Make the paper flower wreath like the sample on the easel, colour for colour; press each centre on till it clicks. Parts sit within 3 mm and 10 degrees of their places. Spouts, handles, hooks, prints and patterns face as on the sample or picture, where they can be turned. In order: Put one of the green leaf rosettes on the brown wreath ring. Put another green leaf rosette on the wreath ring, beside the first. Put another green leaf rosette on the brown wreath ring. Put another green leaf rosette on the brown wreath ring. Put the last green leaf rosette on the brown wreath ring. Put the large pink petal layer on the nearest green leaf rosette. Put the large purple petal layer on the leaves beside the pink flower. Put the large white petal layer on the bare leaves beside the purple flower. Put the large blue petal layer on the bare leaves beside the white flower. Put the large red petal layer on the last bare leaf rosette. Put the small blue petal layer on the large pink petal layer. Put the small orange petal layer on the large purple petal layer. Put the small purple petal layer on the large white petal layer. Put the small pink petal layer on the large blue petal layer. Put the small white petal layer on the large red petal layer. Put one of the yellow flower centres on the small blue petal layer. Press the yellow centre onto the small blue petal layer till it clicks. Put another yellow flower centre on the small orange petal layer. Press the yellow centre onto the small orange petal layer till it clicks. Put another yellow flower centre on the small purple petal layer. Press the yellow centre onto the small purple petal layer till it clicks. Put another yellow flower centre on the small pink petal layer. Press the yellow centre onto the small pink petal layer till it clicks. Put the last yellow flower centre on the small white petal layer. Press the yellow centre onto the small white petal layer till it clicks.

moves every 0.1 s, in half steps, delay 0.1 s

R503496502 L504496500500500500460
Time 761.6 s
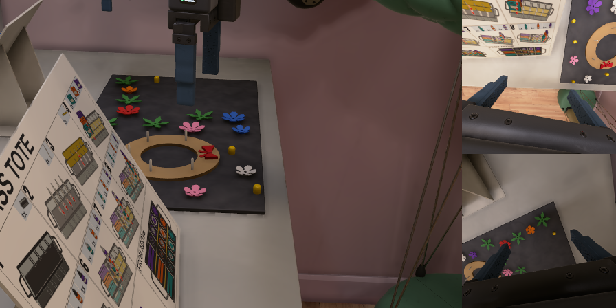C525 R444573605500600500522500598110e554565649 L493561441500600500522500598110e611529400

R496490500498500503500 L503500511500500500460e487470495
R483480497497500510500 L500506528500500500460e482454492
R473472494498500512500 L495510545500500500460
R471468495498500512500 L491516561502500501479
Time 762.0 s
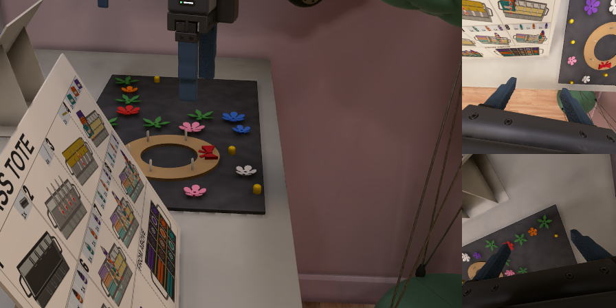C525 R440570605495600499522502598110e553563649 L492563447500600500522500598062e609523399

R472468496498500512500 L492518567
R479470497496500511500 L493518562e457490511
R483470497497500510500 L494518561
R485472498498500508500 L492518564
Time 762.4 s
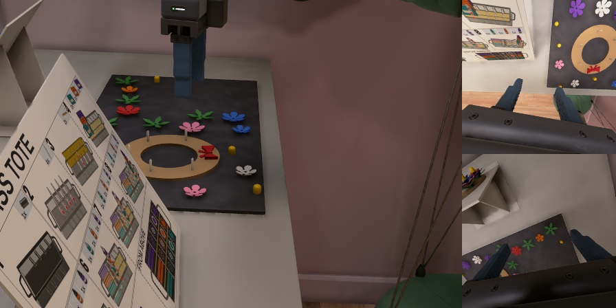C525 R435564604487599497522506597110e551560649 L489568460500600500521500598059e601520400

R481466496500500509500 L489526581
R479462497500500509500 L484528594
R479458500500500509500 L483532600499502502500
R483462502500500509500 L482532598
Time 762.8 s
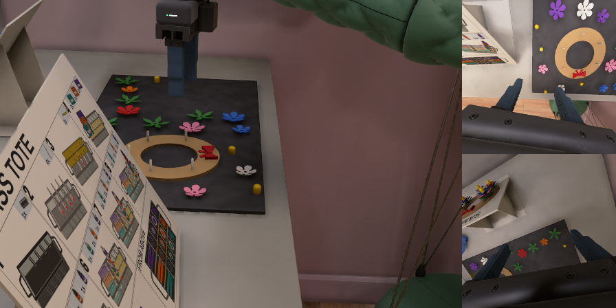C525 R430557602481598496521508597110e548555648 L486575479500600500522500598059e590539410

R486460501500502509500 L484532599e435556558
R487458499499502506500 L483534600e435548558
R488458500499500506500 L483534596
R490460501502500505500 L483536596e443560569
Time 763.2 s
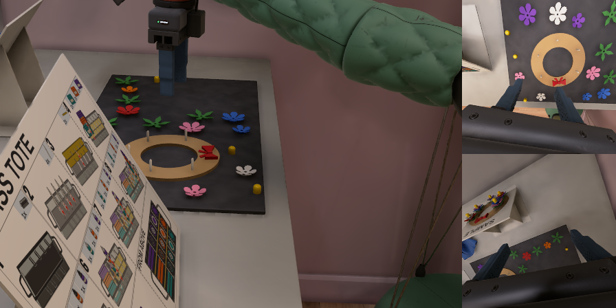C525 R426549603476597496521509597110e546551647 L481583500500600500522501597059e578550422

R490458501502500505500 L482536598e440534562
R490458501500500504500 L483538596e441530563
R492462502500500504500 L484538594
R492460502502500505500 L483540596
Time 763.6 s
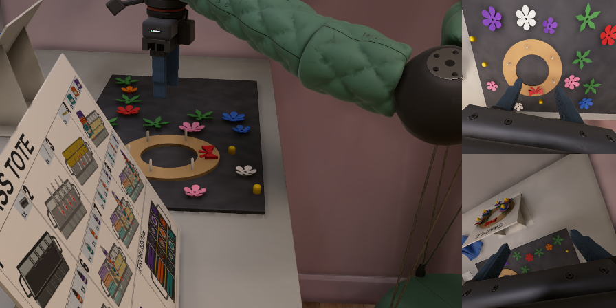C525 R423541603473596497521509597110e544545647 L476592521500600500522500597059e567558435

R493460501 L482540593
R495460502501500503500 L482542589
R495458502500500504500 L486542577
R495460502502502505500 L487538564
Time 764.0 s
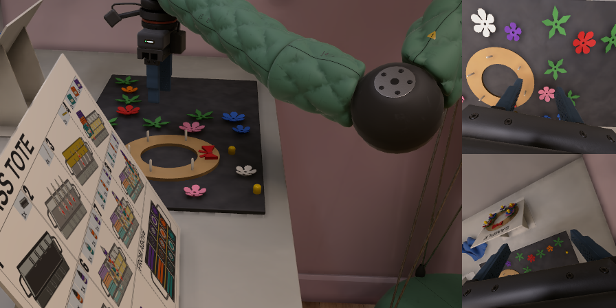C525 R421533603470595498521509597110e541540647 L472602540500600500522500597059e559568450

R497464501 L490532547
R499472502501500503500 L495522529500502500500
R501480503 L499510513
L502500505
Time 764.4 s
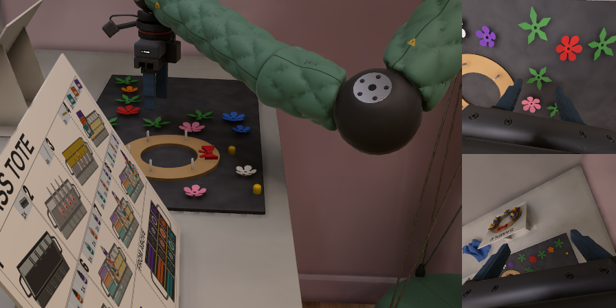C525 R420528603468595499521509597110e540537646 L470608547500600500523500597059e556571457

hold
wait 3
L504494500
R506494501 L504492500
hold
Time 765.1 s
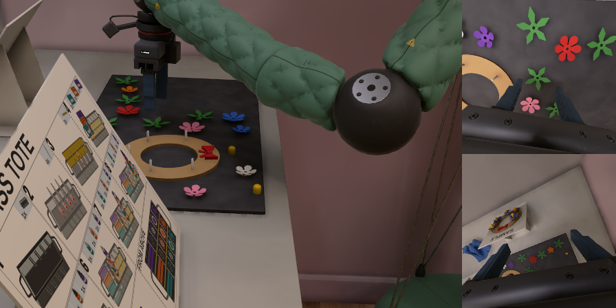C525 R420528603468595499521509597110e540537646 L470607547500600500523500597059e557571457

L503496502
hold
hold
R503496502 L501522503
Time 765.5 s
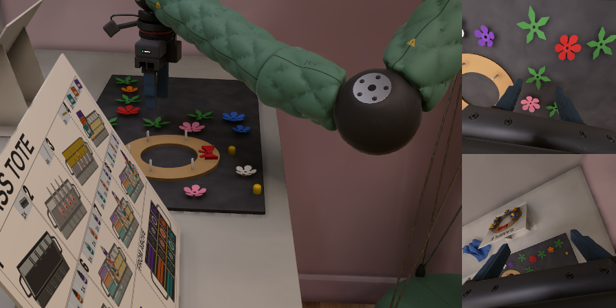C525 R420528603468595499521509597110e540537646 L470607547500600500523500597059e557571457

L500546504
L500546504
L499528502
L502516501
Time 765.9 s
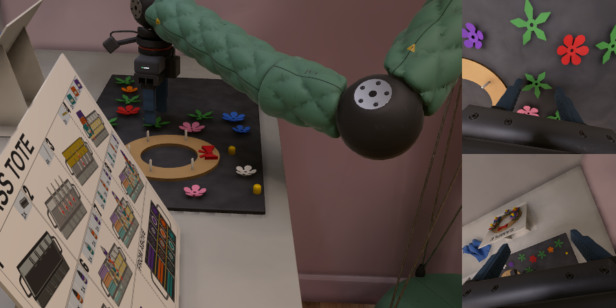C525 R420528603468595499521509597110e540537646 L470616548500600500523500597059e558574458

L503512502
hold
hold
hold
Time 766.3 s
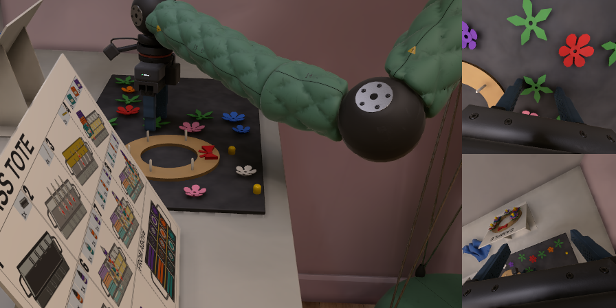C525 R420528603468595499521509597110e540537646 L470618548500600500523500597059e559574458

L502498501500500500491
R503496502
hold
hold
hold
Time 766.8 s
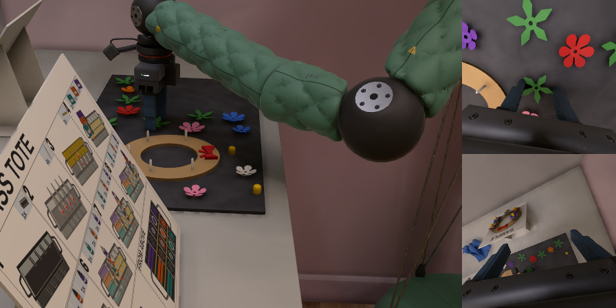C525 R420528603468595499521509597110e540537646 L470618548500600500523500597050e559574458

hold
L503488502
L503474502
L509458491500506500500
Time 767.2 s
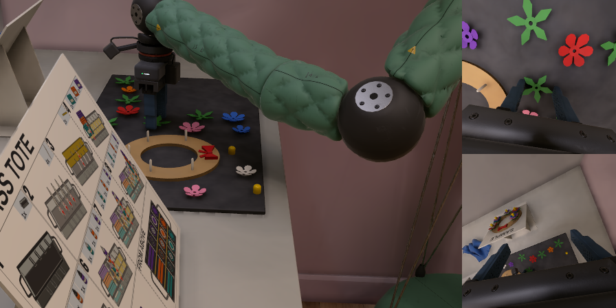C525 R420528603468595499521509597110e540537646 L470616548500600500523500597050e558574458

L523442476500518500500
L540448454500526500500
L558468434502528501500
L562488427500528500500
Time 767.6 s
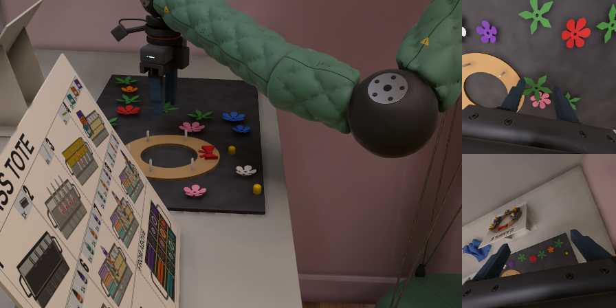C525 R420528603468595498521509597110e540537646 L478607538500600500539500592050e563567445

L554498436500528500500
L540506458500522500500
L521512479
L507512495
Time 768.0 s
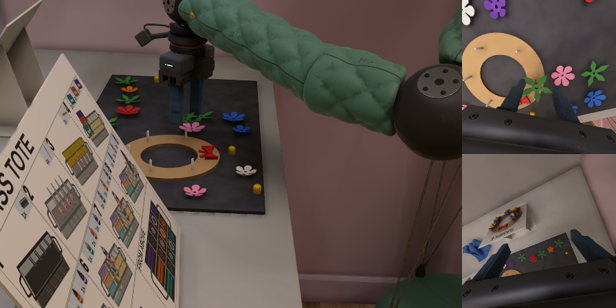C525 R420528603468595499522509597110e540537647 L486608528499600500553500585050e571562435

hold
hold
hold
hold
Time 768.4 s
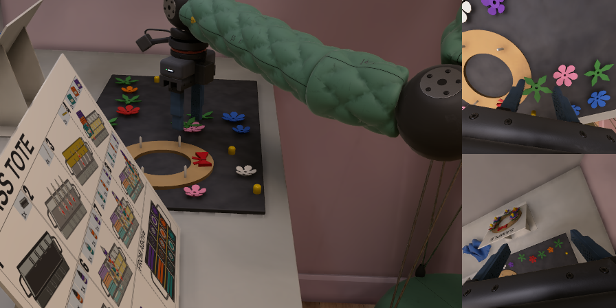C525 R420528603468595499521509597110e540537647 L486610528500600500553500585050e571562434

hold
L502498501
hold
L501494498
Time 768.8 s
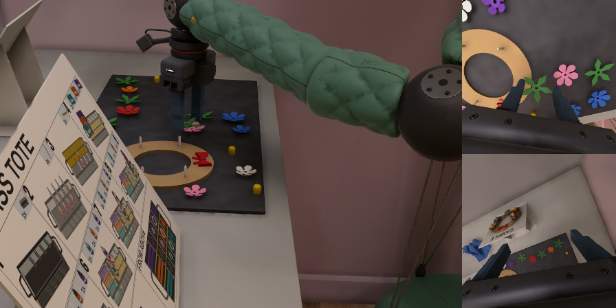C525 R420528603468595499521509597110e540537647 L486610528500600500553500585050e571562434

L499488490
L494488478
L489494466
L490498469
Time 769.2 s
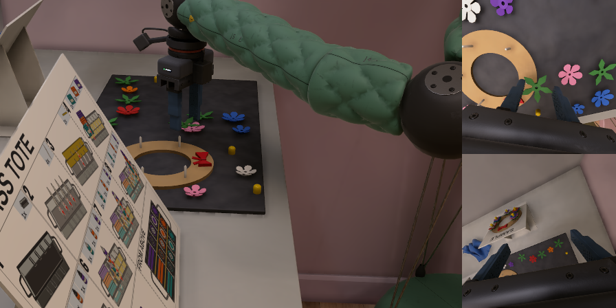C525 R420528603468595499521509597110e540537647 L485609523500600500553500585050e572560432

L494502483
L500504496
hold
hold
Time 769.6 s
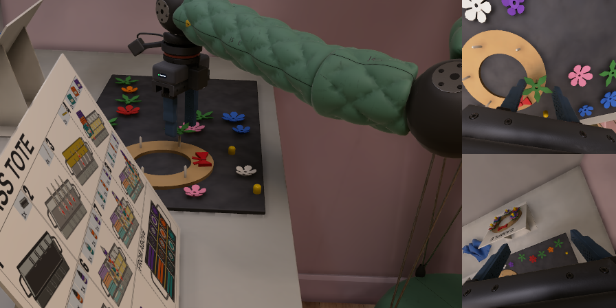C525 R420528603468595499521509597110e540537647 L484610521500600500553500585050e573559431

hold
L502500501
L503504502
L503506502
L503508502
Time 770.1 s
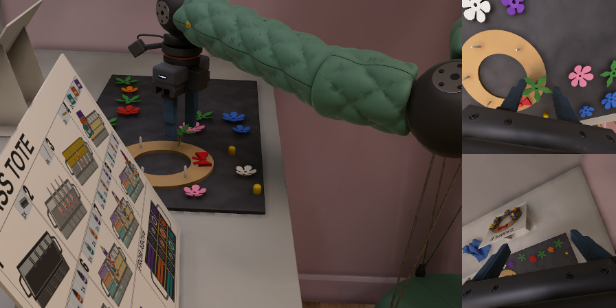C525 R420528603468595499521509597110e540537647 L484611521500600500553500585050e573560431

L502508501
L502508501
L501504503
hold
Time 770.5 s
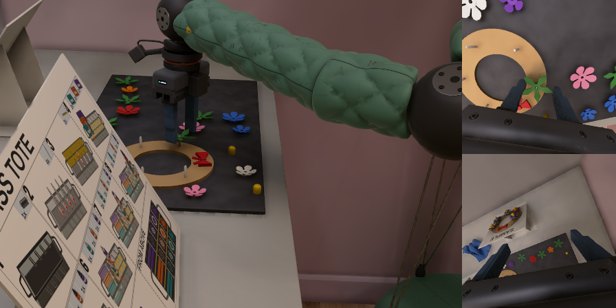C525 R420528603468595499521509597110e540537647 L484613521500600500553500585050e574561432

L502496501
hold
L503498502
L503506502
L502514501
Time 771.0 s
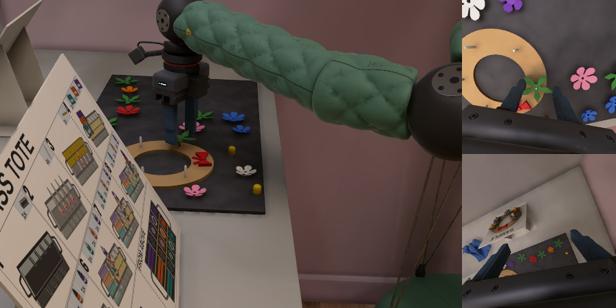C525 R420528603468595499521509597110e540537647 L484614521500600500553500585050e574561432

L502514501
L503506499500500500509
hold
hold
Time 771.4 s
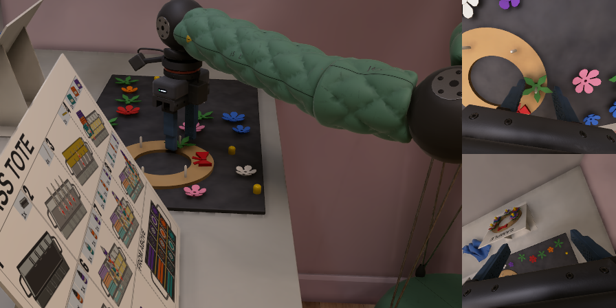C525 R420528603468595499521509597110e540537647 L484617521500600500553500585059e574561432

hold
L502494501
L502482501e487496507
L500470504500502500500
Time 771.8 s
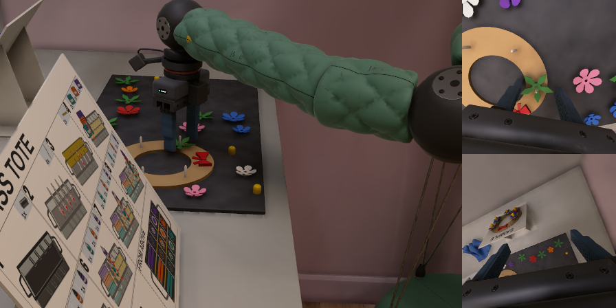C525 R420528603468595499521509597110e540537647 L484616521500600500553500585059e574561431

L482460515500506500500
L462460531500510500500
L442472543500510500500
L430486550500510500500
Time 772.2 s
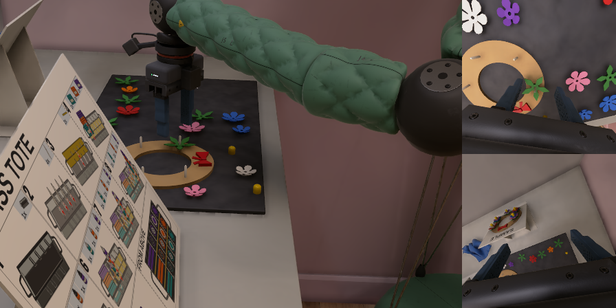C525 R420528603468595499521509597110e540537647 L478609525500600500557500582059e566561438

L424492554500512500500
L427496553499512502500
L428496551499510502500
L429496549499510502500
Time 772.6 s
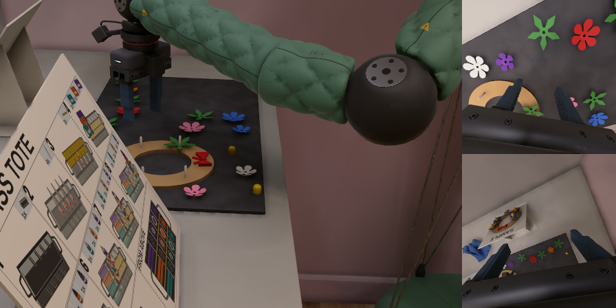C525 R420528603468595499521509597110e540537646 L461608536500600500563500577059e553564453

L435502546499510502500
L446510539499510502500
L467518525
L486520513
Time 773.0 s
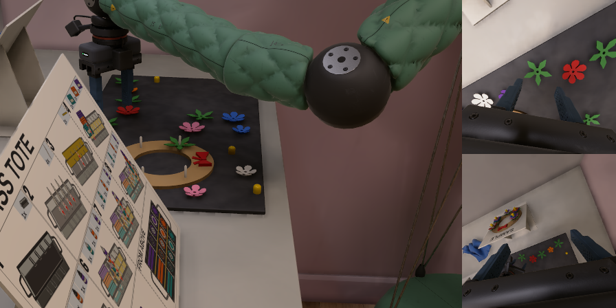C525 R420528603468595499521509597110e540537646 L447610545500600500569500572059e545564465

L498510503
hold
hold
hold
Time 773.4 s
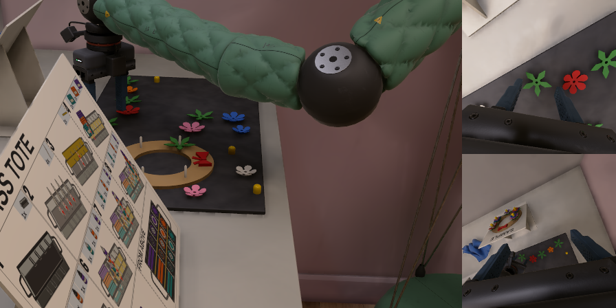C525 R420528603468595499521509597110e540537646 L446613546500600500569500572059e545565466

L502512501
L502524501
L503524502500502500500
L502514501
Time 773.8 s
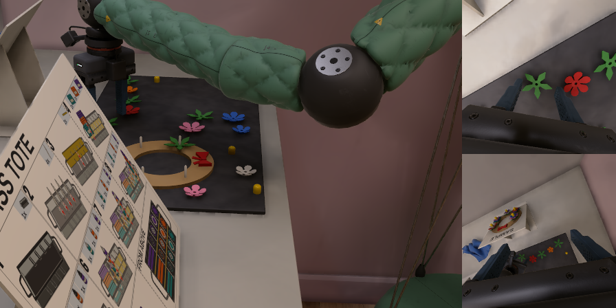C525 R420528603468595499521509597110e540537647 L446617546500600500569500572059e545566466

L502504501
hold
hold
L503498502500500500491
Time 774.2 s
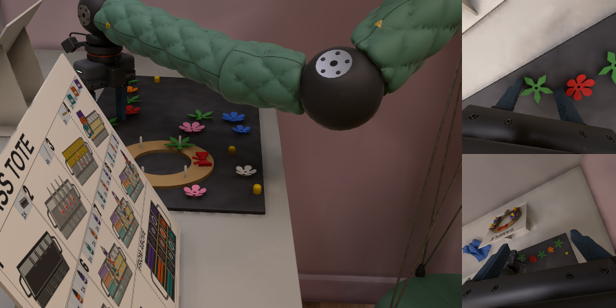C525 R420528603468595499521509597110e540537646 L446618546500600500570500572059e546566467

hold
hold
hold
L502494501
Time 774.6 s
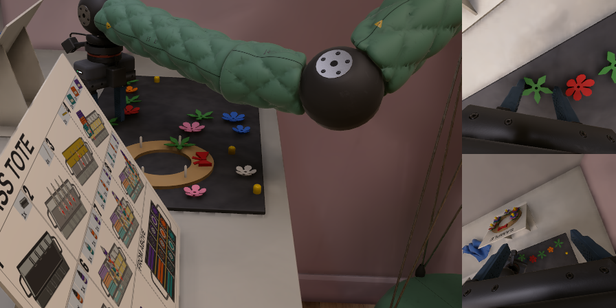C525 R420528603468595499521509597110e540537646 L446618546500600500570500572051e546566467

L502482501
L504468497
L512450486500502500500
L526442471500504500500
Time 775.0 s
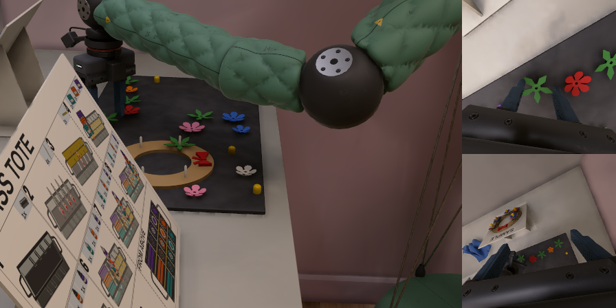C525 R420528603468595498521509597110e540537646 L447613545500600500570500571050e546565464

L541454447500506500500
L555474427500506500500e536482431
L562490418500506500500e548480423
L560496421500506500500
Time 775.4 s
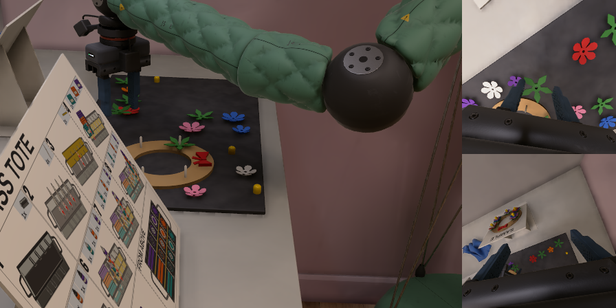C525 R420528603468595499521509597110e540537646 L458607531499600500573500568050e554560448

L555502430500506500500
L544506447501504498500
L527510469
L510510490
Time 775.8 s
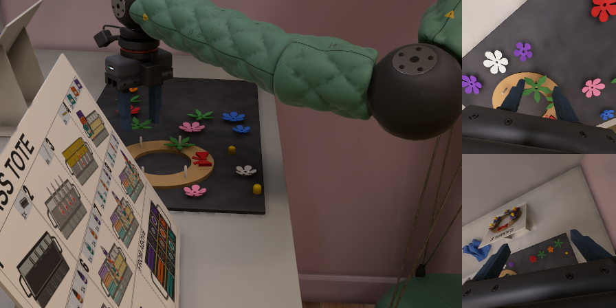C525 R420528603468595499522509597110e540537647 L466608519500600501575500566050e563556437

L504508500
hold
L502496501
hold
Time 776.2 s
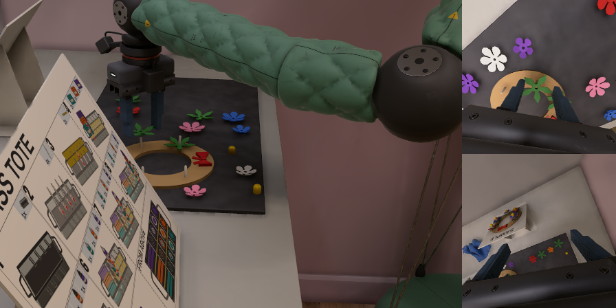C525 R420528603468595499521509597110e540537647 L467610518500600501575500566050e564557437

hold
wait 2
L503496504
hold
hold
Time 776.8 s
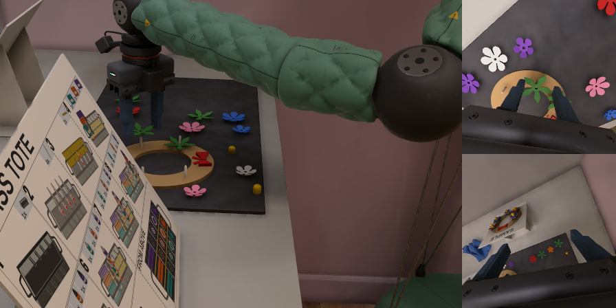C525 R420528603468595499521509597110e540537647 L467610519500600501575500566050e564557437

hold
L503498502
L503502502
L503506502
L502508501
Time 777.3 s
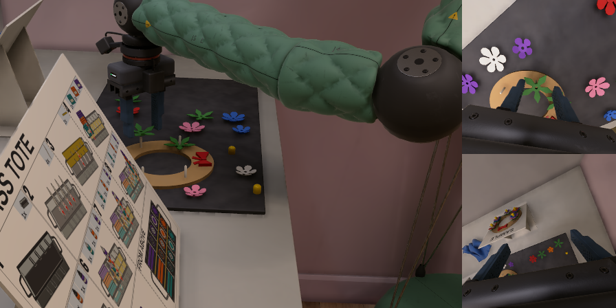C525 R420528603468595499521509597110e540537647 L467611519500600501575500566050e564557437

L502510501
L502510501
hold
hold
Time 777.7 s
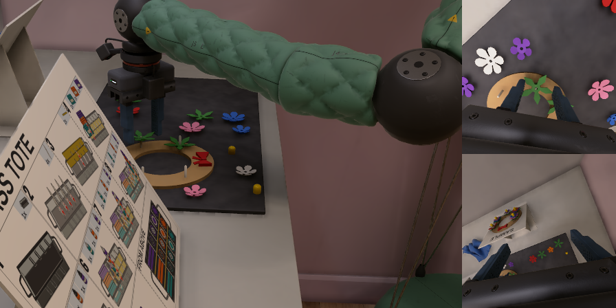C525 R420528603468595499521509597110e540537647 L467613519500600501575499566050e564558437

hold
L504506500
L504516500
L502516501
L501506503499502502509
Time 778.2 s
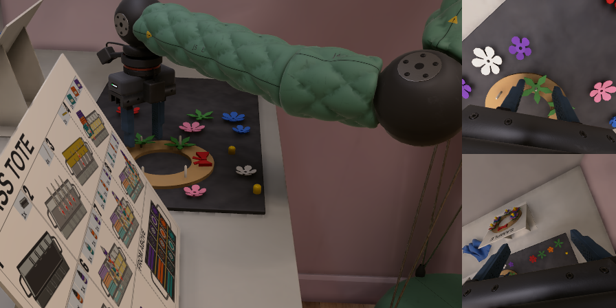C525 R420528603468595499521509597110e540537647 L467616519500600500575500566050e565559438

hold
L503496502500500500500
hold
L502494501
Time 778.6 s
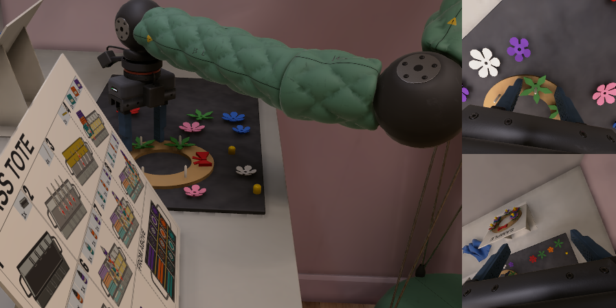C525 R420528603468595499521509597110e540537647 L467617519500600500576500566059e565559438

L502482501
L506468506
L517458523
L532458545500502500500
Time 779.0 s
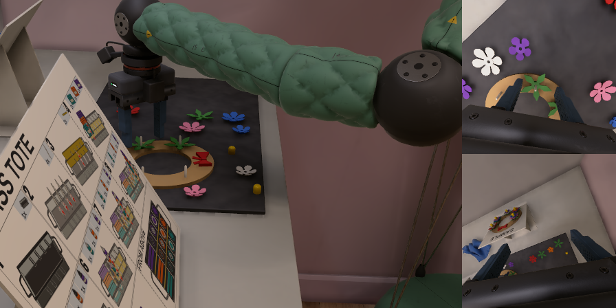C525 R420528603468595499521509597110e540537647 L468613520500600500576500566059e564558437

L543472566
L552486579
L556494584500502500500
L555496581
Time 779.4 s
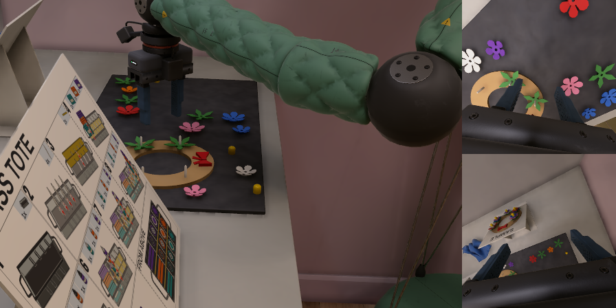C525 R420528603468595499521509597110e540537647 L477608534500600500576500565059e562562442

L555498581
L555500581500502500500
L550504574
L541510562
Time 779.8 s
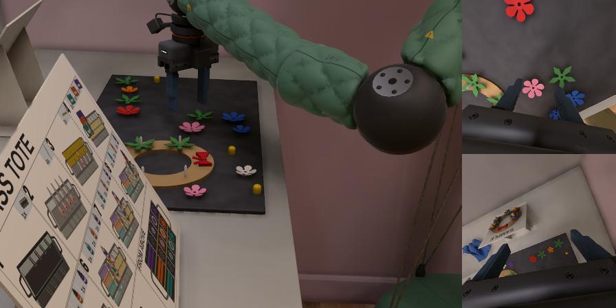C525 R420528603468595499521509597110e540537646 L488609552500600500577500564059e560568450

L528518541
L516522520
L506512506
hold
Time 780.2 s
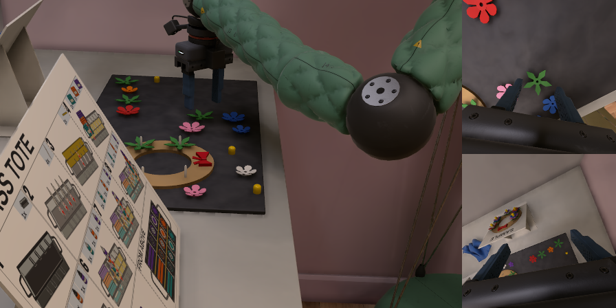C525 R420528603468595499521509597110e540537646 L493613559500600500577500564059e560572453

hold
hold
L502512501
L502524501
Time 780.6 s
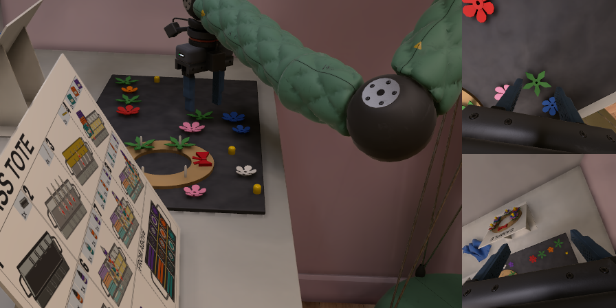C525 R420528603468595499521509597110e540537646 L493614559500600500577500564059e561572453

L503522502
L503514502
hold
hold
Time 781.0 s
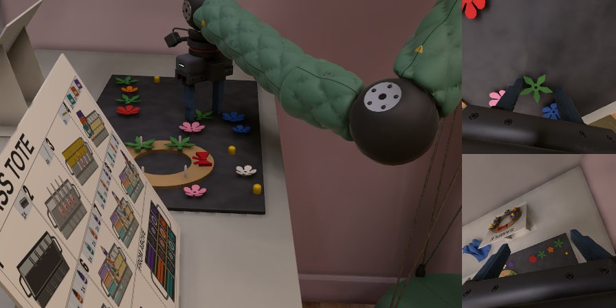C525 R420528603468595499521509597110e540537646 L493618559500600500577500564059e562573454

L502496501
hold
hold
hold
L502496501500500500491
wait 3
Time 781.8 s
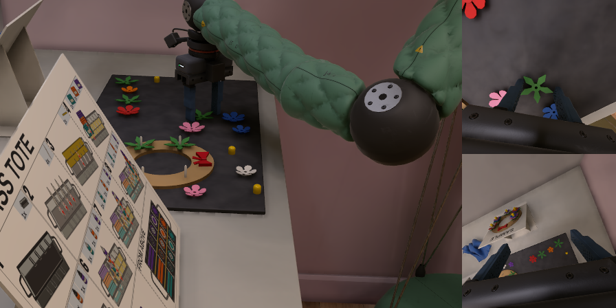C525 R420528603468595499521509597110e540537646 L493618559500600500577500564051e562573454

L502490501
L502478501
L498462495500502500500
L490446481500508500500
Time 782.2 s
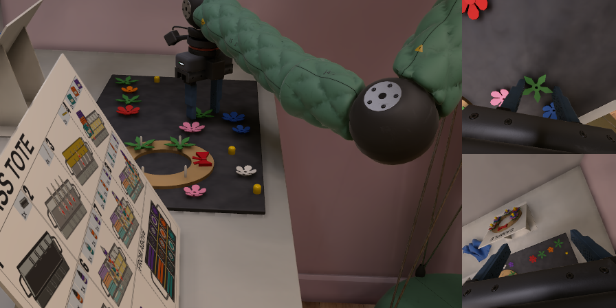C525 R420528603468595499521509597110e540537646 L493615559500600500577500563050e561572453

L477448459500510500500
L464466434500510500500
L456482418500510500500
L451492415500510500500
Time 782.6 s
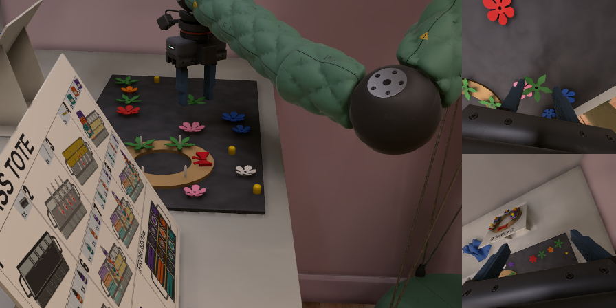C525 R420528603468595498521509597110e540537646 L487607548500600500582500558050e561564445

L451494415500510500500
L452496414499510502500
L453496416499510502500
L453496416500510500500
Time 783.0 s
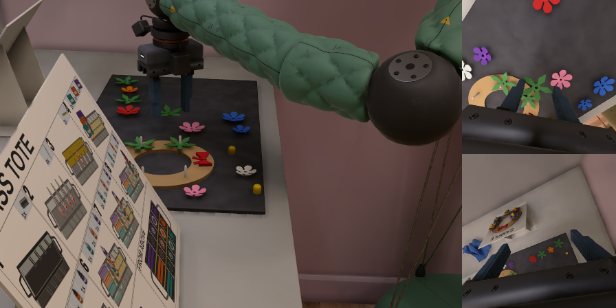C525 R420528603468595499521509597110e540537647 L476607529500600501586500551050e564557437

L452496414500510500500
L454498415499510502500
L458500424499510502500
L465502437500510500500
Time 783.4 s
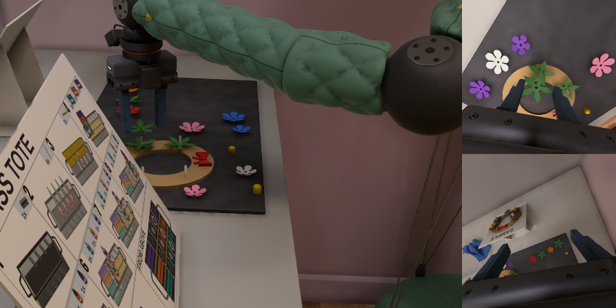C525 R420528603468595499521509597110e540537647 L465607510500600501590500544050e566551432

L475506454499508502500e489492503
L488510480
L499508497
hold
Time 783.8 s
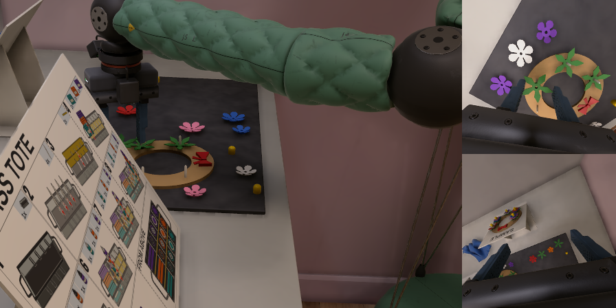C525 R420528603468595499521509597110e540537647 L460609502500600501592500540050e566549430

hold
hold
L503500502
L503502502
L503506502
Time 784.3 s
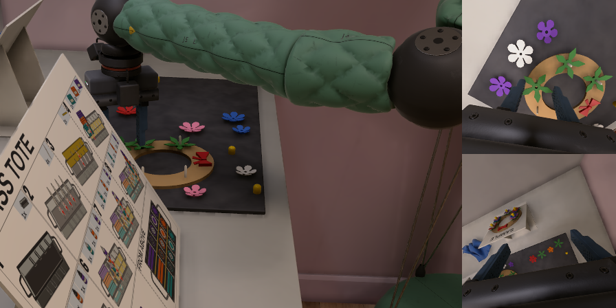C525 R420528603468595499521509597110e540537647 L461610502499600501592500540050e566550430

L503508502
L503508502
L502508501
L502504501
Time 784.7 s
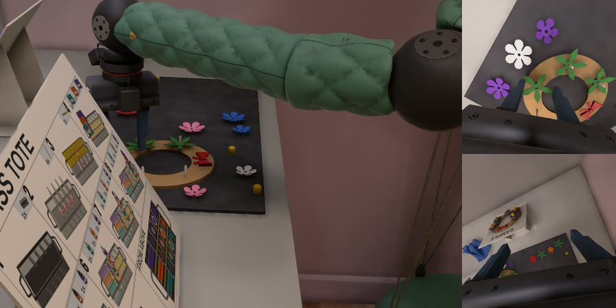C525 R420528603468595499521509597110e540537647 L461613502499600500592500540050e566551431

hold
hold
L503506502
L503516502
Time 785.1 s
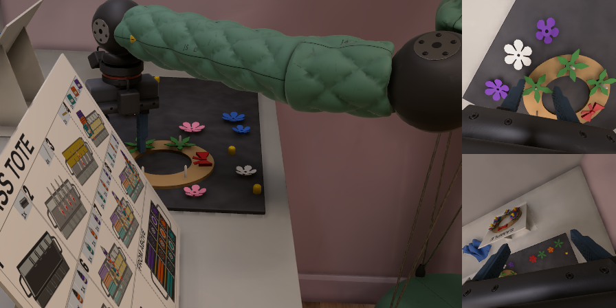C525 R420528603468595499521509597110e540537647 L461614502499600500592500540050e566551431

L502514501
L502506501500500500509
hold
hold
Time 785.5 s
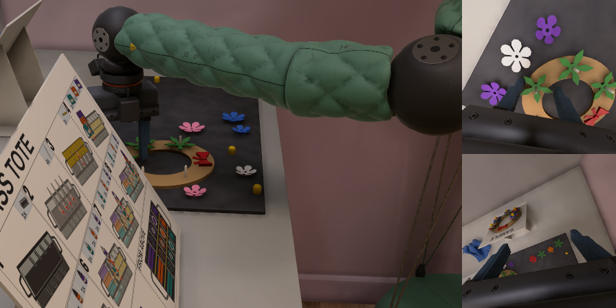C525 R420528603468595499521509597110e540537647 L461617502500600501592500540059e566552431

hold
L502492501
L502480501
L503466506500498500500
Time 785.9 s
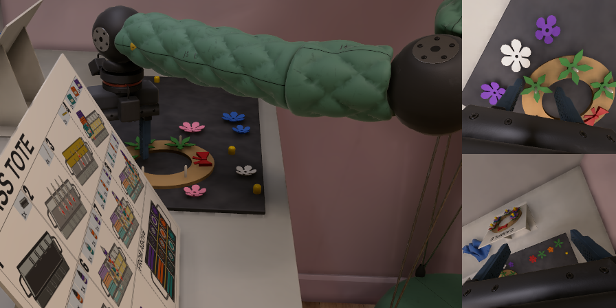C525 R420528603468595499521509597110e540537647 L461615502500600500592500540059e566552431

L500458532500492500500
L495460562500486500500
L493474586498484499500
L493488602498482499500
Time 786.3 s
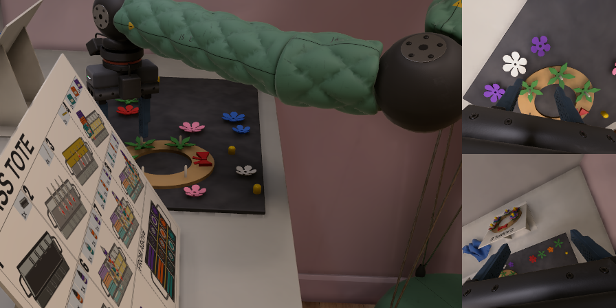C525 R420528603468595499522509597110e540537647 L459608514500600500588500548059e561554437

L491494605500482500500
L492496604500482500500
L493496606500482500500
L491496605500482500500
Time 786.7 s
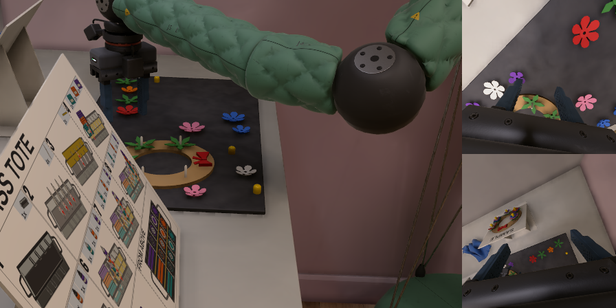C525 R420528603468595499521509597110e540537647 L457608536500600500580500560059e552561452

L492496608500482500500
L493496606501482503500
L493496606501482503500
L494498604500482500500e460516592
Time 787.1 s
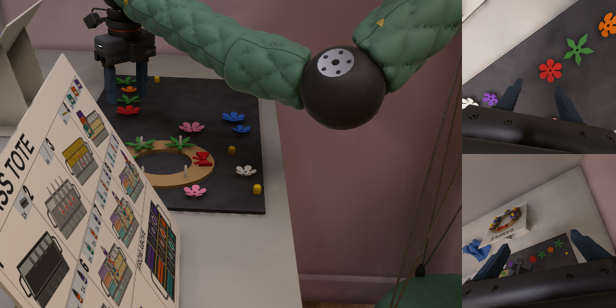C525 R420528603468595499521509597110e540537647 L455608560500600500571500570059e544567470

L492502592500482500500
L494508579500484500500
L498518552500490500500
L501520523
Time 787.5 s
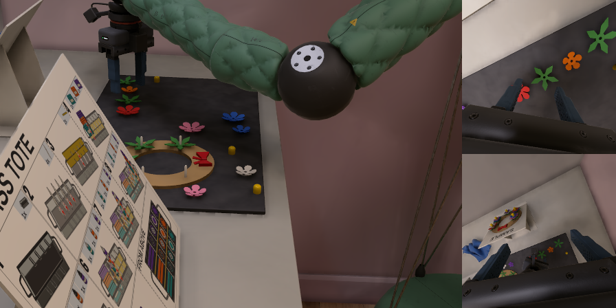C525 R420528603468595498521509597110e540537646 L453611576501600500563500578059e539570484

L502514508
hold
hold
L502496501
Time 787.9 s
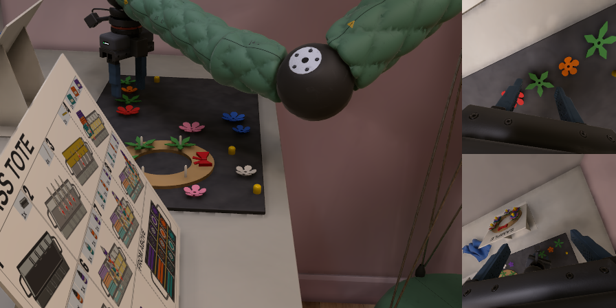C525 R420528603468595499521509597110e540537646 L453613577500600500563500578059e539571485

hold
L506498506
L508504511
L507512508
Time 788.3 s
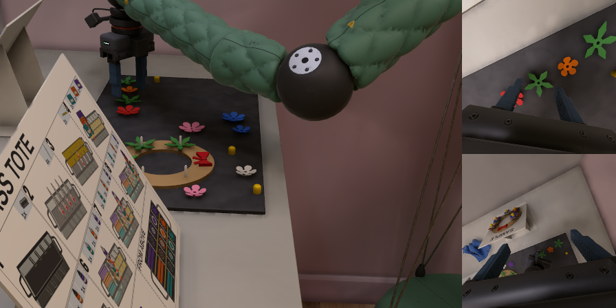C525 R420528603468595499521509597110e540537646 L453614578500600500563500578059e539571486

L503518504
L502518501
L504512500
L504506500
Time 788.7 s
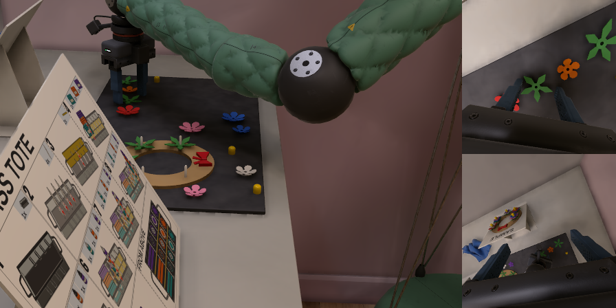C525 R420528603468595499521509597110e540537646 L454618578500600500563500578059e540572486

hold
hold
hold
L502496501499500502491
hold
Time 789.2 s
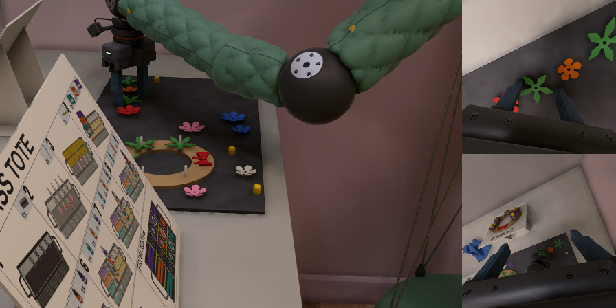C525 R420528603468595499521509597110e540537646 L454618578500600500563500578051e540573486

hold
hold
hold
hold
hold
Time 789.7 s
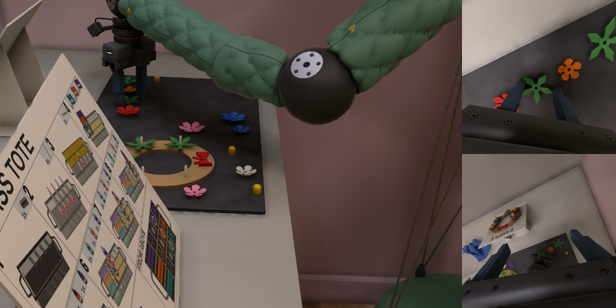C525 R420528603468595499521509597110e540537646 L454618578500600500563500578050e540573486

hold
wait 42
L502488501
L502474501
L505458491500496500500
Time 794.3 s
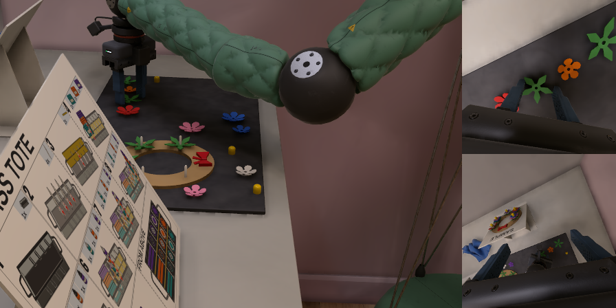C525 R420528603468595499521509597110e540537646 L453616578500600500563500578050e540572486

L507446474500490500500
L512448450500488500500
L516466422500486500500
L520484403500486500500
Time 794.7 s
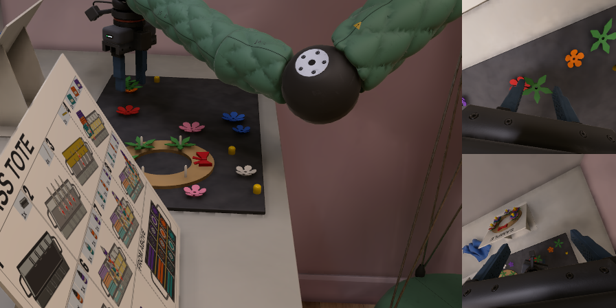C525 R420528603468595498521509597110e540537646 L456607567499600500556500583050e543570476

L520494399500486500500
L520496399500486500500
L520496403500486500500e533486434
L521498402500486500500
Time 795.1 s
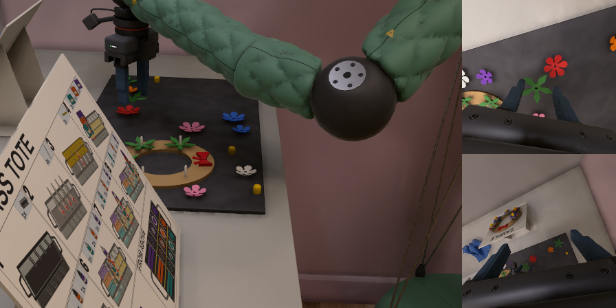C525 R420528603468595499521509597110e540537646 L460607545499600500547500588050e552568459

L521496402500486500500
L521496402499486497500
L520496399498486499500
L519498401500486500500
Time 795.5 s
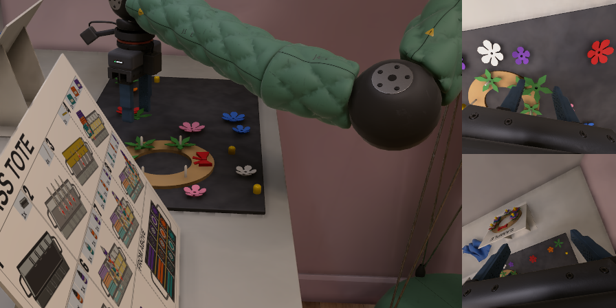C525 R420528603468595499521509597110e540537647 L464607523500600500537500593050e562563443

L521498402500486500500
L521496402500486500500
L522496400500486500500
L519498410500486500500
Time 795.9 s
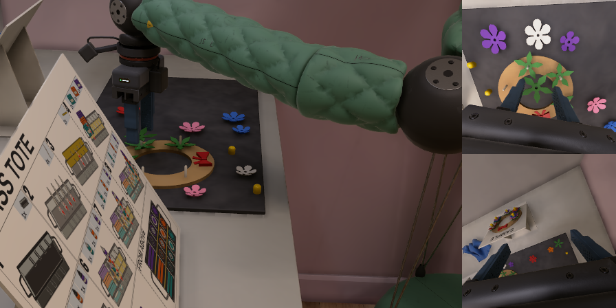C525 R420528603468595499521509597110e540537647 L468607501500600500527500596050e573557429

L516502422500486500500
L511506447498490499500
L507512474
L505510496
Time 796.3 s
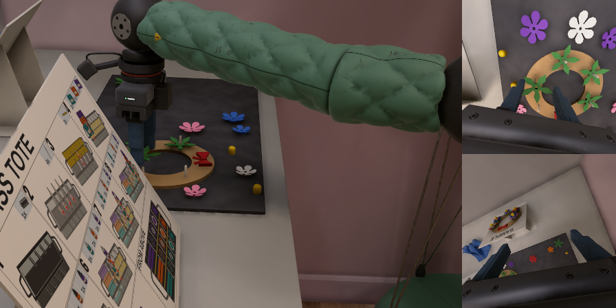C525 R420528603468595499521509597110e540537647 L470609489500600500520500598050e579553423

L502504501
hold
hold
hold
L503498502
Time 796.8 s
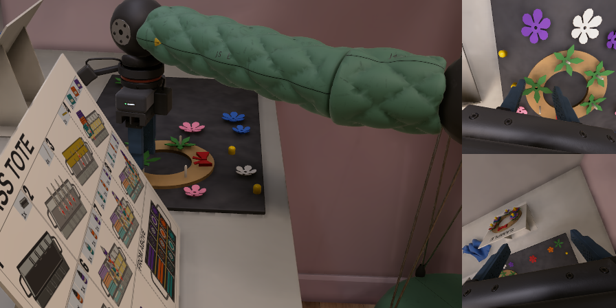C525 R420528603468595499521509597110e540537647 L470610489500600500520500598050e579553423

L503502502
L503506502
L502508501
L502510501
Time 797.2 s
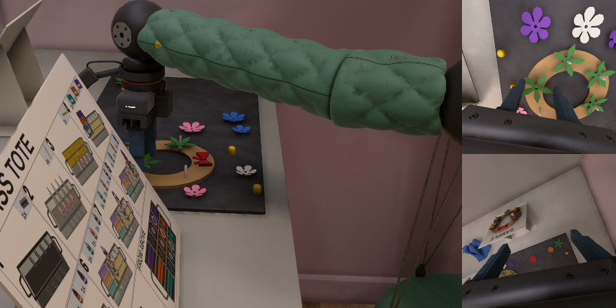C525 R420528603468595499521509597110e540537647 L470612489500600500520500598050e579554423

L502510501
hold
hold
hold
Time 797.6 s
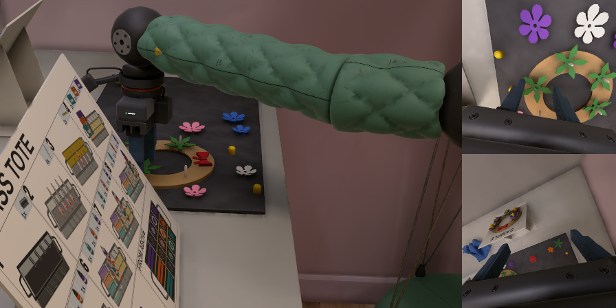C525 R420528603468595499521509597110e540537647 L470614489500600500520500598050e579554424

hold
L503506502
L502516501
L502514501
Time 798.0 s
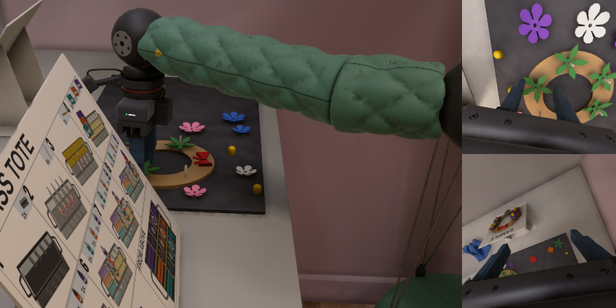C525 R420528603468595499521509597110e540537647 L470616489500600500520500598050e579555424

L502504501502498501509
hold
L503496502499500502500
hold
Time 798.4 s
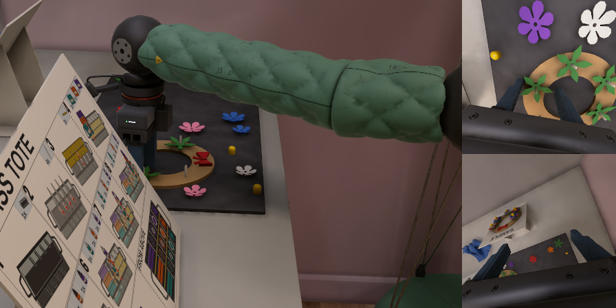C525 R420528603468595499521509597110e540537647 L470617489500600500520500598059e580556424

L502494501
L502480501
L501466507
L496458532
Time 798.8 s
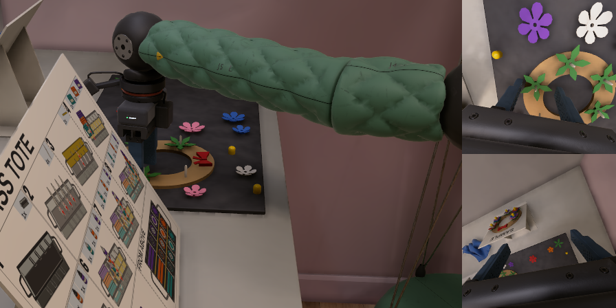C525 R420528603468595499521509597110e540537647 L470613490499600500520500598059e579555424

L492460560
L487474584
L484486599
L482496605
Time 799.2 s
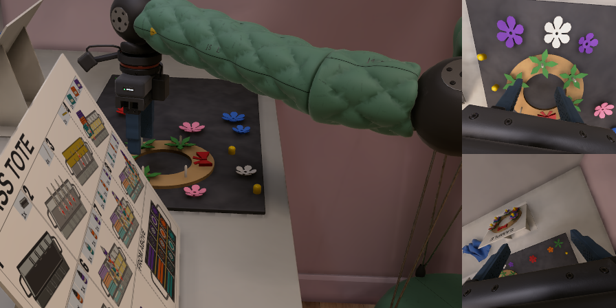C525 R420528603468595499521509597110e540537647 L467608506500600500520500598059e571560433

L482496605
L483496603e443530581
L483496603e442526582
L481496604
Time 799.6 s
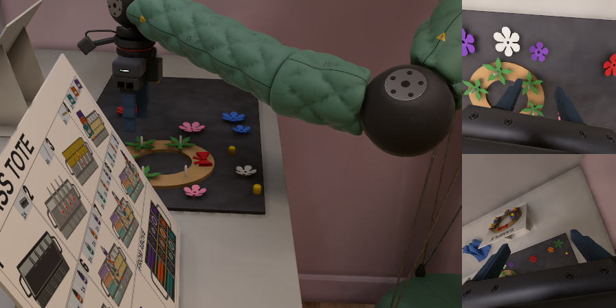C525 R420528603468595499521509597110e540537647 L462608528500600500520500598059e560567448

L482496605
L483496603500498500500
L482496605
L482498605
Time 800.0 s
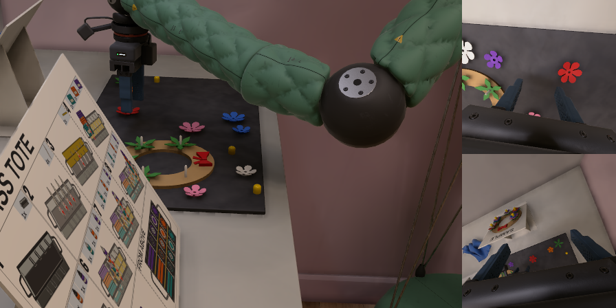C525 R420528603468595499521509597110e540537646 L458608551500600500519500598059e550571466

L482496605
L483496603
L483494603
L483496603
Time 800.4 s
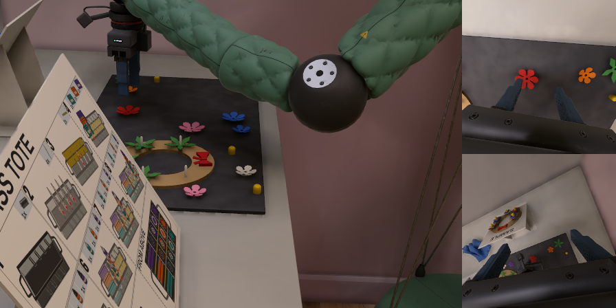C525 R420528603468595499521509597110e540537646 L453608573500600500519500598059e542573485

L483496603
L481496604e463488599
L482498602
L484502594
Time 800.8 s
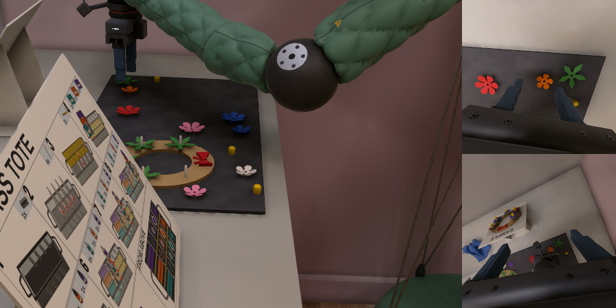C525 R420528603468595499521509597110e540537646 L449608596500600500519500598059e534572504

L490508579
L494516552
L498520524
L501514507
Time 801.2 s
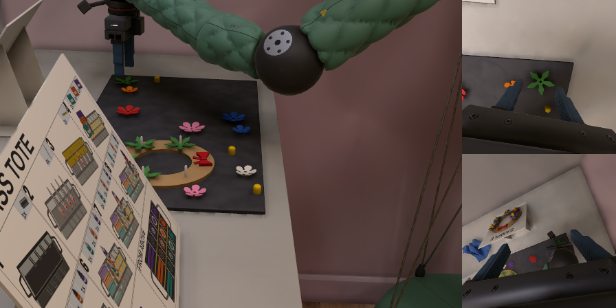C525 R420528603468595498521509597110e540537646 L446612607500600500519500598059e533572515

hold
hold
hold
L506500506
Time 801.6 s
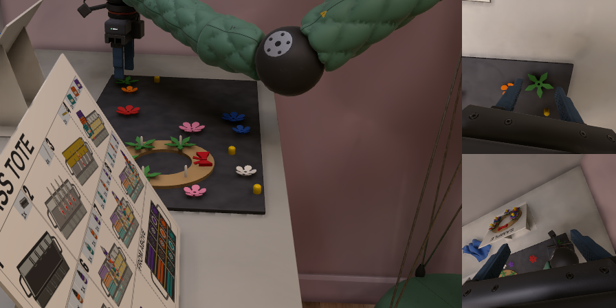C525 R420528603468595499521509597110e540537646 L446613607500600500519500598059e533572515

L509504509
L508512507
L503518502
L502518501
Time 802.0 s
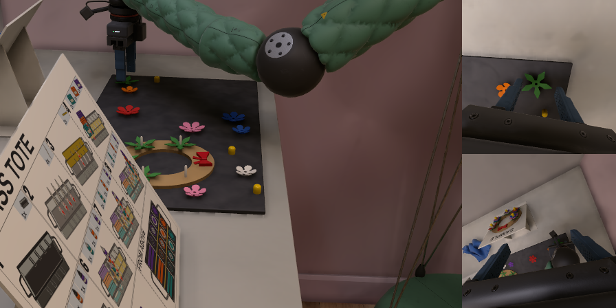C525 R420528603468595499521509597110e540537646 L447616609500600500519500598059e534573516

L502512501
L503504502
hold
hold
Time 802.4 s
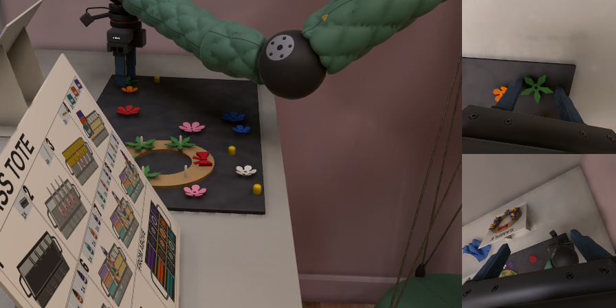C525 R420528603468595499521509597110e540537646 L447618609500600500519500598059e534574516

hold
L502496501500498500491
hold
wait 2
L503490499
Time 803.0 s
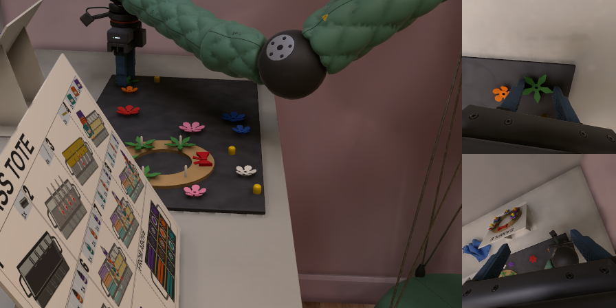C525 R420528603468595499521509597110e540537646 L447618609500600500518500598051e534574516

L503476499
L506458490500502500500
L514442471500506500500
L522448444500508500500e499488449
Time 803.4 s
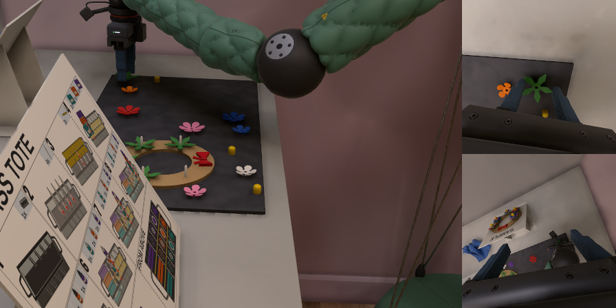C525 R420528603468595498521509597110e540537646 L448612607500600500519500598050e533573512

L531468416500508500500e510498425
L537486397500506500500e522506412
L539494394500506500500
L539498394500508500500
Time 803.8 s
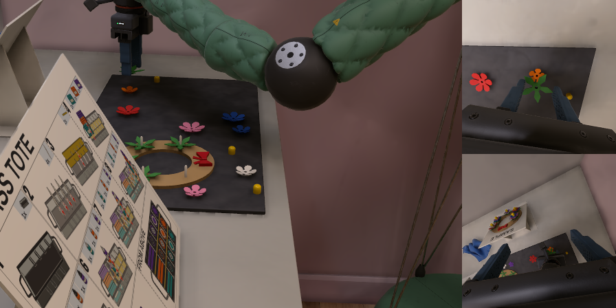C525 R420528603468595499521509597110e540537646 L455606588499600500525500597050e539573491

L537498397499508497500
L538498395499508497500
L537496397500508500500
L537496393500508500500
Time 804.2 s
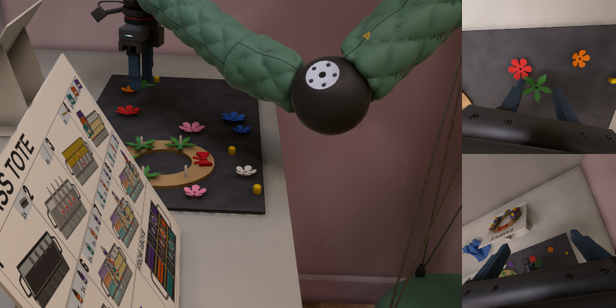C525 R420528603468595498521509597110e540537646 L462607565500600500531500595050e548573470

L539498394498506499500
L539498394498506499500
L539496398500508500500
L537496397500508500500e547466416
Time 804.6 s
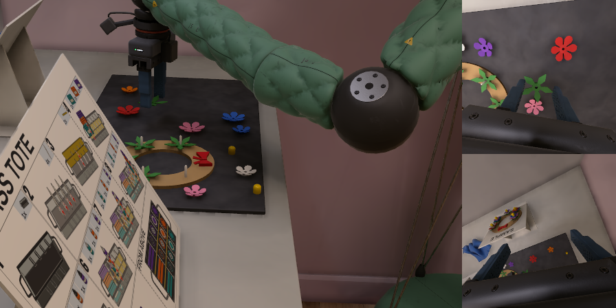C525 R420528603468595499521509597110e540537646 L471607542499600500536500593050e560568450

L538498395500508500500
L537496393498508499500
L537496397498508499500
L538496395500506500500
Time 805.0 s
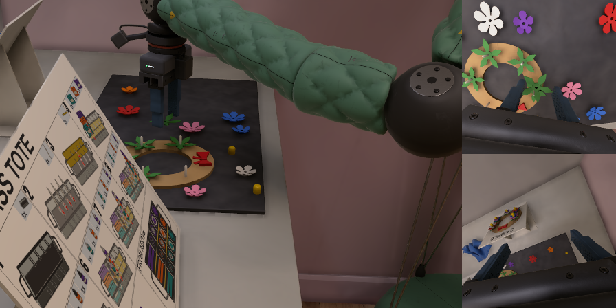C525 R420528603468595499521509597110e540537647 L478606519499600500541500591050e573558430

L539496394500506500500
L537498401501508498500
L531502421501508498500
L521508443
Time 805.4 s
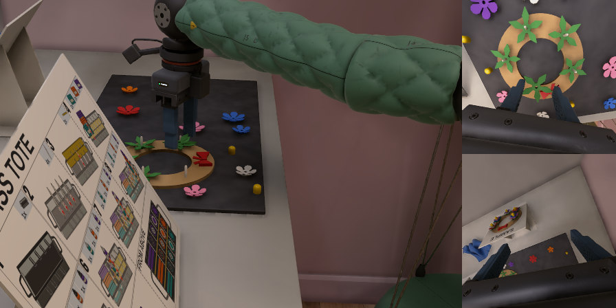C525 R420528603468595499521509597110e540537647 L486607497500600501546500589050e586545415

L511512472497502501500
L504510493
L503504499500500500500
hold
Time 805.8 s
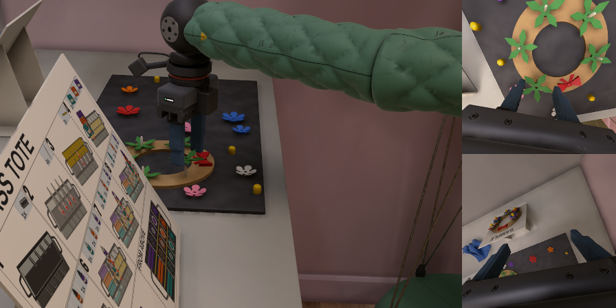C525 R420528603468595499521509597110e540537647 L488609491500600500548500588050e588543413

hold
L503496502
L503498504
L503500504
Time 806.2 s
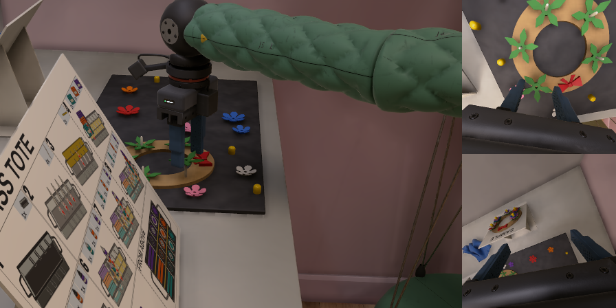C525 R420528603468595499521509597110e540537647 L488610491500600500548500588050e588543413

L501504503
L502506501
L503508502
L503510502
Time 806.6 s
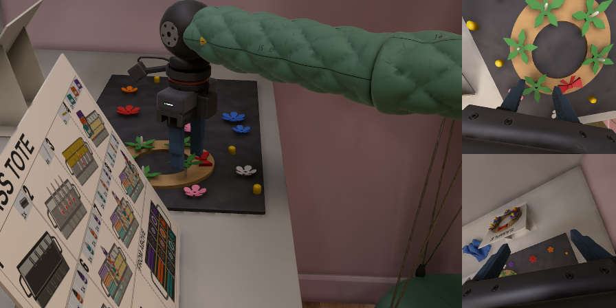C525 R420528603468595499521509597110e540537647 L488611491500600500548500588050e588544414

L502508501
hold
hold
hold
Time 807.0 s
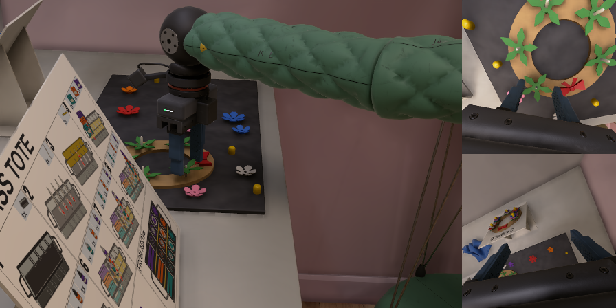C525 R420528603468595499521509597110e540537647 L488613491500600500548500588050e588545414

L503506502
L503514502
L502512501
L502504501500500500509
L502500501
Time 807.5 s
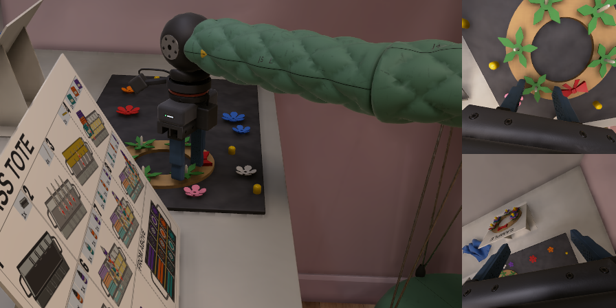C525 R420528603468595499521509597110e540537647 L488616492500600500548500588050e588546414

hold
hold
L502492501
L502480501
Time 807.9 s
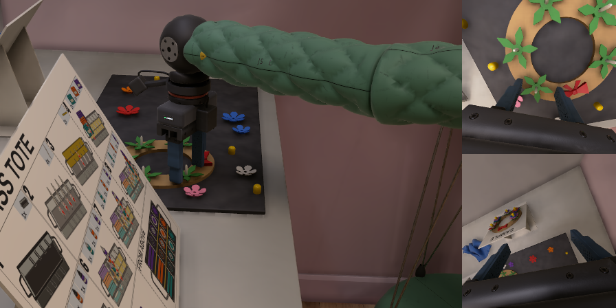C525 R420528603468595499521509597110e540537647 L488616492500600501548500588059e588546415

L502466505499502502495
L504460530500510500500
L503464559500518500500
L501476583500520500500
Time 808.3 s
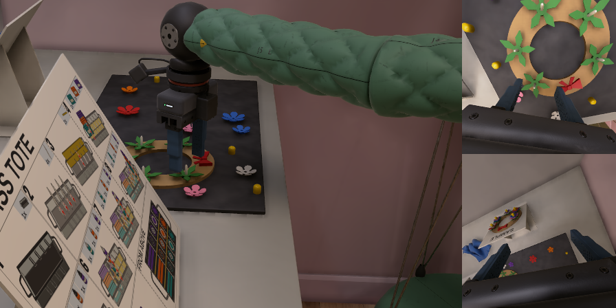C525 R420528603468595499521509597110e540537647 L488610496500600501552500585054e585547416

L502488598500520500500
L502496602500522500500
L503496605500522500500
L503496600500520500500
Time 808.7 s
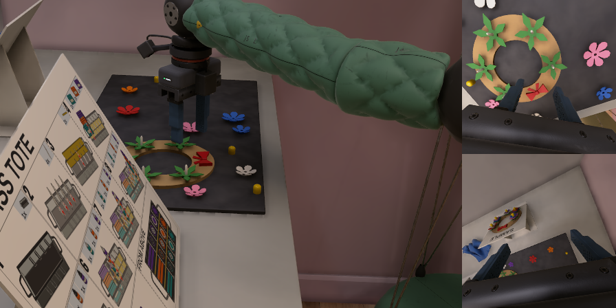C525 R420528603468595499521509597110e540537647 L488608517500600500565500576054e575557428

L504498599500522500500
L504504592499522502500
L503510577500520500500
L503518552500512500500
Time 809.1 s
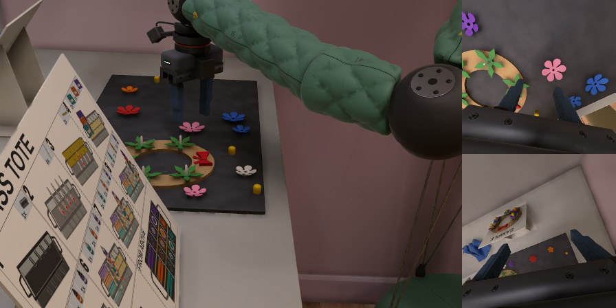C525 R420528603468595499521509597110e540537646 L488609537500600500577500564054e567565441

L502520522
L503514506
hold
hold
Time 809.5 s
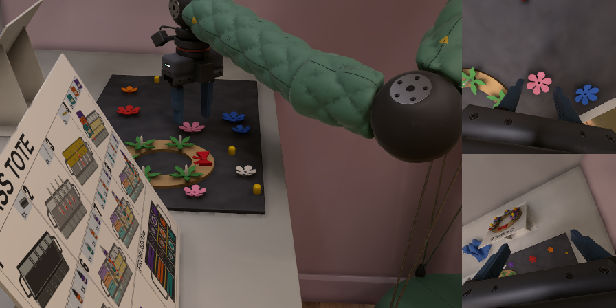C525 R420528603468595499521509597110e540537646 L488613542500600500579500562054e566567443

hold
L502508501
L502520501
L503522502
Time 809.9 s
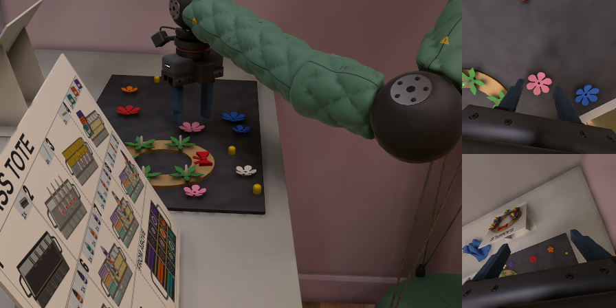C525 R420528603468595499521509597110e540537647 L488615542500600500579500562054e566568443

L502514501
L502506501
hold
hold
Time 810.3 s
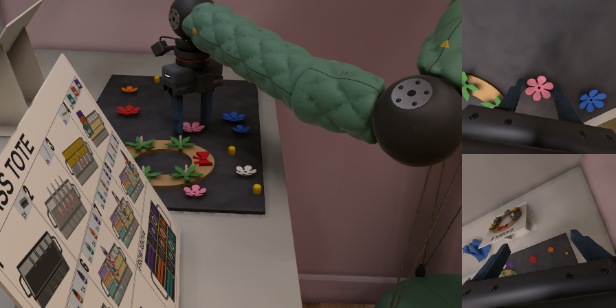C525 R420528603468595499521509597110e540537646 L488618542500600500579500562054e567569443

hold
L503496502500500500490
hold
L502496501
hold
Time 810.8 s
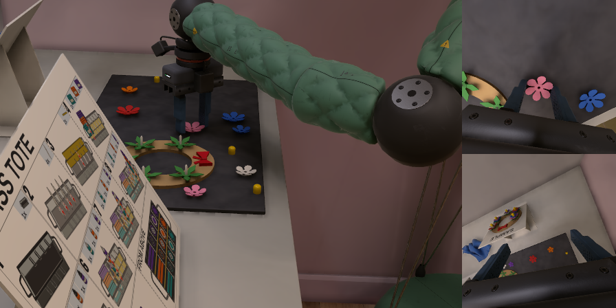C525 R420528603468595499521509597110e540537646 L488618542500600500579500562045e567569443

hold
hold
L502490501
L502476501
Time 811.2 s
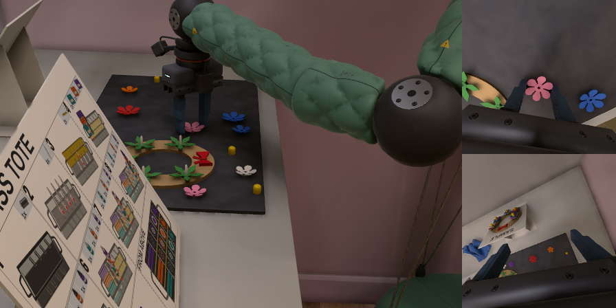C525 R420528603468595499521509597110e540537646 L488617542500600500579500562044e567568443

L501460494500498500500
L498444478500494500500
L491446454500490500500
L487466429500488500500
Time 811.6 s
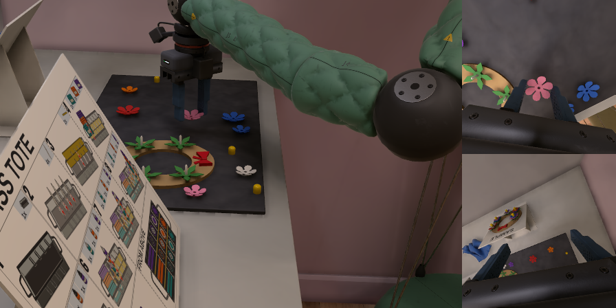C525 R420528603468595498521509597110e540537646 L487608537500600500576500565044e567564439

L485484416500488500500
L487498426500488500500
L492506449500490500500
L498512478
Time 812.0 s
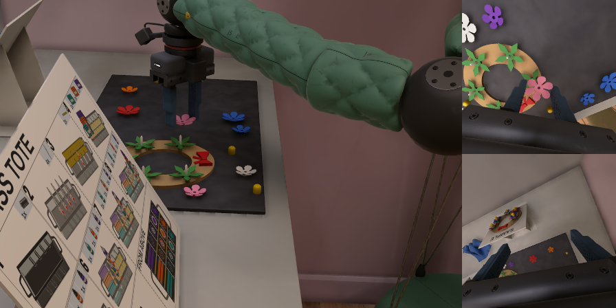C525 R420528603468595499521509597110e540537647 L484607521500600501570499571044e572558431

L500510496
hold
L502498501
hold
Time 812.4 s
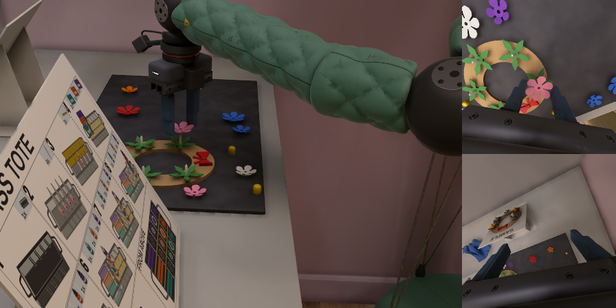C525 R420528603468595498521509597110e540537647 L483609521500600501570499571044e573559431

hold
hold
L503500502
L503504502
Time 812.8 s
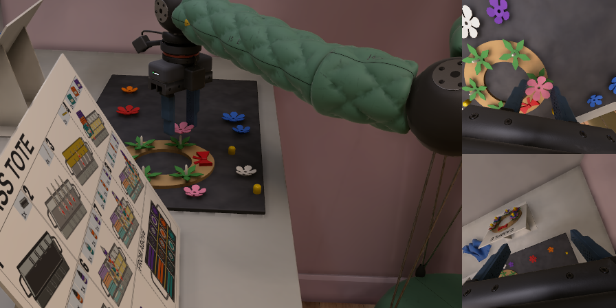C525 R420528603468595499521509597110e540537647 L484609520500600501570499571044e573559431

L503506502
L502508501
L502516501
L503520502
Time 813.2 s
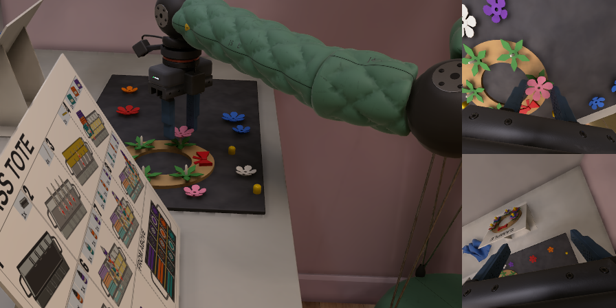C525 R420528603468595499521509597110e540537647 L484612520500600500570499571044e573560431

L503514502
L502506501
hold
hold
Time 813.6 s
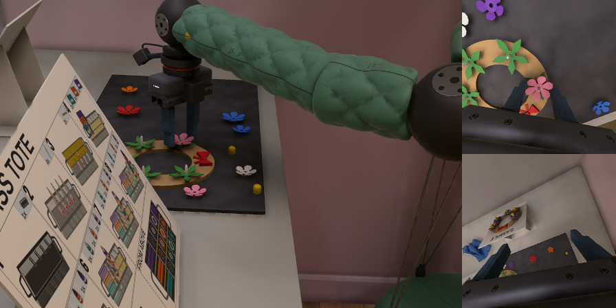C525 R420528603468595499521509597110e540537647 L484615520500600501570499571044e574560431

hold
L502496501499500502510
hold
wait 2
L502488501
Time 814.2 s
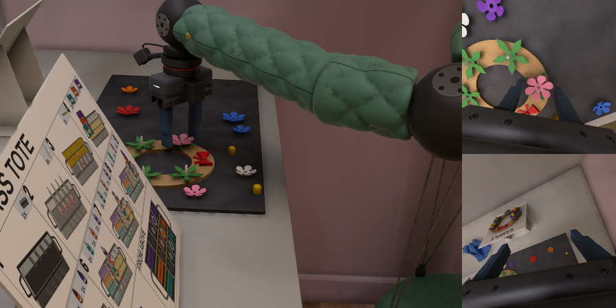C525 R420528603468595499521509597110e540537647 L484615520500600500570500571054e574560431

L502474501
L490464490500492500500
L467466470500480500500
L446476454500472500500
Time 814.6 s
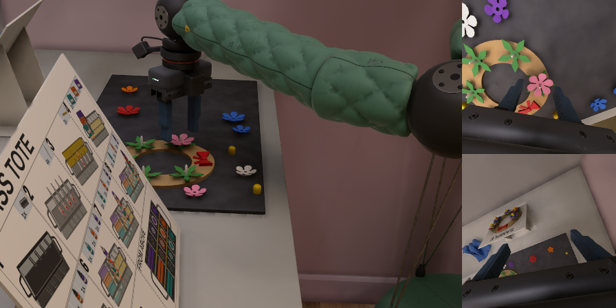C525 R420528603468595499521509597110e540537647 L482610519500600500567500574054e573558431

L432486441500468500500
L430494438500466500500
L425494433500466500500
L427496434500468500500
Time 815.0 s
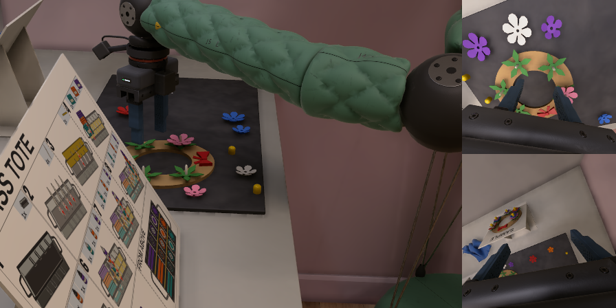C525 R420528603468595499521509597110e540537647 L466608505500600501547499588054e570557432

L428496437499468502500
L433500439499468502500
L439506445499466502500
L455512461499474502500e469504531
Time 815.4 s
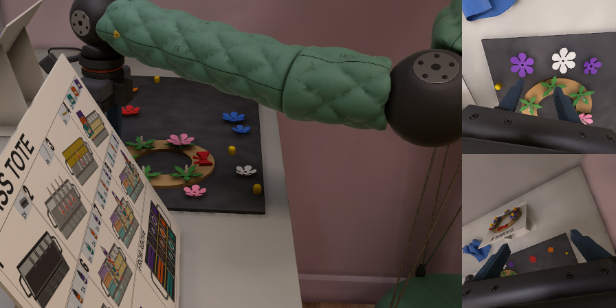C525 R420528603468595499521509597110e540537647 L451609491500600501524499597054e565558436

L478520478
L493516492499498502500
hold
L502498501
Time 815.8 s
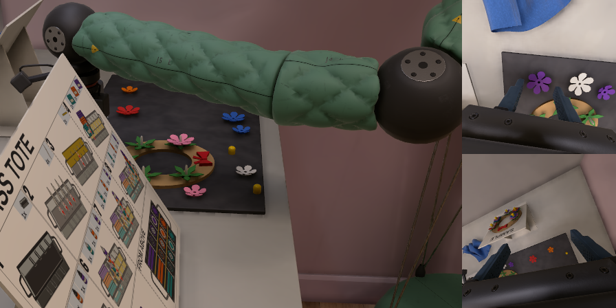C525 R420528603468595499521509597110e540537647 L446613487500600501516499599054e564558437

hold
hold
L503508504
L503520502
L503522502
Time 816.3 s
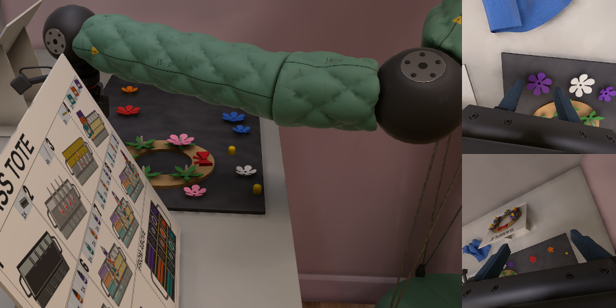C525 R420528603468595499521509597110e540537647 L446615487500600500516500599054e564559438

L502512501
L503504502
hold
L503496499
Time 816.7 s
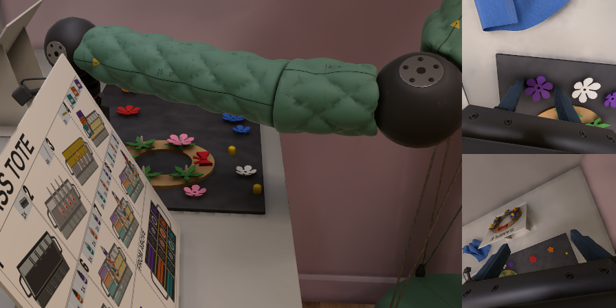C525 R420528603468595499521509597110e540537647 L446618487500600501516500599054e564559438

hold
hold
hold
L503496502500500500490
hold
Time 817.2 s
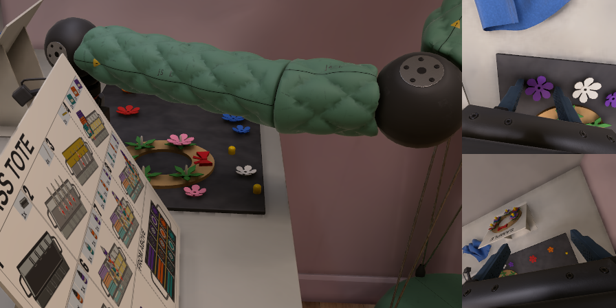C525 R420528603468595499521509597110e540537647 L446618487500600501516500599054e564559438

L502496501
L502496501
L502490501
L502474501
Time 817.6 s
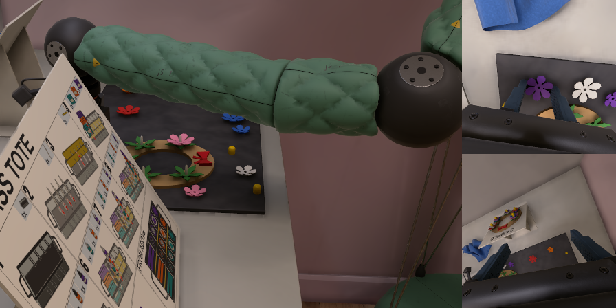C525 R420528603468595499521509597110e540537647 L446618487500600501516499599044e564559438

L509456509499498502500
L519442527499494502500
L536446550500492500500
L550466574500492500500
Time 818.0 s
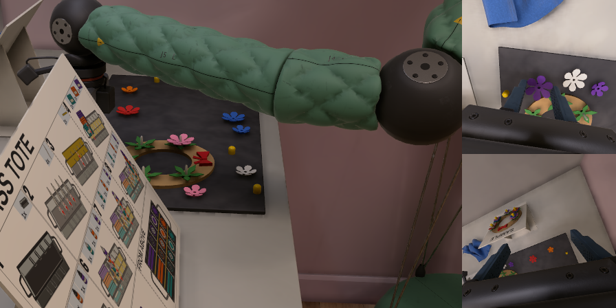C525 R420528603468595499521509597110e540537647 L449608493499600500512500599044e564558437

L560484589500490500500
L561494592501490498500
L558498585501492498500
L549502569500492500500
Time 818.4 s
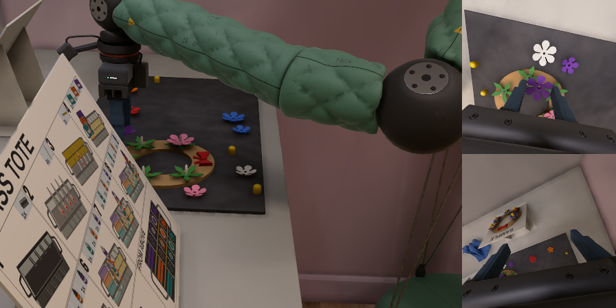C525 R420528603468595499521509597110e540537647 L462606511499600500506500600044e566563439

L536508550500492500500
L518512526
L509510509
hold
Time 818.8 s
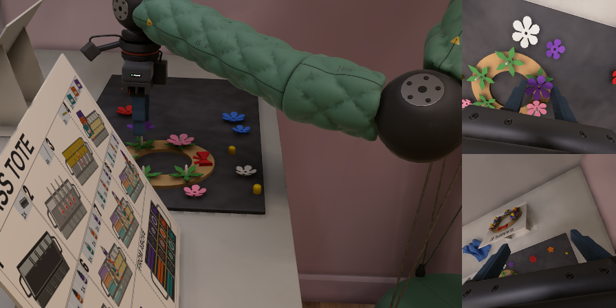C525 R420528603468595499521509597110e540537646 L466609518499600500502500600044e567566441

L502498501
hold
hold
hold
L503500499
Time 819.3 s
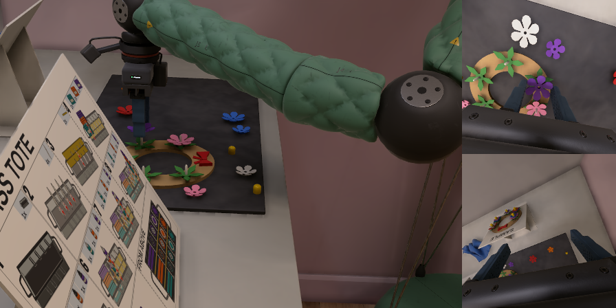C525 R420528603468595499521509597110e540537647 L466609518500600500502500600044e567566442

L504504500
L504506500
L503508502
L502516501
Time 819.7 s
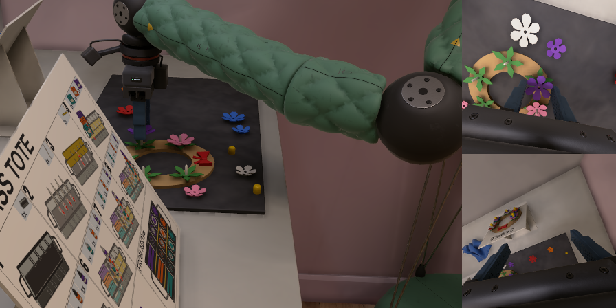C525 R420528603468595499521509597110e540537647 L467611518500600500502500600044e567567442

L502520501
L502514501
L502506501
hold
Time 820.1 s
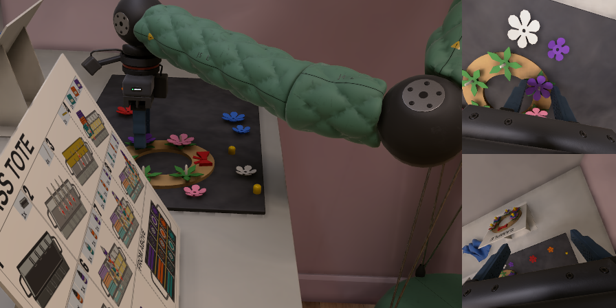C525 R420528603468595499521509597110e540537647 L466615518500600500502500600044e568568442

hold
hold
L503496502500500500510
hold
L502496501
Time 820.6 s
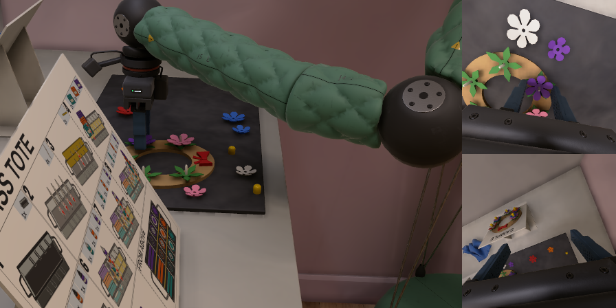C525 R420528603468595499521509597110e540537647 L467615518500600500502500600044e568568442

hold
hold
hold
hold
hold
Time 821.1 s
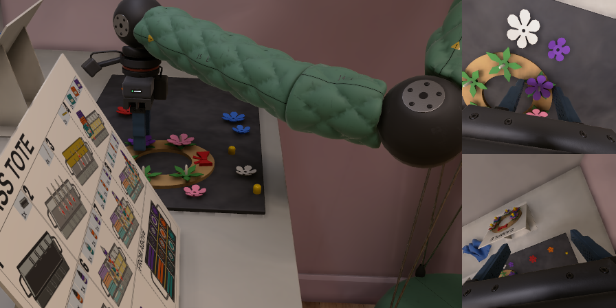C525 R420528603468595499521509597110e540537647 L466615518500600500502500600054e568568442

L502488501
L502476501
L491468495
L469466485500498500500
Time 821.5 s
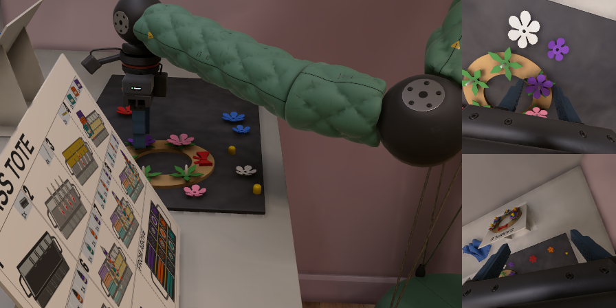C525 R420528603468595499521509597110e540537647 L466612518500600500502500600054e567567442

L447472475500496500500
L434486470500496500500
L431498468
L439506470499496502500
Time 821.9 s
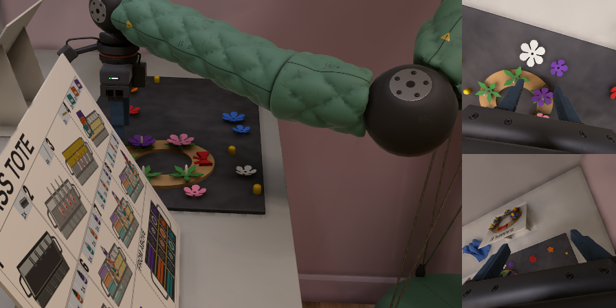C525 R420528603468595499521509597110e540537647 L454609512500600501500499600054e561565446

L457512478
L481518489e479500521
L495516497
hold
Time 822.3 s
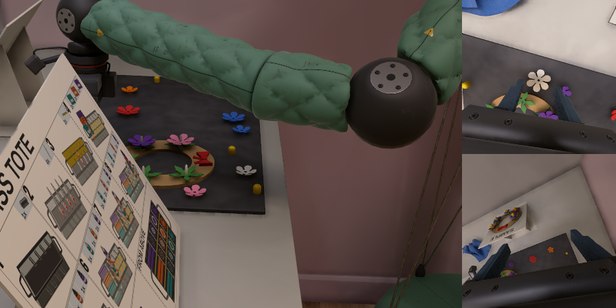C525 R420528603468595499521509597110e540537647 L446613508500600500498500600054e558564448

L502498501500500500500
hold
hold
L501508503
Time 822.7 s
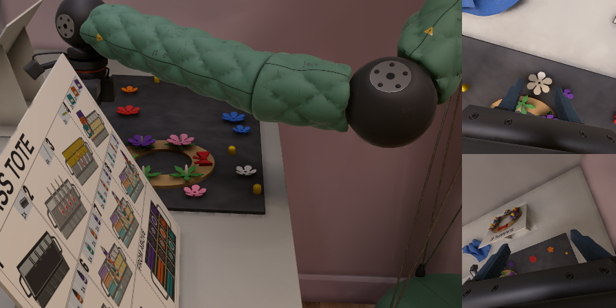C525 R420528603468595499521509597110e540537647 L445613508500600500498500600054e558564448

L501518503
L503520502
L504512500
L503506499
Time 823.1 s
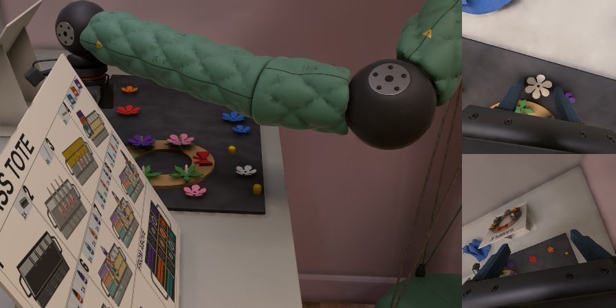C525 R420528603468595499521509597110e540537647 L445617508500600500499500600054e558565449

hold
hold
L503496502
L503496502500500500490
hold
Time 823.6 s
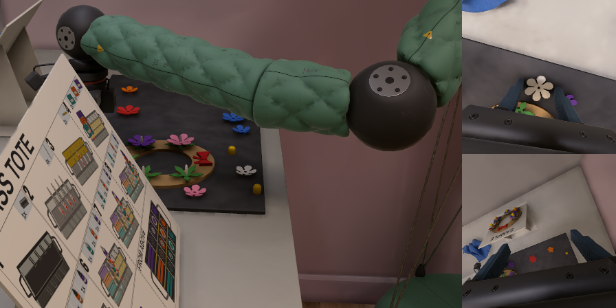C525 R420528603468595499521509597110e540537647 L445618508500600500499500600054e558566449

hold
hold
hold
hold
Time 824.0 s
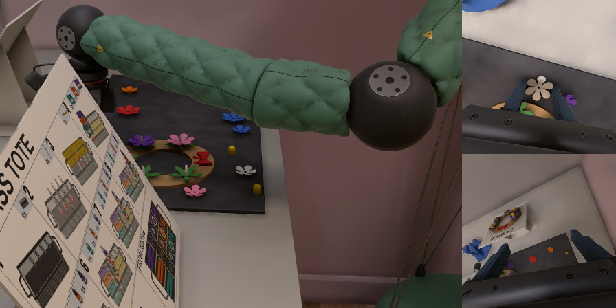C525 R420528603468595499521509597110e540537647 L445618508500600500499500600045e558566449

L502494501
L502486501
L504472500500502500500
L508454498500512500500
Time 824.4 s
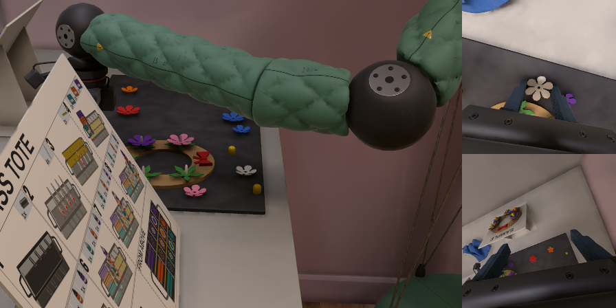C525 R420528603468595499521509597110e540537647 L446616508500600500499500600045e558565448

L516444495499524502500
L539452488499530502500
L559468476500530500500
L562488475501530498500
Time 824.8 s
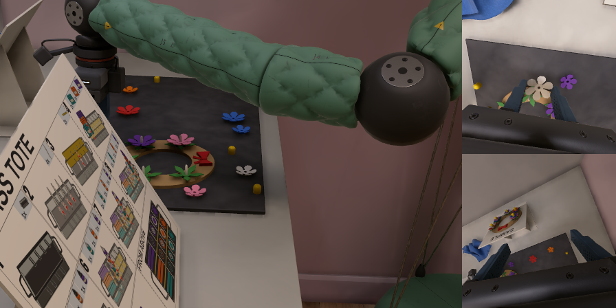C525 R420528603468595498521509597110e540537647 L453607505499600500519500598045e563560440

L550502480501526498500
L528510491500516500500
L510510499
L503508502
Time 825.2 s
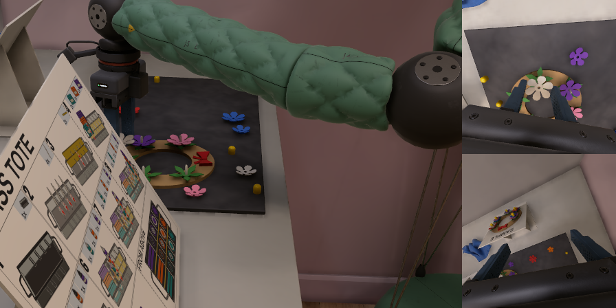C525 R420528603468595499522509597110e540537647 L460609502499600500532500595045e567558435

hold
hold
hold
hold
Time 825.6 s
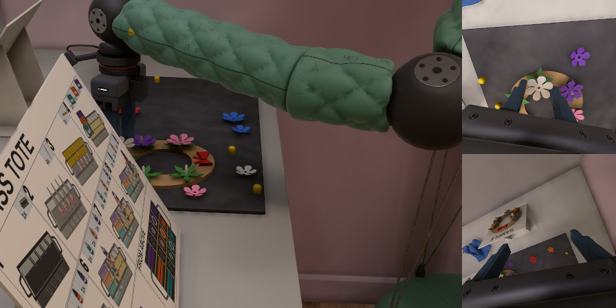C525 R420528603468595499521509597110e540537647 L460609502500600500532500595045e568558434

hold
L503500504
L503504502
L503506502
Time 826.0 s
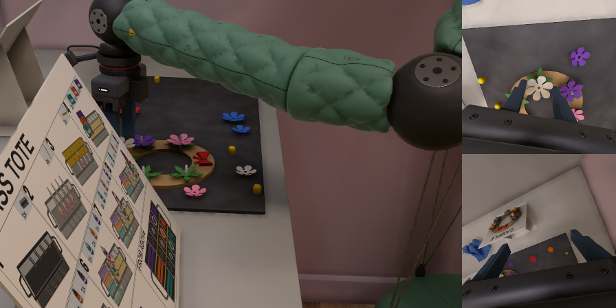C525 R420528603468595499521509597110e540537647 L460610502500600500531500595045e568559435

L502508501
L502514501
L502518501
L502514501
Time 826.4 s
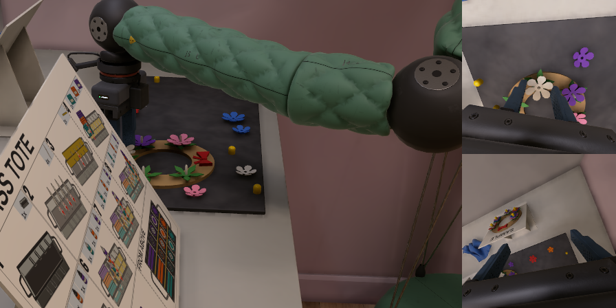C525 R420528603468595499521509597110e540537647 L460614502500600500532500595045e568560435

L502506501
hold
hold
hold
hold
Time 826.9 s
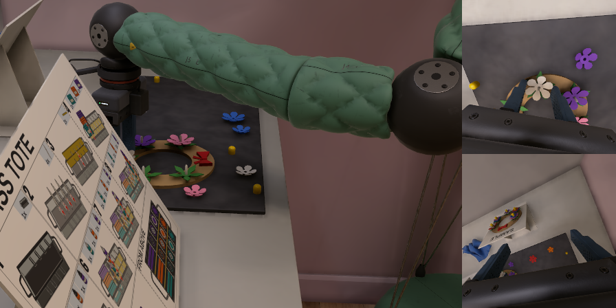C525 R420528603468595499521509597110e540537647 L460615502500600500531500595045e568560435

hold
L503496499
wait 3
L502496501500500500510
hold
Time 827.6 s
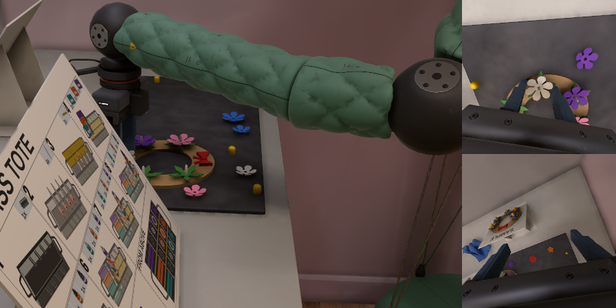C525 R420528603468595499521509597110e540537647 L460615502500600500532500595045e568560435

hold
hold
L503486502
L503472502
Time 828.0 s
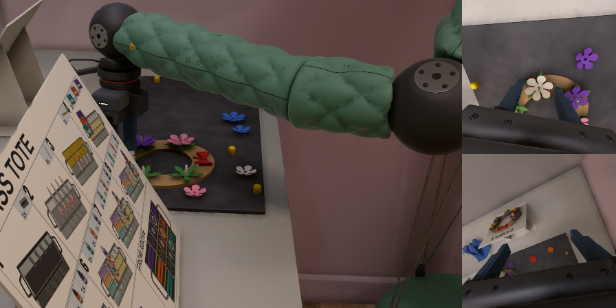C525 R420528603468595499521509597110e540537647 L460614502500600500532500595055e568560435

L515464515500502500500
L536466538500506500500
L555476558500510500500
L564486570500512500500
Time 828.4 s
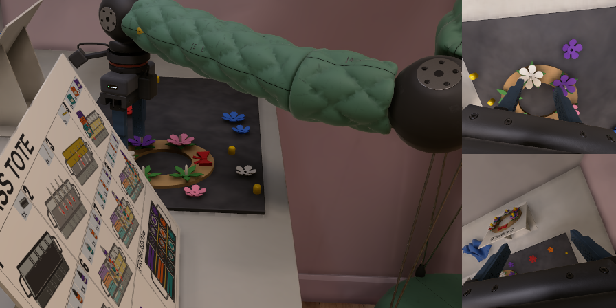C525 R420528603468595499521509597110e540537647 L466608509500600500535500594055e569559434

L569494578500512500500
L572498580500512500500
L572498577500510500500
L570496576501510498500
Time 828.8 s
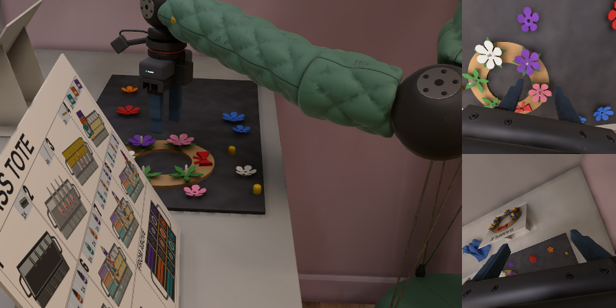C525 R420528603468595499521509597110e540537647 L481608526499600500543501590055e570564436

L568496575501512498500
L569498578500512500500e489524528
L569498578500510500500
L568498575500510500500
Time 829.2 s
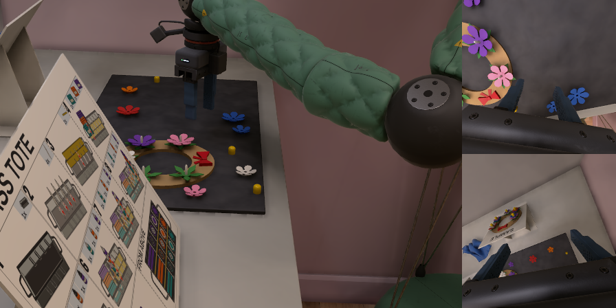C525 R420528603468595499521509597110e540537646 L495608542499600500551500586055e569568441

L567500572501510498500
L560506566501512498500
L544514548500508500500
L528522527500504500500
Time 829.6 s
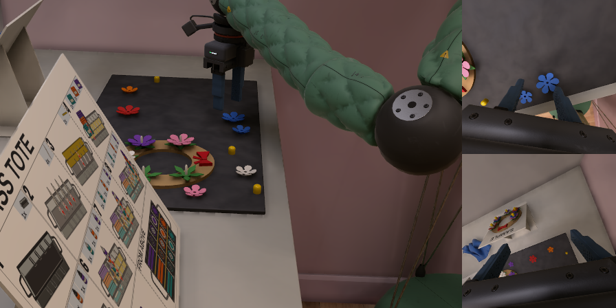C525 R420528603468595498521509597110e540537646 L507610555500600500557500582055e569574447

L512518511
L504508505
hold
hold
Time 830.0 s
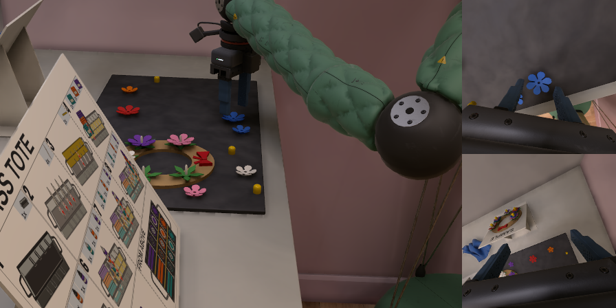C525 R420528603468595499521509597110e540537646 L508613557500600500557500582055e569576448

hold
L502510501
L503522499
L503522499
L500514500
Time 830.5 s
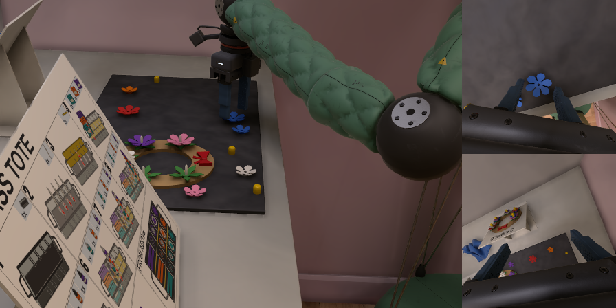C525 R420528603468595499521509597110e540537646 L509616557500600501557500582055e570576448

hold
hold
hold
L503496502500500500490
hold
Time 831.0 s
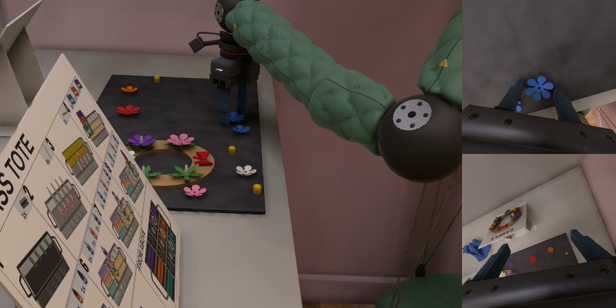C525 R420528603468595499521509597110e540537646 L508618557500600501557500582055e571577448

L502498501
hold
L502490501
L502476501
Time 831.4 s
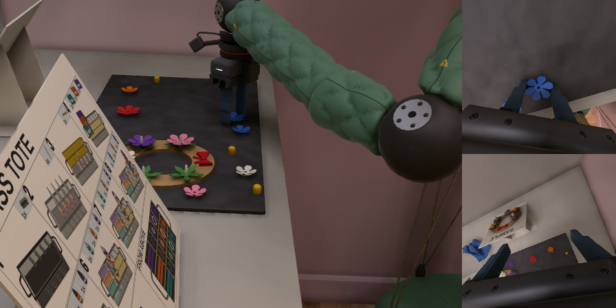C525 R420528603468595499521509597110e540537646 L508618557500600501557499582045e571577448

L498460492
L491446479
L478448458
L464464434
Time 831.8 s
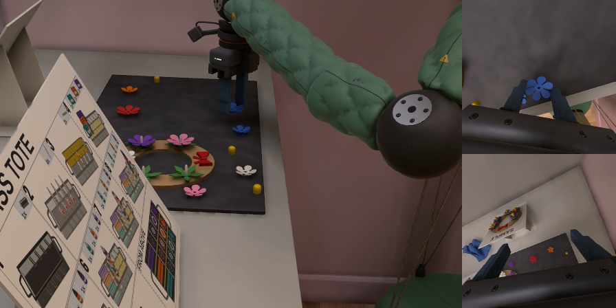C525 R420528603468595499521509597110e540537646 L506609553500600501557500582045e569572444

L454482415
L451492411
L453496412
L452496414
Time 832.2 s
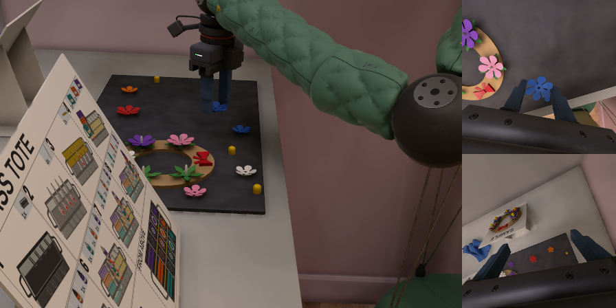C525 R420528603468595499521509597110e540537646 L496606535500600501557499582045e573563434

L452496414
L451496411
L451496411
L452496414
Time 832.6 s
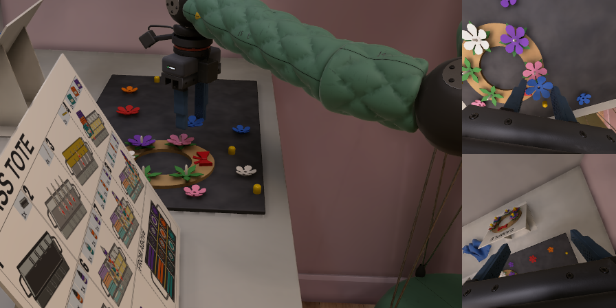C525 R420528603468595499521509597110e540537647 L486606516500600501557499582045e576555426

L453496412
L454498415499502502500
L456498418
L464500434
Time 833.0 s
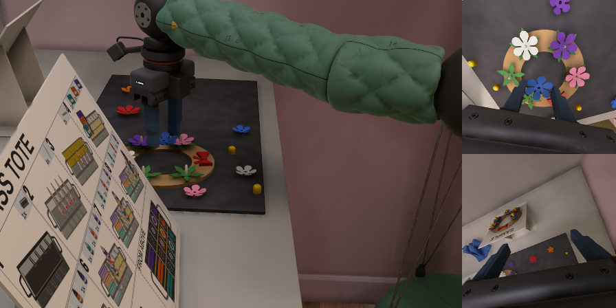C525 R420528603468595499521509597110e540537647 L475606496500600501558500581045e578549421

L476506452
L491512479
L498510495
hold
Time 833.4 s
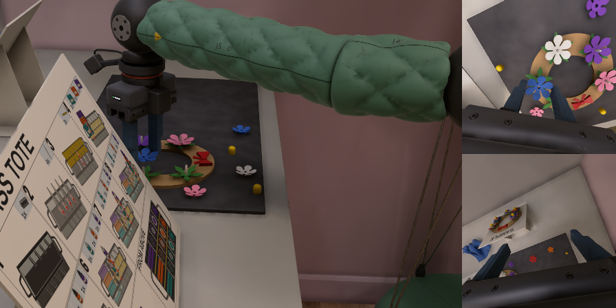C525 R420528603468595499521509597110e540537647 L470609488500600501558500581045e578548421

hold
hold
hold
L503500502
L503504502
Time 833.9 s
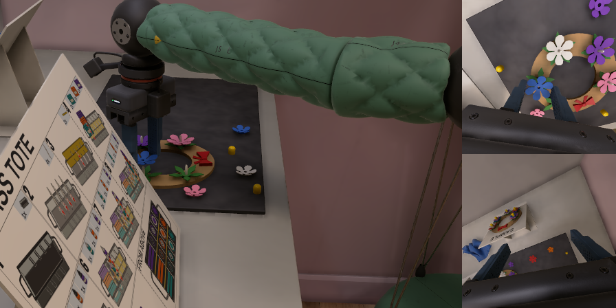C525 R420528603468595499521509597110e540537647 L470609488500600500558500581045e579548421

L503506502
L503508502
L502514501
L502520501
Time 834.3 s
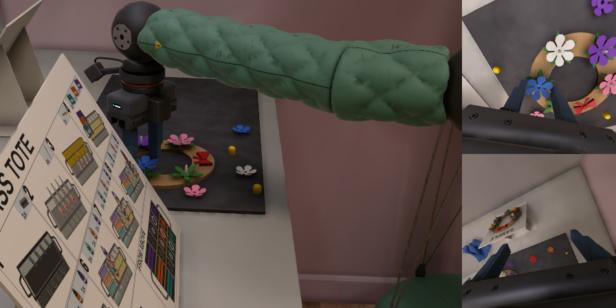C525 R420528603468595499521509597110e540537647 L470612488500600500558500581045e579549421

L502514501
L502504501
L502498501
hold
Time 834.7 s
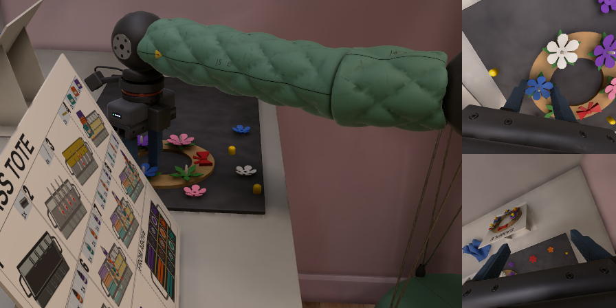C525 R420528603468595499521509597110e540537647 L470615488500600500558500581045e579550422

hold
hold
hold
L502496501500500500510
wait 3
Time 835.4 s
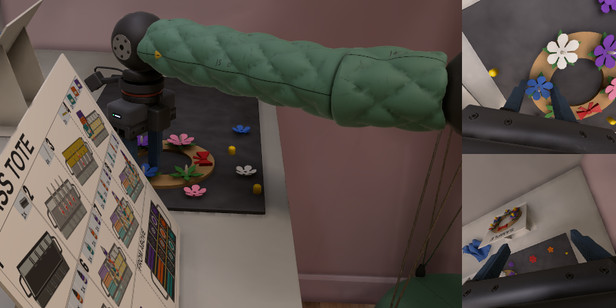C525 R420528603468595499521509597110e540537647 L470615488500600500558500581054e579550422

hold
hold
L503488502
L503472502
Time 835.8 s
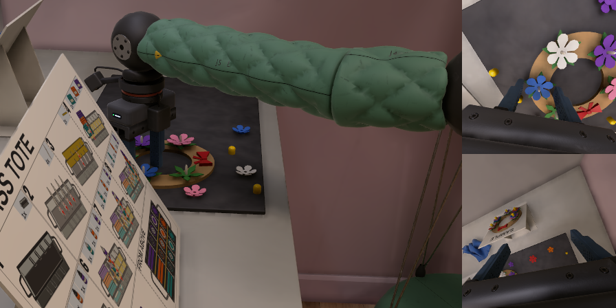C525 R420528603468595499521509597110e540537647 L470615488500600500558500581055e579550422

L498464520
L490466550500498500500
L486478577500496500500
L483486596
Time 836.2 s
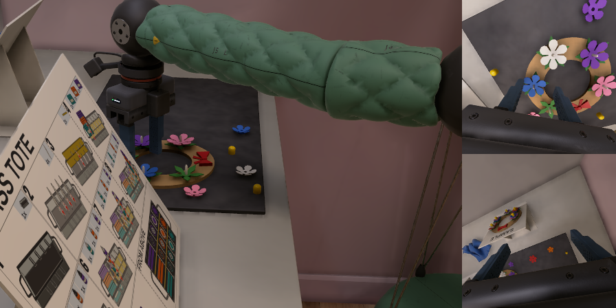C525 R420528603468595499522509597110e540537647 L469609495500600501557500582055e574553426

L482494602500498500500
L482496602498496499500
L483496600
L482496602500498500500
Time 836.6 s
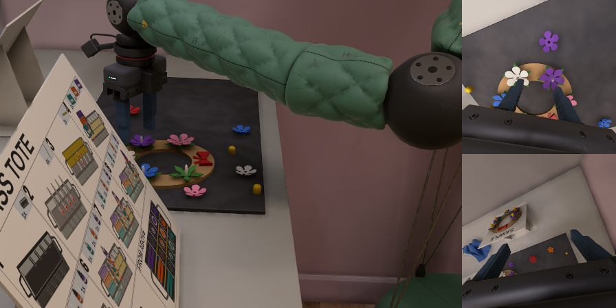C525 R420528603468595499521509597110e540537647 L464608517500600500555500583055e563561441

L481496599502496501500e446526580
L483496600
L482496602499498502500
L481498604499498502500
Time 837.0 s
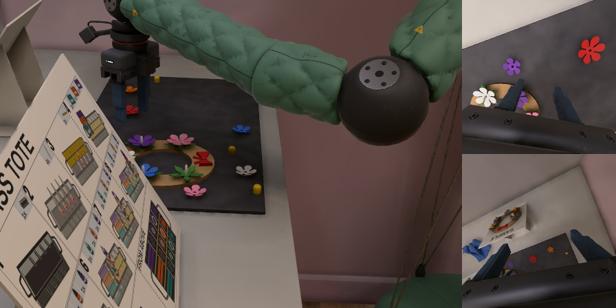C525 R420528603468595499521509597110e540537647 L459608539500600500553500585055e552567457

L481500595500496500500
L486506586500496500500
L492512564
L495518534
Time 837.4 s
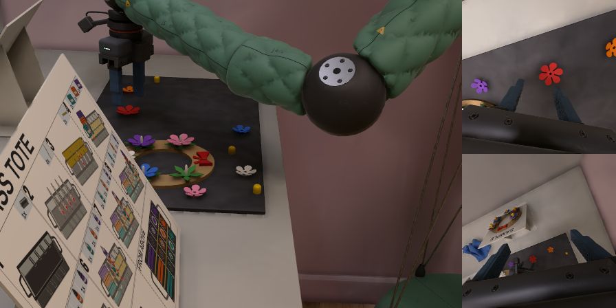C525 R420528603468595498521509597110e540537646 L455610558500600500551500586055e545570472

L499516513
L502508505
hold
hold
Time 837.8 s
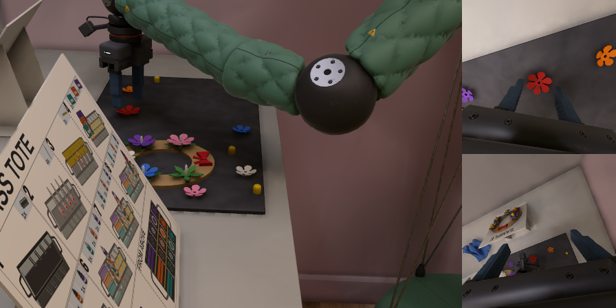C525 R420528603468595499521509597110e540537646 L454613561500600500551500586055e545571474

hold
L503510502
L503522502
L502520501
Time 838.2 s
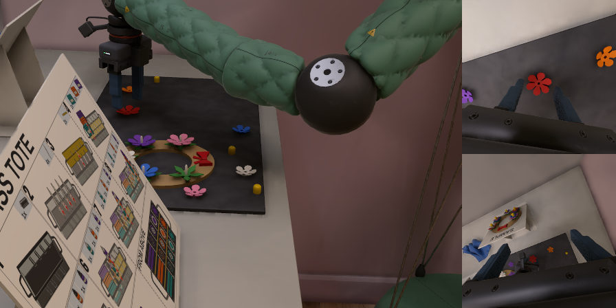C525 R420528603468595499521509597110e540537646 L455615561500600500551500586055e546572474

L502512501
hold
L504500500
hold
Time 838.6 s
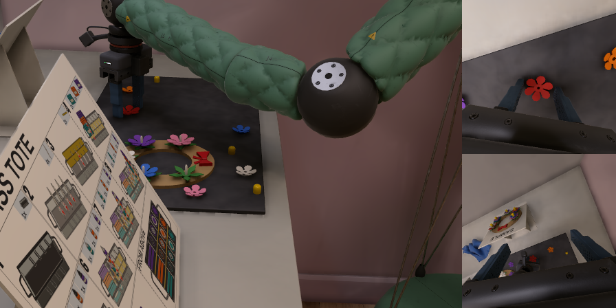C525 R420528603468595499521509597110e540537646 L454618561500600500551500586055e546573474

L502496501
L502496501500500500490
L502496501
hold
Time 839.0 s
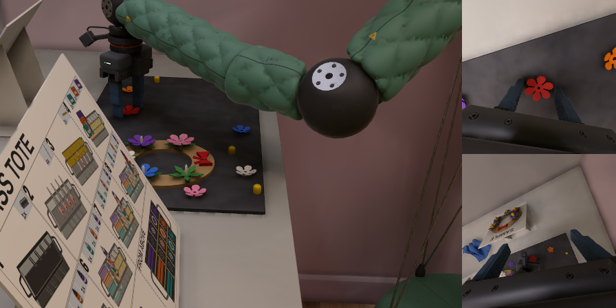C525 R420528603468595499521509597110e540537646 L455618561500600500551500586045e546573474

hold
L502494501
L502484501
L503468499
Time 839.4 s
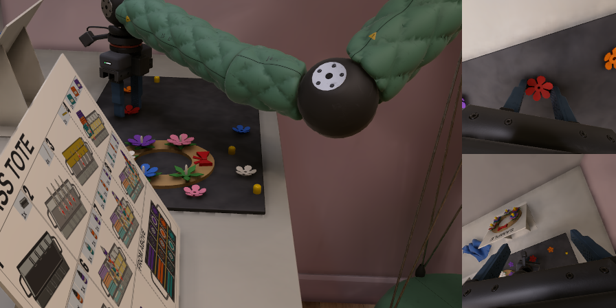C525 R420528603468595499521509597110e540537646 L454618561500600500551500586045e546572474

L511450485500506500500
L519444467500510500500
L531456441500512500500
L540476421500512500500
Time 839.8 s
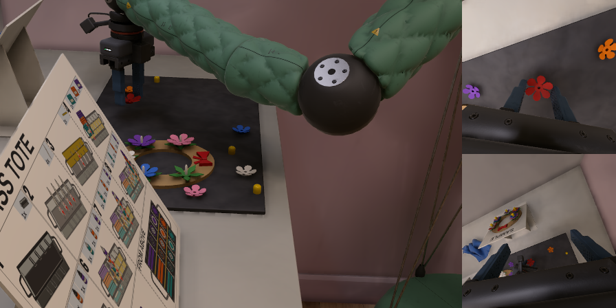C525 R420528603468595498521509597110e540537646 L457608556500600500555500583045e548569466

L544488410500512500500
L546494406500512500500
L545496408500512500500
L545496408500512500500
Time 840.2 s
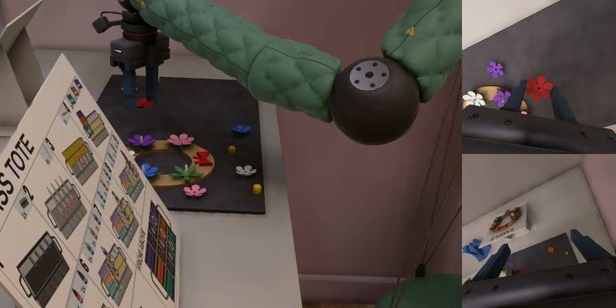C525 R420528603468595499521509597110e540537646 L466606536500600500563500578045e559564447

L545498411500512500500e545464429
L545498408498512499500
L544496410500512500500
L543496412500512500500
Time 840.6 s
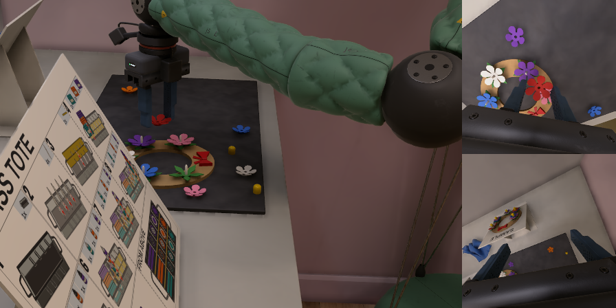C525 R420528603468595499521509597110e540537647 L475606517499600500570500572045e571555429

L546496406500514500500
L544498413501514498500
L539502423499512497500
L531504441498510499500
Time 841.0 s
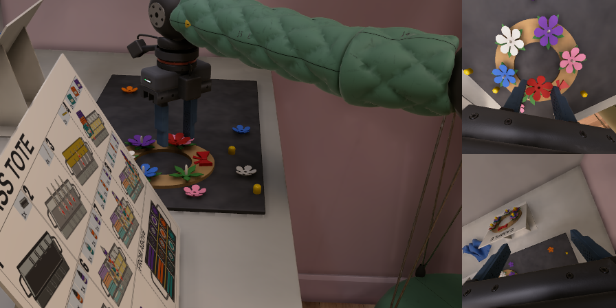C525 R420528603468595499521509597110e540537647 L485607497500600501577500564045e584542415

L517508466500506500500
L508510486
L503508499
hold
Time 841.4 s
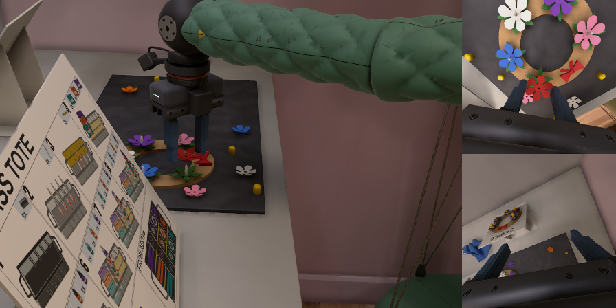C525 R420528603468595499521509597110e540537647 L488609490500600501579499561045e587539412

hold
hold
L503498502
L503502502
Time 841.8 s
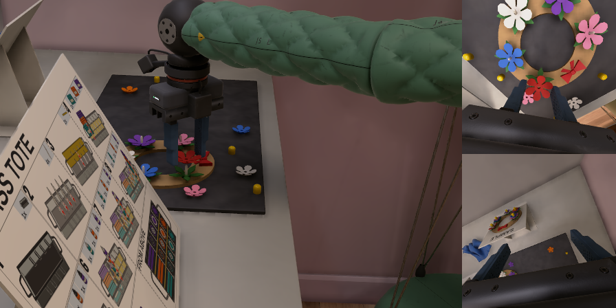C525 R420528603468595499521509597110e540537647 L488609490500600501579500561045e587539412

L503506502
L502508501
L502514501
L503520502
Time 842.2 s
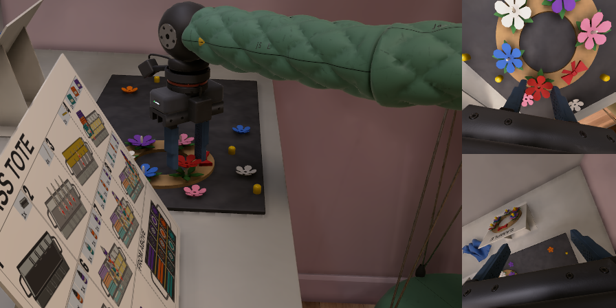C525 R420528603468595499521509597110e540537647 L488612490500600501579500561045e587540413

L503514502
L502504501
hold
L503498499
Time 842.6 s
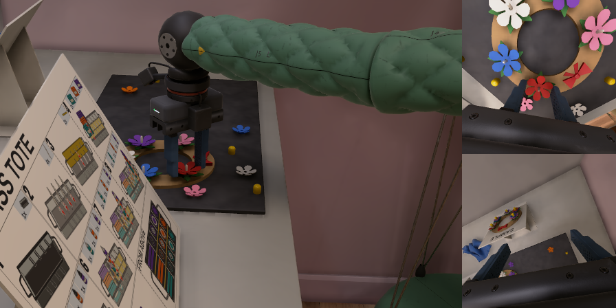C525 R420528603468595499521509597110e540537647 L488615491500600501579499561045e587541413

hold
hold
L502496501499500502510
hold
L503496502500500500500
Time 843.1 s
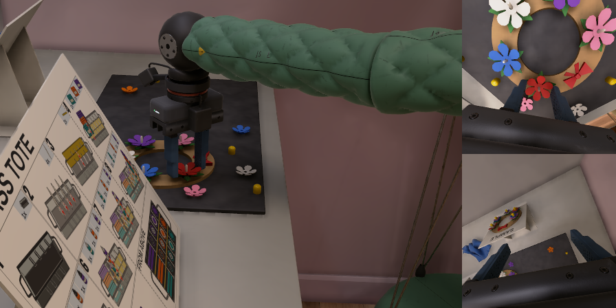C525 R420528603468595499521509597110e540537647 L488615490500600500579500561051e587541413

hold
L502494501
L503480502
L507466508500500500488
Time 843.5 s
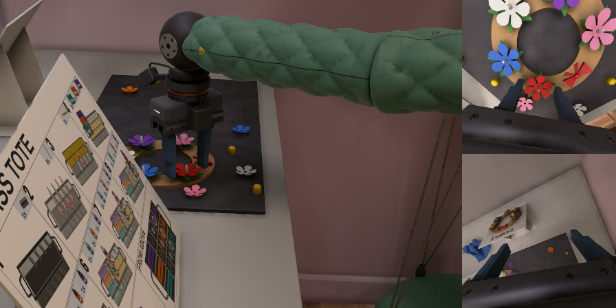C525 R420528603468595499521509597110e540537647 L488614491500600500579500561055e587540413

L519464536500502500500
L534470567500506500500
L542484588500506500500
L548492598500506500500
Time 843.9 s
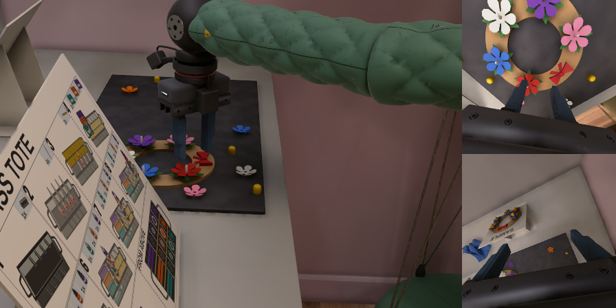C525 R420528603468595499521509597110e540537647 L493608500500600500581500559043e585543415

L552498600500506500500
L552498603500506500500
L551496602500504500500
L548498598500504500500
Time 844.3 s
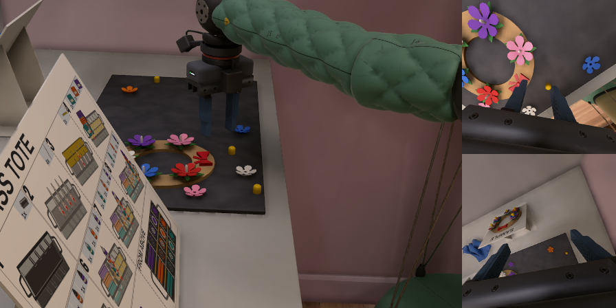C525 R420528603468595499521509597110e540537647 L503608522500600500583500556043e580554423

L547504593500506500500
L541510578500506500500
L528518552
L515522527
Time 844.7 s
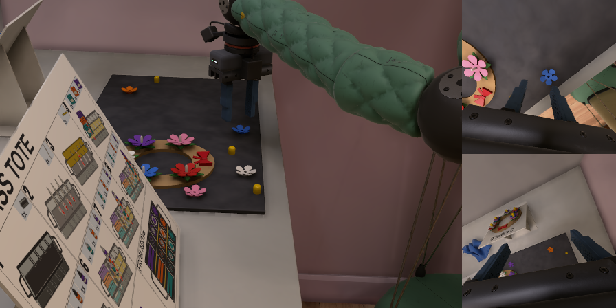C525 R420528603468595499521509597110e540537646 L512610540500600500585500553043e576563432

L505514507
hold
hold
hold
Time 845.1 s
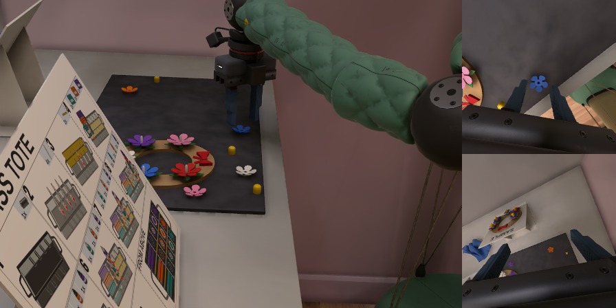C525 R420528603468595499521509597110e540537646 L512613542500600500585500553043e576565433

L503510502
L503520502
L503520502500502500500
L502514501
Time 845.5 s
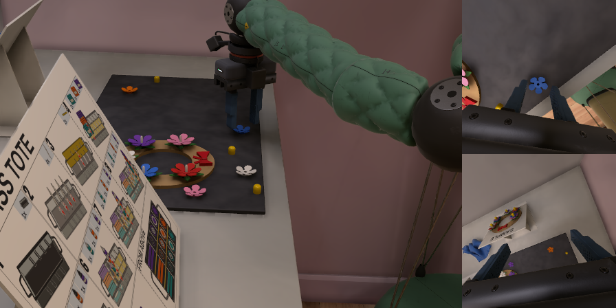C525 R420528603468595499521509597110e540537647 L512616542500600500585500553043e577566433

L502506501
hold
hold
L503496502500500500497
L502496501500500500496
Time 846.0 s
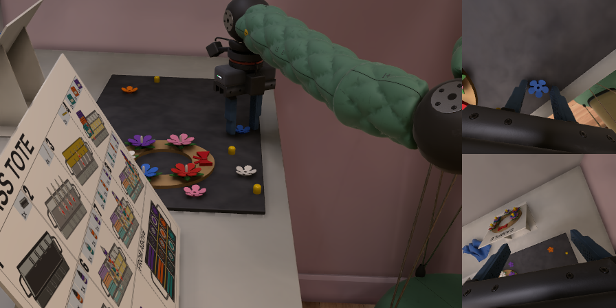C525 R420528603468595499521509597110e540537646 L512618542500600500585500552043e577566433

hold
hold
L503498502500500500497
hold
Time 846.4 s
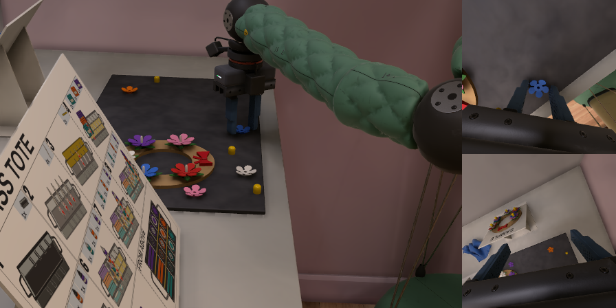C525 R420528603468595499521509597110e540537646 L512618542500600500585500552036e577566433

L502494501500500500497
L502482501
L500468500500498500500
L487452490499492502500
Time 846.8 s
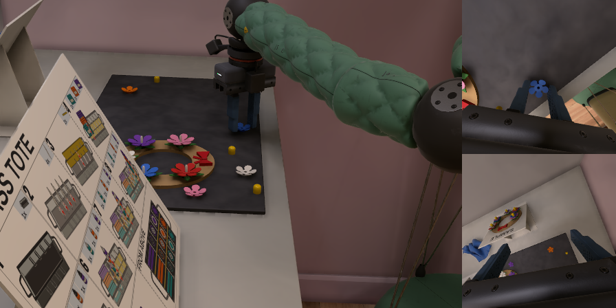C525 R420528603468595499521509597110e540537646 L512615542500600501585500552033e576565433

L469446478499486502500
L445456460500484500500
L426476445500484500500
L420490439500484500500
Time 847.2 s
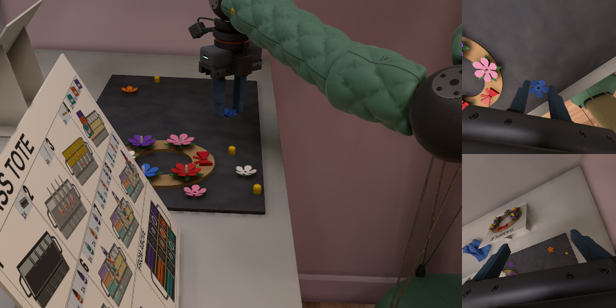C525 R420528603468595499521509597110e540537646 L501607533500600500579500561033e574560431

L419496441500484500500
L430500449500482500500
L448504462499484502500
L471508479
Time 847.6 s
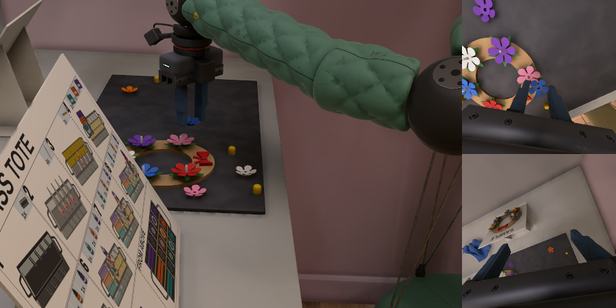C525 R420528603468595499521509597110e540537647 L486607522500600501571499571033e573558430

L489510491
L499506497
L502502501
L503498502500498500500
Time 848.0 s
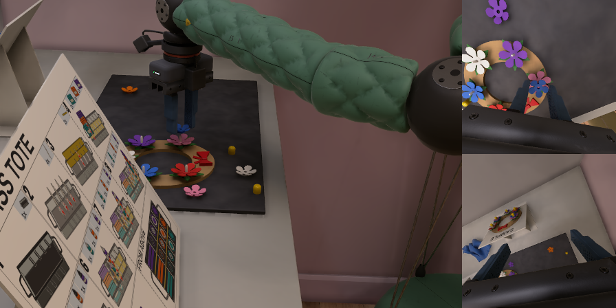C525 R420528603468595499521509597110e540537647 L484609521500600500570500571033e573558430

hold
hold
L502500501
L502502501
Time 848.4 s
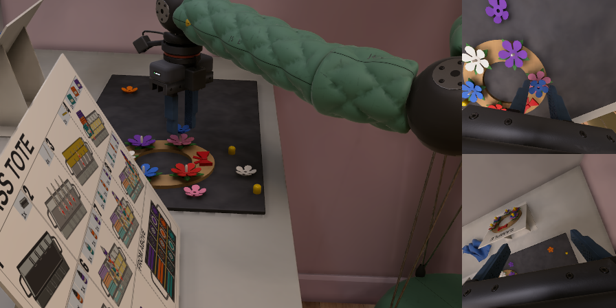C525 R420528603468595499521509597110e540537647 L484610521500600501569500572033e573558431

L502506501
L503508502
L503512502
L502514501
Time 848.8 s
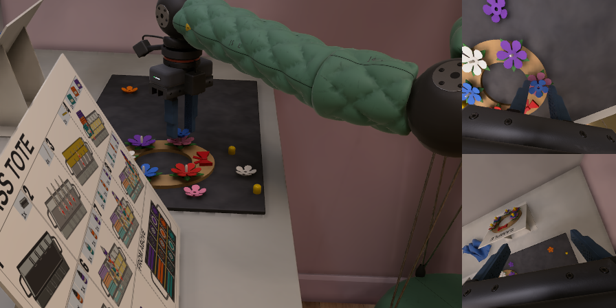C525 R420528603468595499521509597110e540537647 L484612521500600500569500572033e573559431

L502508501
hold
hold
L503496502500500500510
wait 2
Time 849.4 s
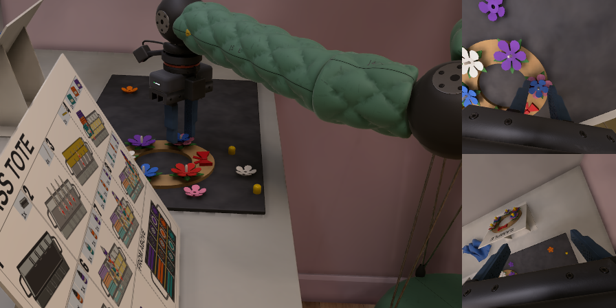C525 R420528603468595499521509597110e540537647 L484614521500600501570500572033e574560431

hold
L502494501
L501480503
L499468511
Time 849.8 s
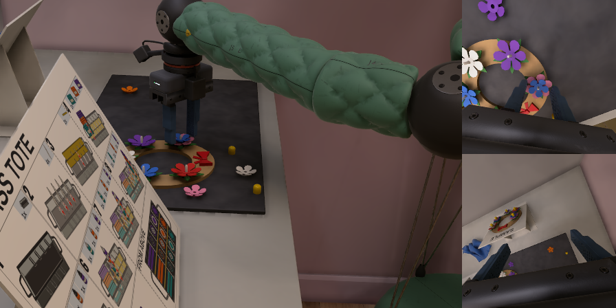C525 R420528603468595499521509597110e540537647 L484613521500600501570500572043e573559431

L486470538500496500500
L473480568500494500500
L462488589499492502500
L459494598497490501500
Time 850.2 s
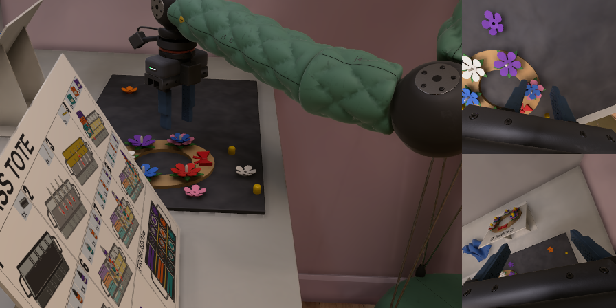C525 R420528603468595499522509597110e540537647 L479608531500600501567499574043e565564442

L459496598500490500500
L459496601500490500500
L459494598499490502500
L459494598499492502500
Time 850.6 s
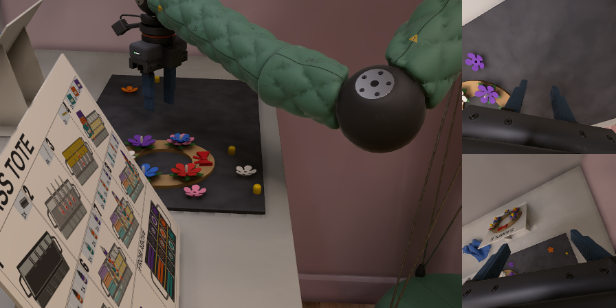C525 R420528603468595499521509597110e540537646 L469608552500600500561500579043e552571462

L459496598500492500500
L459496601502490501500
L460498599501490503500
L460498597499492502500
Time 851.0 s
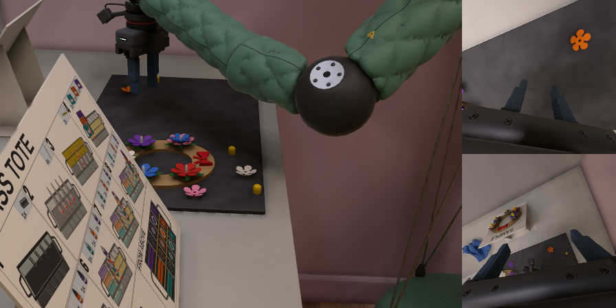C525 R420528603468595499521509597110e540537646 L460608573500600500556500583043e542573483

L463502591500492500500
L470508575502492501500e467492583
L483518548501494503500
L493520521
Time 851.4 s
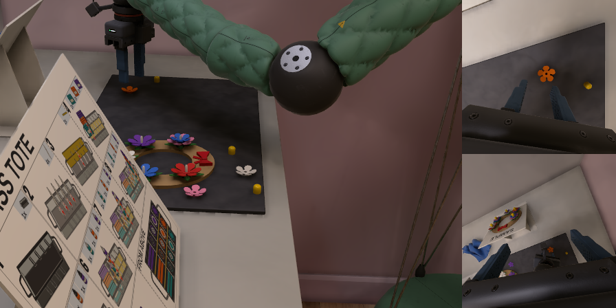C525 R420528603468595498521509597110e540537646 L452610591500600500551500586043e536572498

L501514507
hold
hold
hold
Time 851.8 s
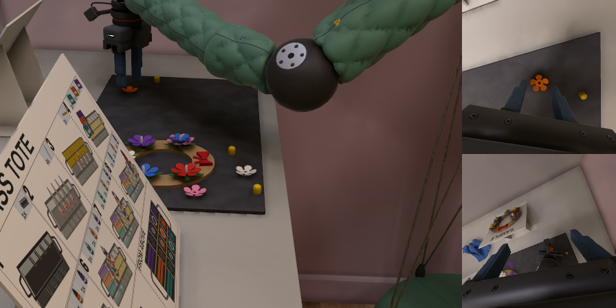C525 R420528603468595499521509597110e540537646 L451613593500600500550500586043e536573499

L502510501
L502520501
L502520501
L502512501
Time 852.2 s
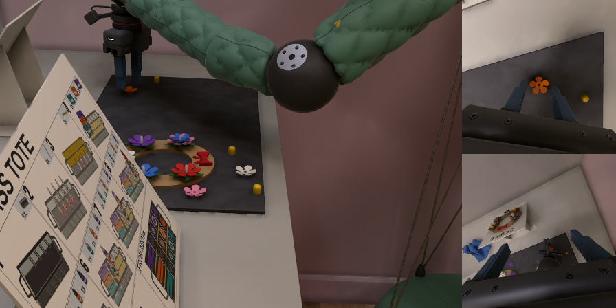C525 R420528603468595499521509597110e540537646 L451616593500600500550500586043e537574500

L503504502
hold
hold
hold
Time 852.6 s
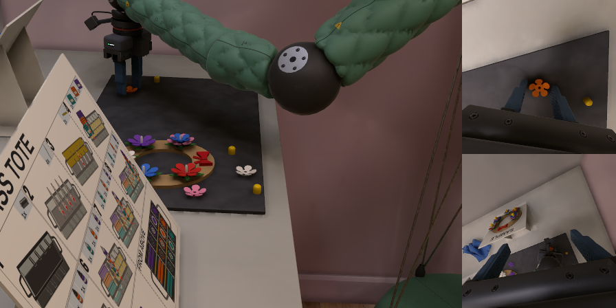C525 R420528603468595499521509597110e540537646 L451618593500600500550500586043e537574500

L502496501500500500497
L502496501500500500496
hold
hold
L502496501500500500497
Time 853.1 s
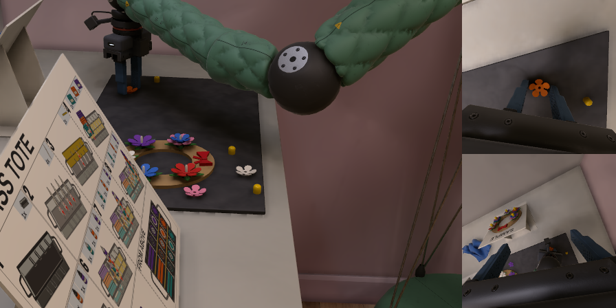C525 R420528603468595499521509597110e540537646 L451618593500600500550500586039e537574500

hold
L502488501500500500497
L503474502
L506458490
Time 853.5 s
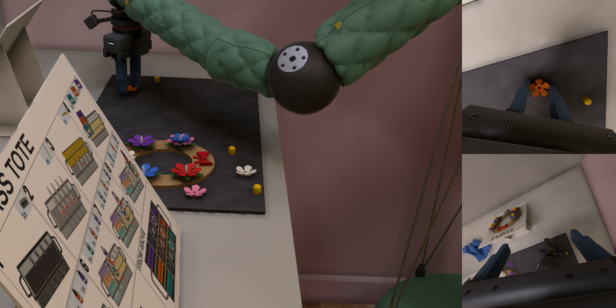C525 R420528603468595499521509597110e540537646 L451616593500600500550500586033e537574500

L509446468500498500500
L514450439500496500500
L520468411
L524488392498498499500
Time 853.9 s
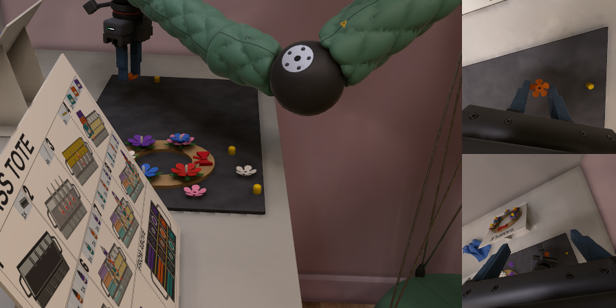C525 R420528603468595498521509597110e540537646 L454607580500600500549500587033e539572488

L524494392500496500500
L523496394500496500500
L524498392500496500500
L524498392e535484421
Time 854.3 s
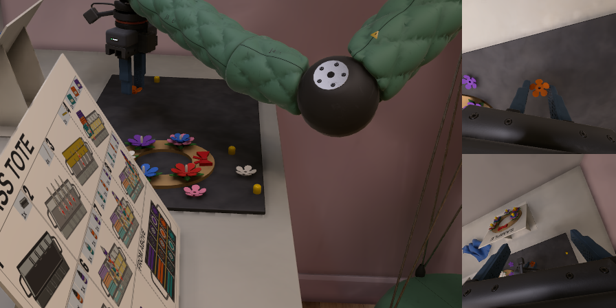C525 R420528603468595499521509597110e540537646 L458606556499600501546500589033e548571468

L525496390498496499500
L524496392
L523498389500496500500
L522498400
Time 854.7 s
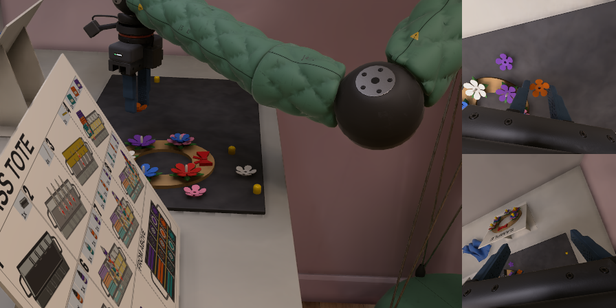C525 R420528603468595499521509597110e540537646 L463606532499600500544500590033e559566449

L518500414500496500500
L513506443
L508512473
L504512493
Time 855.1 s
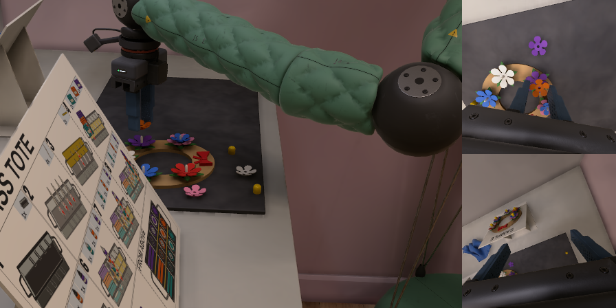C525 R420528603468595499521509597110e540537647 L466608518499600501543500590033e566563440

L503506499498500499500
hold
hold
L503498502
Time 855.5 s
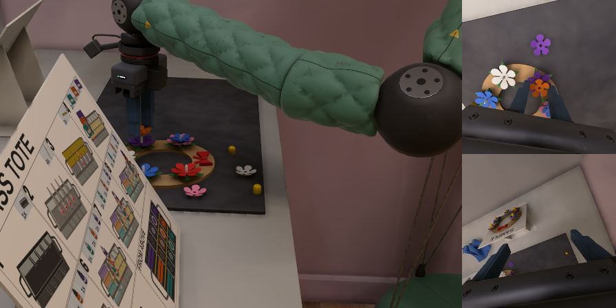C525 R420528603468595499521509597110e540537647 L466610518500600500543500590033e566563440

L502500501
L502504501
L501508503
L503514502
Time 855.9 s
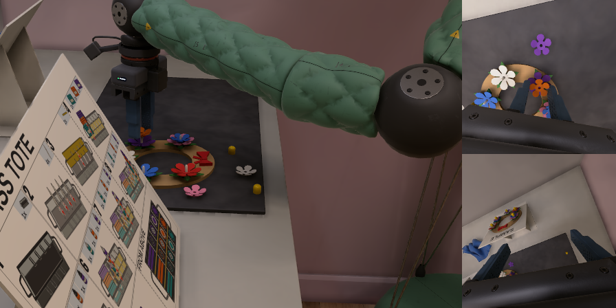C525 R420528603468595499521509597110e540537647 L466611518500600500543500590033e566564440

L503514502
L502506501
hold
L502496501
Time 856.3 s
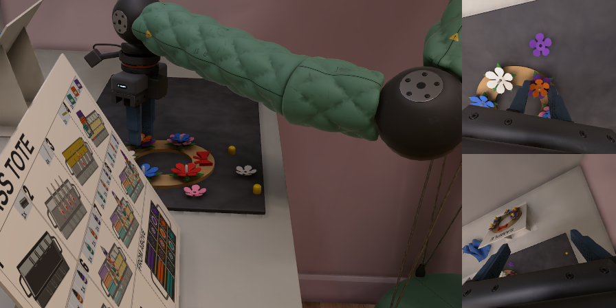C525 R420528603468595499521509597110e540537647 L466614518500600500543500590033e566565440

hold
L502496501500500500510
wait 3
L503494502
L502482501
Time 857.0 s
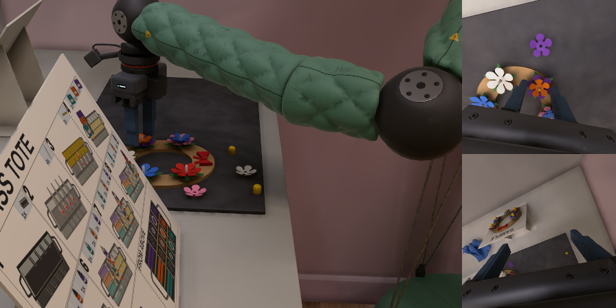C525 R420528603468595499521509597110e540537647 L466614518500600500543500590043e566565440

L495470502
L469468510
L445480517
L431494521
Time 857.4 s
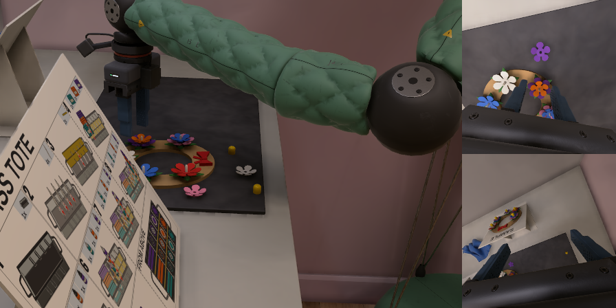C525 R420528603468595499521509597110e540537647 L459609520500600500543500590043e561564445

L435508518500498500500
L459516511
L485520506
L499512502
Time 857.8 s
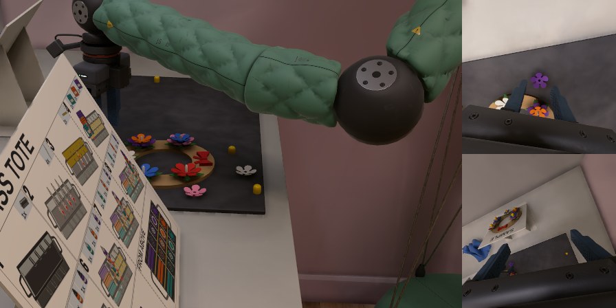C525 R420528603468595498521509597110e540537646 L449612522501600500542500591043e555565452

hold
L502496501
hold
hold
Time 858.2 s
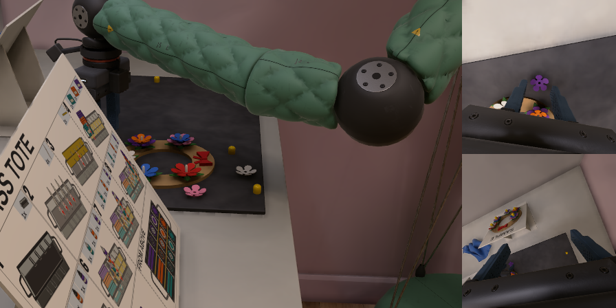C525 R420528603468595499521509597110e540537647 L449613522500600500542500591043e555566452

hold
L503508502
L503518502
L502520501
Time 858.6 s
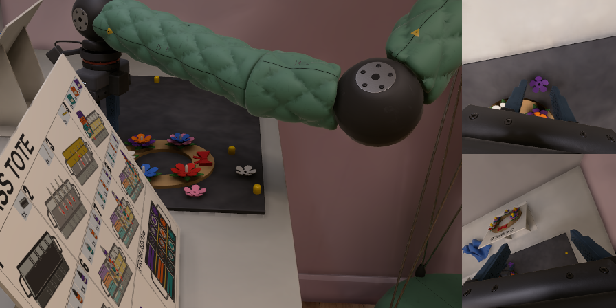C525 R420528603468595499521509597110e540537647 L449616522500600500542500591043e556566453

L502512501
L502504501
hold
hold
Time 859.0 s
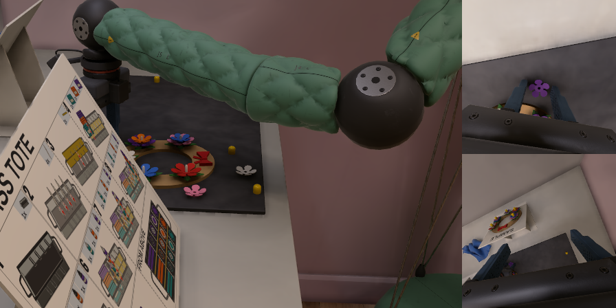C525 R420528603468595499521509597110e540537647 L449618522500600500542500591043e556567453

hold
L503496502499498502497
L503496502499498502496
L502496501500500500500
L502496501500500500497
L502496501500500500500
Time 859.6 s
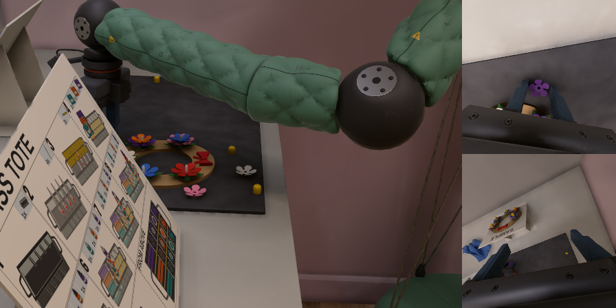C525 R420528603468595499521509597110e540537647 L449618522500600500541500591036e556567453

L503496499500500500497
L502488501
L503476502
L507460492500506500500
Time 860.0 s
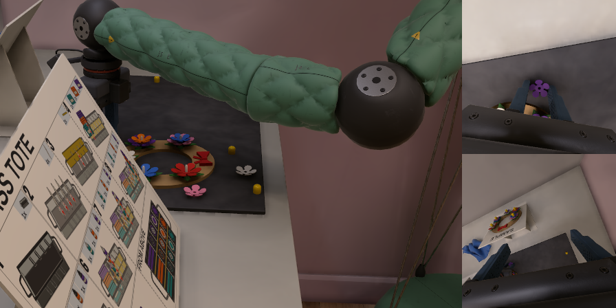C525 R420528603468595499521509597110e540537647 L449617522500600500541500591034e556567453

L513446477500518500500
L524448456500526500500
L538466432500528500500
L541486422500528500500
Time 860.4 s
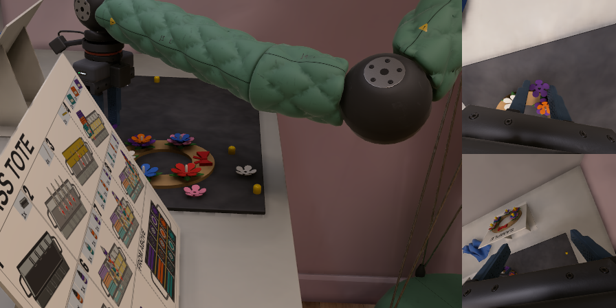C525 R420528603468595498521509597110e540537646 L453607515500600500554500584033e560560443

L537498429500526500500
L525506455500520500500
L512510479e504494493
L505512496
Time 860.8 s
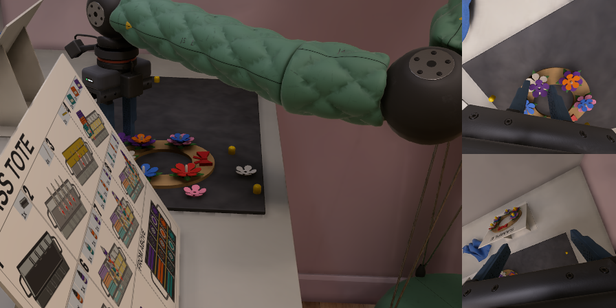C525 R420528603468595499522509597110e540537647 L459608502499600500567500574034e566556434

hold
hold
hold
L504496500
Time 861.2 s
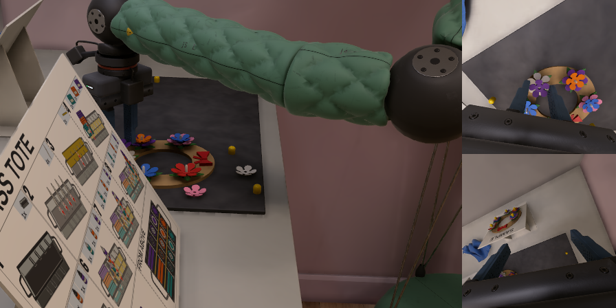C525 R420528603468595499521509597110e540537647 L459610502500600500567500574034e567556433

hold
hold
hold
L502498501
L502502501
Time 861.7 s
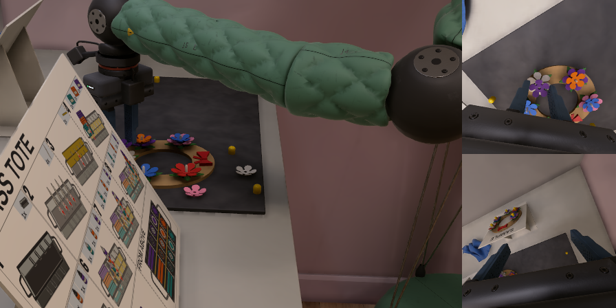C525 R420528603468595499521509597110e540537647 L459610502500600500567500574034e567556433

L503506502
L503508502
L502512501
L502512501
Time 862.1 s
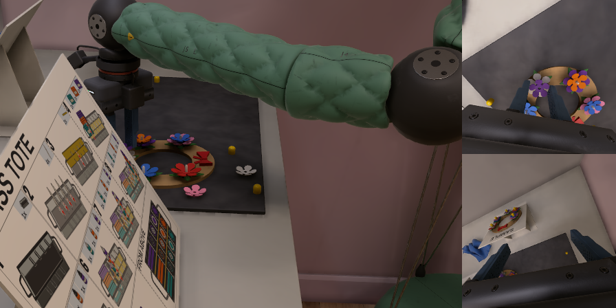C525 R420528603468595499521509597110e540537647 L459612502500600500567500574034e567557434

L502506501
L502500501500500500500
hold
hold
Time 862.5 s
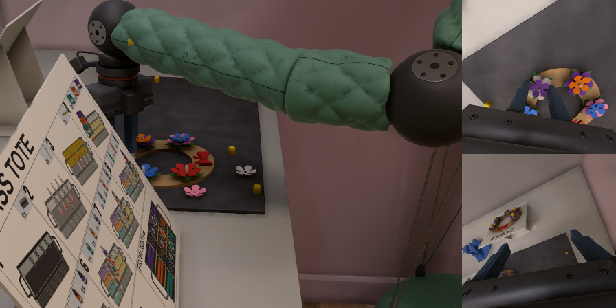C525 R420528603468595499521509597110e540537647 L459614502500600500567500574034e567557434

L503496502500500500509
hold
L502496501
hold
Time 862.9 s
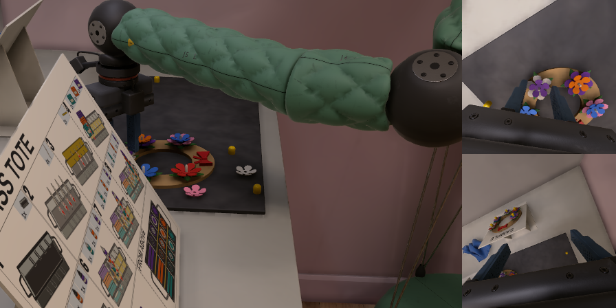C525 R420528603468595499521509597110e540537647 L459614502500600500567500574043e567557434

L502494501
L504480500
L509468496
L530468480
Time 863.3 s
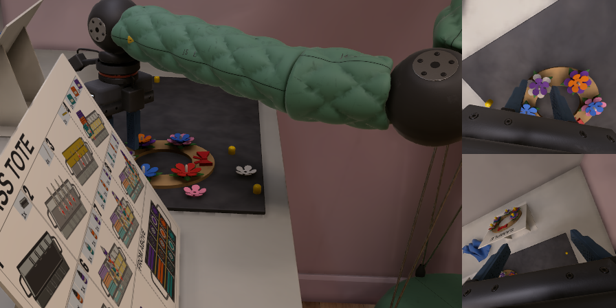C525 R420528603468595499521509597110e540537647 L460611502500600500567500574043e567556433

L556478462500498500500
L572486446
L579492441500498500500
L582496440
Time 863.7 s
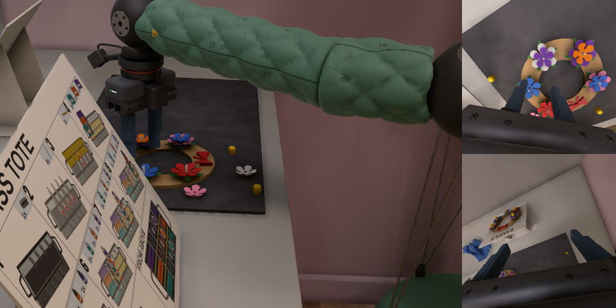C525 R420527603468595499521509597110e540537647 L474608491500600500566500575043e579548420

L582500440500498500500
L573504447
L561510456
L541518472
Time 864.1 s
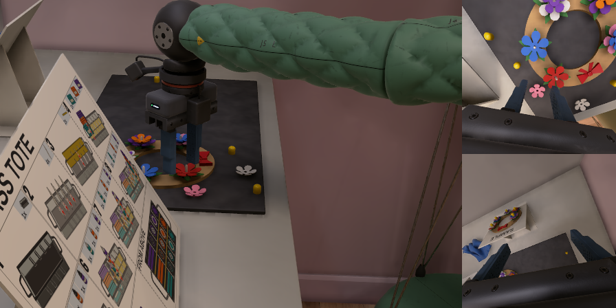C525 R420528603468595499522509597110e540537647 L489610480499600500566500575043e592534408

L521520487501498498500
L509514496
L503502499
hold
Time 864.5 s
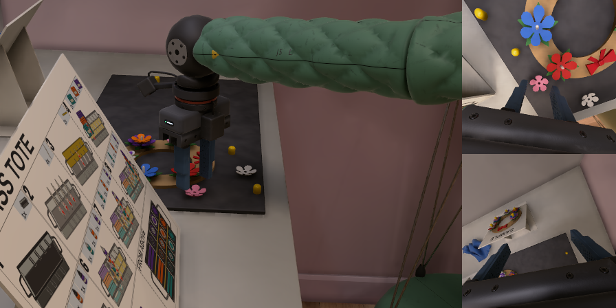C525 R420528603468595499521509597110e540537647 L491613478500600501565499576043e594533407

hold
L502508501
L502520501
L503520502
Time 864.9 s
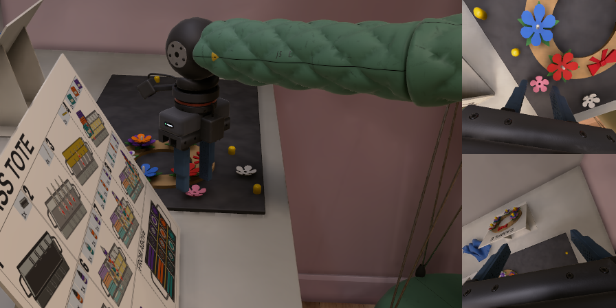C525 R420528603468595499521509597110e540537647 L491616478500600501565499576043e594534407

L502512501
L502506501
hold
hold
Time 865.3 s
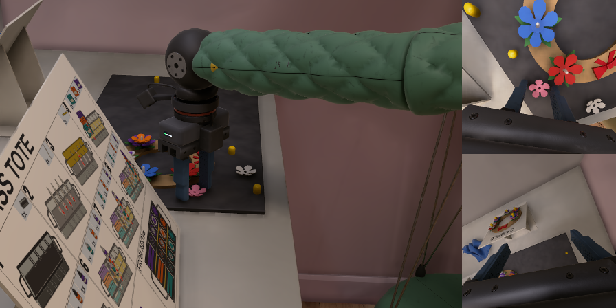C525 R420528603468595499521509597110e540537647 L491618478500600501565499576043e594536408

hold
L502496501499500502497
L502496501499500502496
hold
hold
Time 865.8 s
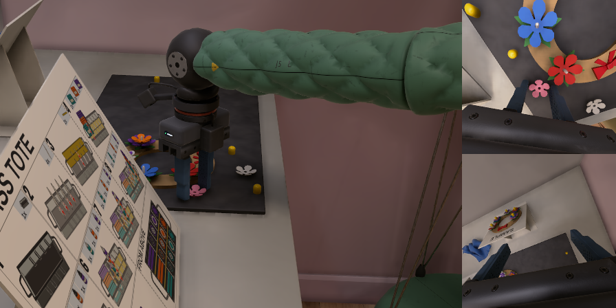C525 R420528603468595499521509597110e540537647 L491618478500600500565500576039e594536408

L504496500500500500497
hold
L502488501500500500497
L502476501
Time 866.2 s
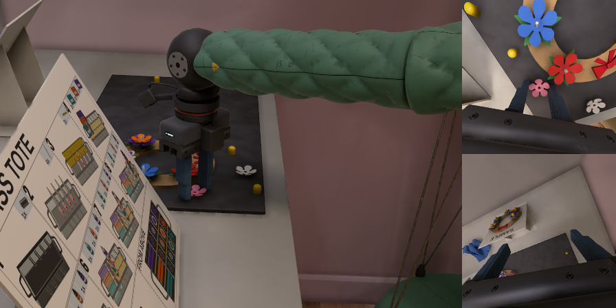C525 R420528603468595499521509597110e540537647 L492617478500600500565500576034e594535407

L493458505500506500500
L477444512500518500500
L453448526500526500500
L430470539500528500500
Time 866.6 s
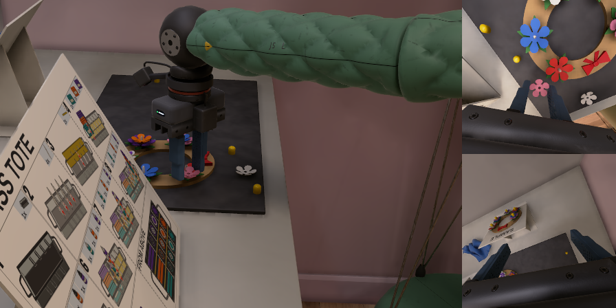C525 R420527603468595499521509597110e540537647 L486608480500600500573500568033e590536410

L422488541500528500500
L431498537500528500500
L453504526499522502500
L481510514
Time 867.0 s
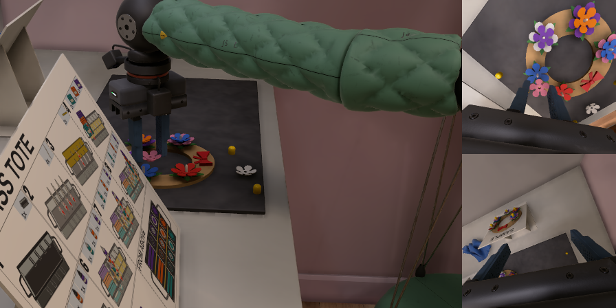C525 R420528603468595499521509597110e540537647 L471608488501600501585499552033e579546420

L496508503499502502500
hold
hold
hold
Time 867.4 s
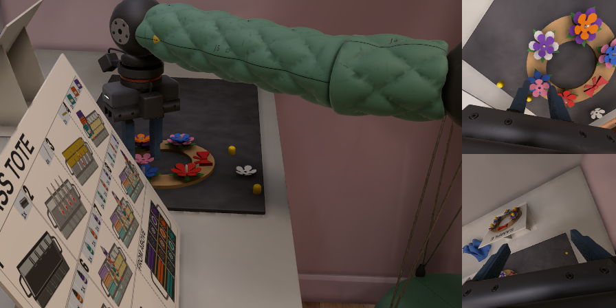C525 R420528603468595499521509597110e540537647 L470609488500600500586500551033e578547421

hold
L502500501
L503504502
L504506500
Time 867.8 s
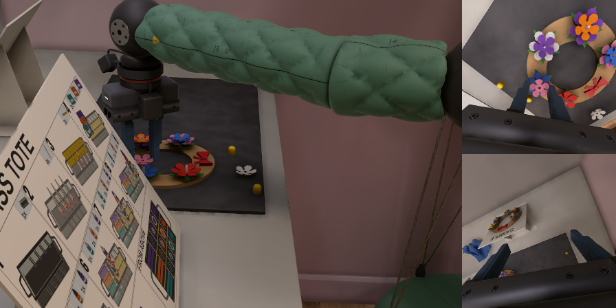C525 R420528603468595499521509597110e540537647 L470610488500600500586500551033e578548421

L503508499
L502512501
L503514502
L502508501
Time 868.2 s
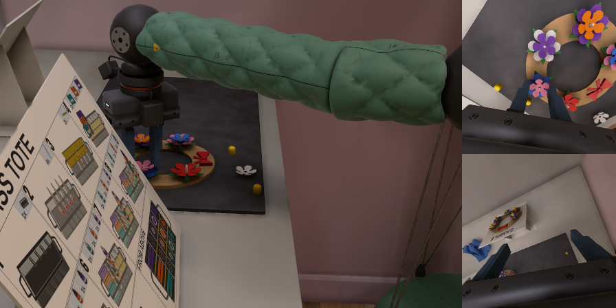C525 R420528603468595499521509597110e540537647 L470613488500600500586500551033e578549421

hold
hold
hold
L503496502500500500510
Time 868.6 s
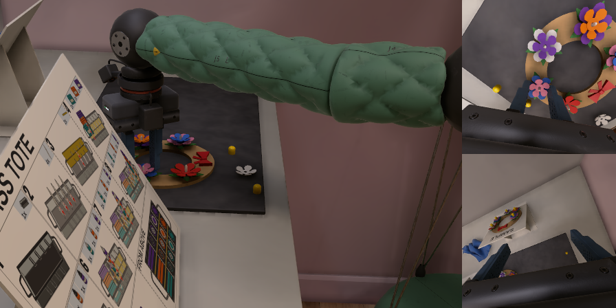C525 R420528603468595499521509597110e540537647 L470614488500600500586500551033e578549422

hold
hold
hold
L503488502
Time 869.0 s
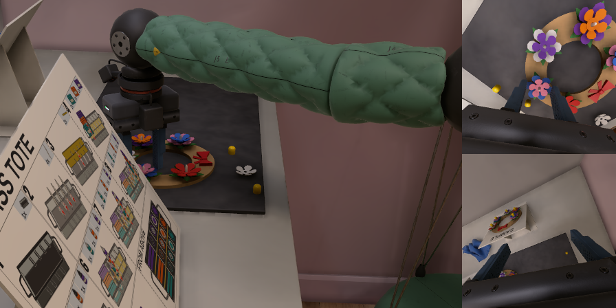C525 R420528603468595499521509597110e540537647 L470614488500600500586500551043e578549422

L506474501
L525466505
L556472511
L584482517500498500500
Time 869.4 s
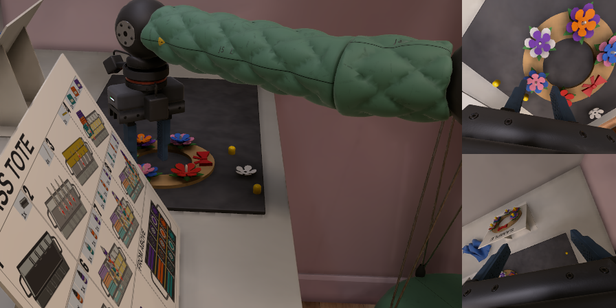C525 R420528603468595499521509597110e540537647 L476609489500600500586500551043e581546418

L600490522500496500500
L606494523500496500500
L606496523
L600502522500498500500
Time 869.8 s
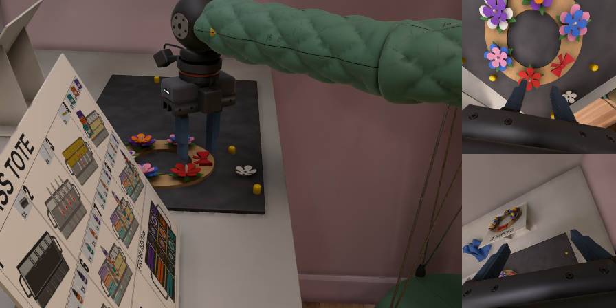C525 R420528603468595499521509597110e540537647 L498608494499600500585500553043e591537410

L590508519500496500500
L566514514
L539520508
L519520504501500498500
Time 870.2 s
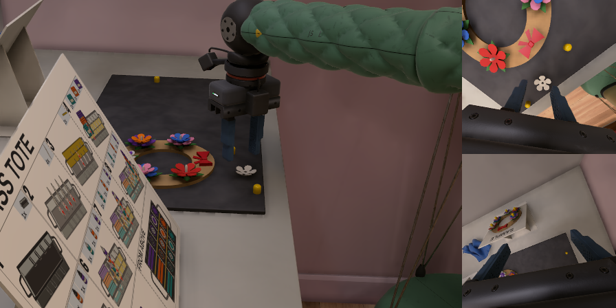C525 R420528603468595499521509597110e540537647 L512611497499600500584501555043e596532406

hold
hold
hold
L503496502
hold
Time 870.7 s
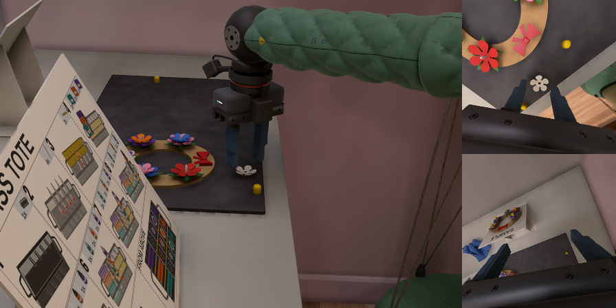C525 R420528603468595499521509597110e540537647 L512613497500600500584500555043e596533406

hold
hold
L503498502
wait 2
L502496501
L502498501
L502508501
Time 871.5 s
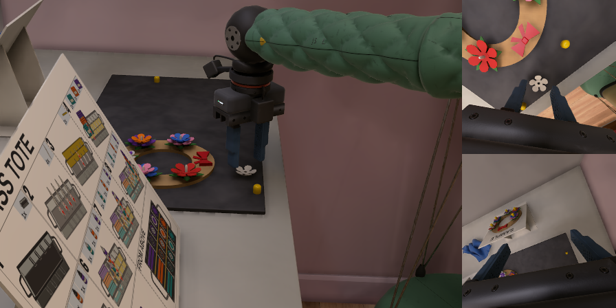C525 R420528603468595499521509597110e540537647 L513613497500600500584500555043e596533406

L502518501
L502520501
L501514498
hold
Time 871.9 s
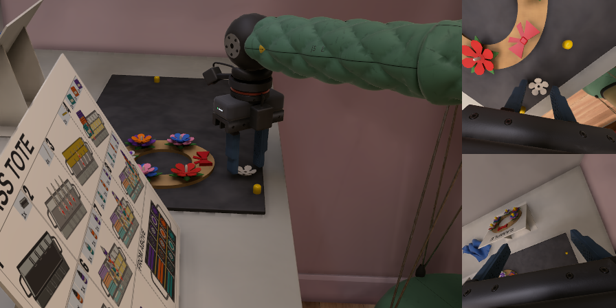C525 R420528603468595499521509597110e540537647 L512617497500600500584500555043e597535406

L503498502
hold
hold
L502496501500498500497
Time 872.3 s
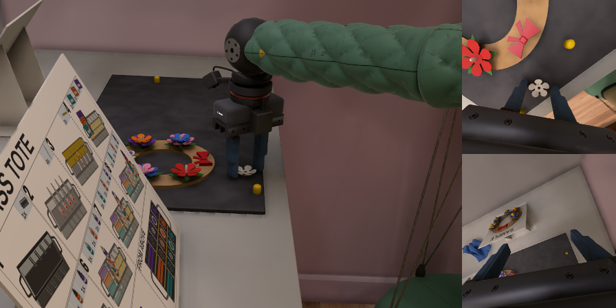C525 R420528603468595499521509597110e540537647 L513618497500600500584500555043e597535406

L502496501500498500496
hold
hold
L502496501500500500497
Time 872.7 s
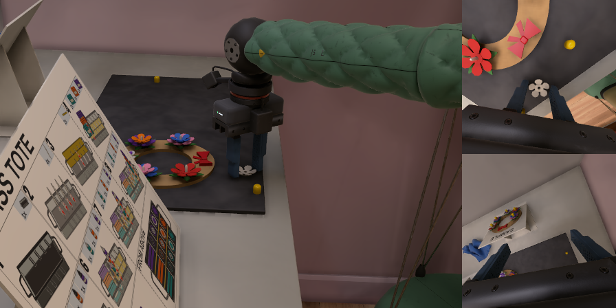C525 R420528603468595499521509597110e540537647 L512618497500600500583500555039e597535406

hold
L502494501500500500497
L502482501
L498466499499502502500
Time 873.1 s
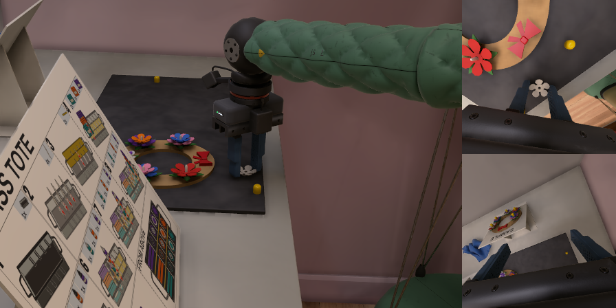C525 R420528603468595499521509597110e540537647 L512617497500600501583499555034e597535406

L481450496499514502500
L459444491500524500500
L429458483500530500500
L410480477500530500500
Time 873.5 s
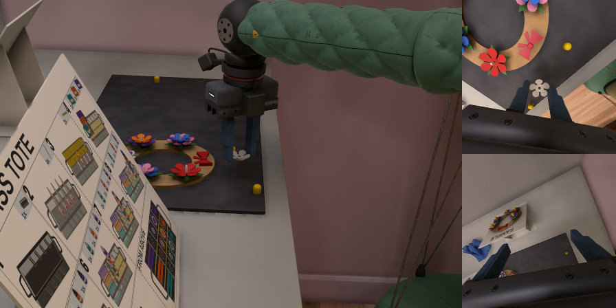C525 R420528603468595499521509597110e540537647 L506608496500600500589500545033e593533407

L412496478500532500500
L430504481500528500500
L460508489499518502500
L487510495
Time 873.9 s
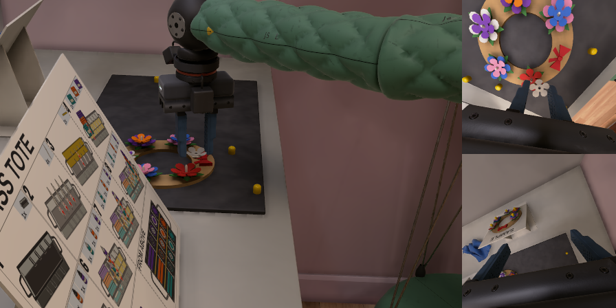C525 R420528603468595499521509597110e540537647 L488608491501600501597499525034e587539412

L500506500
hold
hold
hold
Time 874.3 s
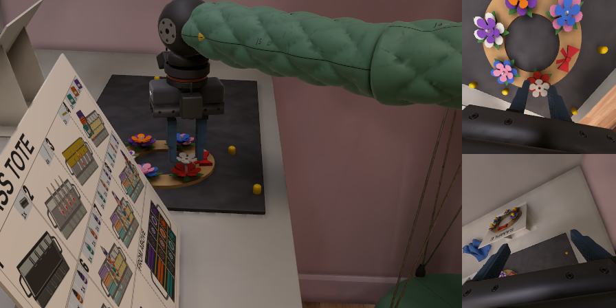C525 R420528603468595499521509597110e540537647 L488609491500600500597500523034e587540412

L502500501
L502504501
L503506502
L503508502
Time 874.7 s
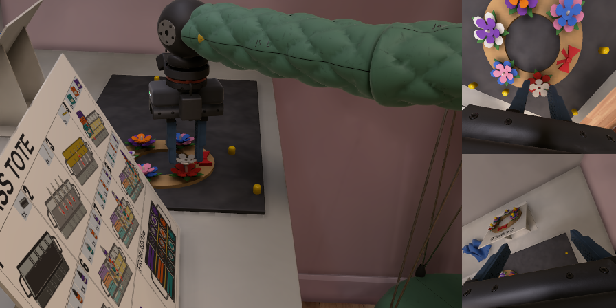C525 R420528603468595499521509597110e540537647 L487611491500600500597500524034e587540413

L503512502
L502514501
L502508501
hold
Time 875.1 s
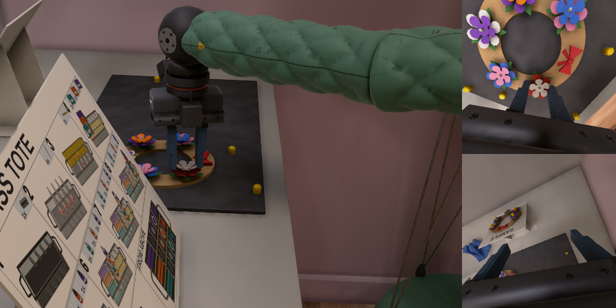C525 R420528603468595499521509597110e540537647 L487614491500600501597500524034e587542413

hold
hold
L503496499500500500509
hold
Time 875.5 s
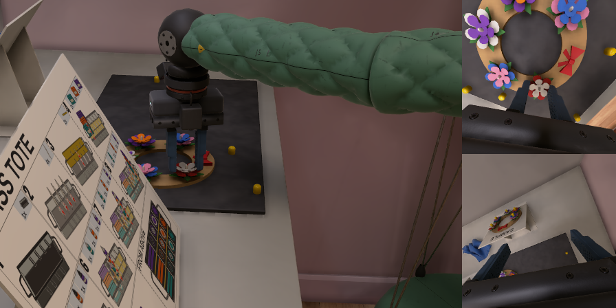C525 R420528603468595499521509597110e540537647 L487614491500600501597500524033e587542413

L502496501
hold
L503494502
L505480503
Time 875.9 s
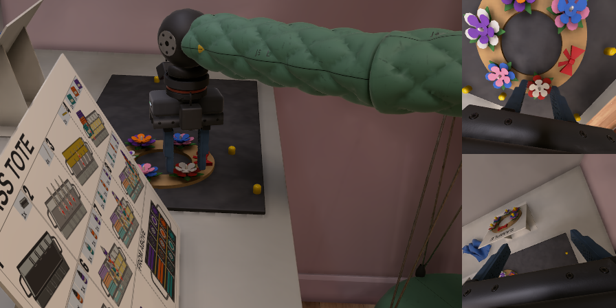C525 R420528603468595499521509597110e540537647 L487614491500600501597500524043e587542413

L509466509500500500478
L526468535
L547478563
L562490581
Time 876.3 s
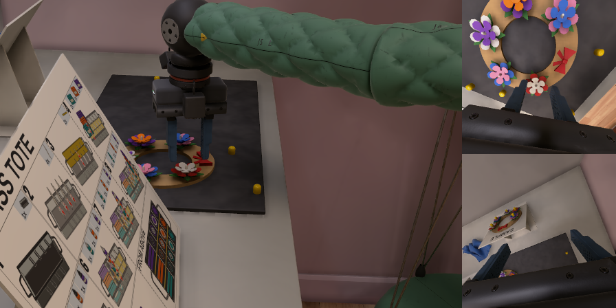C525 R420528603468595499521509597110e540537647 L491609496500600501597500524026e587541413

L565496585
L563502584
L551510568
L536518546
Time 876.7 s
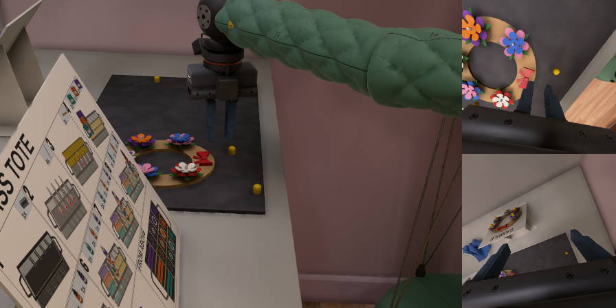C525 R420528603468595499521509597110e540537647 L504609513500600500597500524021e585548417

L519522524
L507514508
hold
hold
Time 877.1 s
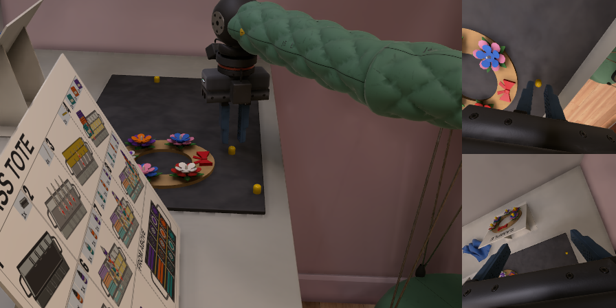C525 R420528603468595499521509597110e540537646 L507613518500600501597500524021e585551418

hold
L502508501
L502520501
L502522501
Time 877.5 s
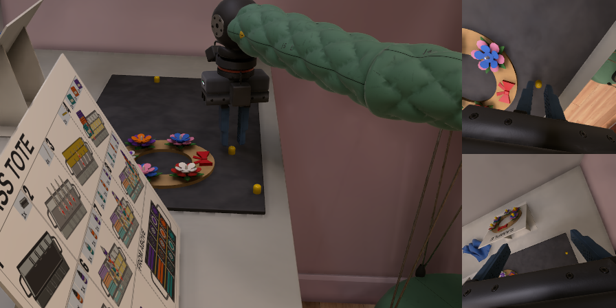C525 R420528603468595499521509597110e540537647 L507616518500600501597500524021e586552419

L502514501
hold
hold
hold
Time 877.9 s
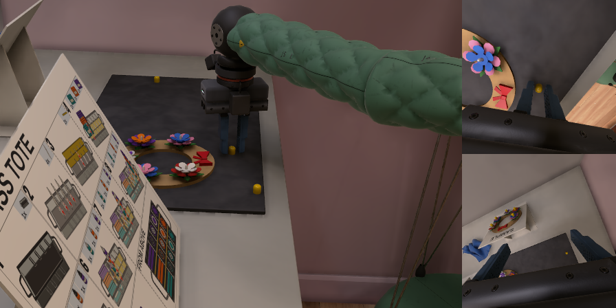C525 R420528603468595499521509597110e540537647 L507618518500600501597500524021e586553419

L502498501500500500494
hold
hold
hold
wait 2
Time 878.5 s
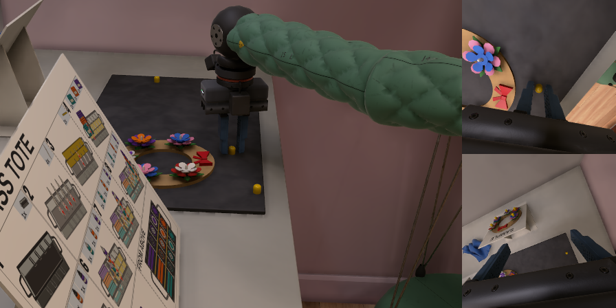C525 R420528603468595499521509597110e540537647 L507618518500600501597500523017e586553419

L503496502499500502495
hold
L502496501500500500496
hold
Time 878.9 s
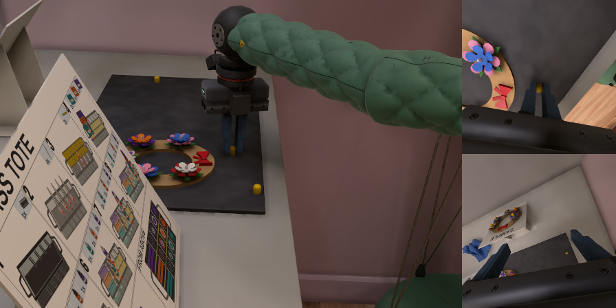C525 R420528603468595499521509597110e540537647 L507618518500600500597500523012e586553419

L502488501
L502476501
L494458503
L478442506
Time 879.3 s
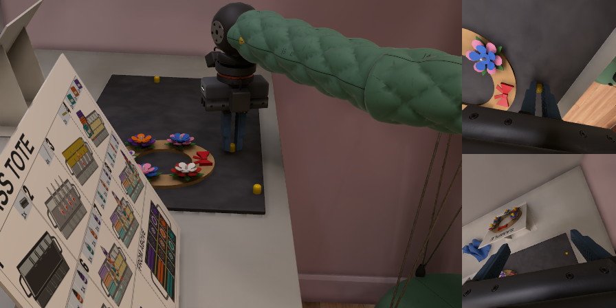C525 R420528603468595499521509597110e540537647 L507615518500600501597500524012e585551419

L454444509
L424464512
L413482513
L420492512
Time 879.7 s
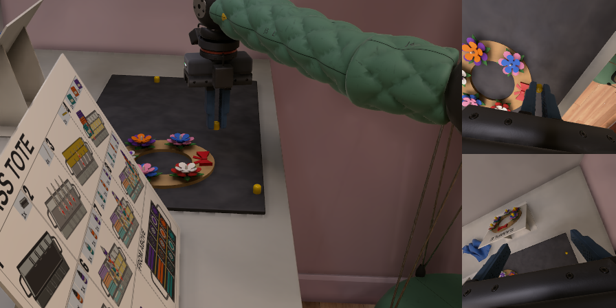C525 R420528603468595499521509597110e540537647 L494606519500600501597499523012e576554426

L447498509
L475504504
L495506502
hold
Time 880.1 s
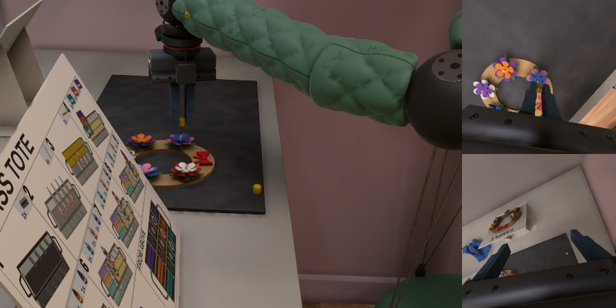C525 R420528603468595499521509597110e540537647 L484607521500600501597500523012e572556430

L502498501
hold
hold
hold
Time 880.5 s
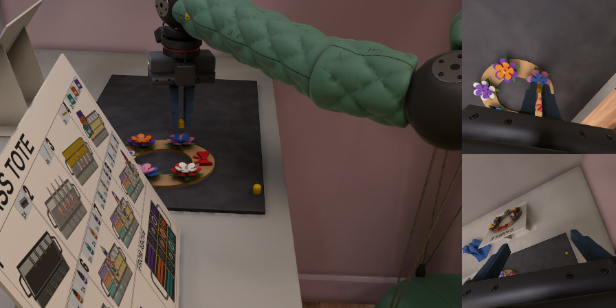C525 R420528603468595499521509597110e540537647 L484607521500600501597500523012e572556430

L503508502
L504518500
L503518499
L502510501
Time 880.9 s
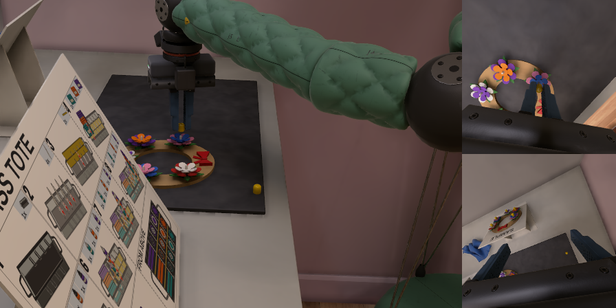C525 R420528603468595499521509597110e540537647 L484610521500600501597500523012e573557430

L501508503
L502508501
L502504501
hold
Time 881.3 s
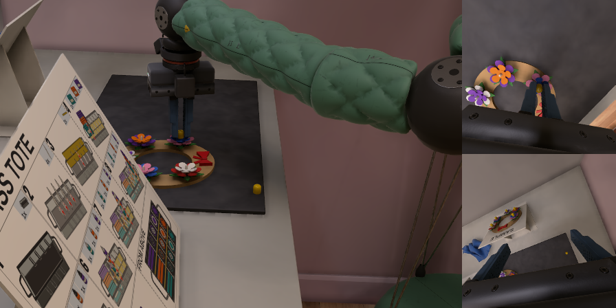C525 R420528603468595499521509597110e540537647 L484613521500600501597500523012e573558430

hold
L503498502500500500510
hold
hold
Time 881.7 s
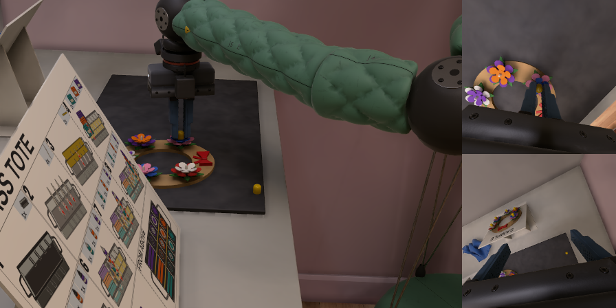C525 R420528603468595499521509597110e540537647 L484613521500600501597500523022e573558430

L502496501
L502488501
L502478501
L502476501
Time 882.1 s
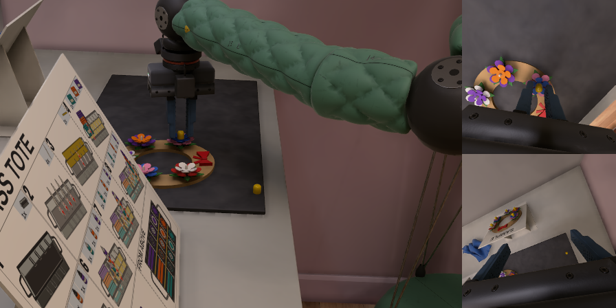C525 R420528603468595499521509597110e540537647 L484611521500600501597500523022e573558430

L502484501
hold
L502496501500500500479
hold
hold
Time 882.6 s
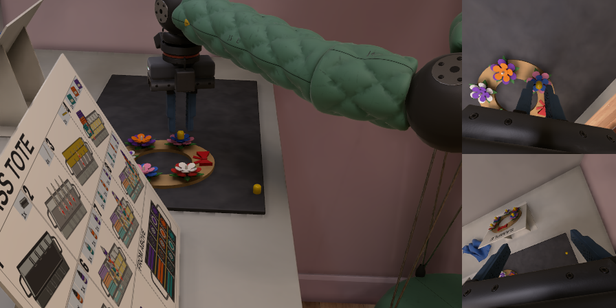C525 R420528603468595499521509597110e540537647 L484609521500600501597500523022e572557430

hold
hold
hold
hold
L503502502
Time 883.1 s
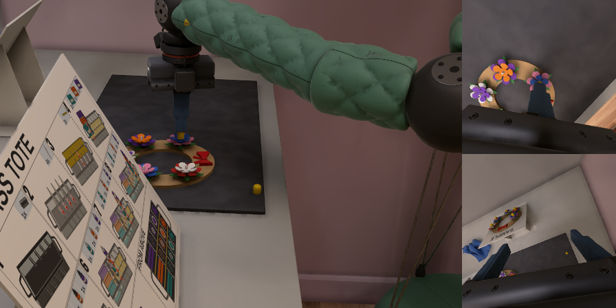C525 R420528603468595499521509597110e540537647 L484609521500600501597500523000e572557430

L503510502
L502514501
L502518501
L502524501
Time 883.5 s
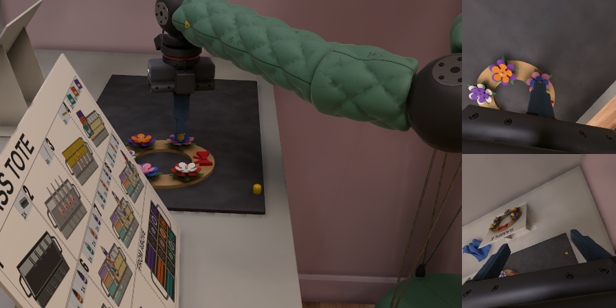C525 R421527603468595498521509597110e540537647 L484610521500600501597500523000e573557430

L502530501
L502532501
L502532501498500499500
hold
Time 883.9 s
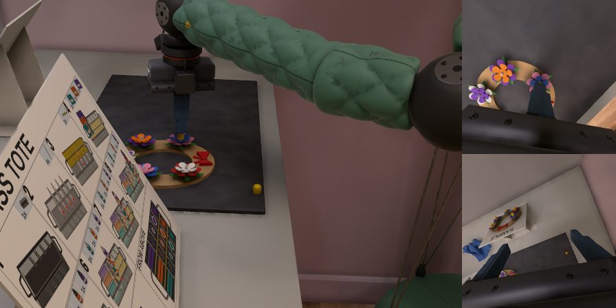C525 R421527603468595498521509597110e540537646 L484610521500600501597500523000e572558431

hold
L502510501
L503488499
L499476490
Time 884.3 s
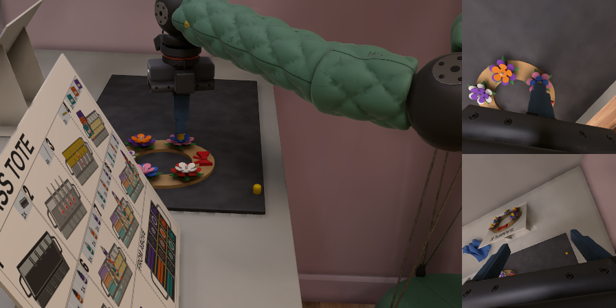C525 R420528603468595499521509597110e540537646 L483610520501600500597499523000e572558431

L498468476501500503521
L496472450
L489482425
L479490403
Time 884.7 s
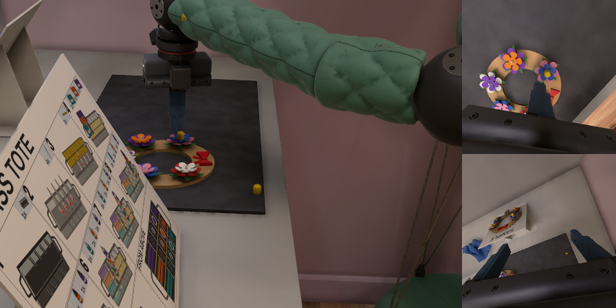C525 R420527603468595499521509597110e540537647 L481605510500600500597500523019e575551424

L476496395
L475500390
L475502397
L480510409
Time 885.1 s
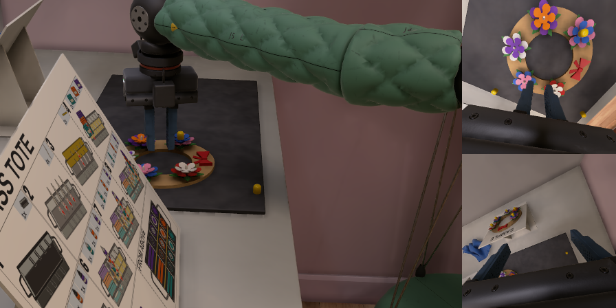C525 R420528603468595499521509597110e540537647 L475606487500600501597500523021e581542416

L485522425
L492530457
L498528483
L502518497
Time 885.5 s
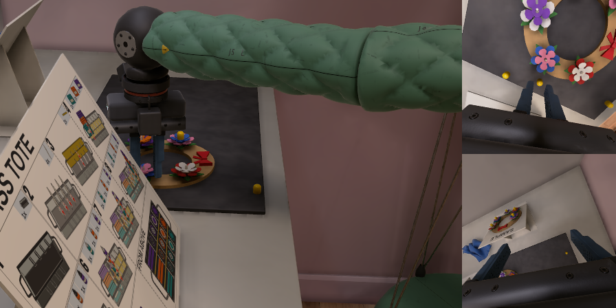C525 R420528603468595499521509597110e540537647 L473612476500600501597500523021e584541414

hold
hold
hold
L505508503
L507520504
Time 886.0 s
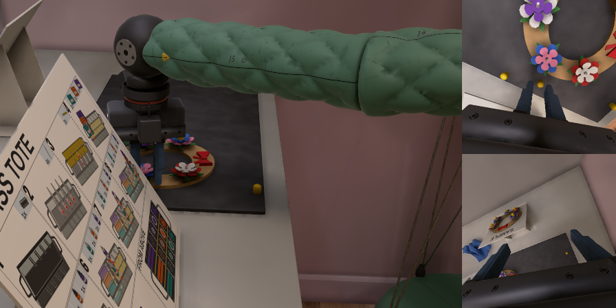C525 R420528603468595499521509597110e540537647 L473613476500600501597500523021e584541414

L507520504
L503512502
hold
L502500501
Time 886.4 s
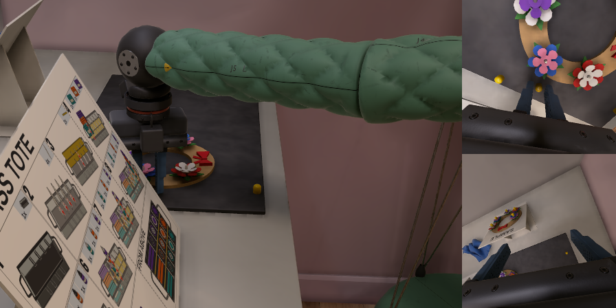C525 R420528603468595499521509597110e540537647 L474618476500600500597500523021e584543415

hold
hold
L503496502500500500494
hold
L502496501500500500495
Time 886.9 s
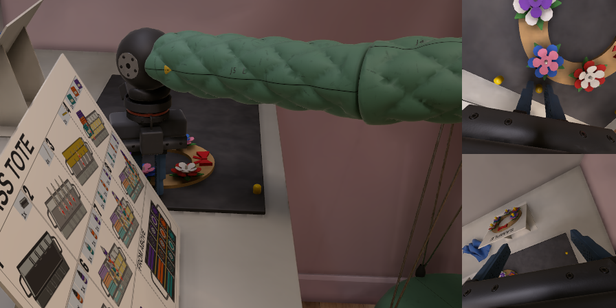C525 R420528603468595499521509597110e540537647 L474618476500600501597500523015e584543415

hold
L502496501500500500496
hold
L504494500
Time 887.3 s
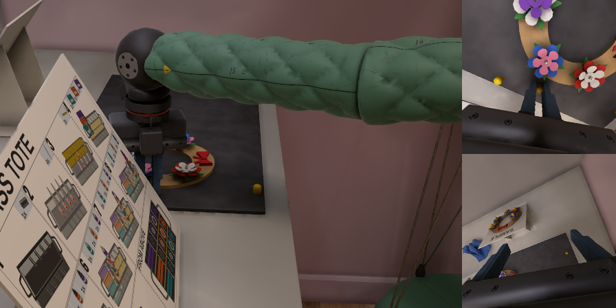C525 R420528603468595499521509597110e540537647 L474618476500600501597500523012e584543415

L504482500
L503468504
L498450515
L496442532
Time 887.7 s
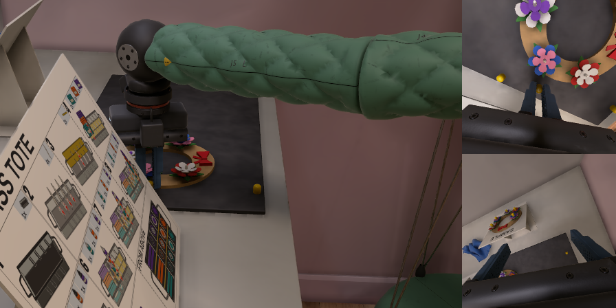C525 R420528603468595499521509597110e540537647 L474612477500600501597500523012e584541415

L492452560
L489470585
L486484595
L486494595
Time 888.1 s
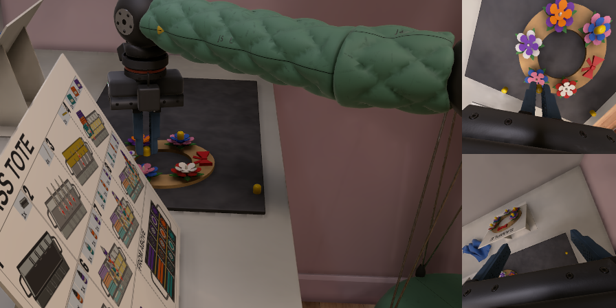C525 R420528603468595499521509597110e540537647 L471605493500600501597500523012e576547422

L486496595
L488496594
L490496584
L491498566
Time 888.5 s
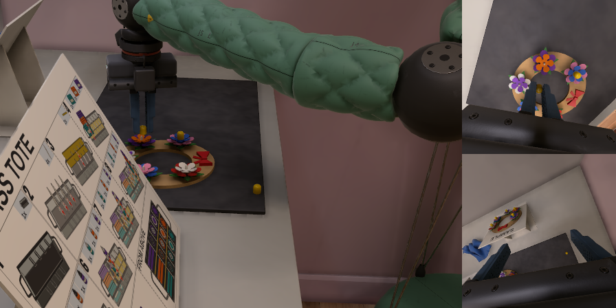C525 R420528603468595499521509597110e540537647 L467605513500600500597500523012e566556434

L495502541
L500506516
L503504504
hold
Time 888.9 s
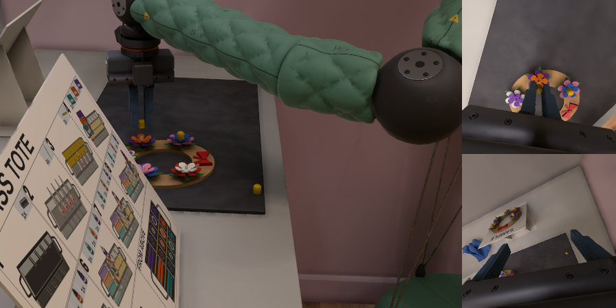C525 R420528603468595499521509597110e540537647 L466607518500600501597500523012e564558437

hold
hold
L502506501
L502516501
L502518501
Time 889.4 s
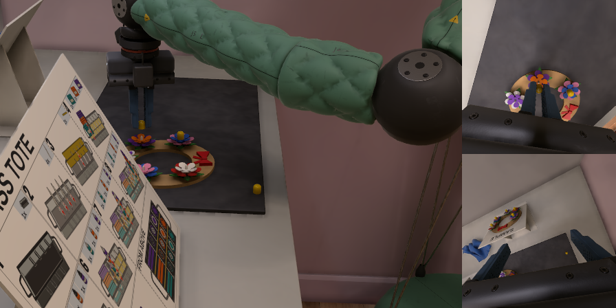C525 R420528603468595499521509597110e540537647 L466609518500600501597500523012e564559438

L502514501
L502510501
L503508502
hold
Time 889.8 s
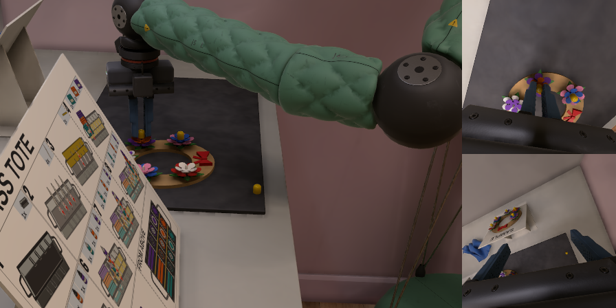C525 R420528603468595499521509597110e540537647 L466612518500600501597500523012e565560438

hold
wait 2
L502498501500500500510
L502498501500500500509
hold
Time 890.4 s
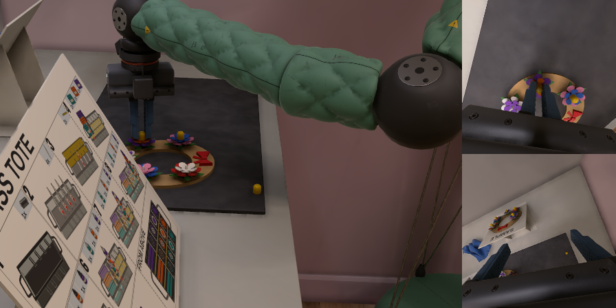C525 R420528603468595499521509597110e540537647 L466613518500600501597500523018e565560438

hold
L502488501
L503476499
L503474499
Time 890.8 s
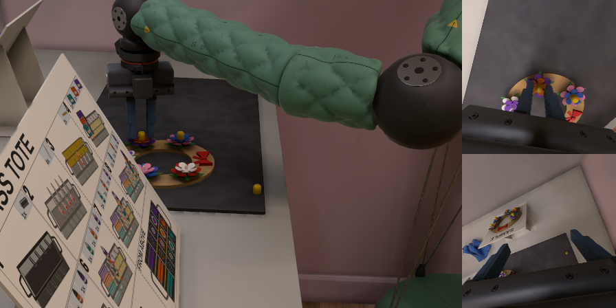C525 R420528603468595499521509597110e540537647 L466611518500600501597500523021e565559438

L503484502
hold
L502496501
L502496501500500500480
hold
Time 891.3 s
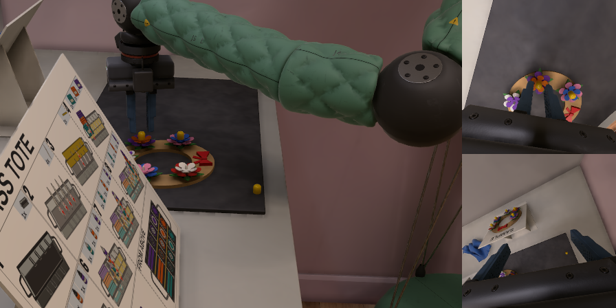C525 R420528603468595499521509597110e540537647 L466609518500600501597500523021e564559438

hold
hold
hold
L502502501
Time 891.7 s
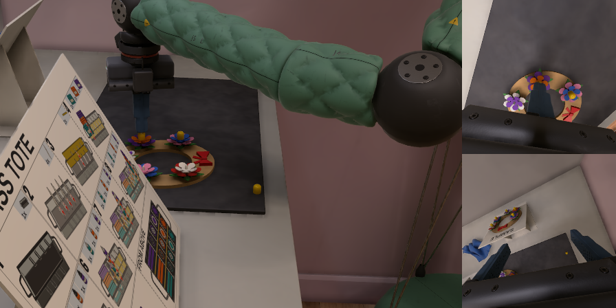C525 R420528603468595499521509597110e540537647 L466609518500600501597500523000e564559438

L502508501
L502514501
L502518501
L504522500
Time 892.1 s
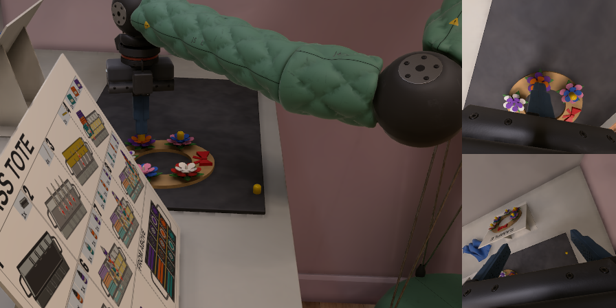C525 R421527603468595499521509597110e540537647 L466610518500600501597500523000e564559438

L504528500
hold
L503530502
L503530502498500499500
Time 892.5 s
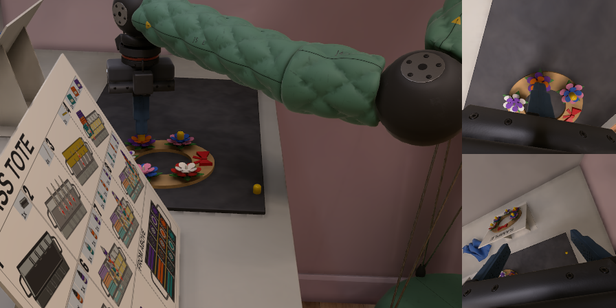C525 R421527603468595498521509597110e540537646 L466610518500600501597500523000e564559438

hold
hold
L504508500
L503488499500498500500
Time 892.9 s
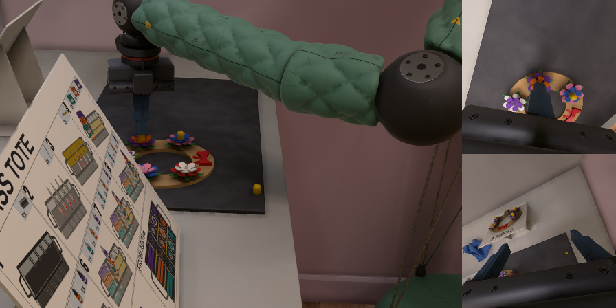C525 R420528603468595499521509597110e540537646 L466610518500600500597500523000e564559438

L500476491500492500500
L500468479500488500521
L497472460500482500500e502484488
L493480439500478500500
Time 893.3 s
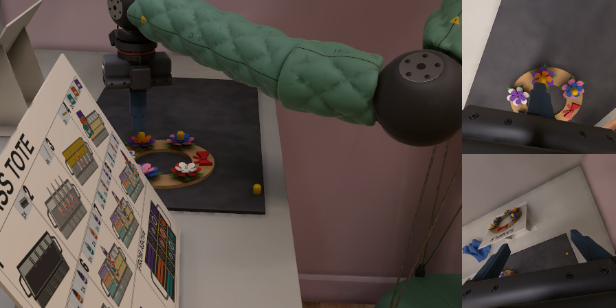C525 R420528603468595499521509597110e540537647 L465606513500600500595500532006e565557435

L486488423500476500500
L482496414500474500500
L482500410500474500500
L482498410499476502500
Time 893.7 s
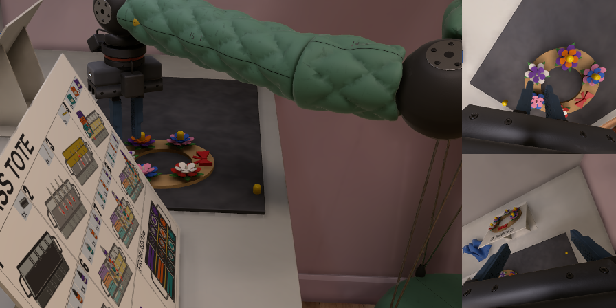C525 R420528603468595499521509597110e540537647 L461606495501600501587499549021e570552429

L483496412499476502500
L485502416500476500500
L486514428500476500500
L489526441499476502500
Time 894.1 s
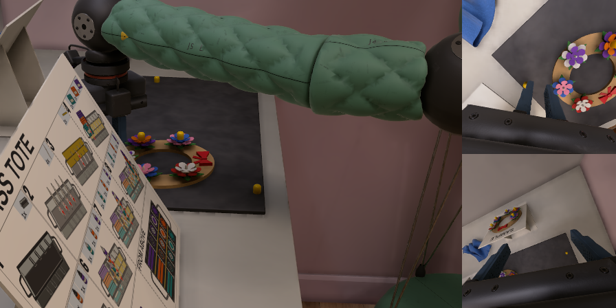C525 R420527603468595499521509597110e540537647 L457607477500600501577499564021e573549424

L496530466499484502500
L501526487
L500514500
L502502501
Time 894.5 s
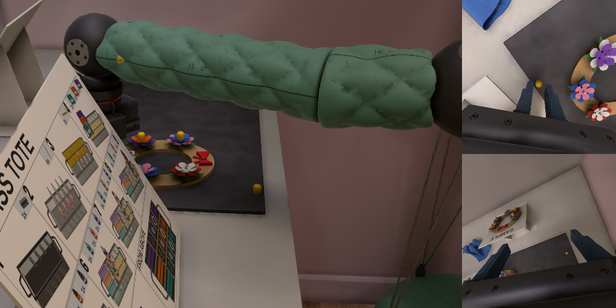C525 R420528603468595499521509597110e540537647 L456613472500600501572500569021e575550424

hold
hold
L504508500
L504518500
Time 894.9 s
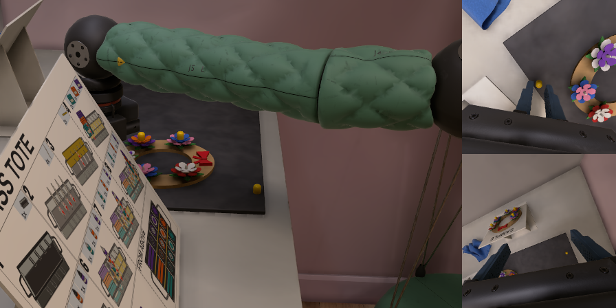C525 R420528603468595499521509597110e540537647 L457614472500600500572500569021e575550424

L504520500
L503514499
hold
L503498502
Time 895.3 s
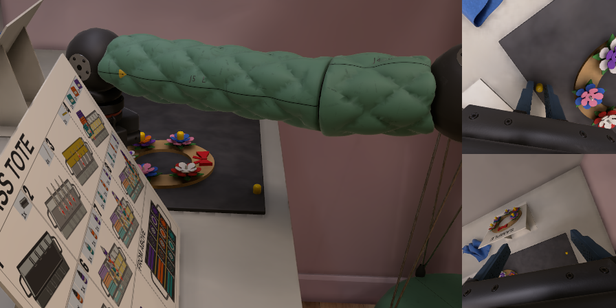C525 R420528603468595499521509597110e540537647 L457618472500600500572500569021e575552425

hold
hold
L502496501500500500494
hold
hold
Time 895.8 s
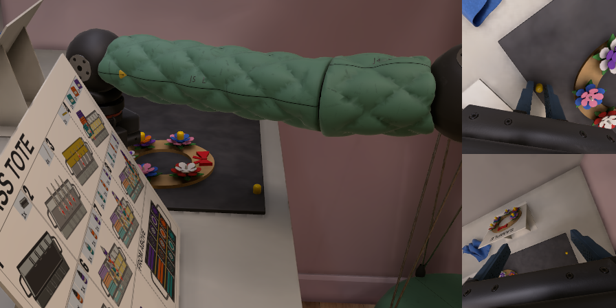C525 R420528603468595499521509597110e540537647 L457618472500600501572500569015e575552425

L503496502500500500495
hold
L502496501500500500496
L502496501
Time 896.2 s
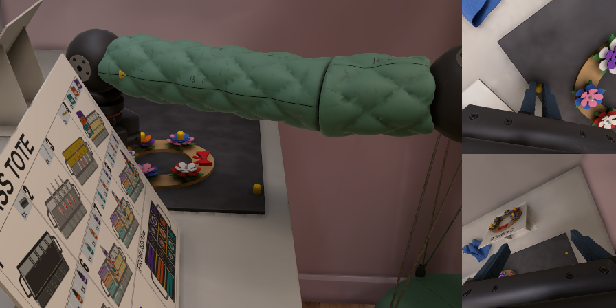C525 R420528603468595499521509597110e540537647 L457618472500600501572500569012e575552425

hold
L503494502
L503482502
L503468502
L503452511
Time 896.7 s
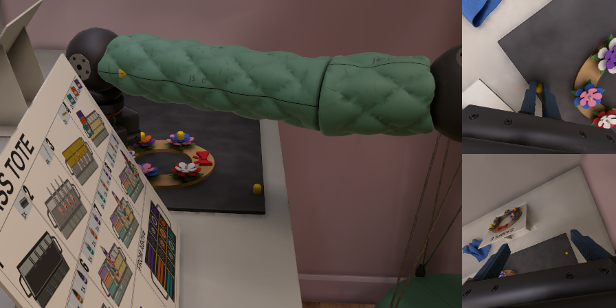C525 R420528603468595499521509597110e540537647 L457616472500600501572500569012e575551424

L505442528
L508452555
L509468578
L511484591
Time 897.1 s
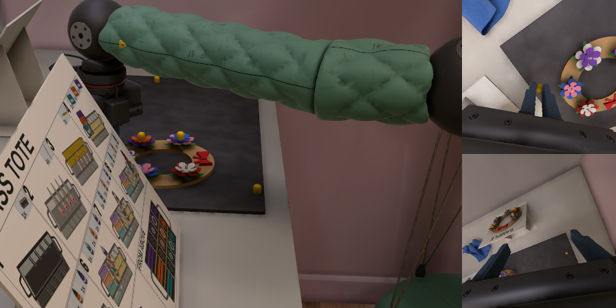C525 R420528603468595499521509597110e540537647 L458606481500600501572500569012e572551426

L510492593
L510496581
L511498566
L507502536
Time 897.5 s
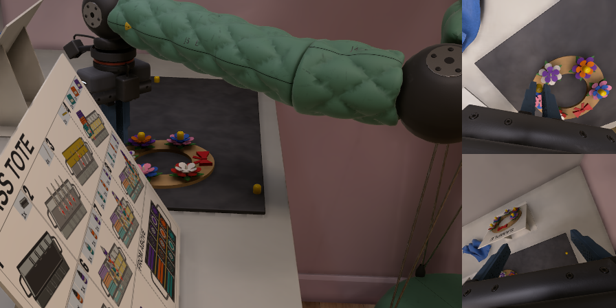C525 R420528603468595499521509597110e540537647 L459606499500600500572500569012e568556433

L505506516
hold
hold
hold
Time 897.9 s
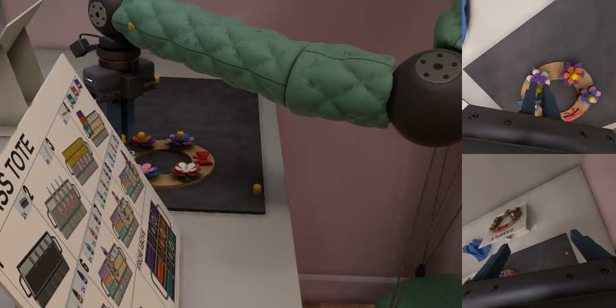C525 R420528603468595499521509597110e540537647 L460607502500600501572500569012e567557434

hold
L502508501
L502518501
L503518499
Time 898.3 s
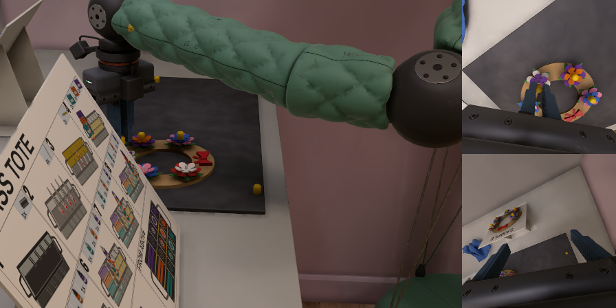C525 R420528603468595499521509597110e540537647 L460609502500600501572500569012e567558434

L503512499
L503510502
L503508504
hold
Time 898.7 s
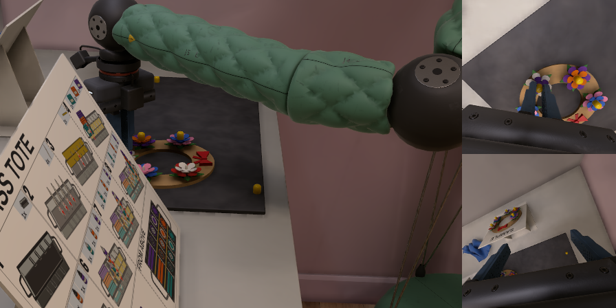C525 R420528603468595499521509597110e540537647 L460612502500600501572500569012e568559435

L502498501
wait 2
L502498501500500500510
L502498501500500500509
hold
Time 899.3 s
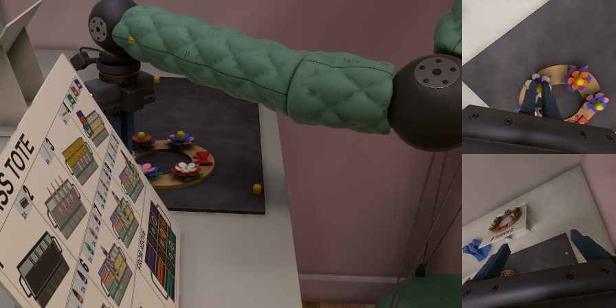C525 R420528603468595499521509597110e540537647 L460613502500600501572499569021e568559435

hold
L503488502
L503476502
L502474501
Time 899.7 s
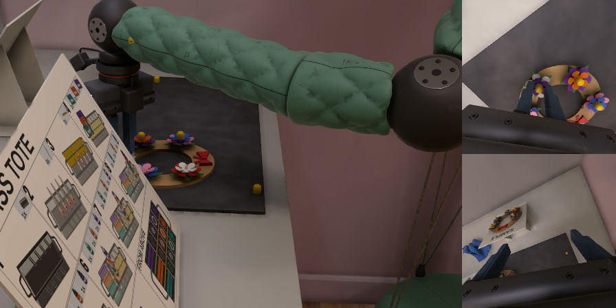C525 R420528603468595499521509597110e540537647 L460612502500600501572499569021e568559435

L502484501
hold
hold
L502496501500500500479
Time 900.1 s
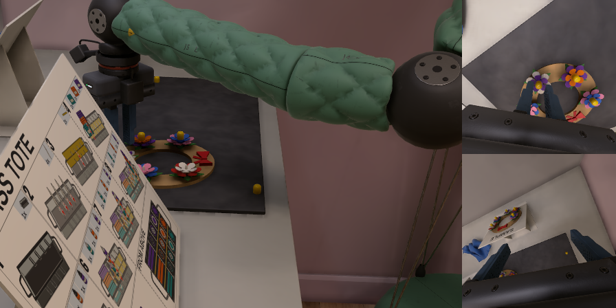C525 R420528603468595499521509597110e540537647 L460609502500600501572499569021e567558434

hold
hold
hold
L503500502
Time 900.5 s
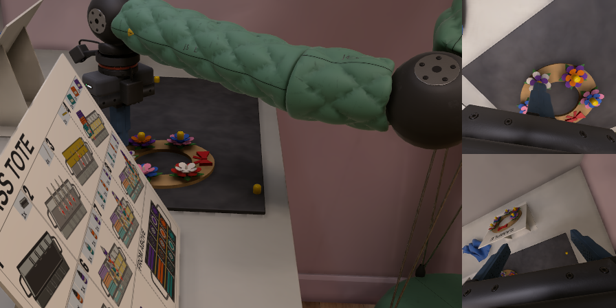C525 R420528603468595499521509597110e540537647 L459609502500600501572499569000e567558434

L503506502
L502510501
L502514501
L502520501
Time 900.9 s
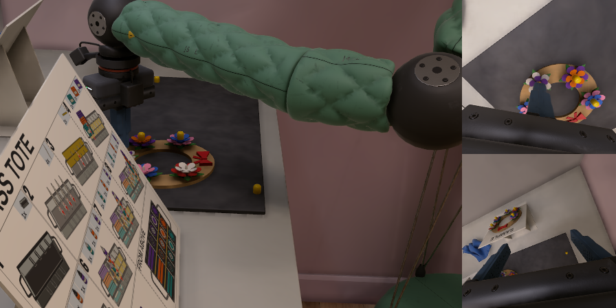C525 R421527603468595499521509597110e540537647 L460610502500600501572499569000e568558435

L502526501
L502528501498500499500
L502530501
hold
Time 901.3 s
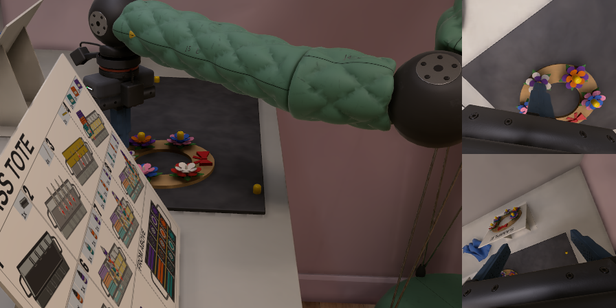C525 R421527603468595498521509597110e540537646 L460610502500600500572500569000e567559435

hold
hold
L503508499
L504488500
L513476498
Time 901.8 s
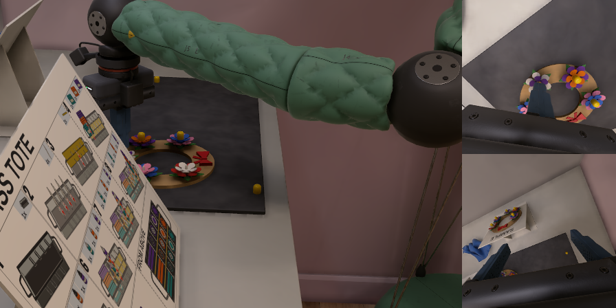C525 R420528603468595499521509597110e540537646 L460610502501600500572499569000e567559435

L526468494501500503521
L550470484e522480469
L571478476
L585488472
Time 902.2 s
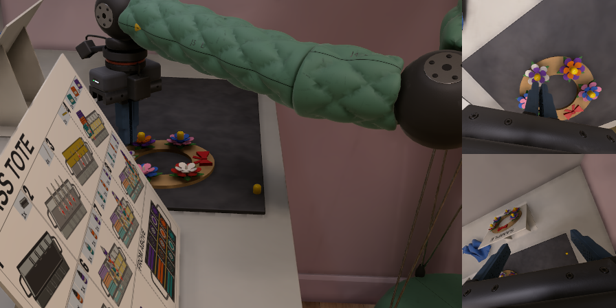C525 R420528603468595499521509597110e540537647 L466606499500600500572500569021e574553426

L591496469
L592500467
L589498468
L594498468
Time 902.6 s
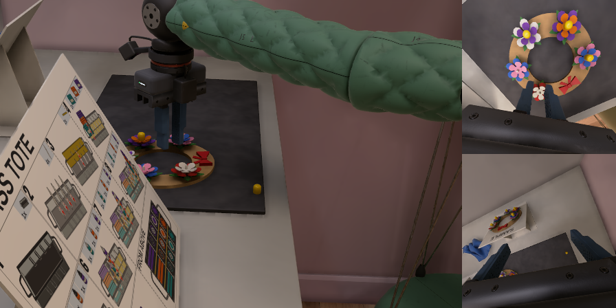C525 R420528603468595499521509597110e540537647 L486605493499600500572500569021e588542413

L592496467
L595498466
L589500468
L577514472
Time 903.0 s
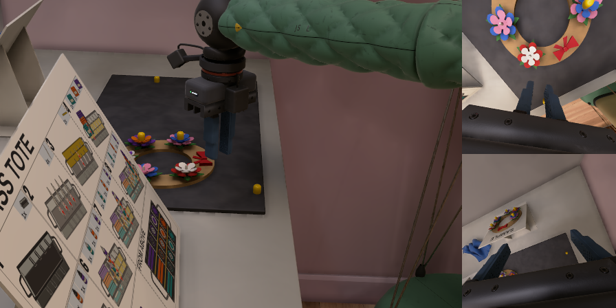C525 R420527603468595499521509597110e540537647 L506606485499600500572500569021e600522401

L560528479
L537532487
L516528495
L504514500
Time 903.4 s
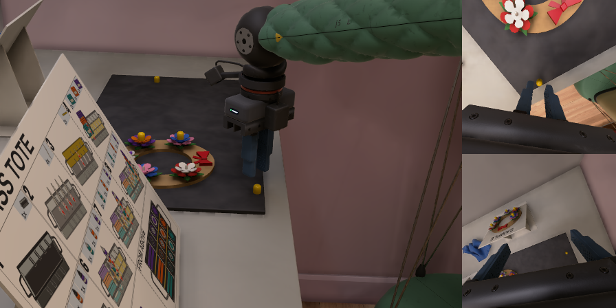C525 R420528603468595499521509597110e540537647 L516612481500600500572500569021e603514399

L504502500
hold
L503496502
L502498501
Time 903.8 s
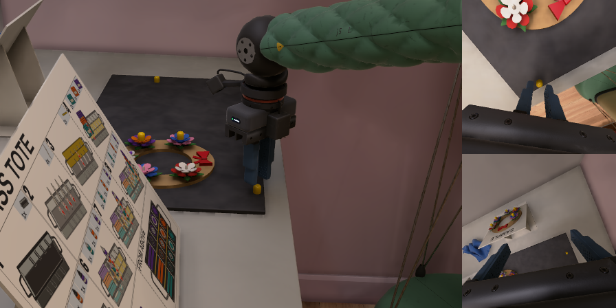C525 R420528603468595499521509597110e540537647 L517613481500600501572500569021e603514399

L502508501
L503520502
L503520502
L502514501
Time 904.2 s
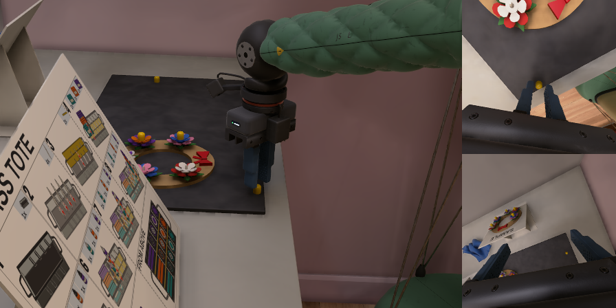C525 R420528603468595499521509597110e540537647 L517616482500600501572500569021e603517399

hold
hold
hold
hold
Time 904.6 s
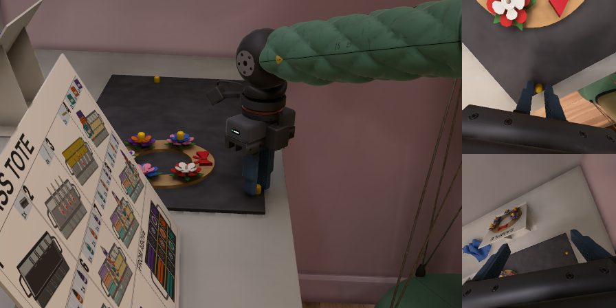C525 R420528603468595499521509597110e540537647 L517618482500600501572500569021e603518400

L503496499500500500494
hold
L503498502500500500495
hold
L502498501500500500496
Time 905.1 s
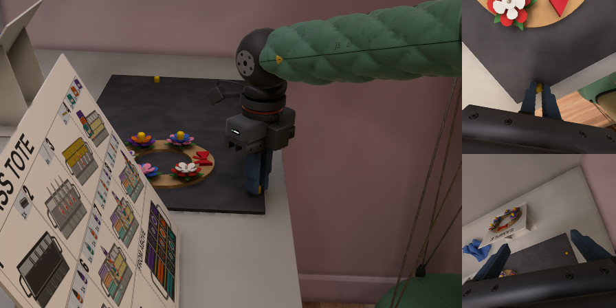C525 R420528603468595499521509597110e540537647 L517618482500600501572500569012e603518400

hold
L502494501
L503484502
L500468500
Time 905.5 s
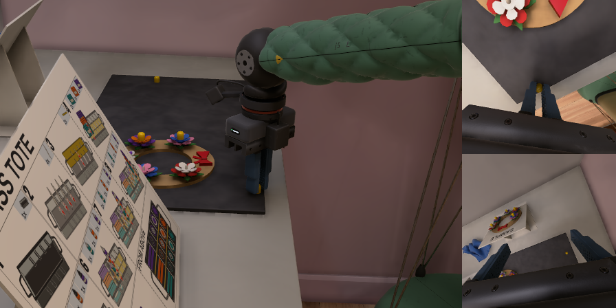C525 R420528603468595499521509597110e540537647 L517617482500600501572499569012e603517399

L485448503
L467438506
L437450510
L413474513
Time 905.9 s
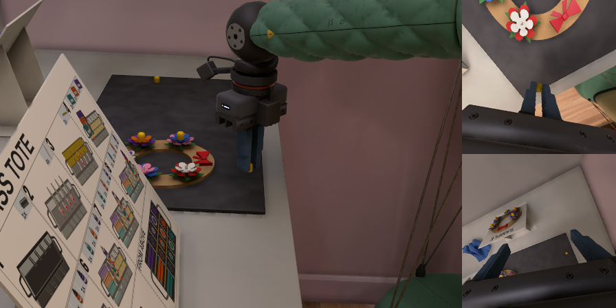C525 R420527603468595499521509597110e540537647 L509606483500600501572499569012e600520401

L401490518
L396496517
L396496517
L401496518
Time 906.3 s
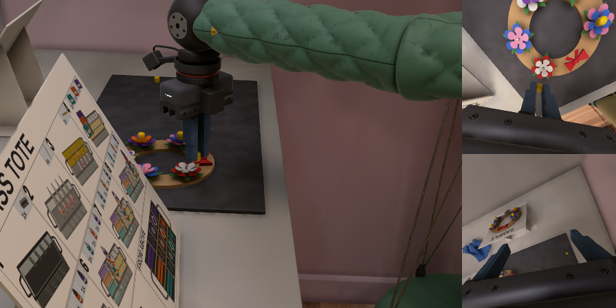C525 R420528603468595499521509597110e540537647 L486606486501600501572498569012e589541412

L413494516
L431496512
L461502508
L485508503
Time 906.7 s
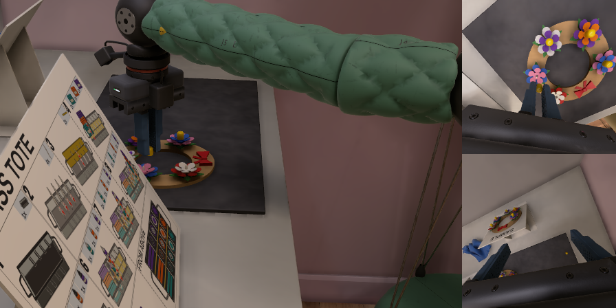C525 R420528603468595499521509597110e540537647 L471606488501600501572499569012e579549421

L497504501499500502500
hold
L502496501
hold
hold
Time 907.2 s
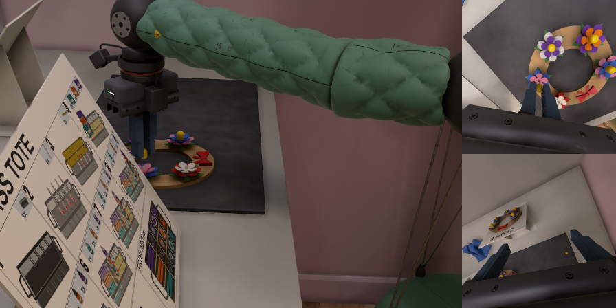C525 R420528603468595499521509597110e540537647 L470607488500600500572500569012e579550422

hold
L503508502
L503518502
L502518501
L503512499
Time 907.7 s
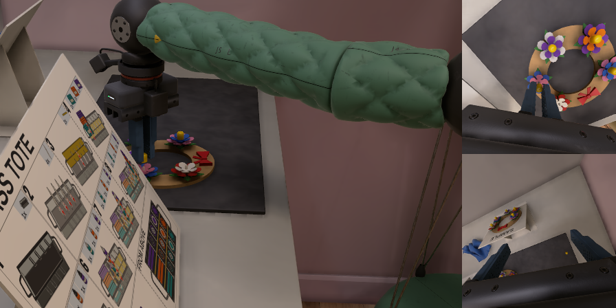C525 R420528603468595499521509597110e540537647 L470610488500600501572499569012e579551422

L504510500
L502506501
L502502501
hold
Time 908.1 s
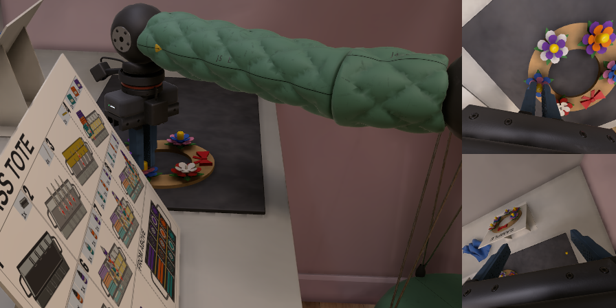C525 R420528603468595499521509597110e540537647 L470612488500600501572500569012e579552422

hold
L502498501500500500510
L502498501500500500509
hold
hold
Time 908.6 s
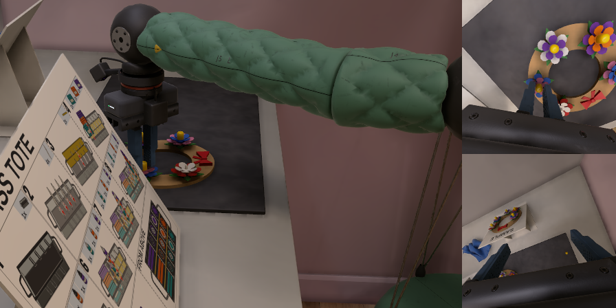C525 R420528603468595499521509597110e540537647 L470613488500600501572499569022e579552422

L503490502
L503478502
L502474501
L502482501
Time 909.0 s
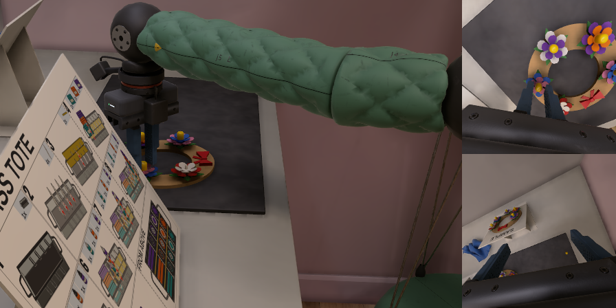C525 R420528603468595499521509597110e540537647 L470610488500600501572500569021e579551422

hold
hold
L502496501500500500480
hold
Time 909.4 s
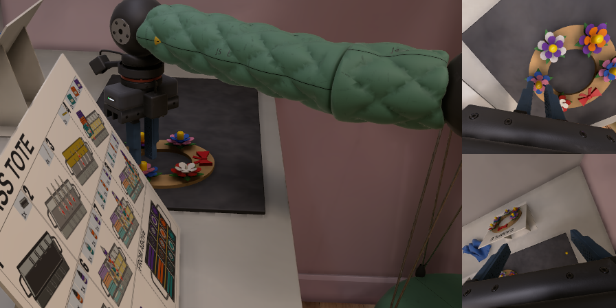C525 R420528603468595499521509597110e540537647 L470609488500600501572499569014e579551422

hold
hold
L503500502
L504506500
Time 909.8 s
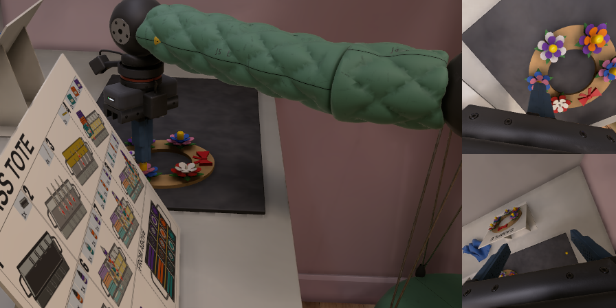C525 R420528603468595499521509597110e540537647 L470609488500600501572499569000e579551422

L503512499
L502514501
L502520501
L502526501
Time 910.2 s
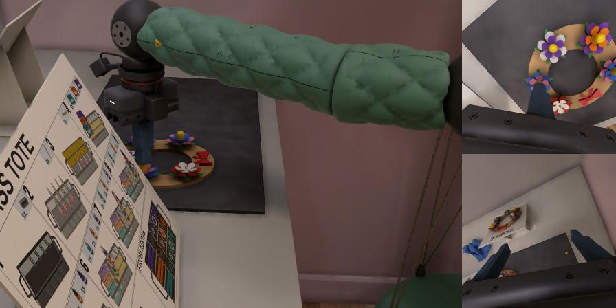C525 R421527603468595498521509597110e540537647 L470610488500600501572500569000e579551422

L502530501
hold
hold
L502508501
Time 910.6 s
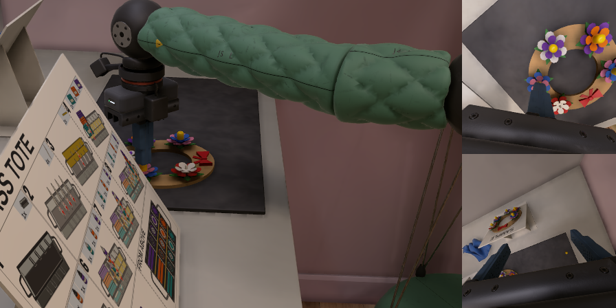C525 R421528603468595498521509597110e540537646 L470610488500600501572500569000e579552423

L503488502
L502476513
L503468527499500502521
L504470555
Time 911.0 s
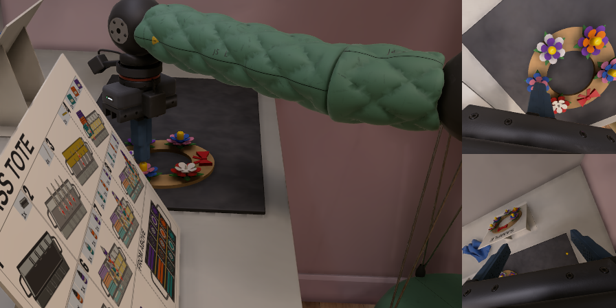C525 R420528603468595499522509597110e540537647 L470608491500600500572499569000e577552423

L504480578
L501490597
L495496603
L496498610
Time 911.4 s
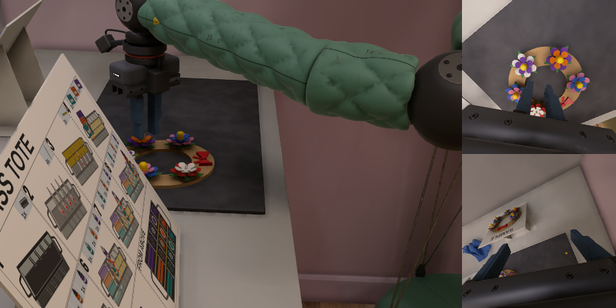C525 R420528603468595499521509597110e540537647 L469605510500600500572500569021e570559433

L498498606
L499496607
L499496607
L498494609
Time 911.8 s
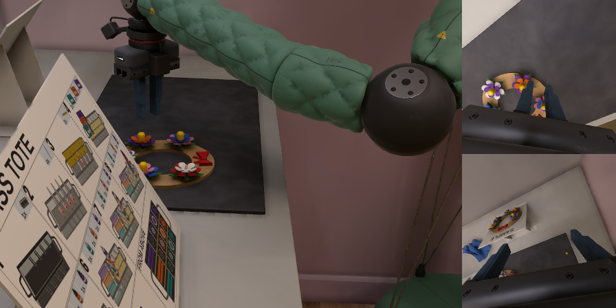C525 R420528603468595499521509597110e540537647 L468605533500600500572500569021e560566447

L498496609
L499498607
L498498606
L498496606
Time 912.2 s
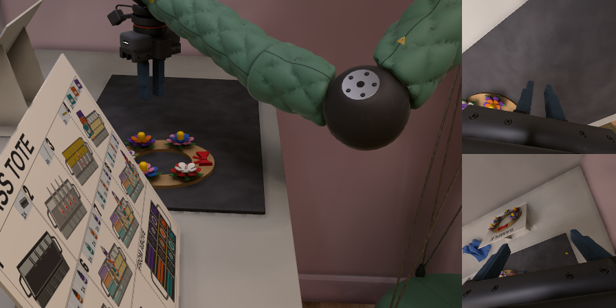C525 R420528603468595499521509597110e540537646 L467606556500600500572500569021e551572465

L499496605
L499496607
L500496606
L499496607
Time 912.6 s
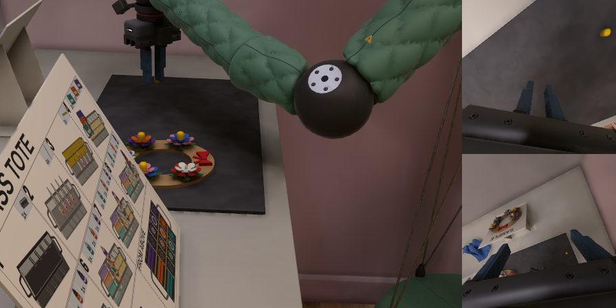C525 R420528603468595499521509597110e540537646 L466605579500600500572500569021e544575483

L498498609
L498498606e468496594
L500500603
L499510591
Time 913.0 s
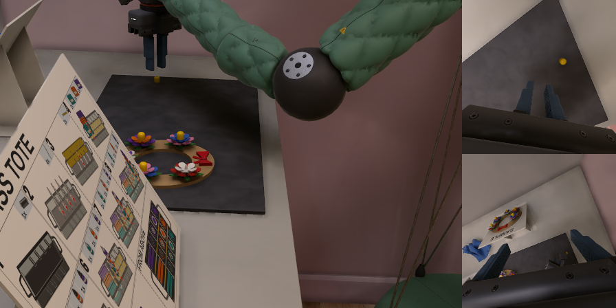C525 R420528603468595499521509597110e540537646 L465606603500600500572500569021e538575502

L499526571
L500530541
L501528519
L503516504
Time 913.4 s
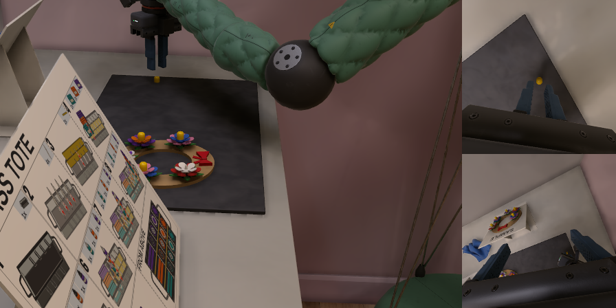C525 R420528603468595498521509597110e540537646 L464612613500600500572500569021e537577511

L503504502
hold
hold
L502508501
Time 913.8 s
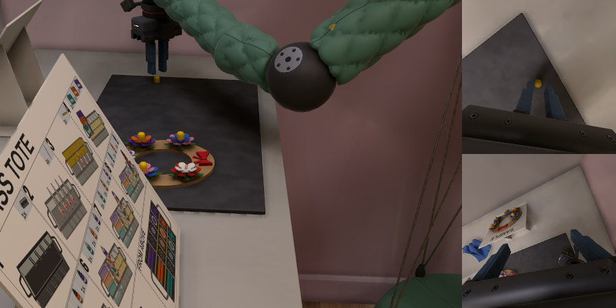C525 R420528603468595499521509597110e540537646 L465613613500600500572500569021e537578511

L501518498
L501520498
L502514501
L503506502
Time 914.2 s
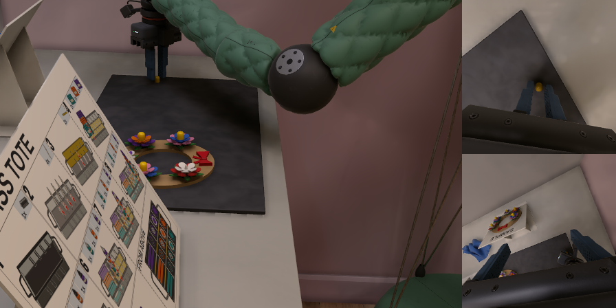C525 R420528603468595499521509597110e540537646 L464617613500600500572500569021e538579511

hold
hold
L502496501500500500494
hold
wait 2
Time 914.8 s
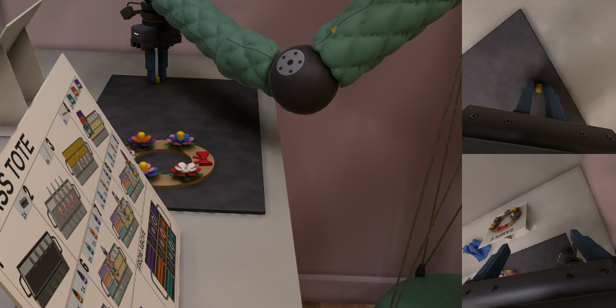C525 R420528603468595499521509597110e540537646 L464618613500600500572500569015e538579511

L502498501500500500495
hold
L503498502499500502496
hold
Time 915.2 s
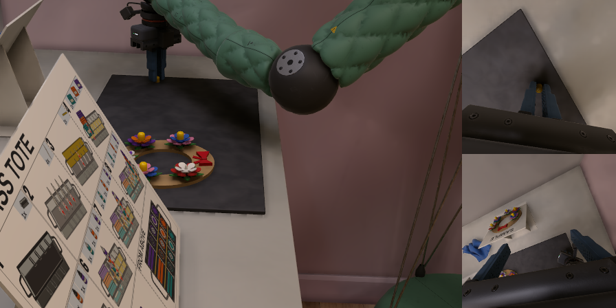C525 R420528603468595499521509597110e540537646 L464618613500600500572500569012e538579511

L502490501500500500500
L503474499
L504456489
L508440473
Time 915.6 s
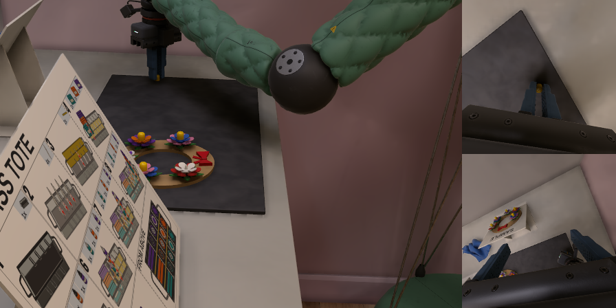C525 R420528603468595499521509597110e540537646 L465615612500600500572500569012e538578510

L512444445
L517464416
L522484395
L523494389
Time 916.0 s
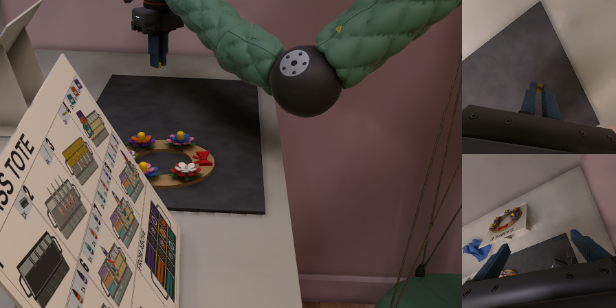C525 R420528603468595498521509597110e540537646 L467605598499600500572500569012e541577494

L521496393
L522498391
L523498394
L521498393e536482412
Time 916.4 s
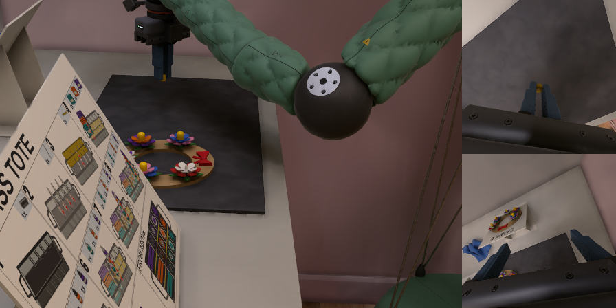C525 R420528603468595499521509597110e540537646 L472605574500600500572500569012e549576473

L522496391
L523496389
L523498389
L522498391
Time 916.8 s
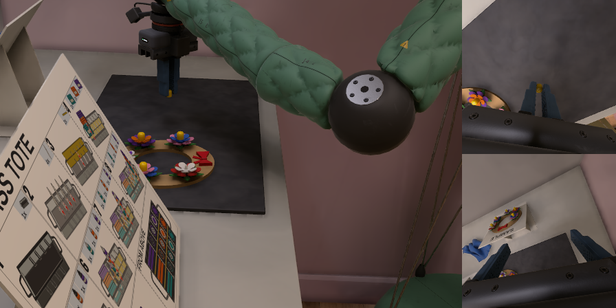C525 R420528603468595499521509597110e540537646 L477605549500600500572500569012e560570452

L521496393
L521496393
L522496391
L523498389
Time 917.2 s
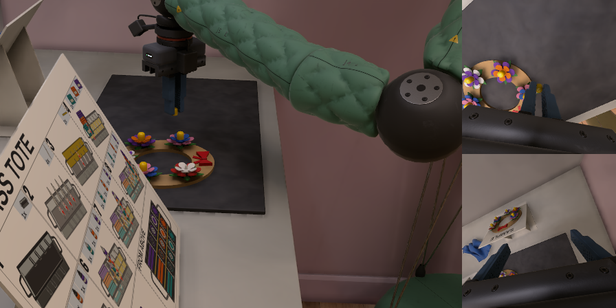C525 R420528603468595499521509597110e540537647 L481605526500600500572500569012e572562434

L523498389
L521496393
L519496401
L517496413
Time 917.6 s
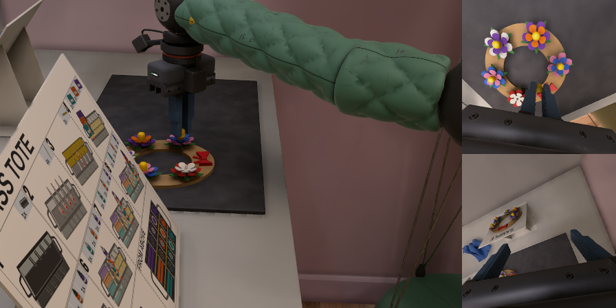C525 R420528603468595499521509597110e540537647 L485605502500600500572500569012e584549418

L513498441
L509504471
L506508490
hold
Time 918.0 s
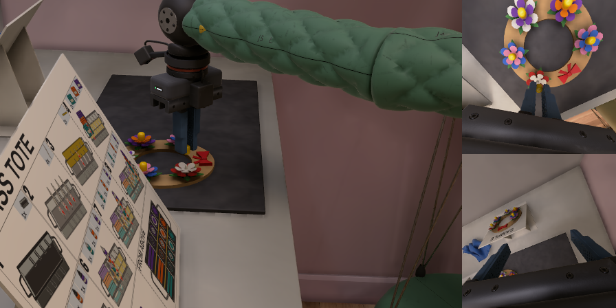C525 R420528603468595499521509597110e540537647 L488607491500600500573500569012e588544413

hold
hold
L501506503
L501516503
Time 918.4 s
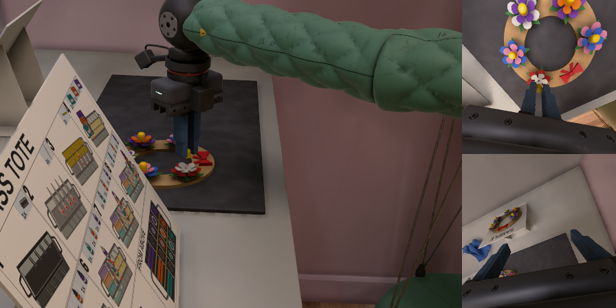C525 R420528603468595499521509597110e540537647 L488608491500600500572500569012e588544414

L502518501
L502512501
L503508502
L503508502
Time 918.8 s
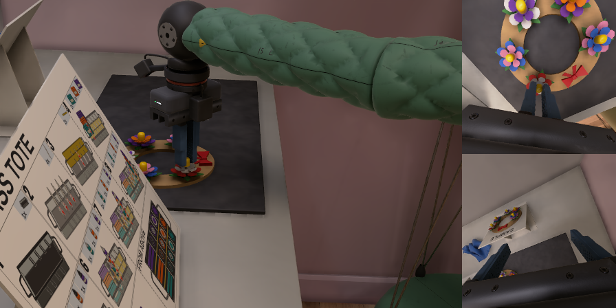C525 R420528603468595499521509597110e540537647 L487612491500600500572500569012e589546414

hold
hold
hold
L502498501500500500510
L502498501500500500509
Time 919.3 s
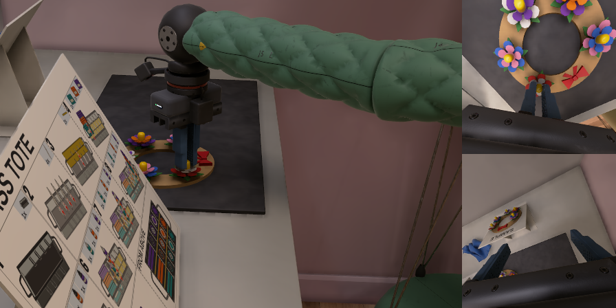C525 R420528603468595499521509597110e540537647 L487612491500600500572500569012e589546415

hold
hold
L503490499
L504478500
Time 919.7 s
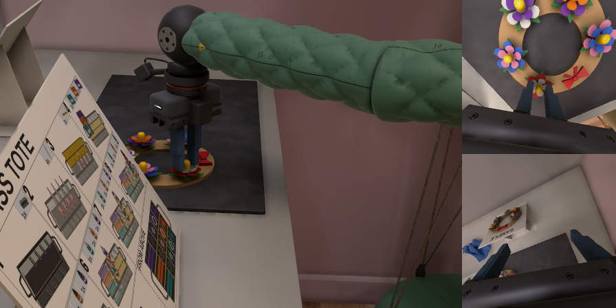C525 R420528603468595499521509597110e540537647 L487612491500600500572500569021e589546414

L503474502
hold
L502494501
L502496501500500500479
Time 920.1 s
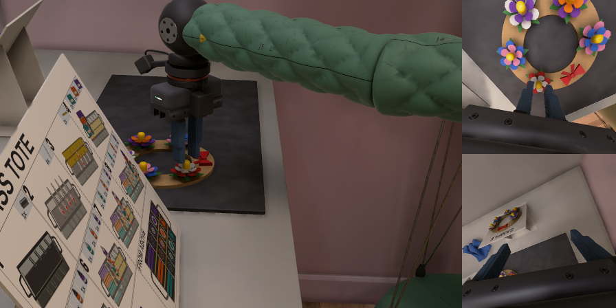C525 R420528603468595499521509597110e540537647 L488609491500600500572500569021e588545414

hold
hold
hold
hold
L502502501
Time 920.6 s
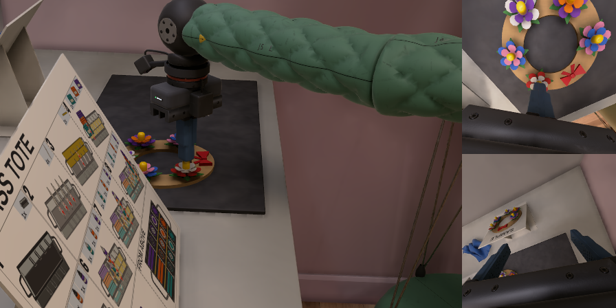C525 R420528603468595499521509597110e540537647 L488609491500600500573500569000e588545414

L502508501
L502514501
L502516501
L503522502
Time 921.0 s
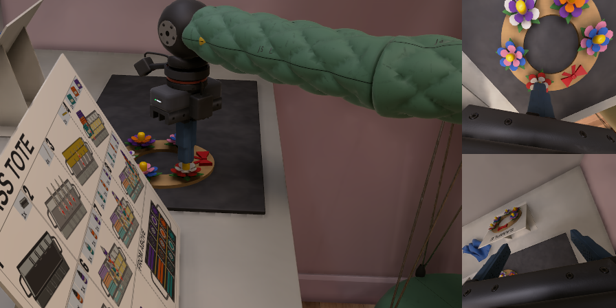C525 R420527603468595498521509597110e540537647 L487610491500600500572500569000e588546414

L503528502
hold
L504530500
hold
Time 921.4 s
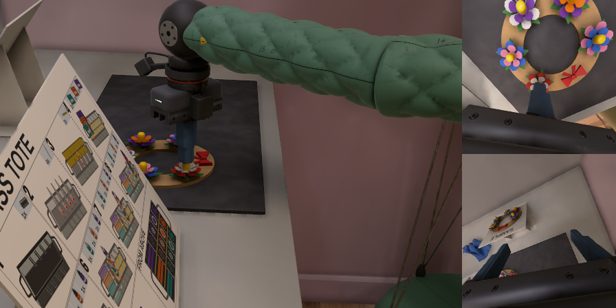C525 R421527603468595498521509597110e540537646 L487610491499600500572500569000e588546415

hold
L504508500
L503486502500500500540
L508468507500500500540
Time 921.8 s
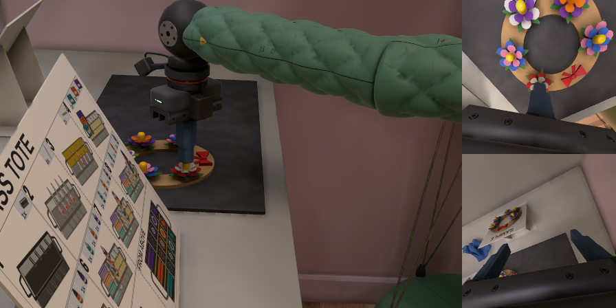C525 R420528603468595499521509597110e540537646 L487610491500600500573500569000e588546414

L516450516499500502540
L536438534499500502540
L553434553500500500540
L562438565500500500540
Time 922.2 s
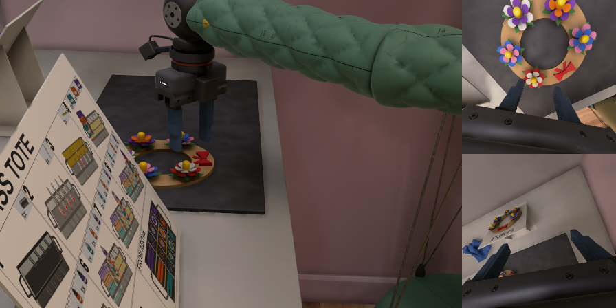C525 R420528603468595499521509597110e540537647 L492600496500600500573500569074e588542413

L563446567500500500528
L555458558
L544468545
L526482526
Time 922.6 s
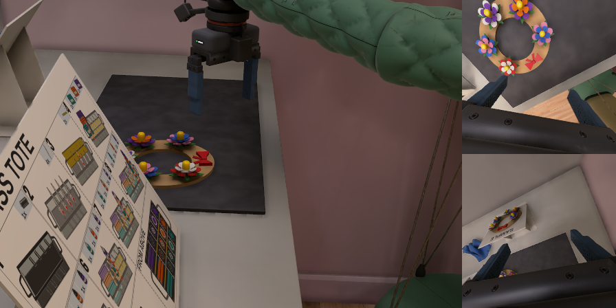C525 R420528603468595499521509597110e540537647 L504590509499600500572501569110e587543414

hold
hold
hold
hold
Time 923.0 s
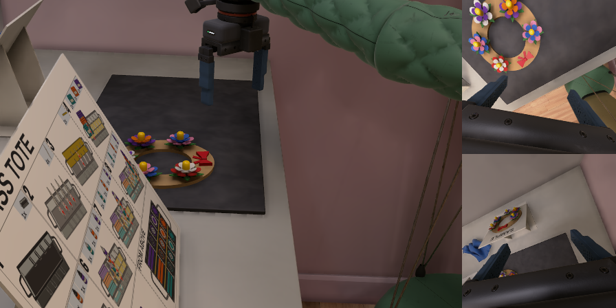C525 R420528603468595499521509597110e540537647 L506589511500600500572500569110e587543414

hold
hold
hold
hold
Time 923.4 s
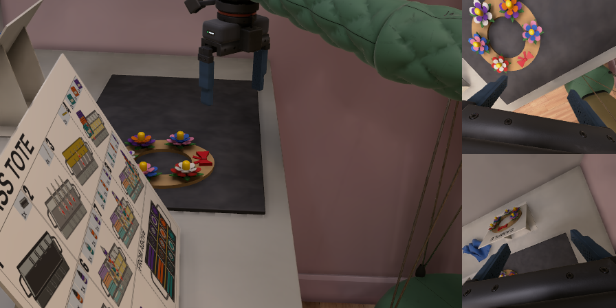C525 R420528603468595499521509597110e540537647 L506589511500600500572500569110e587543414

hold
hold
hold
hold
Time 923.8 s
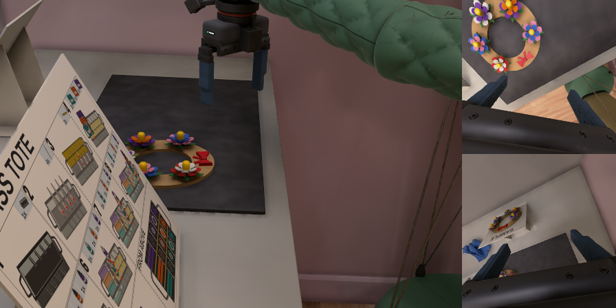C525 R420528603468595499521509597110e540537647 L506589511500600500572500569110e587543414

done
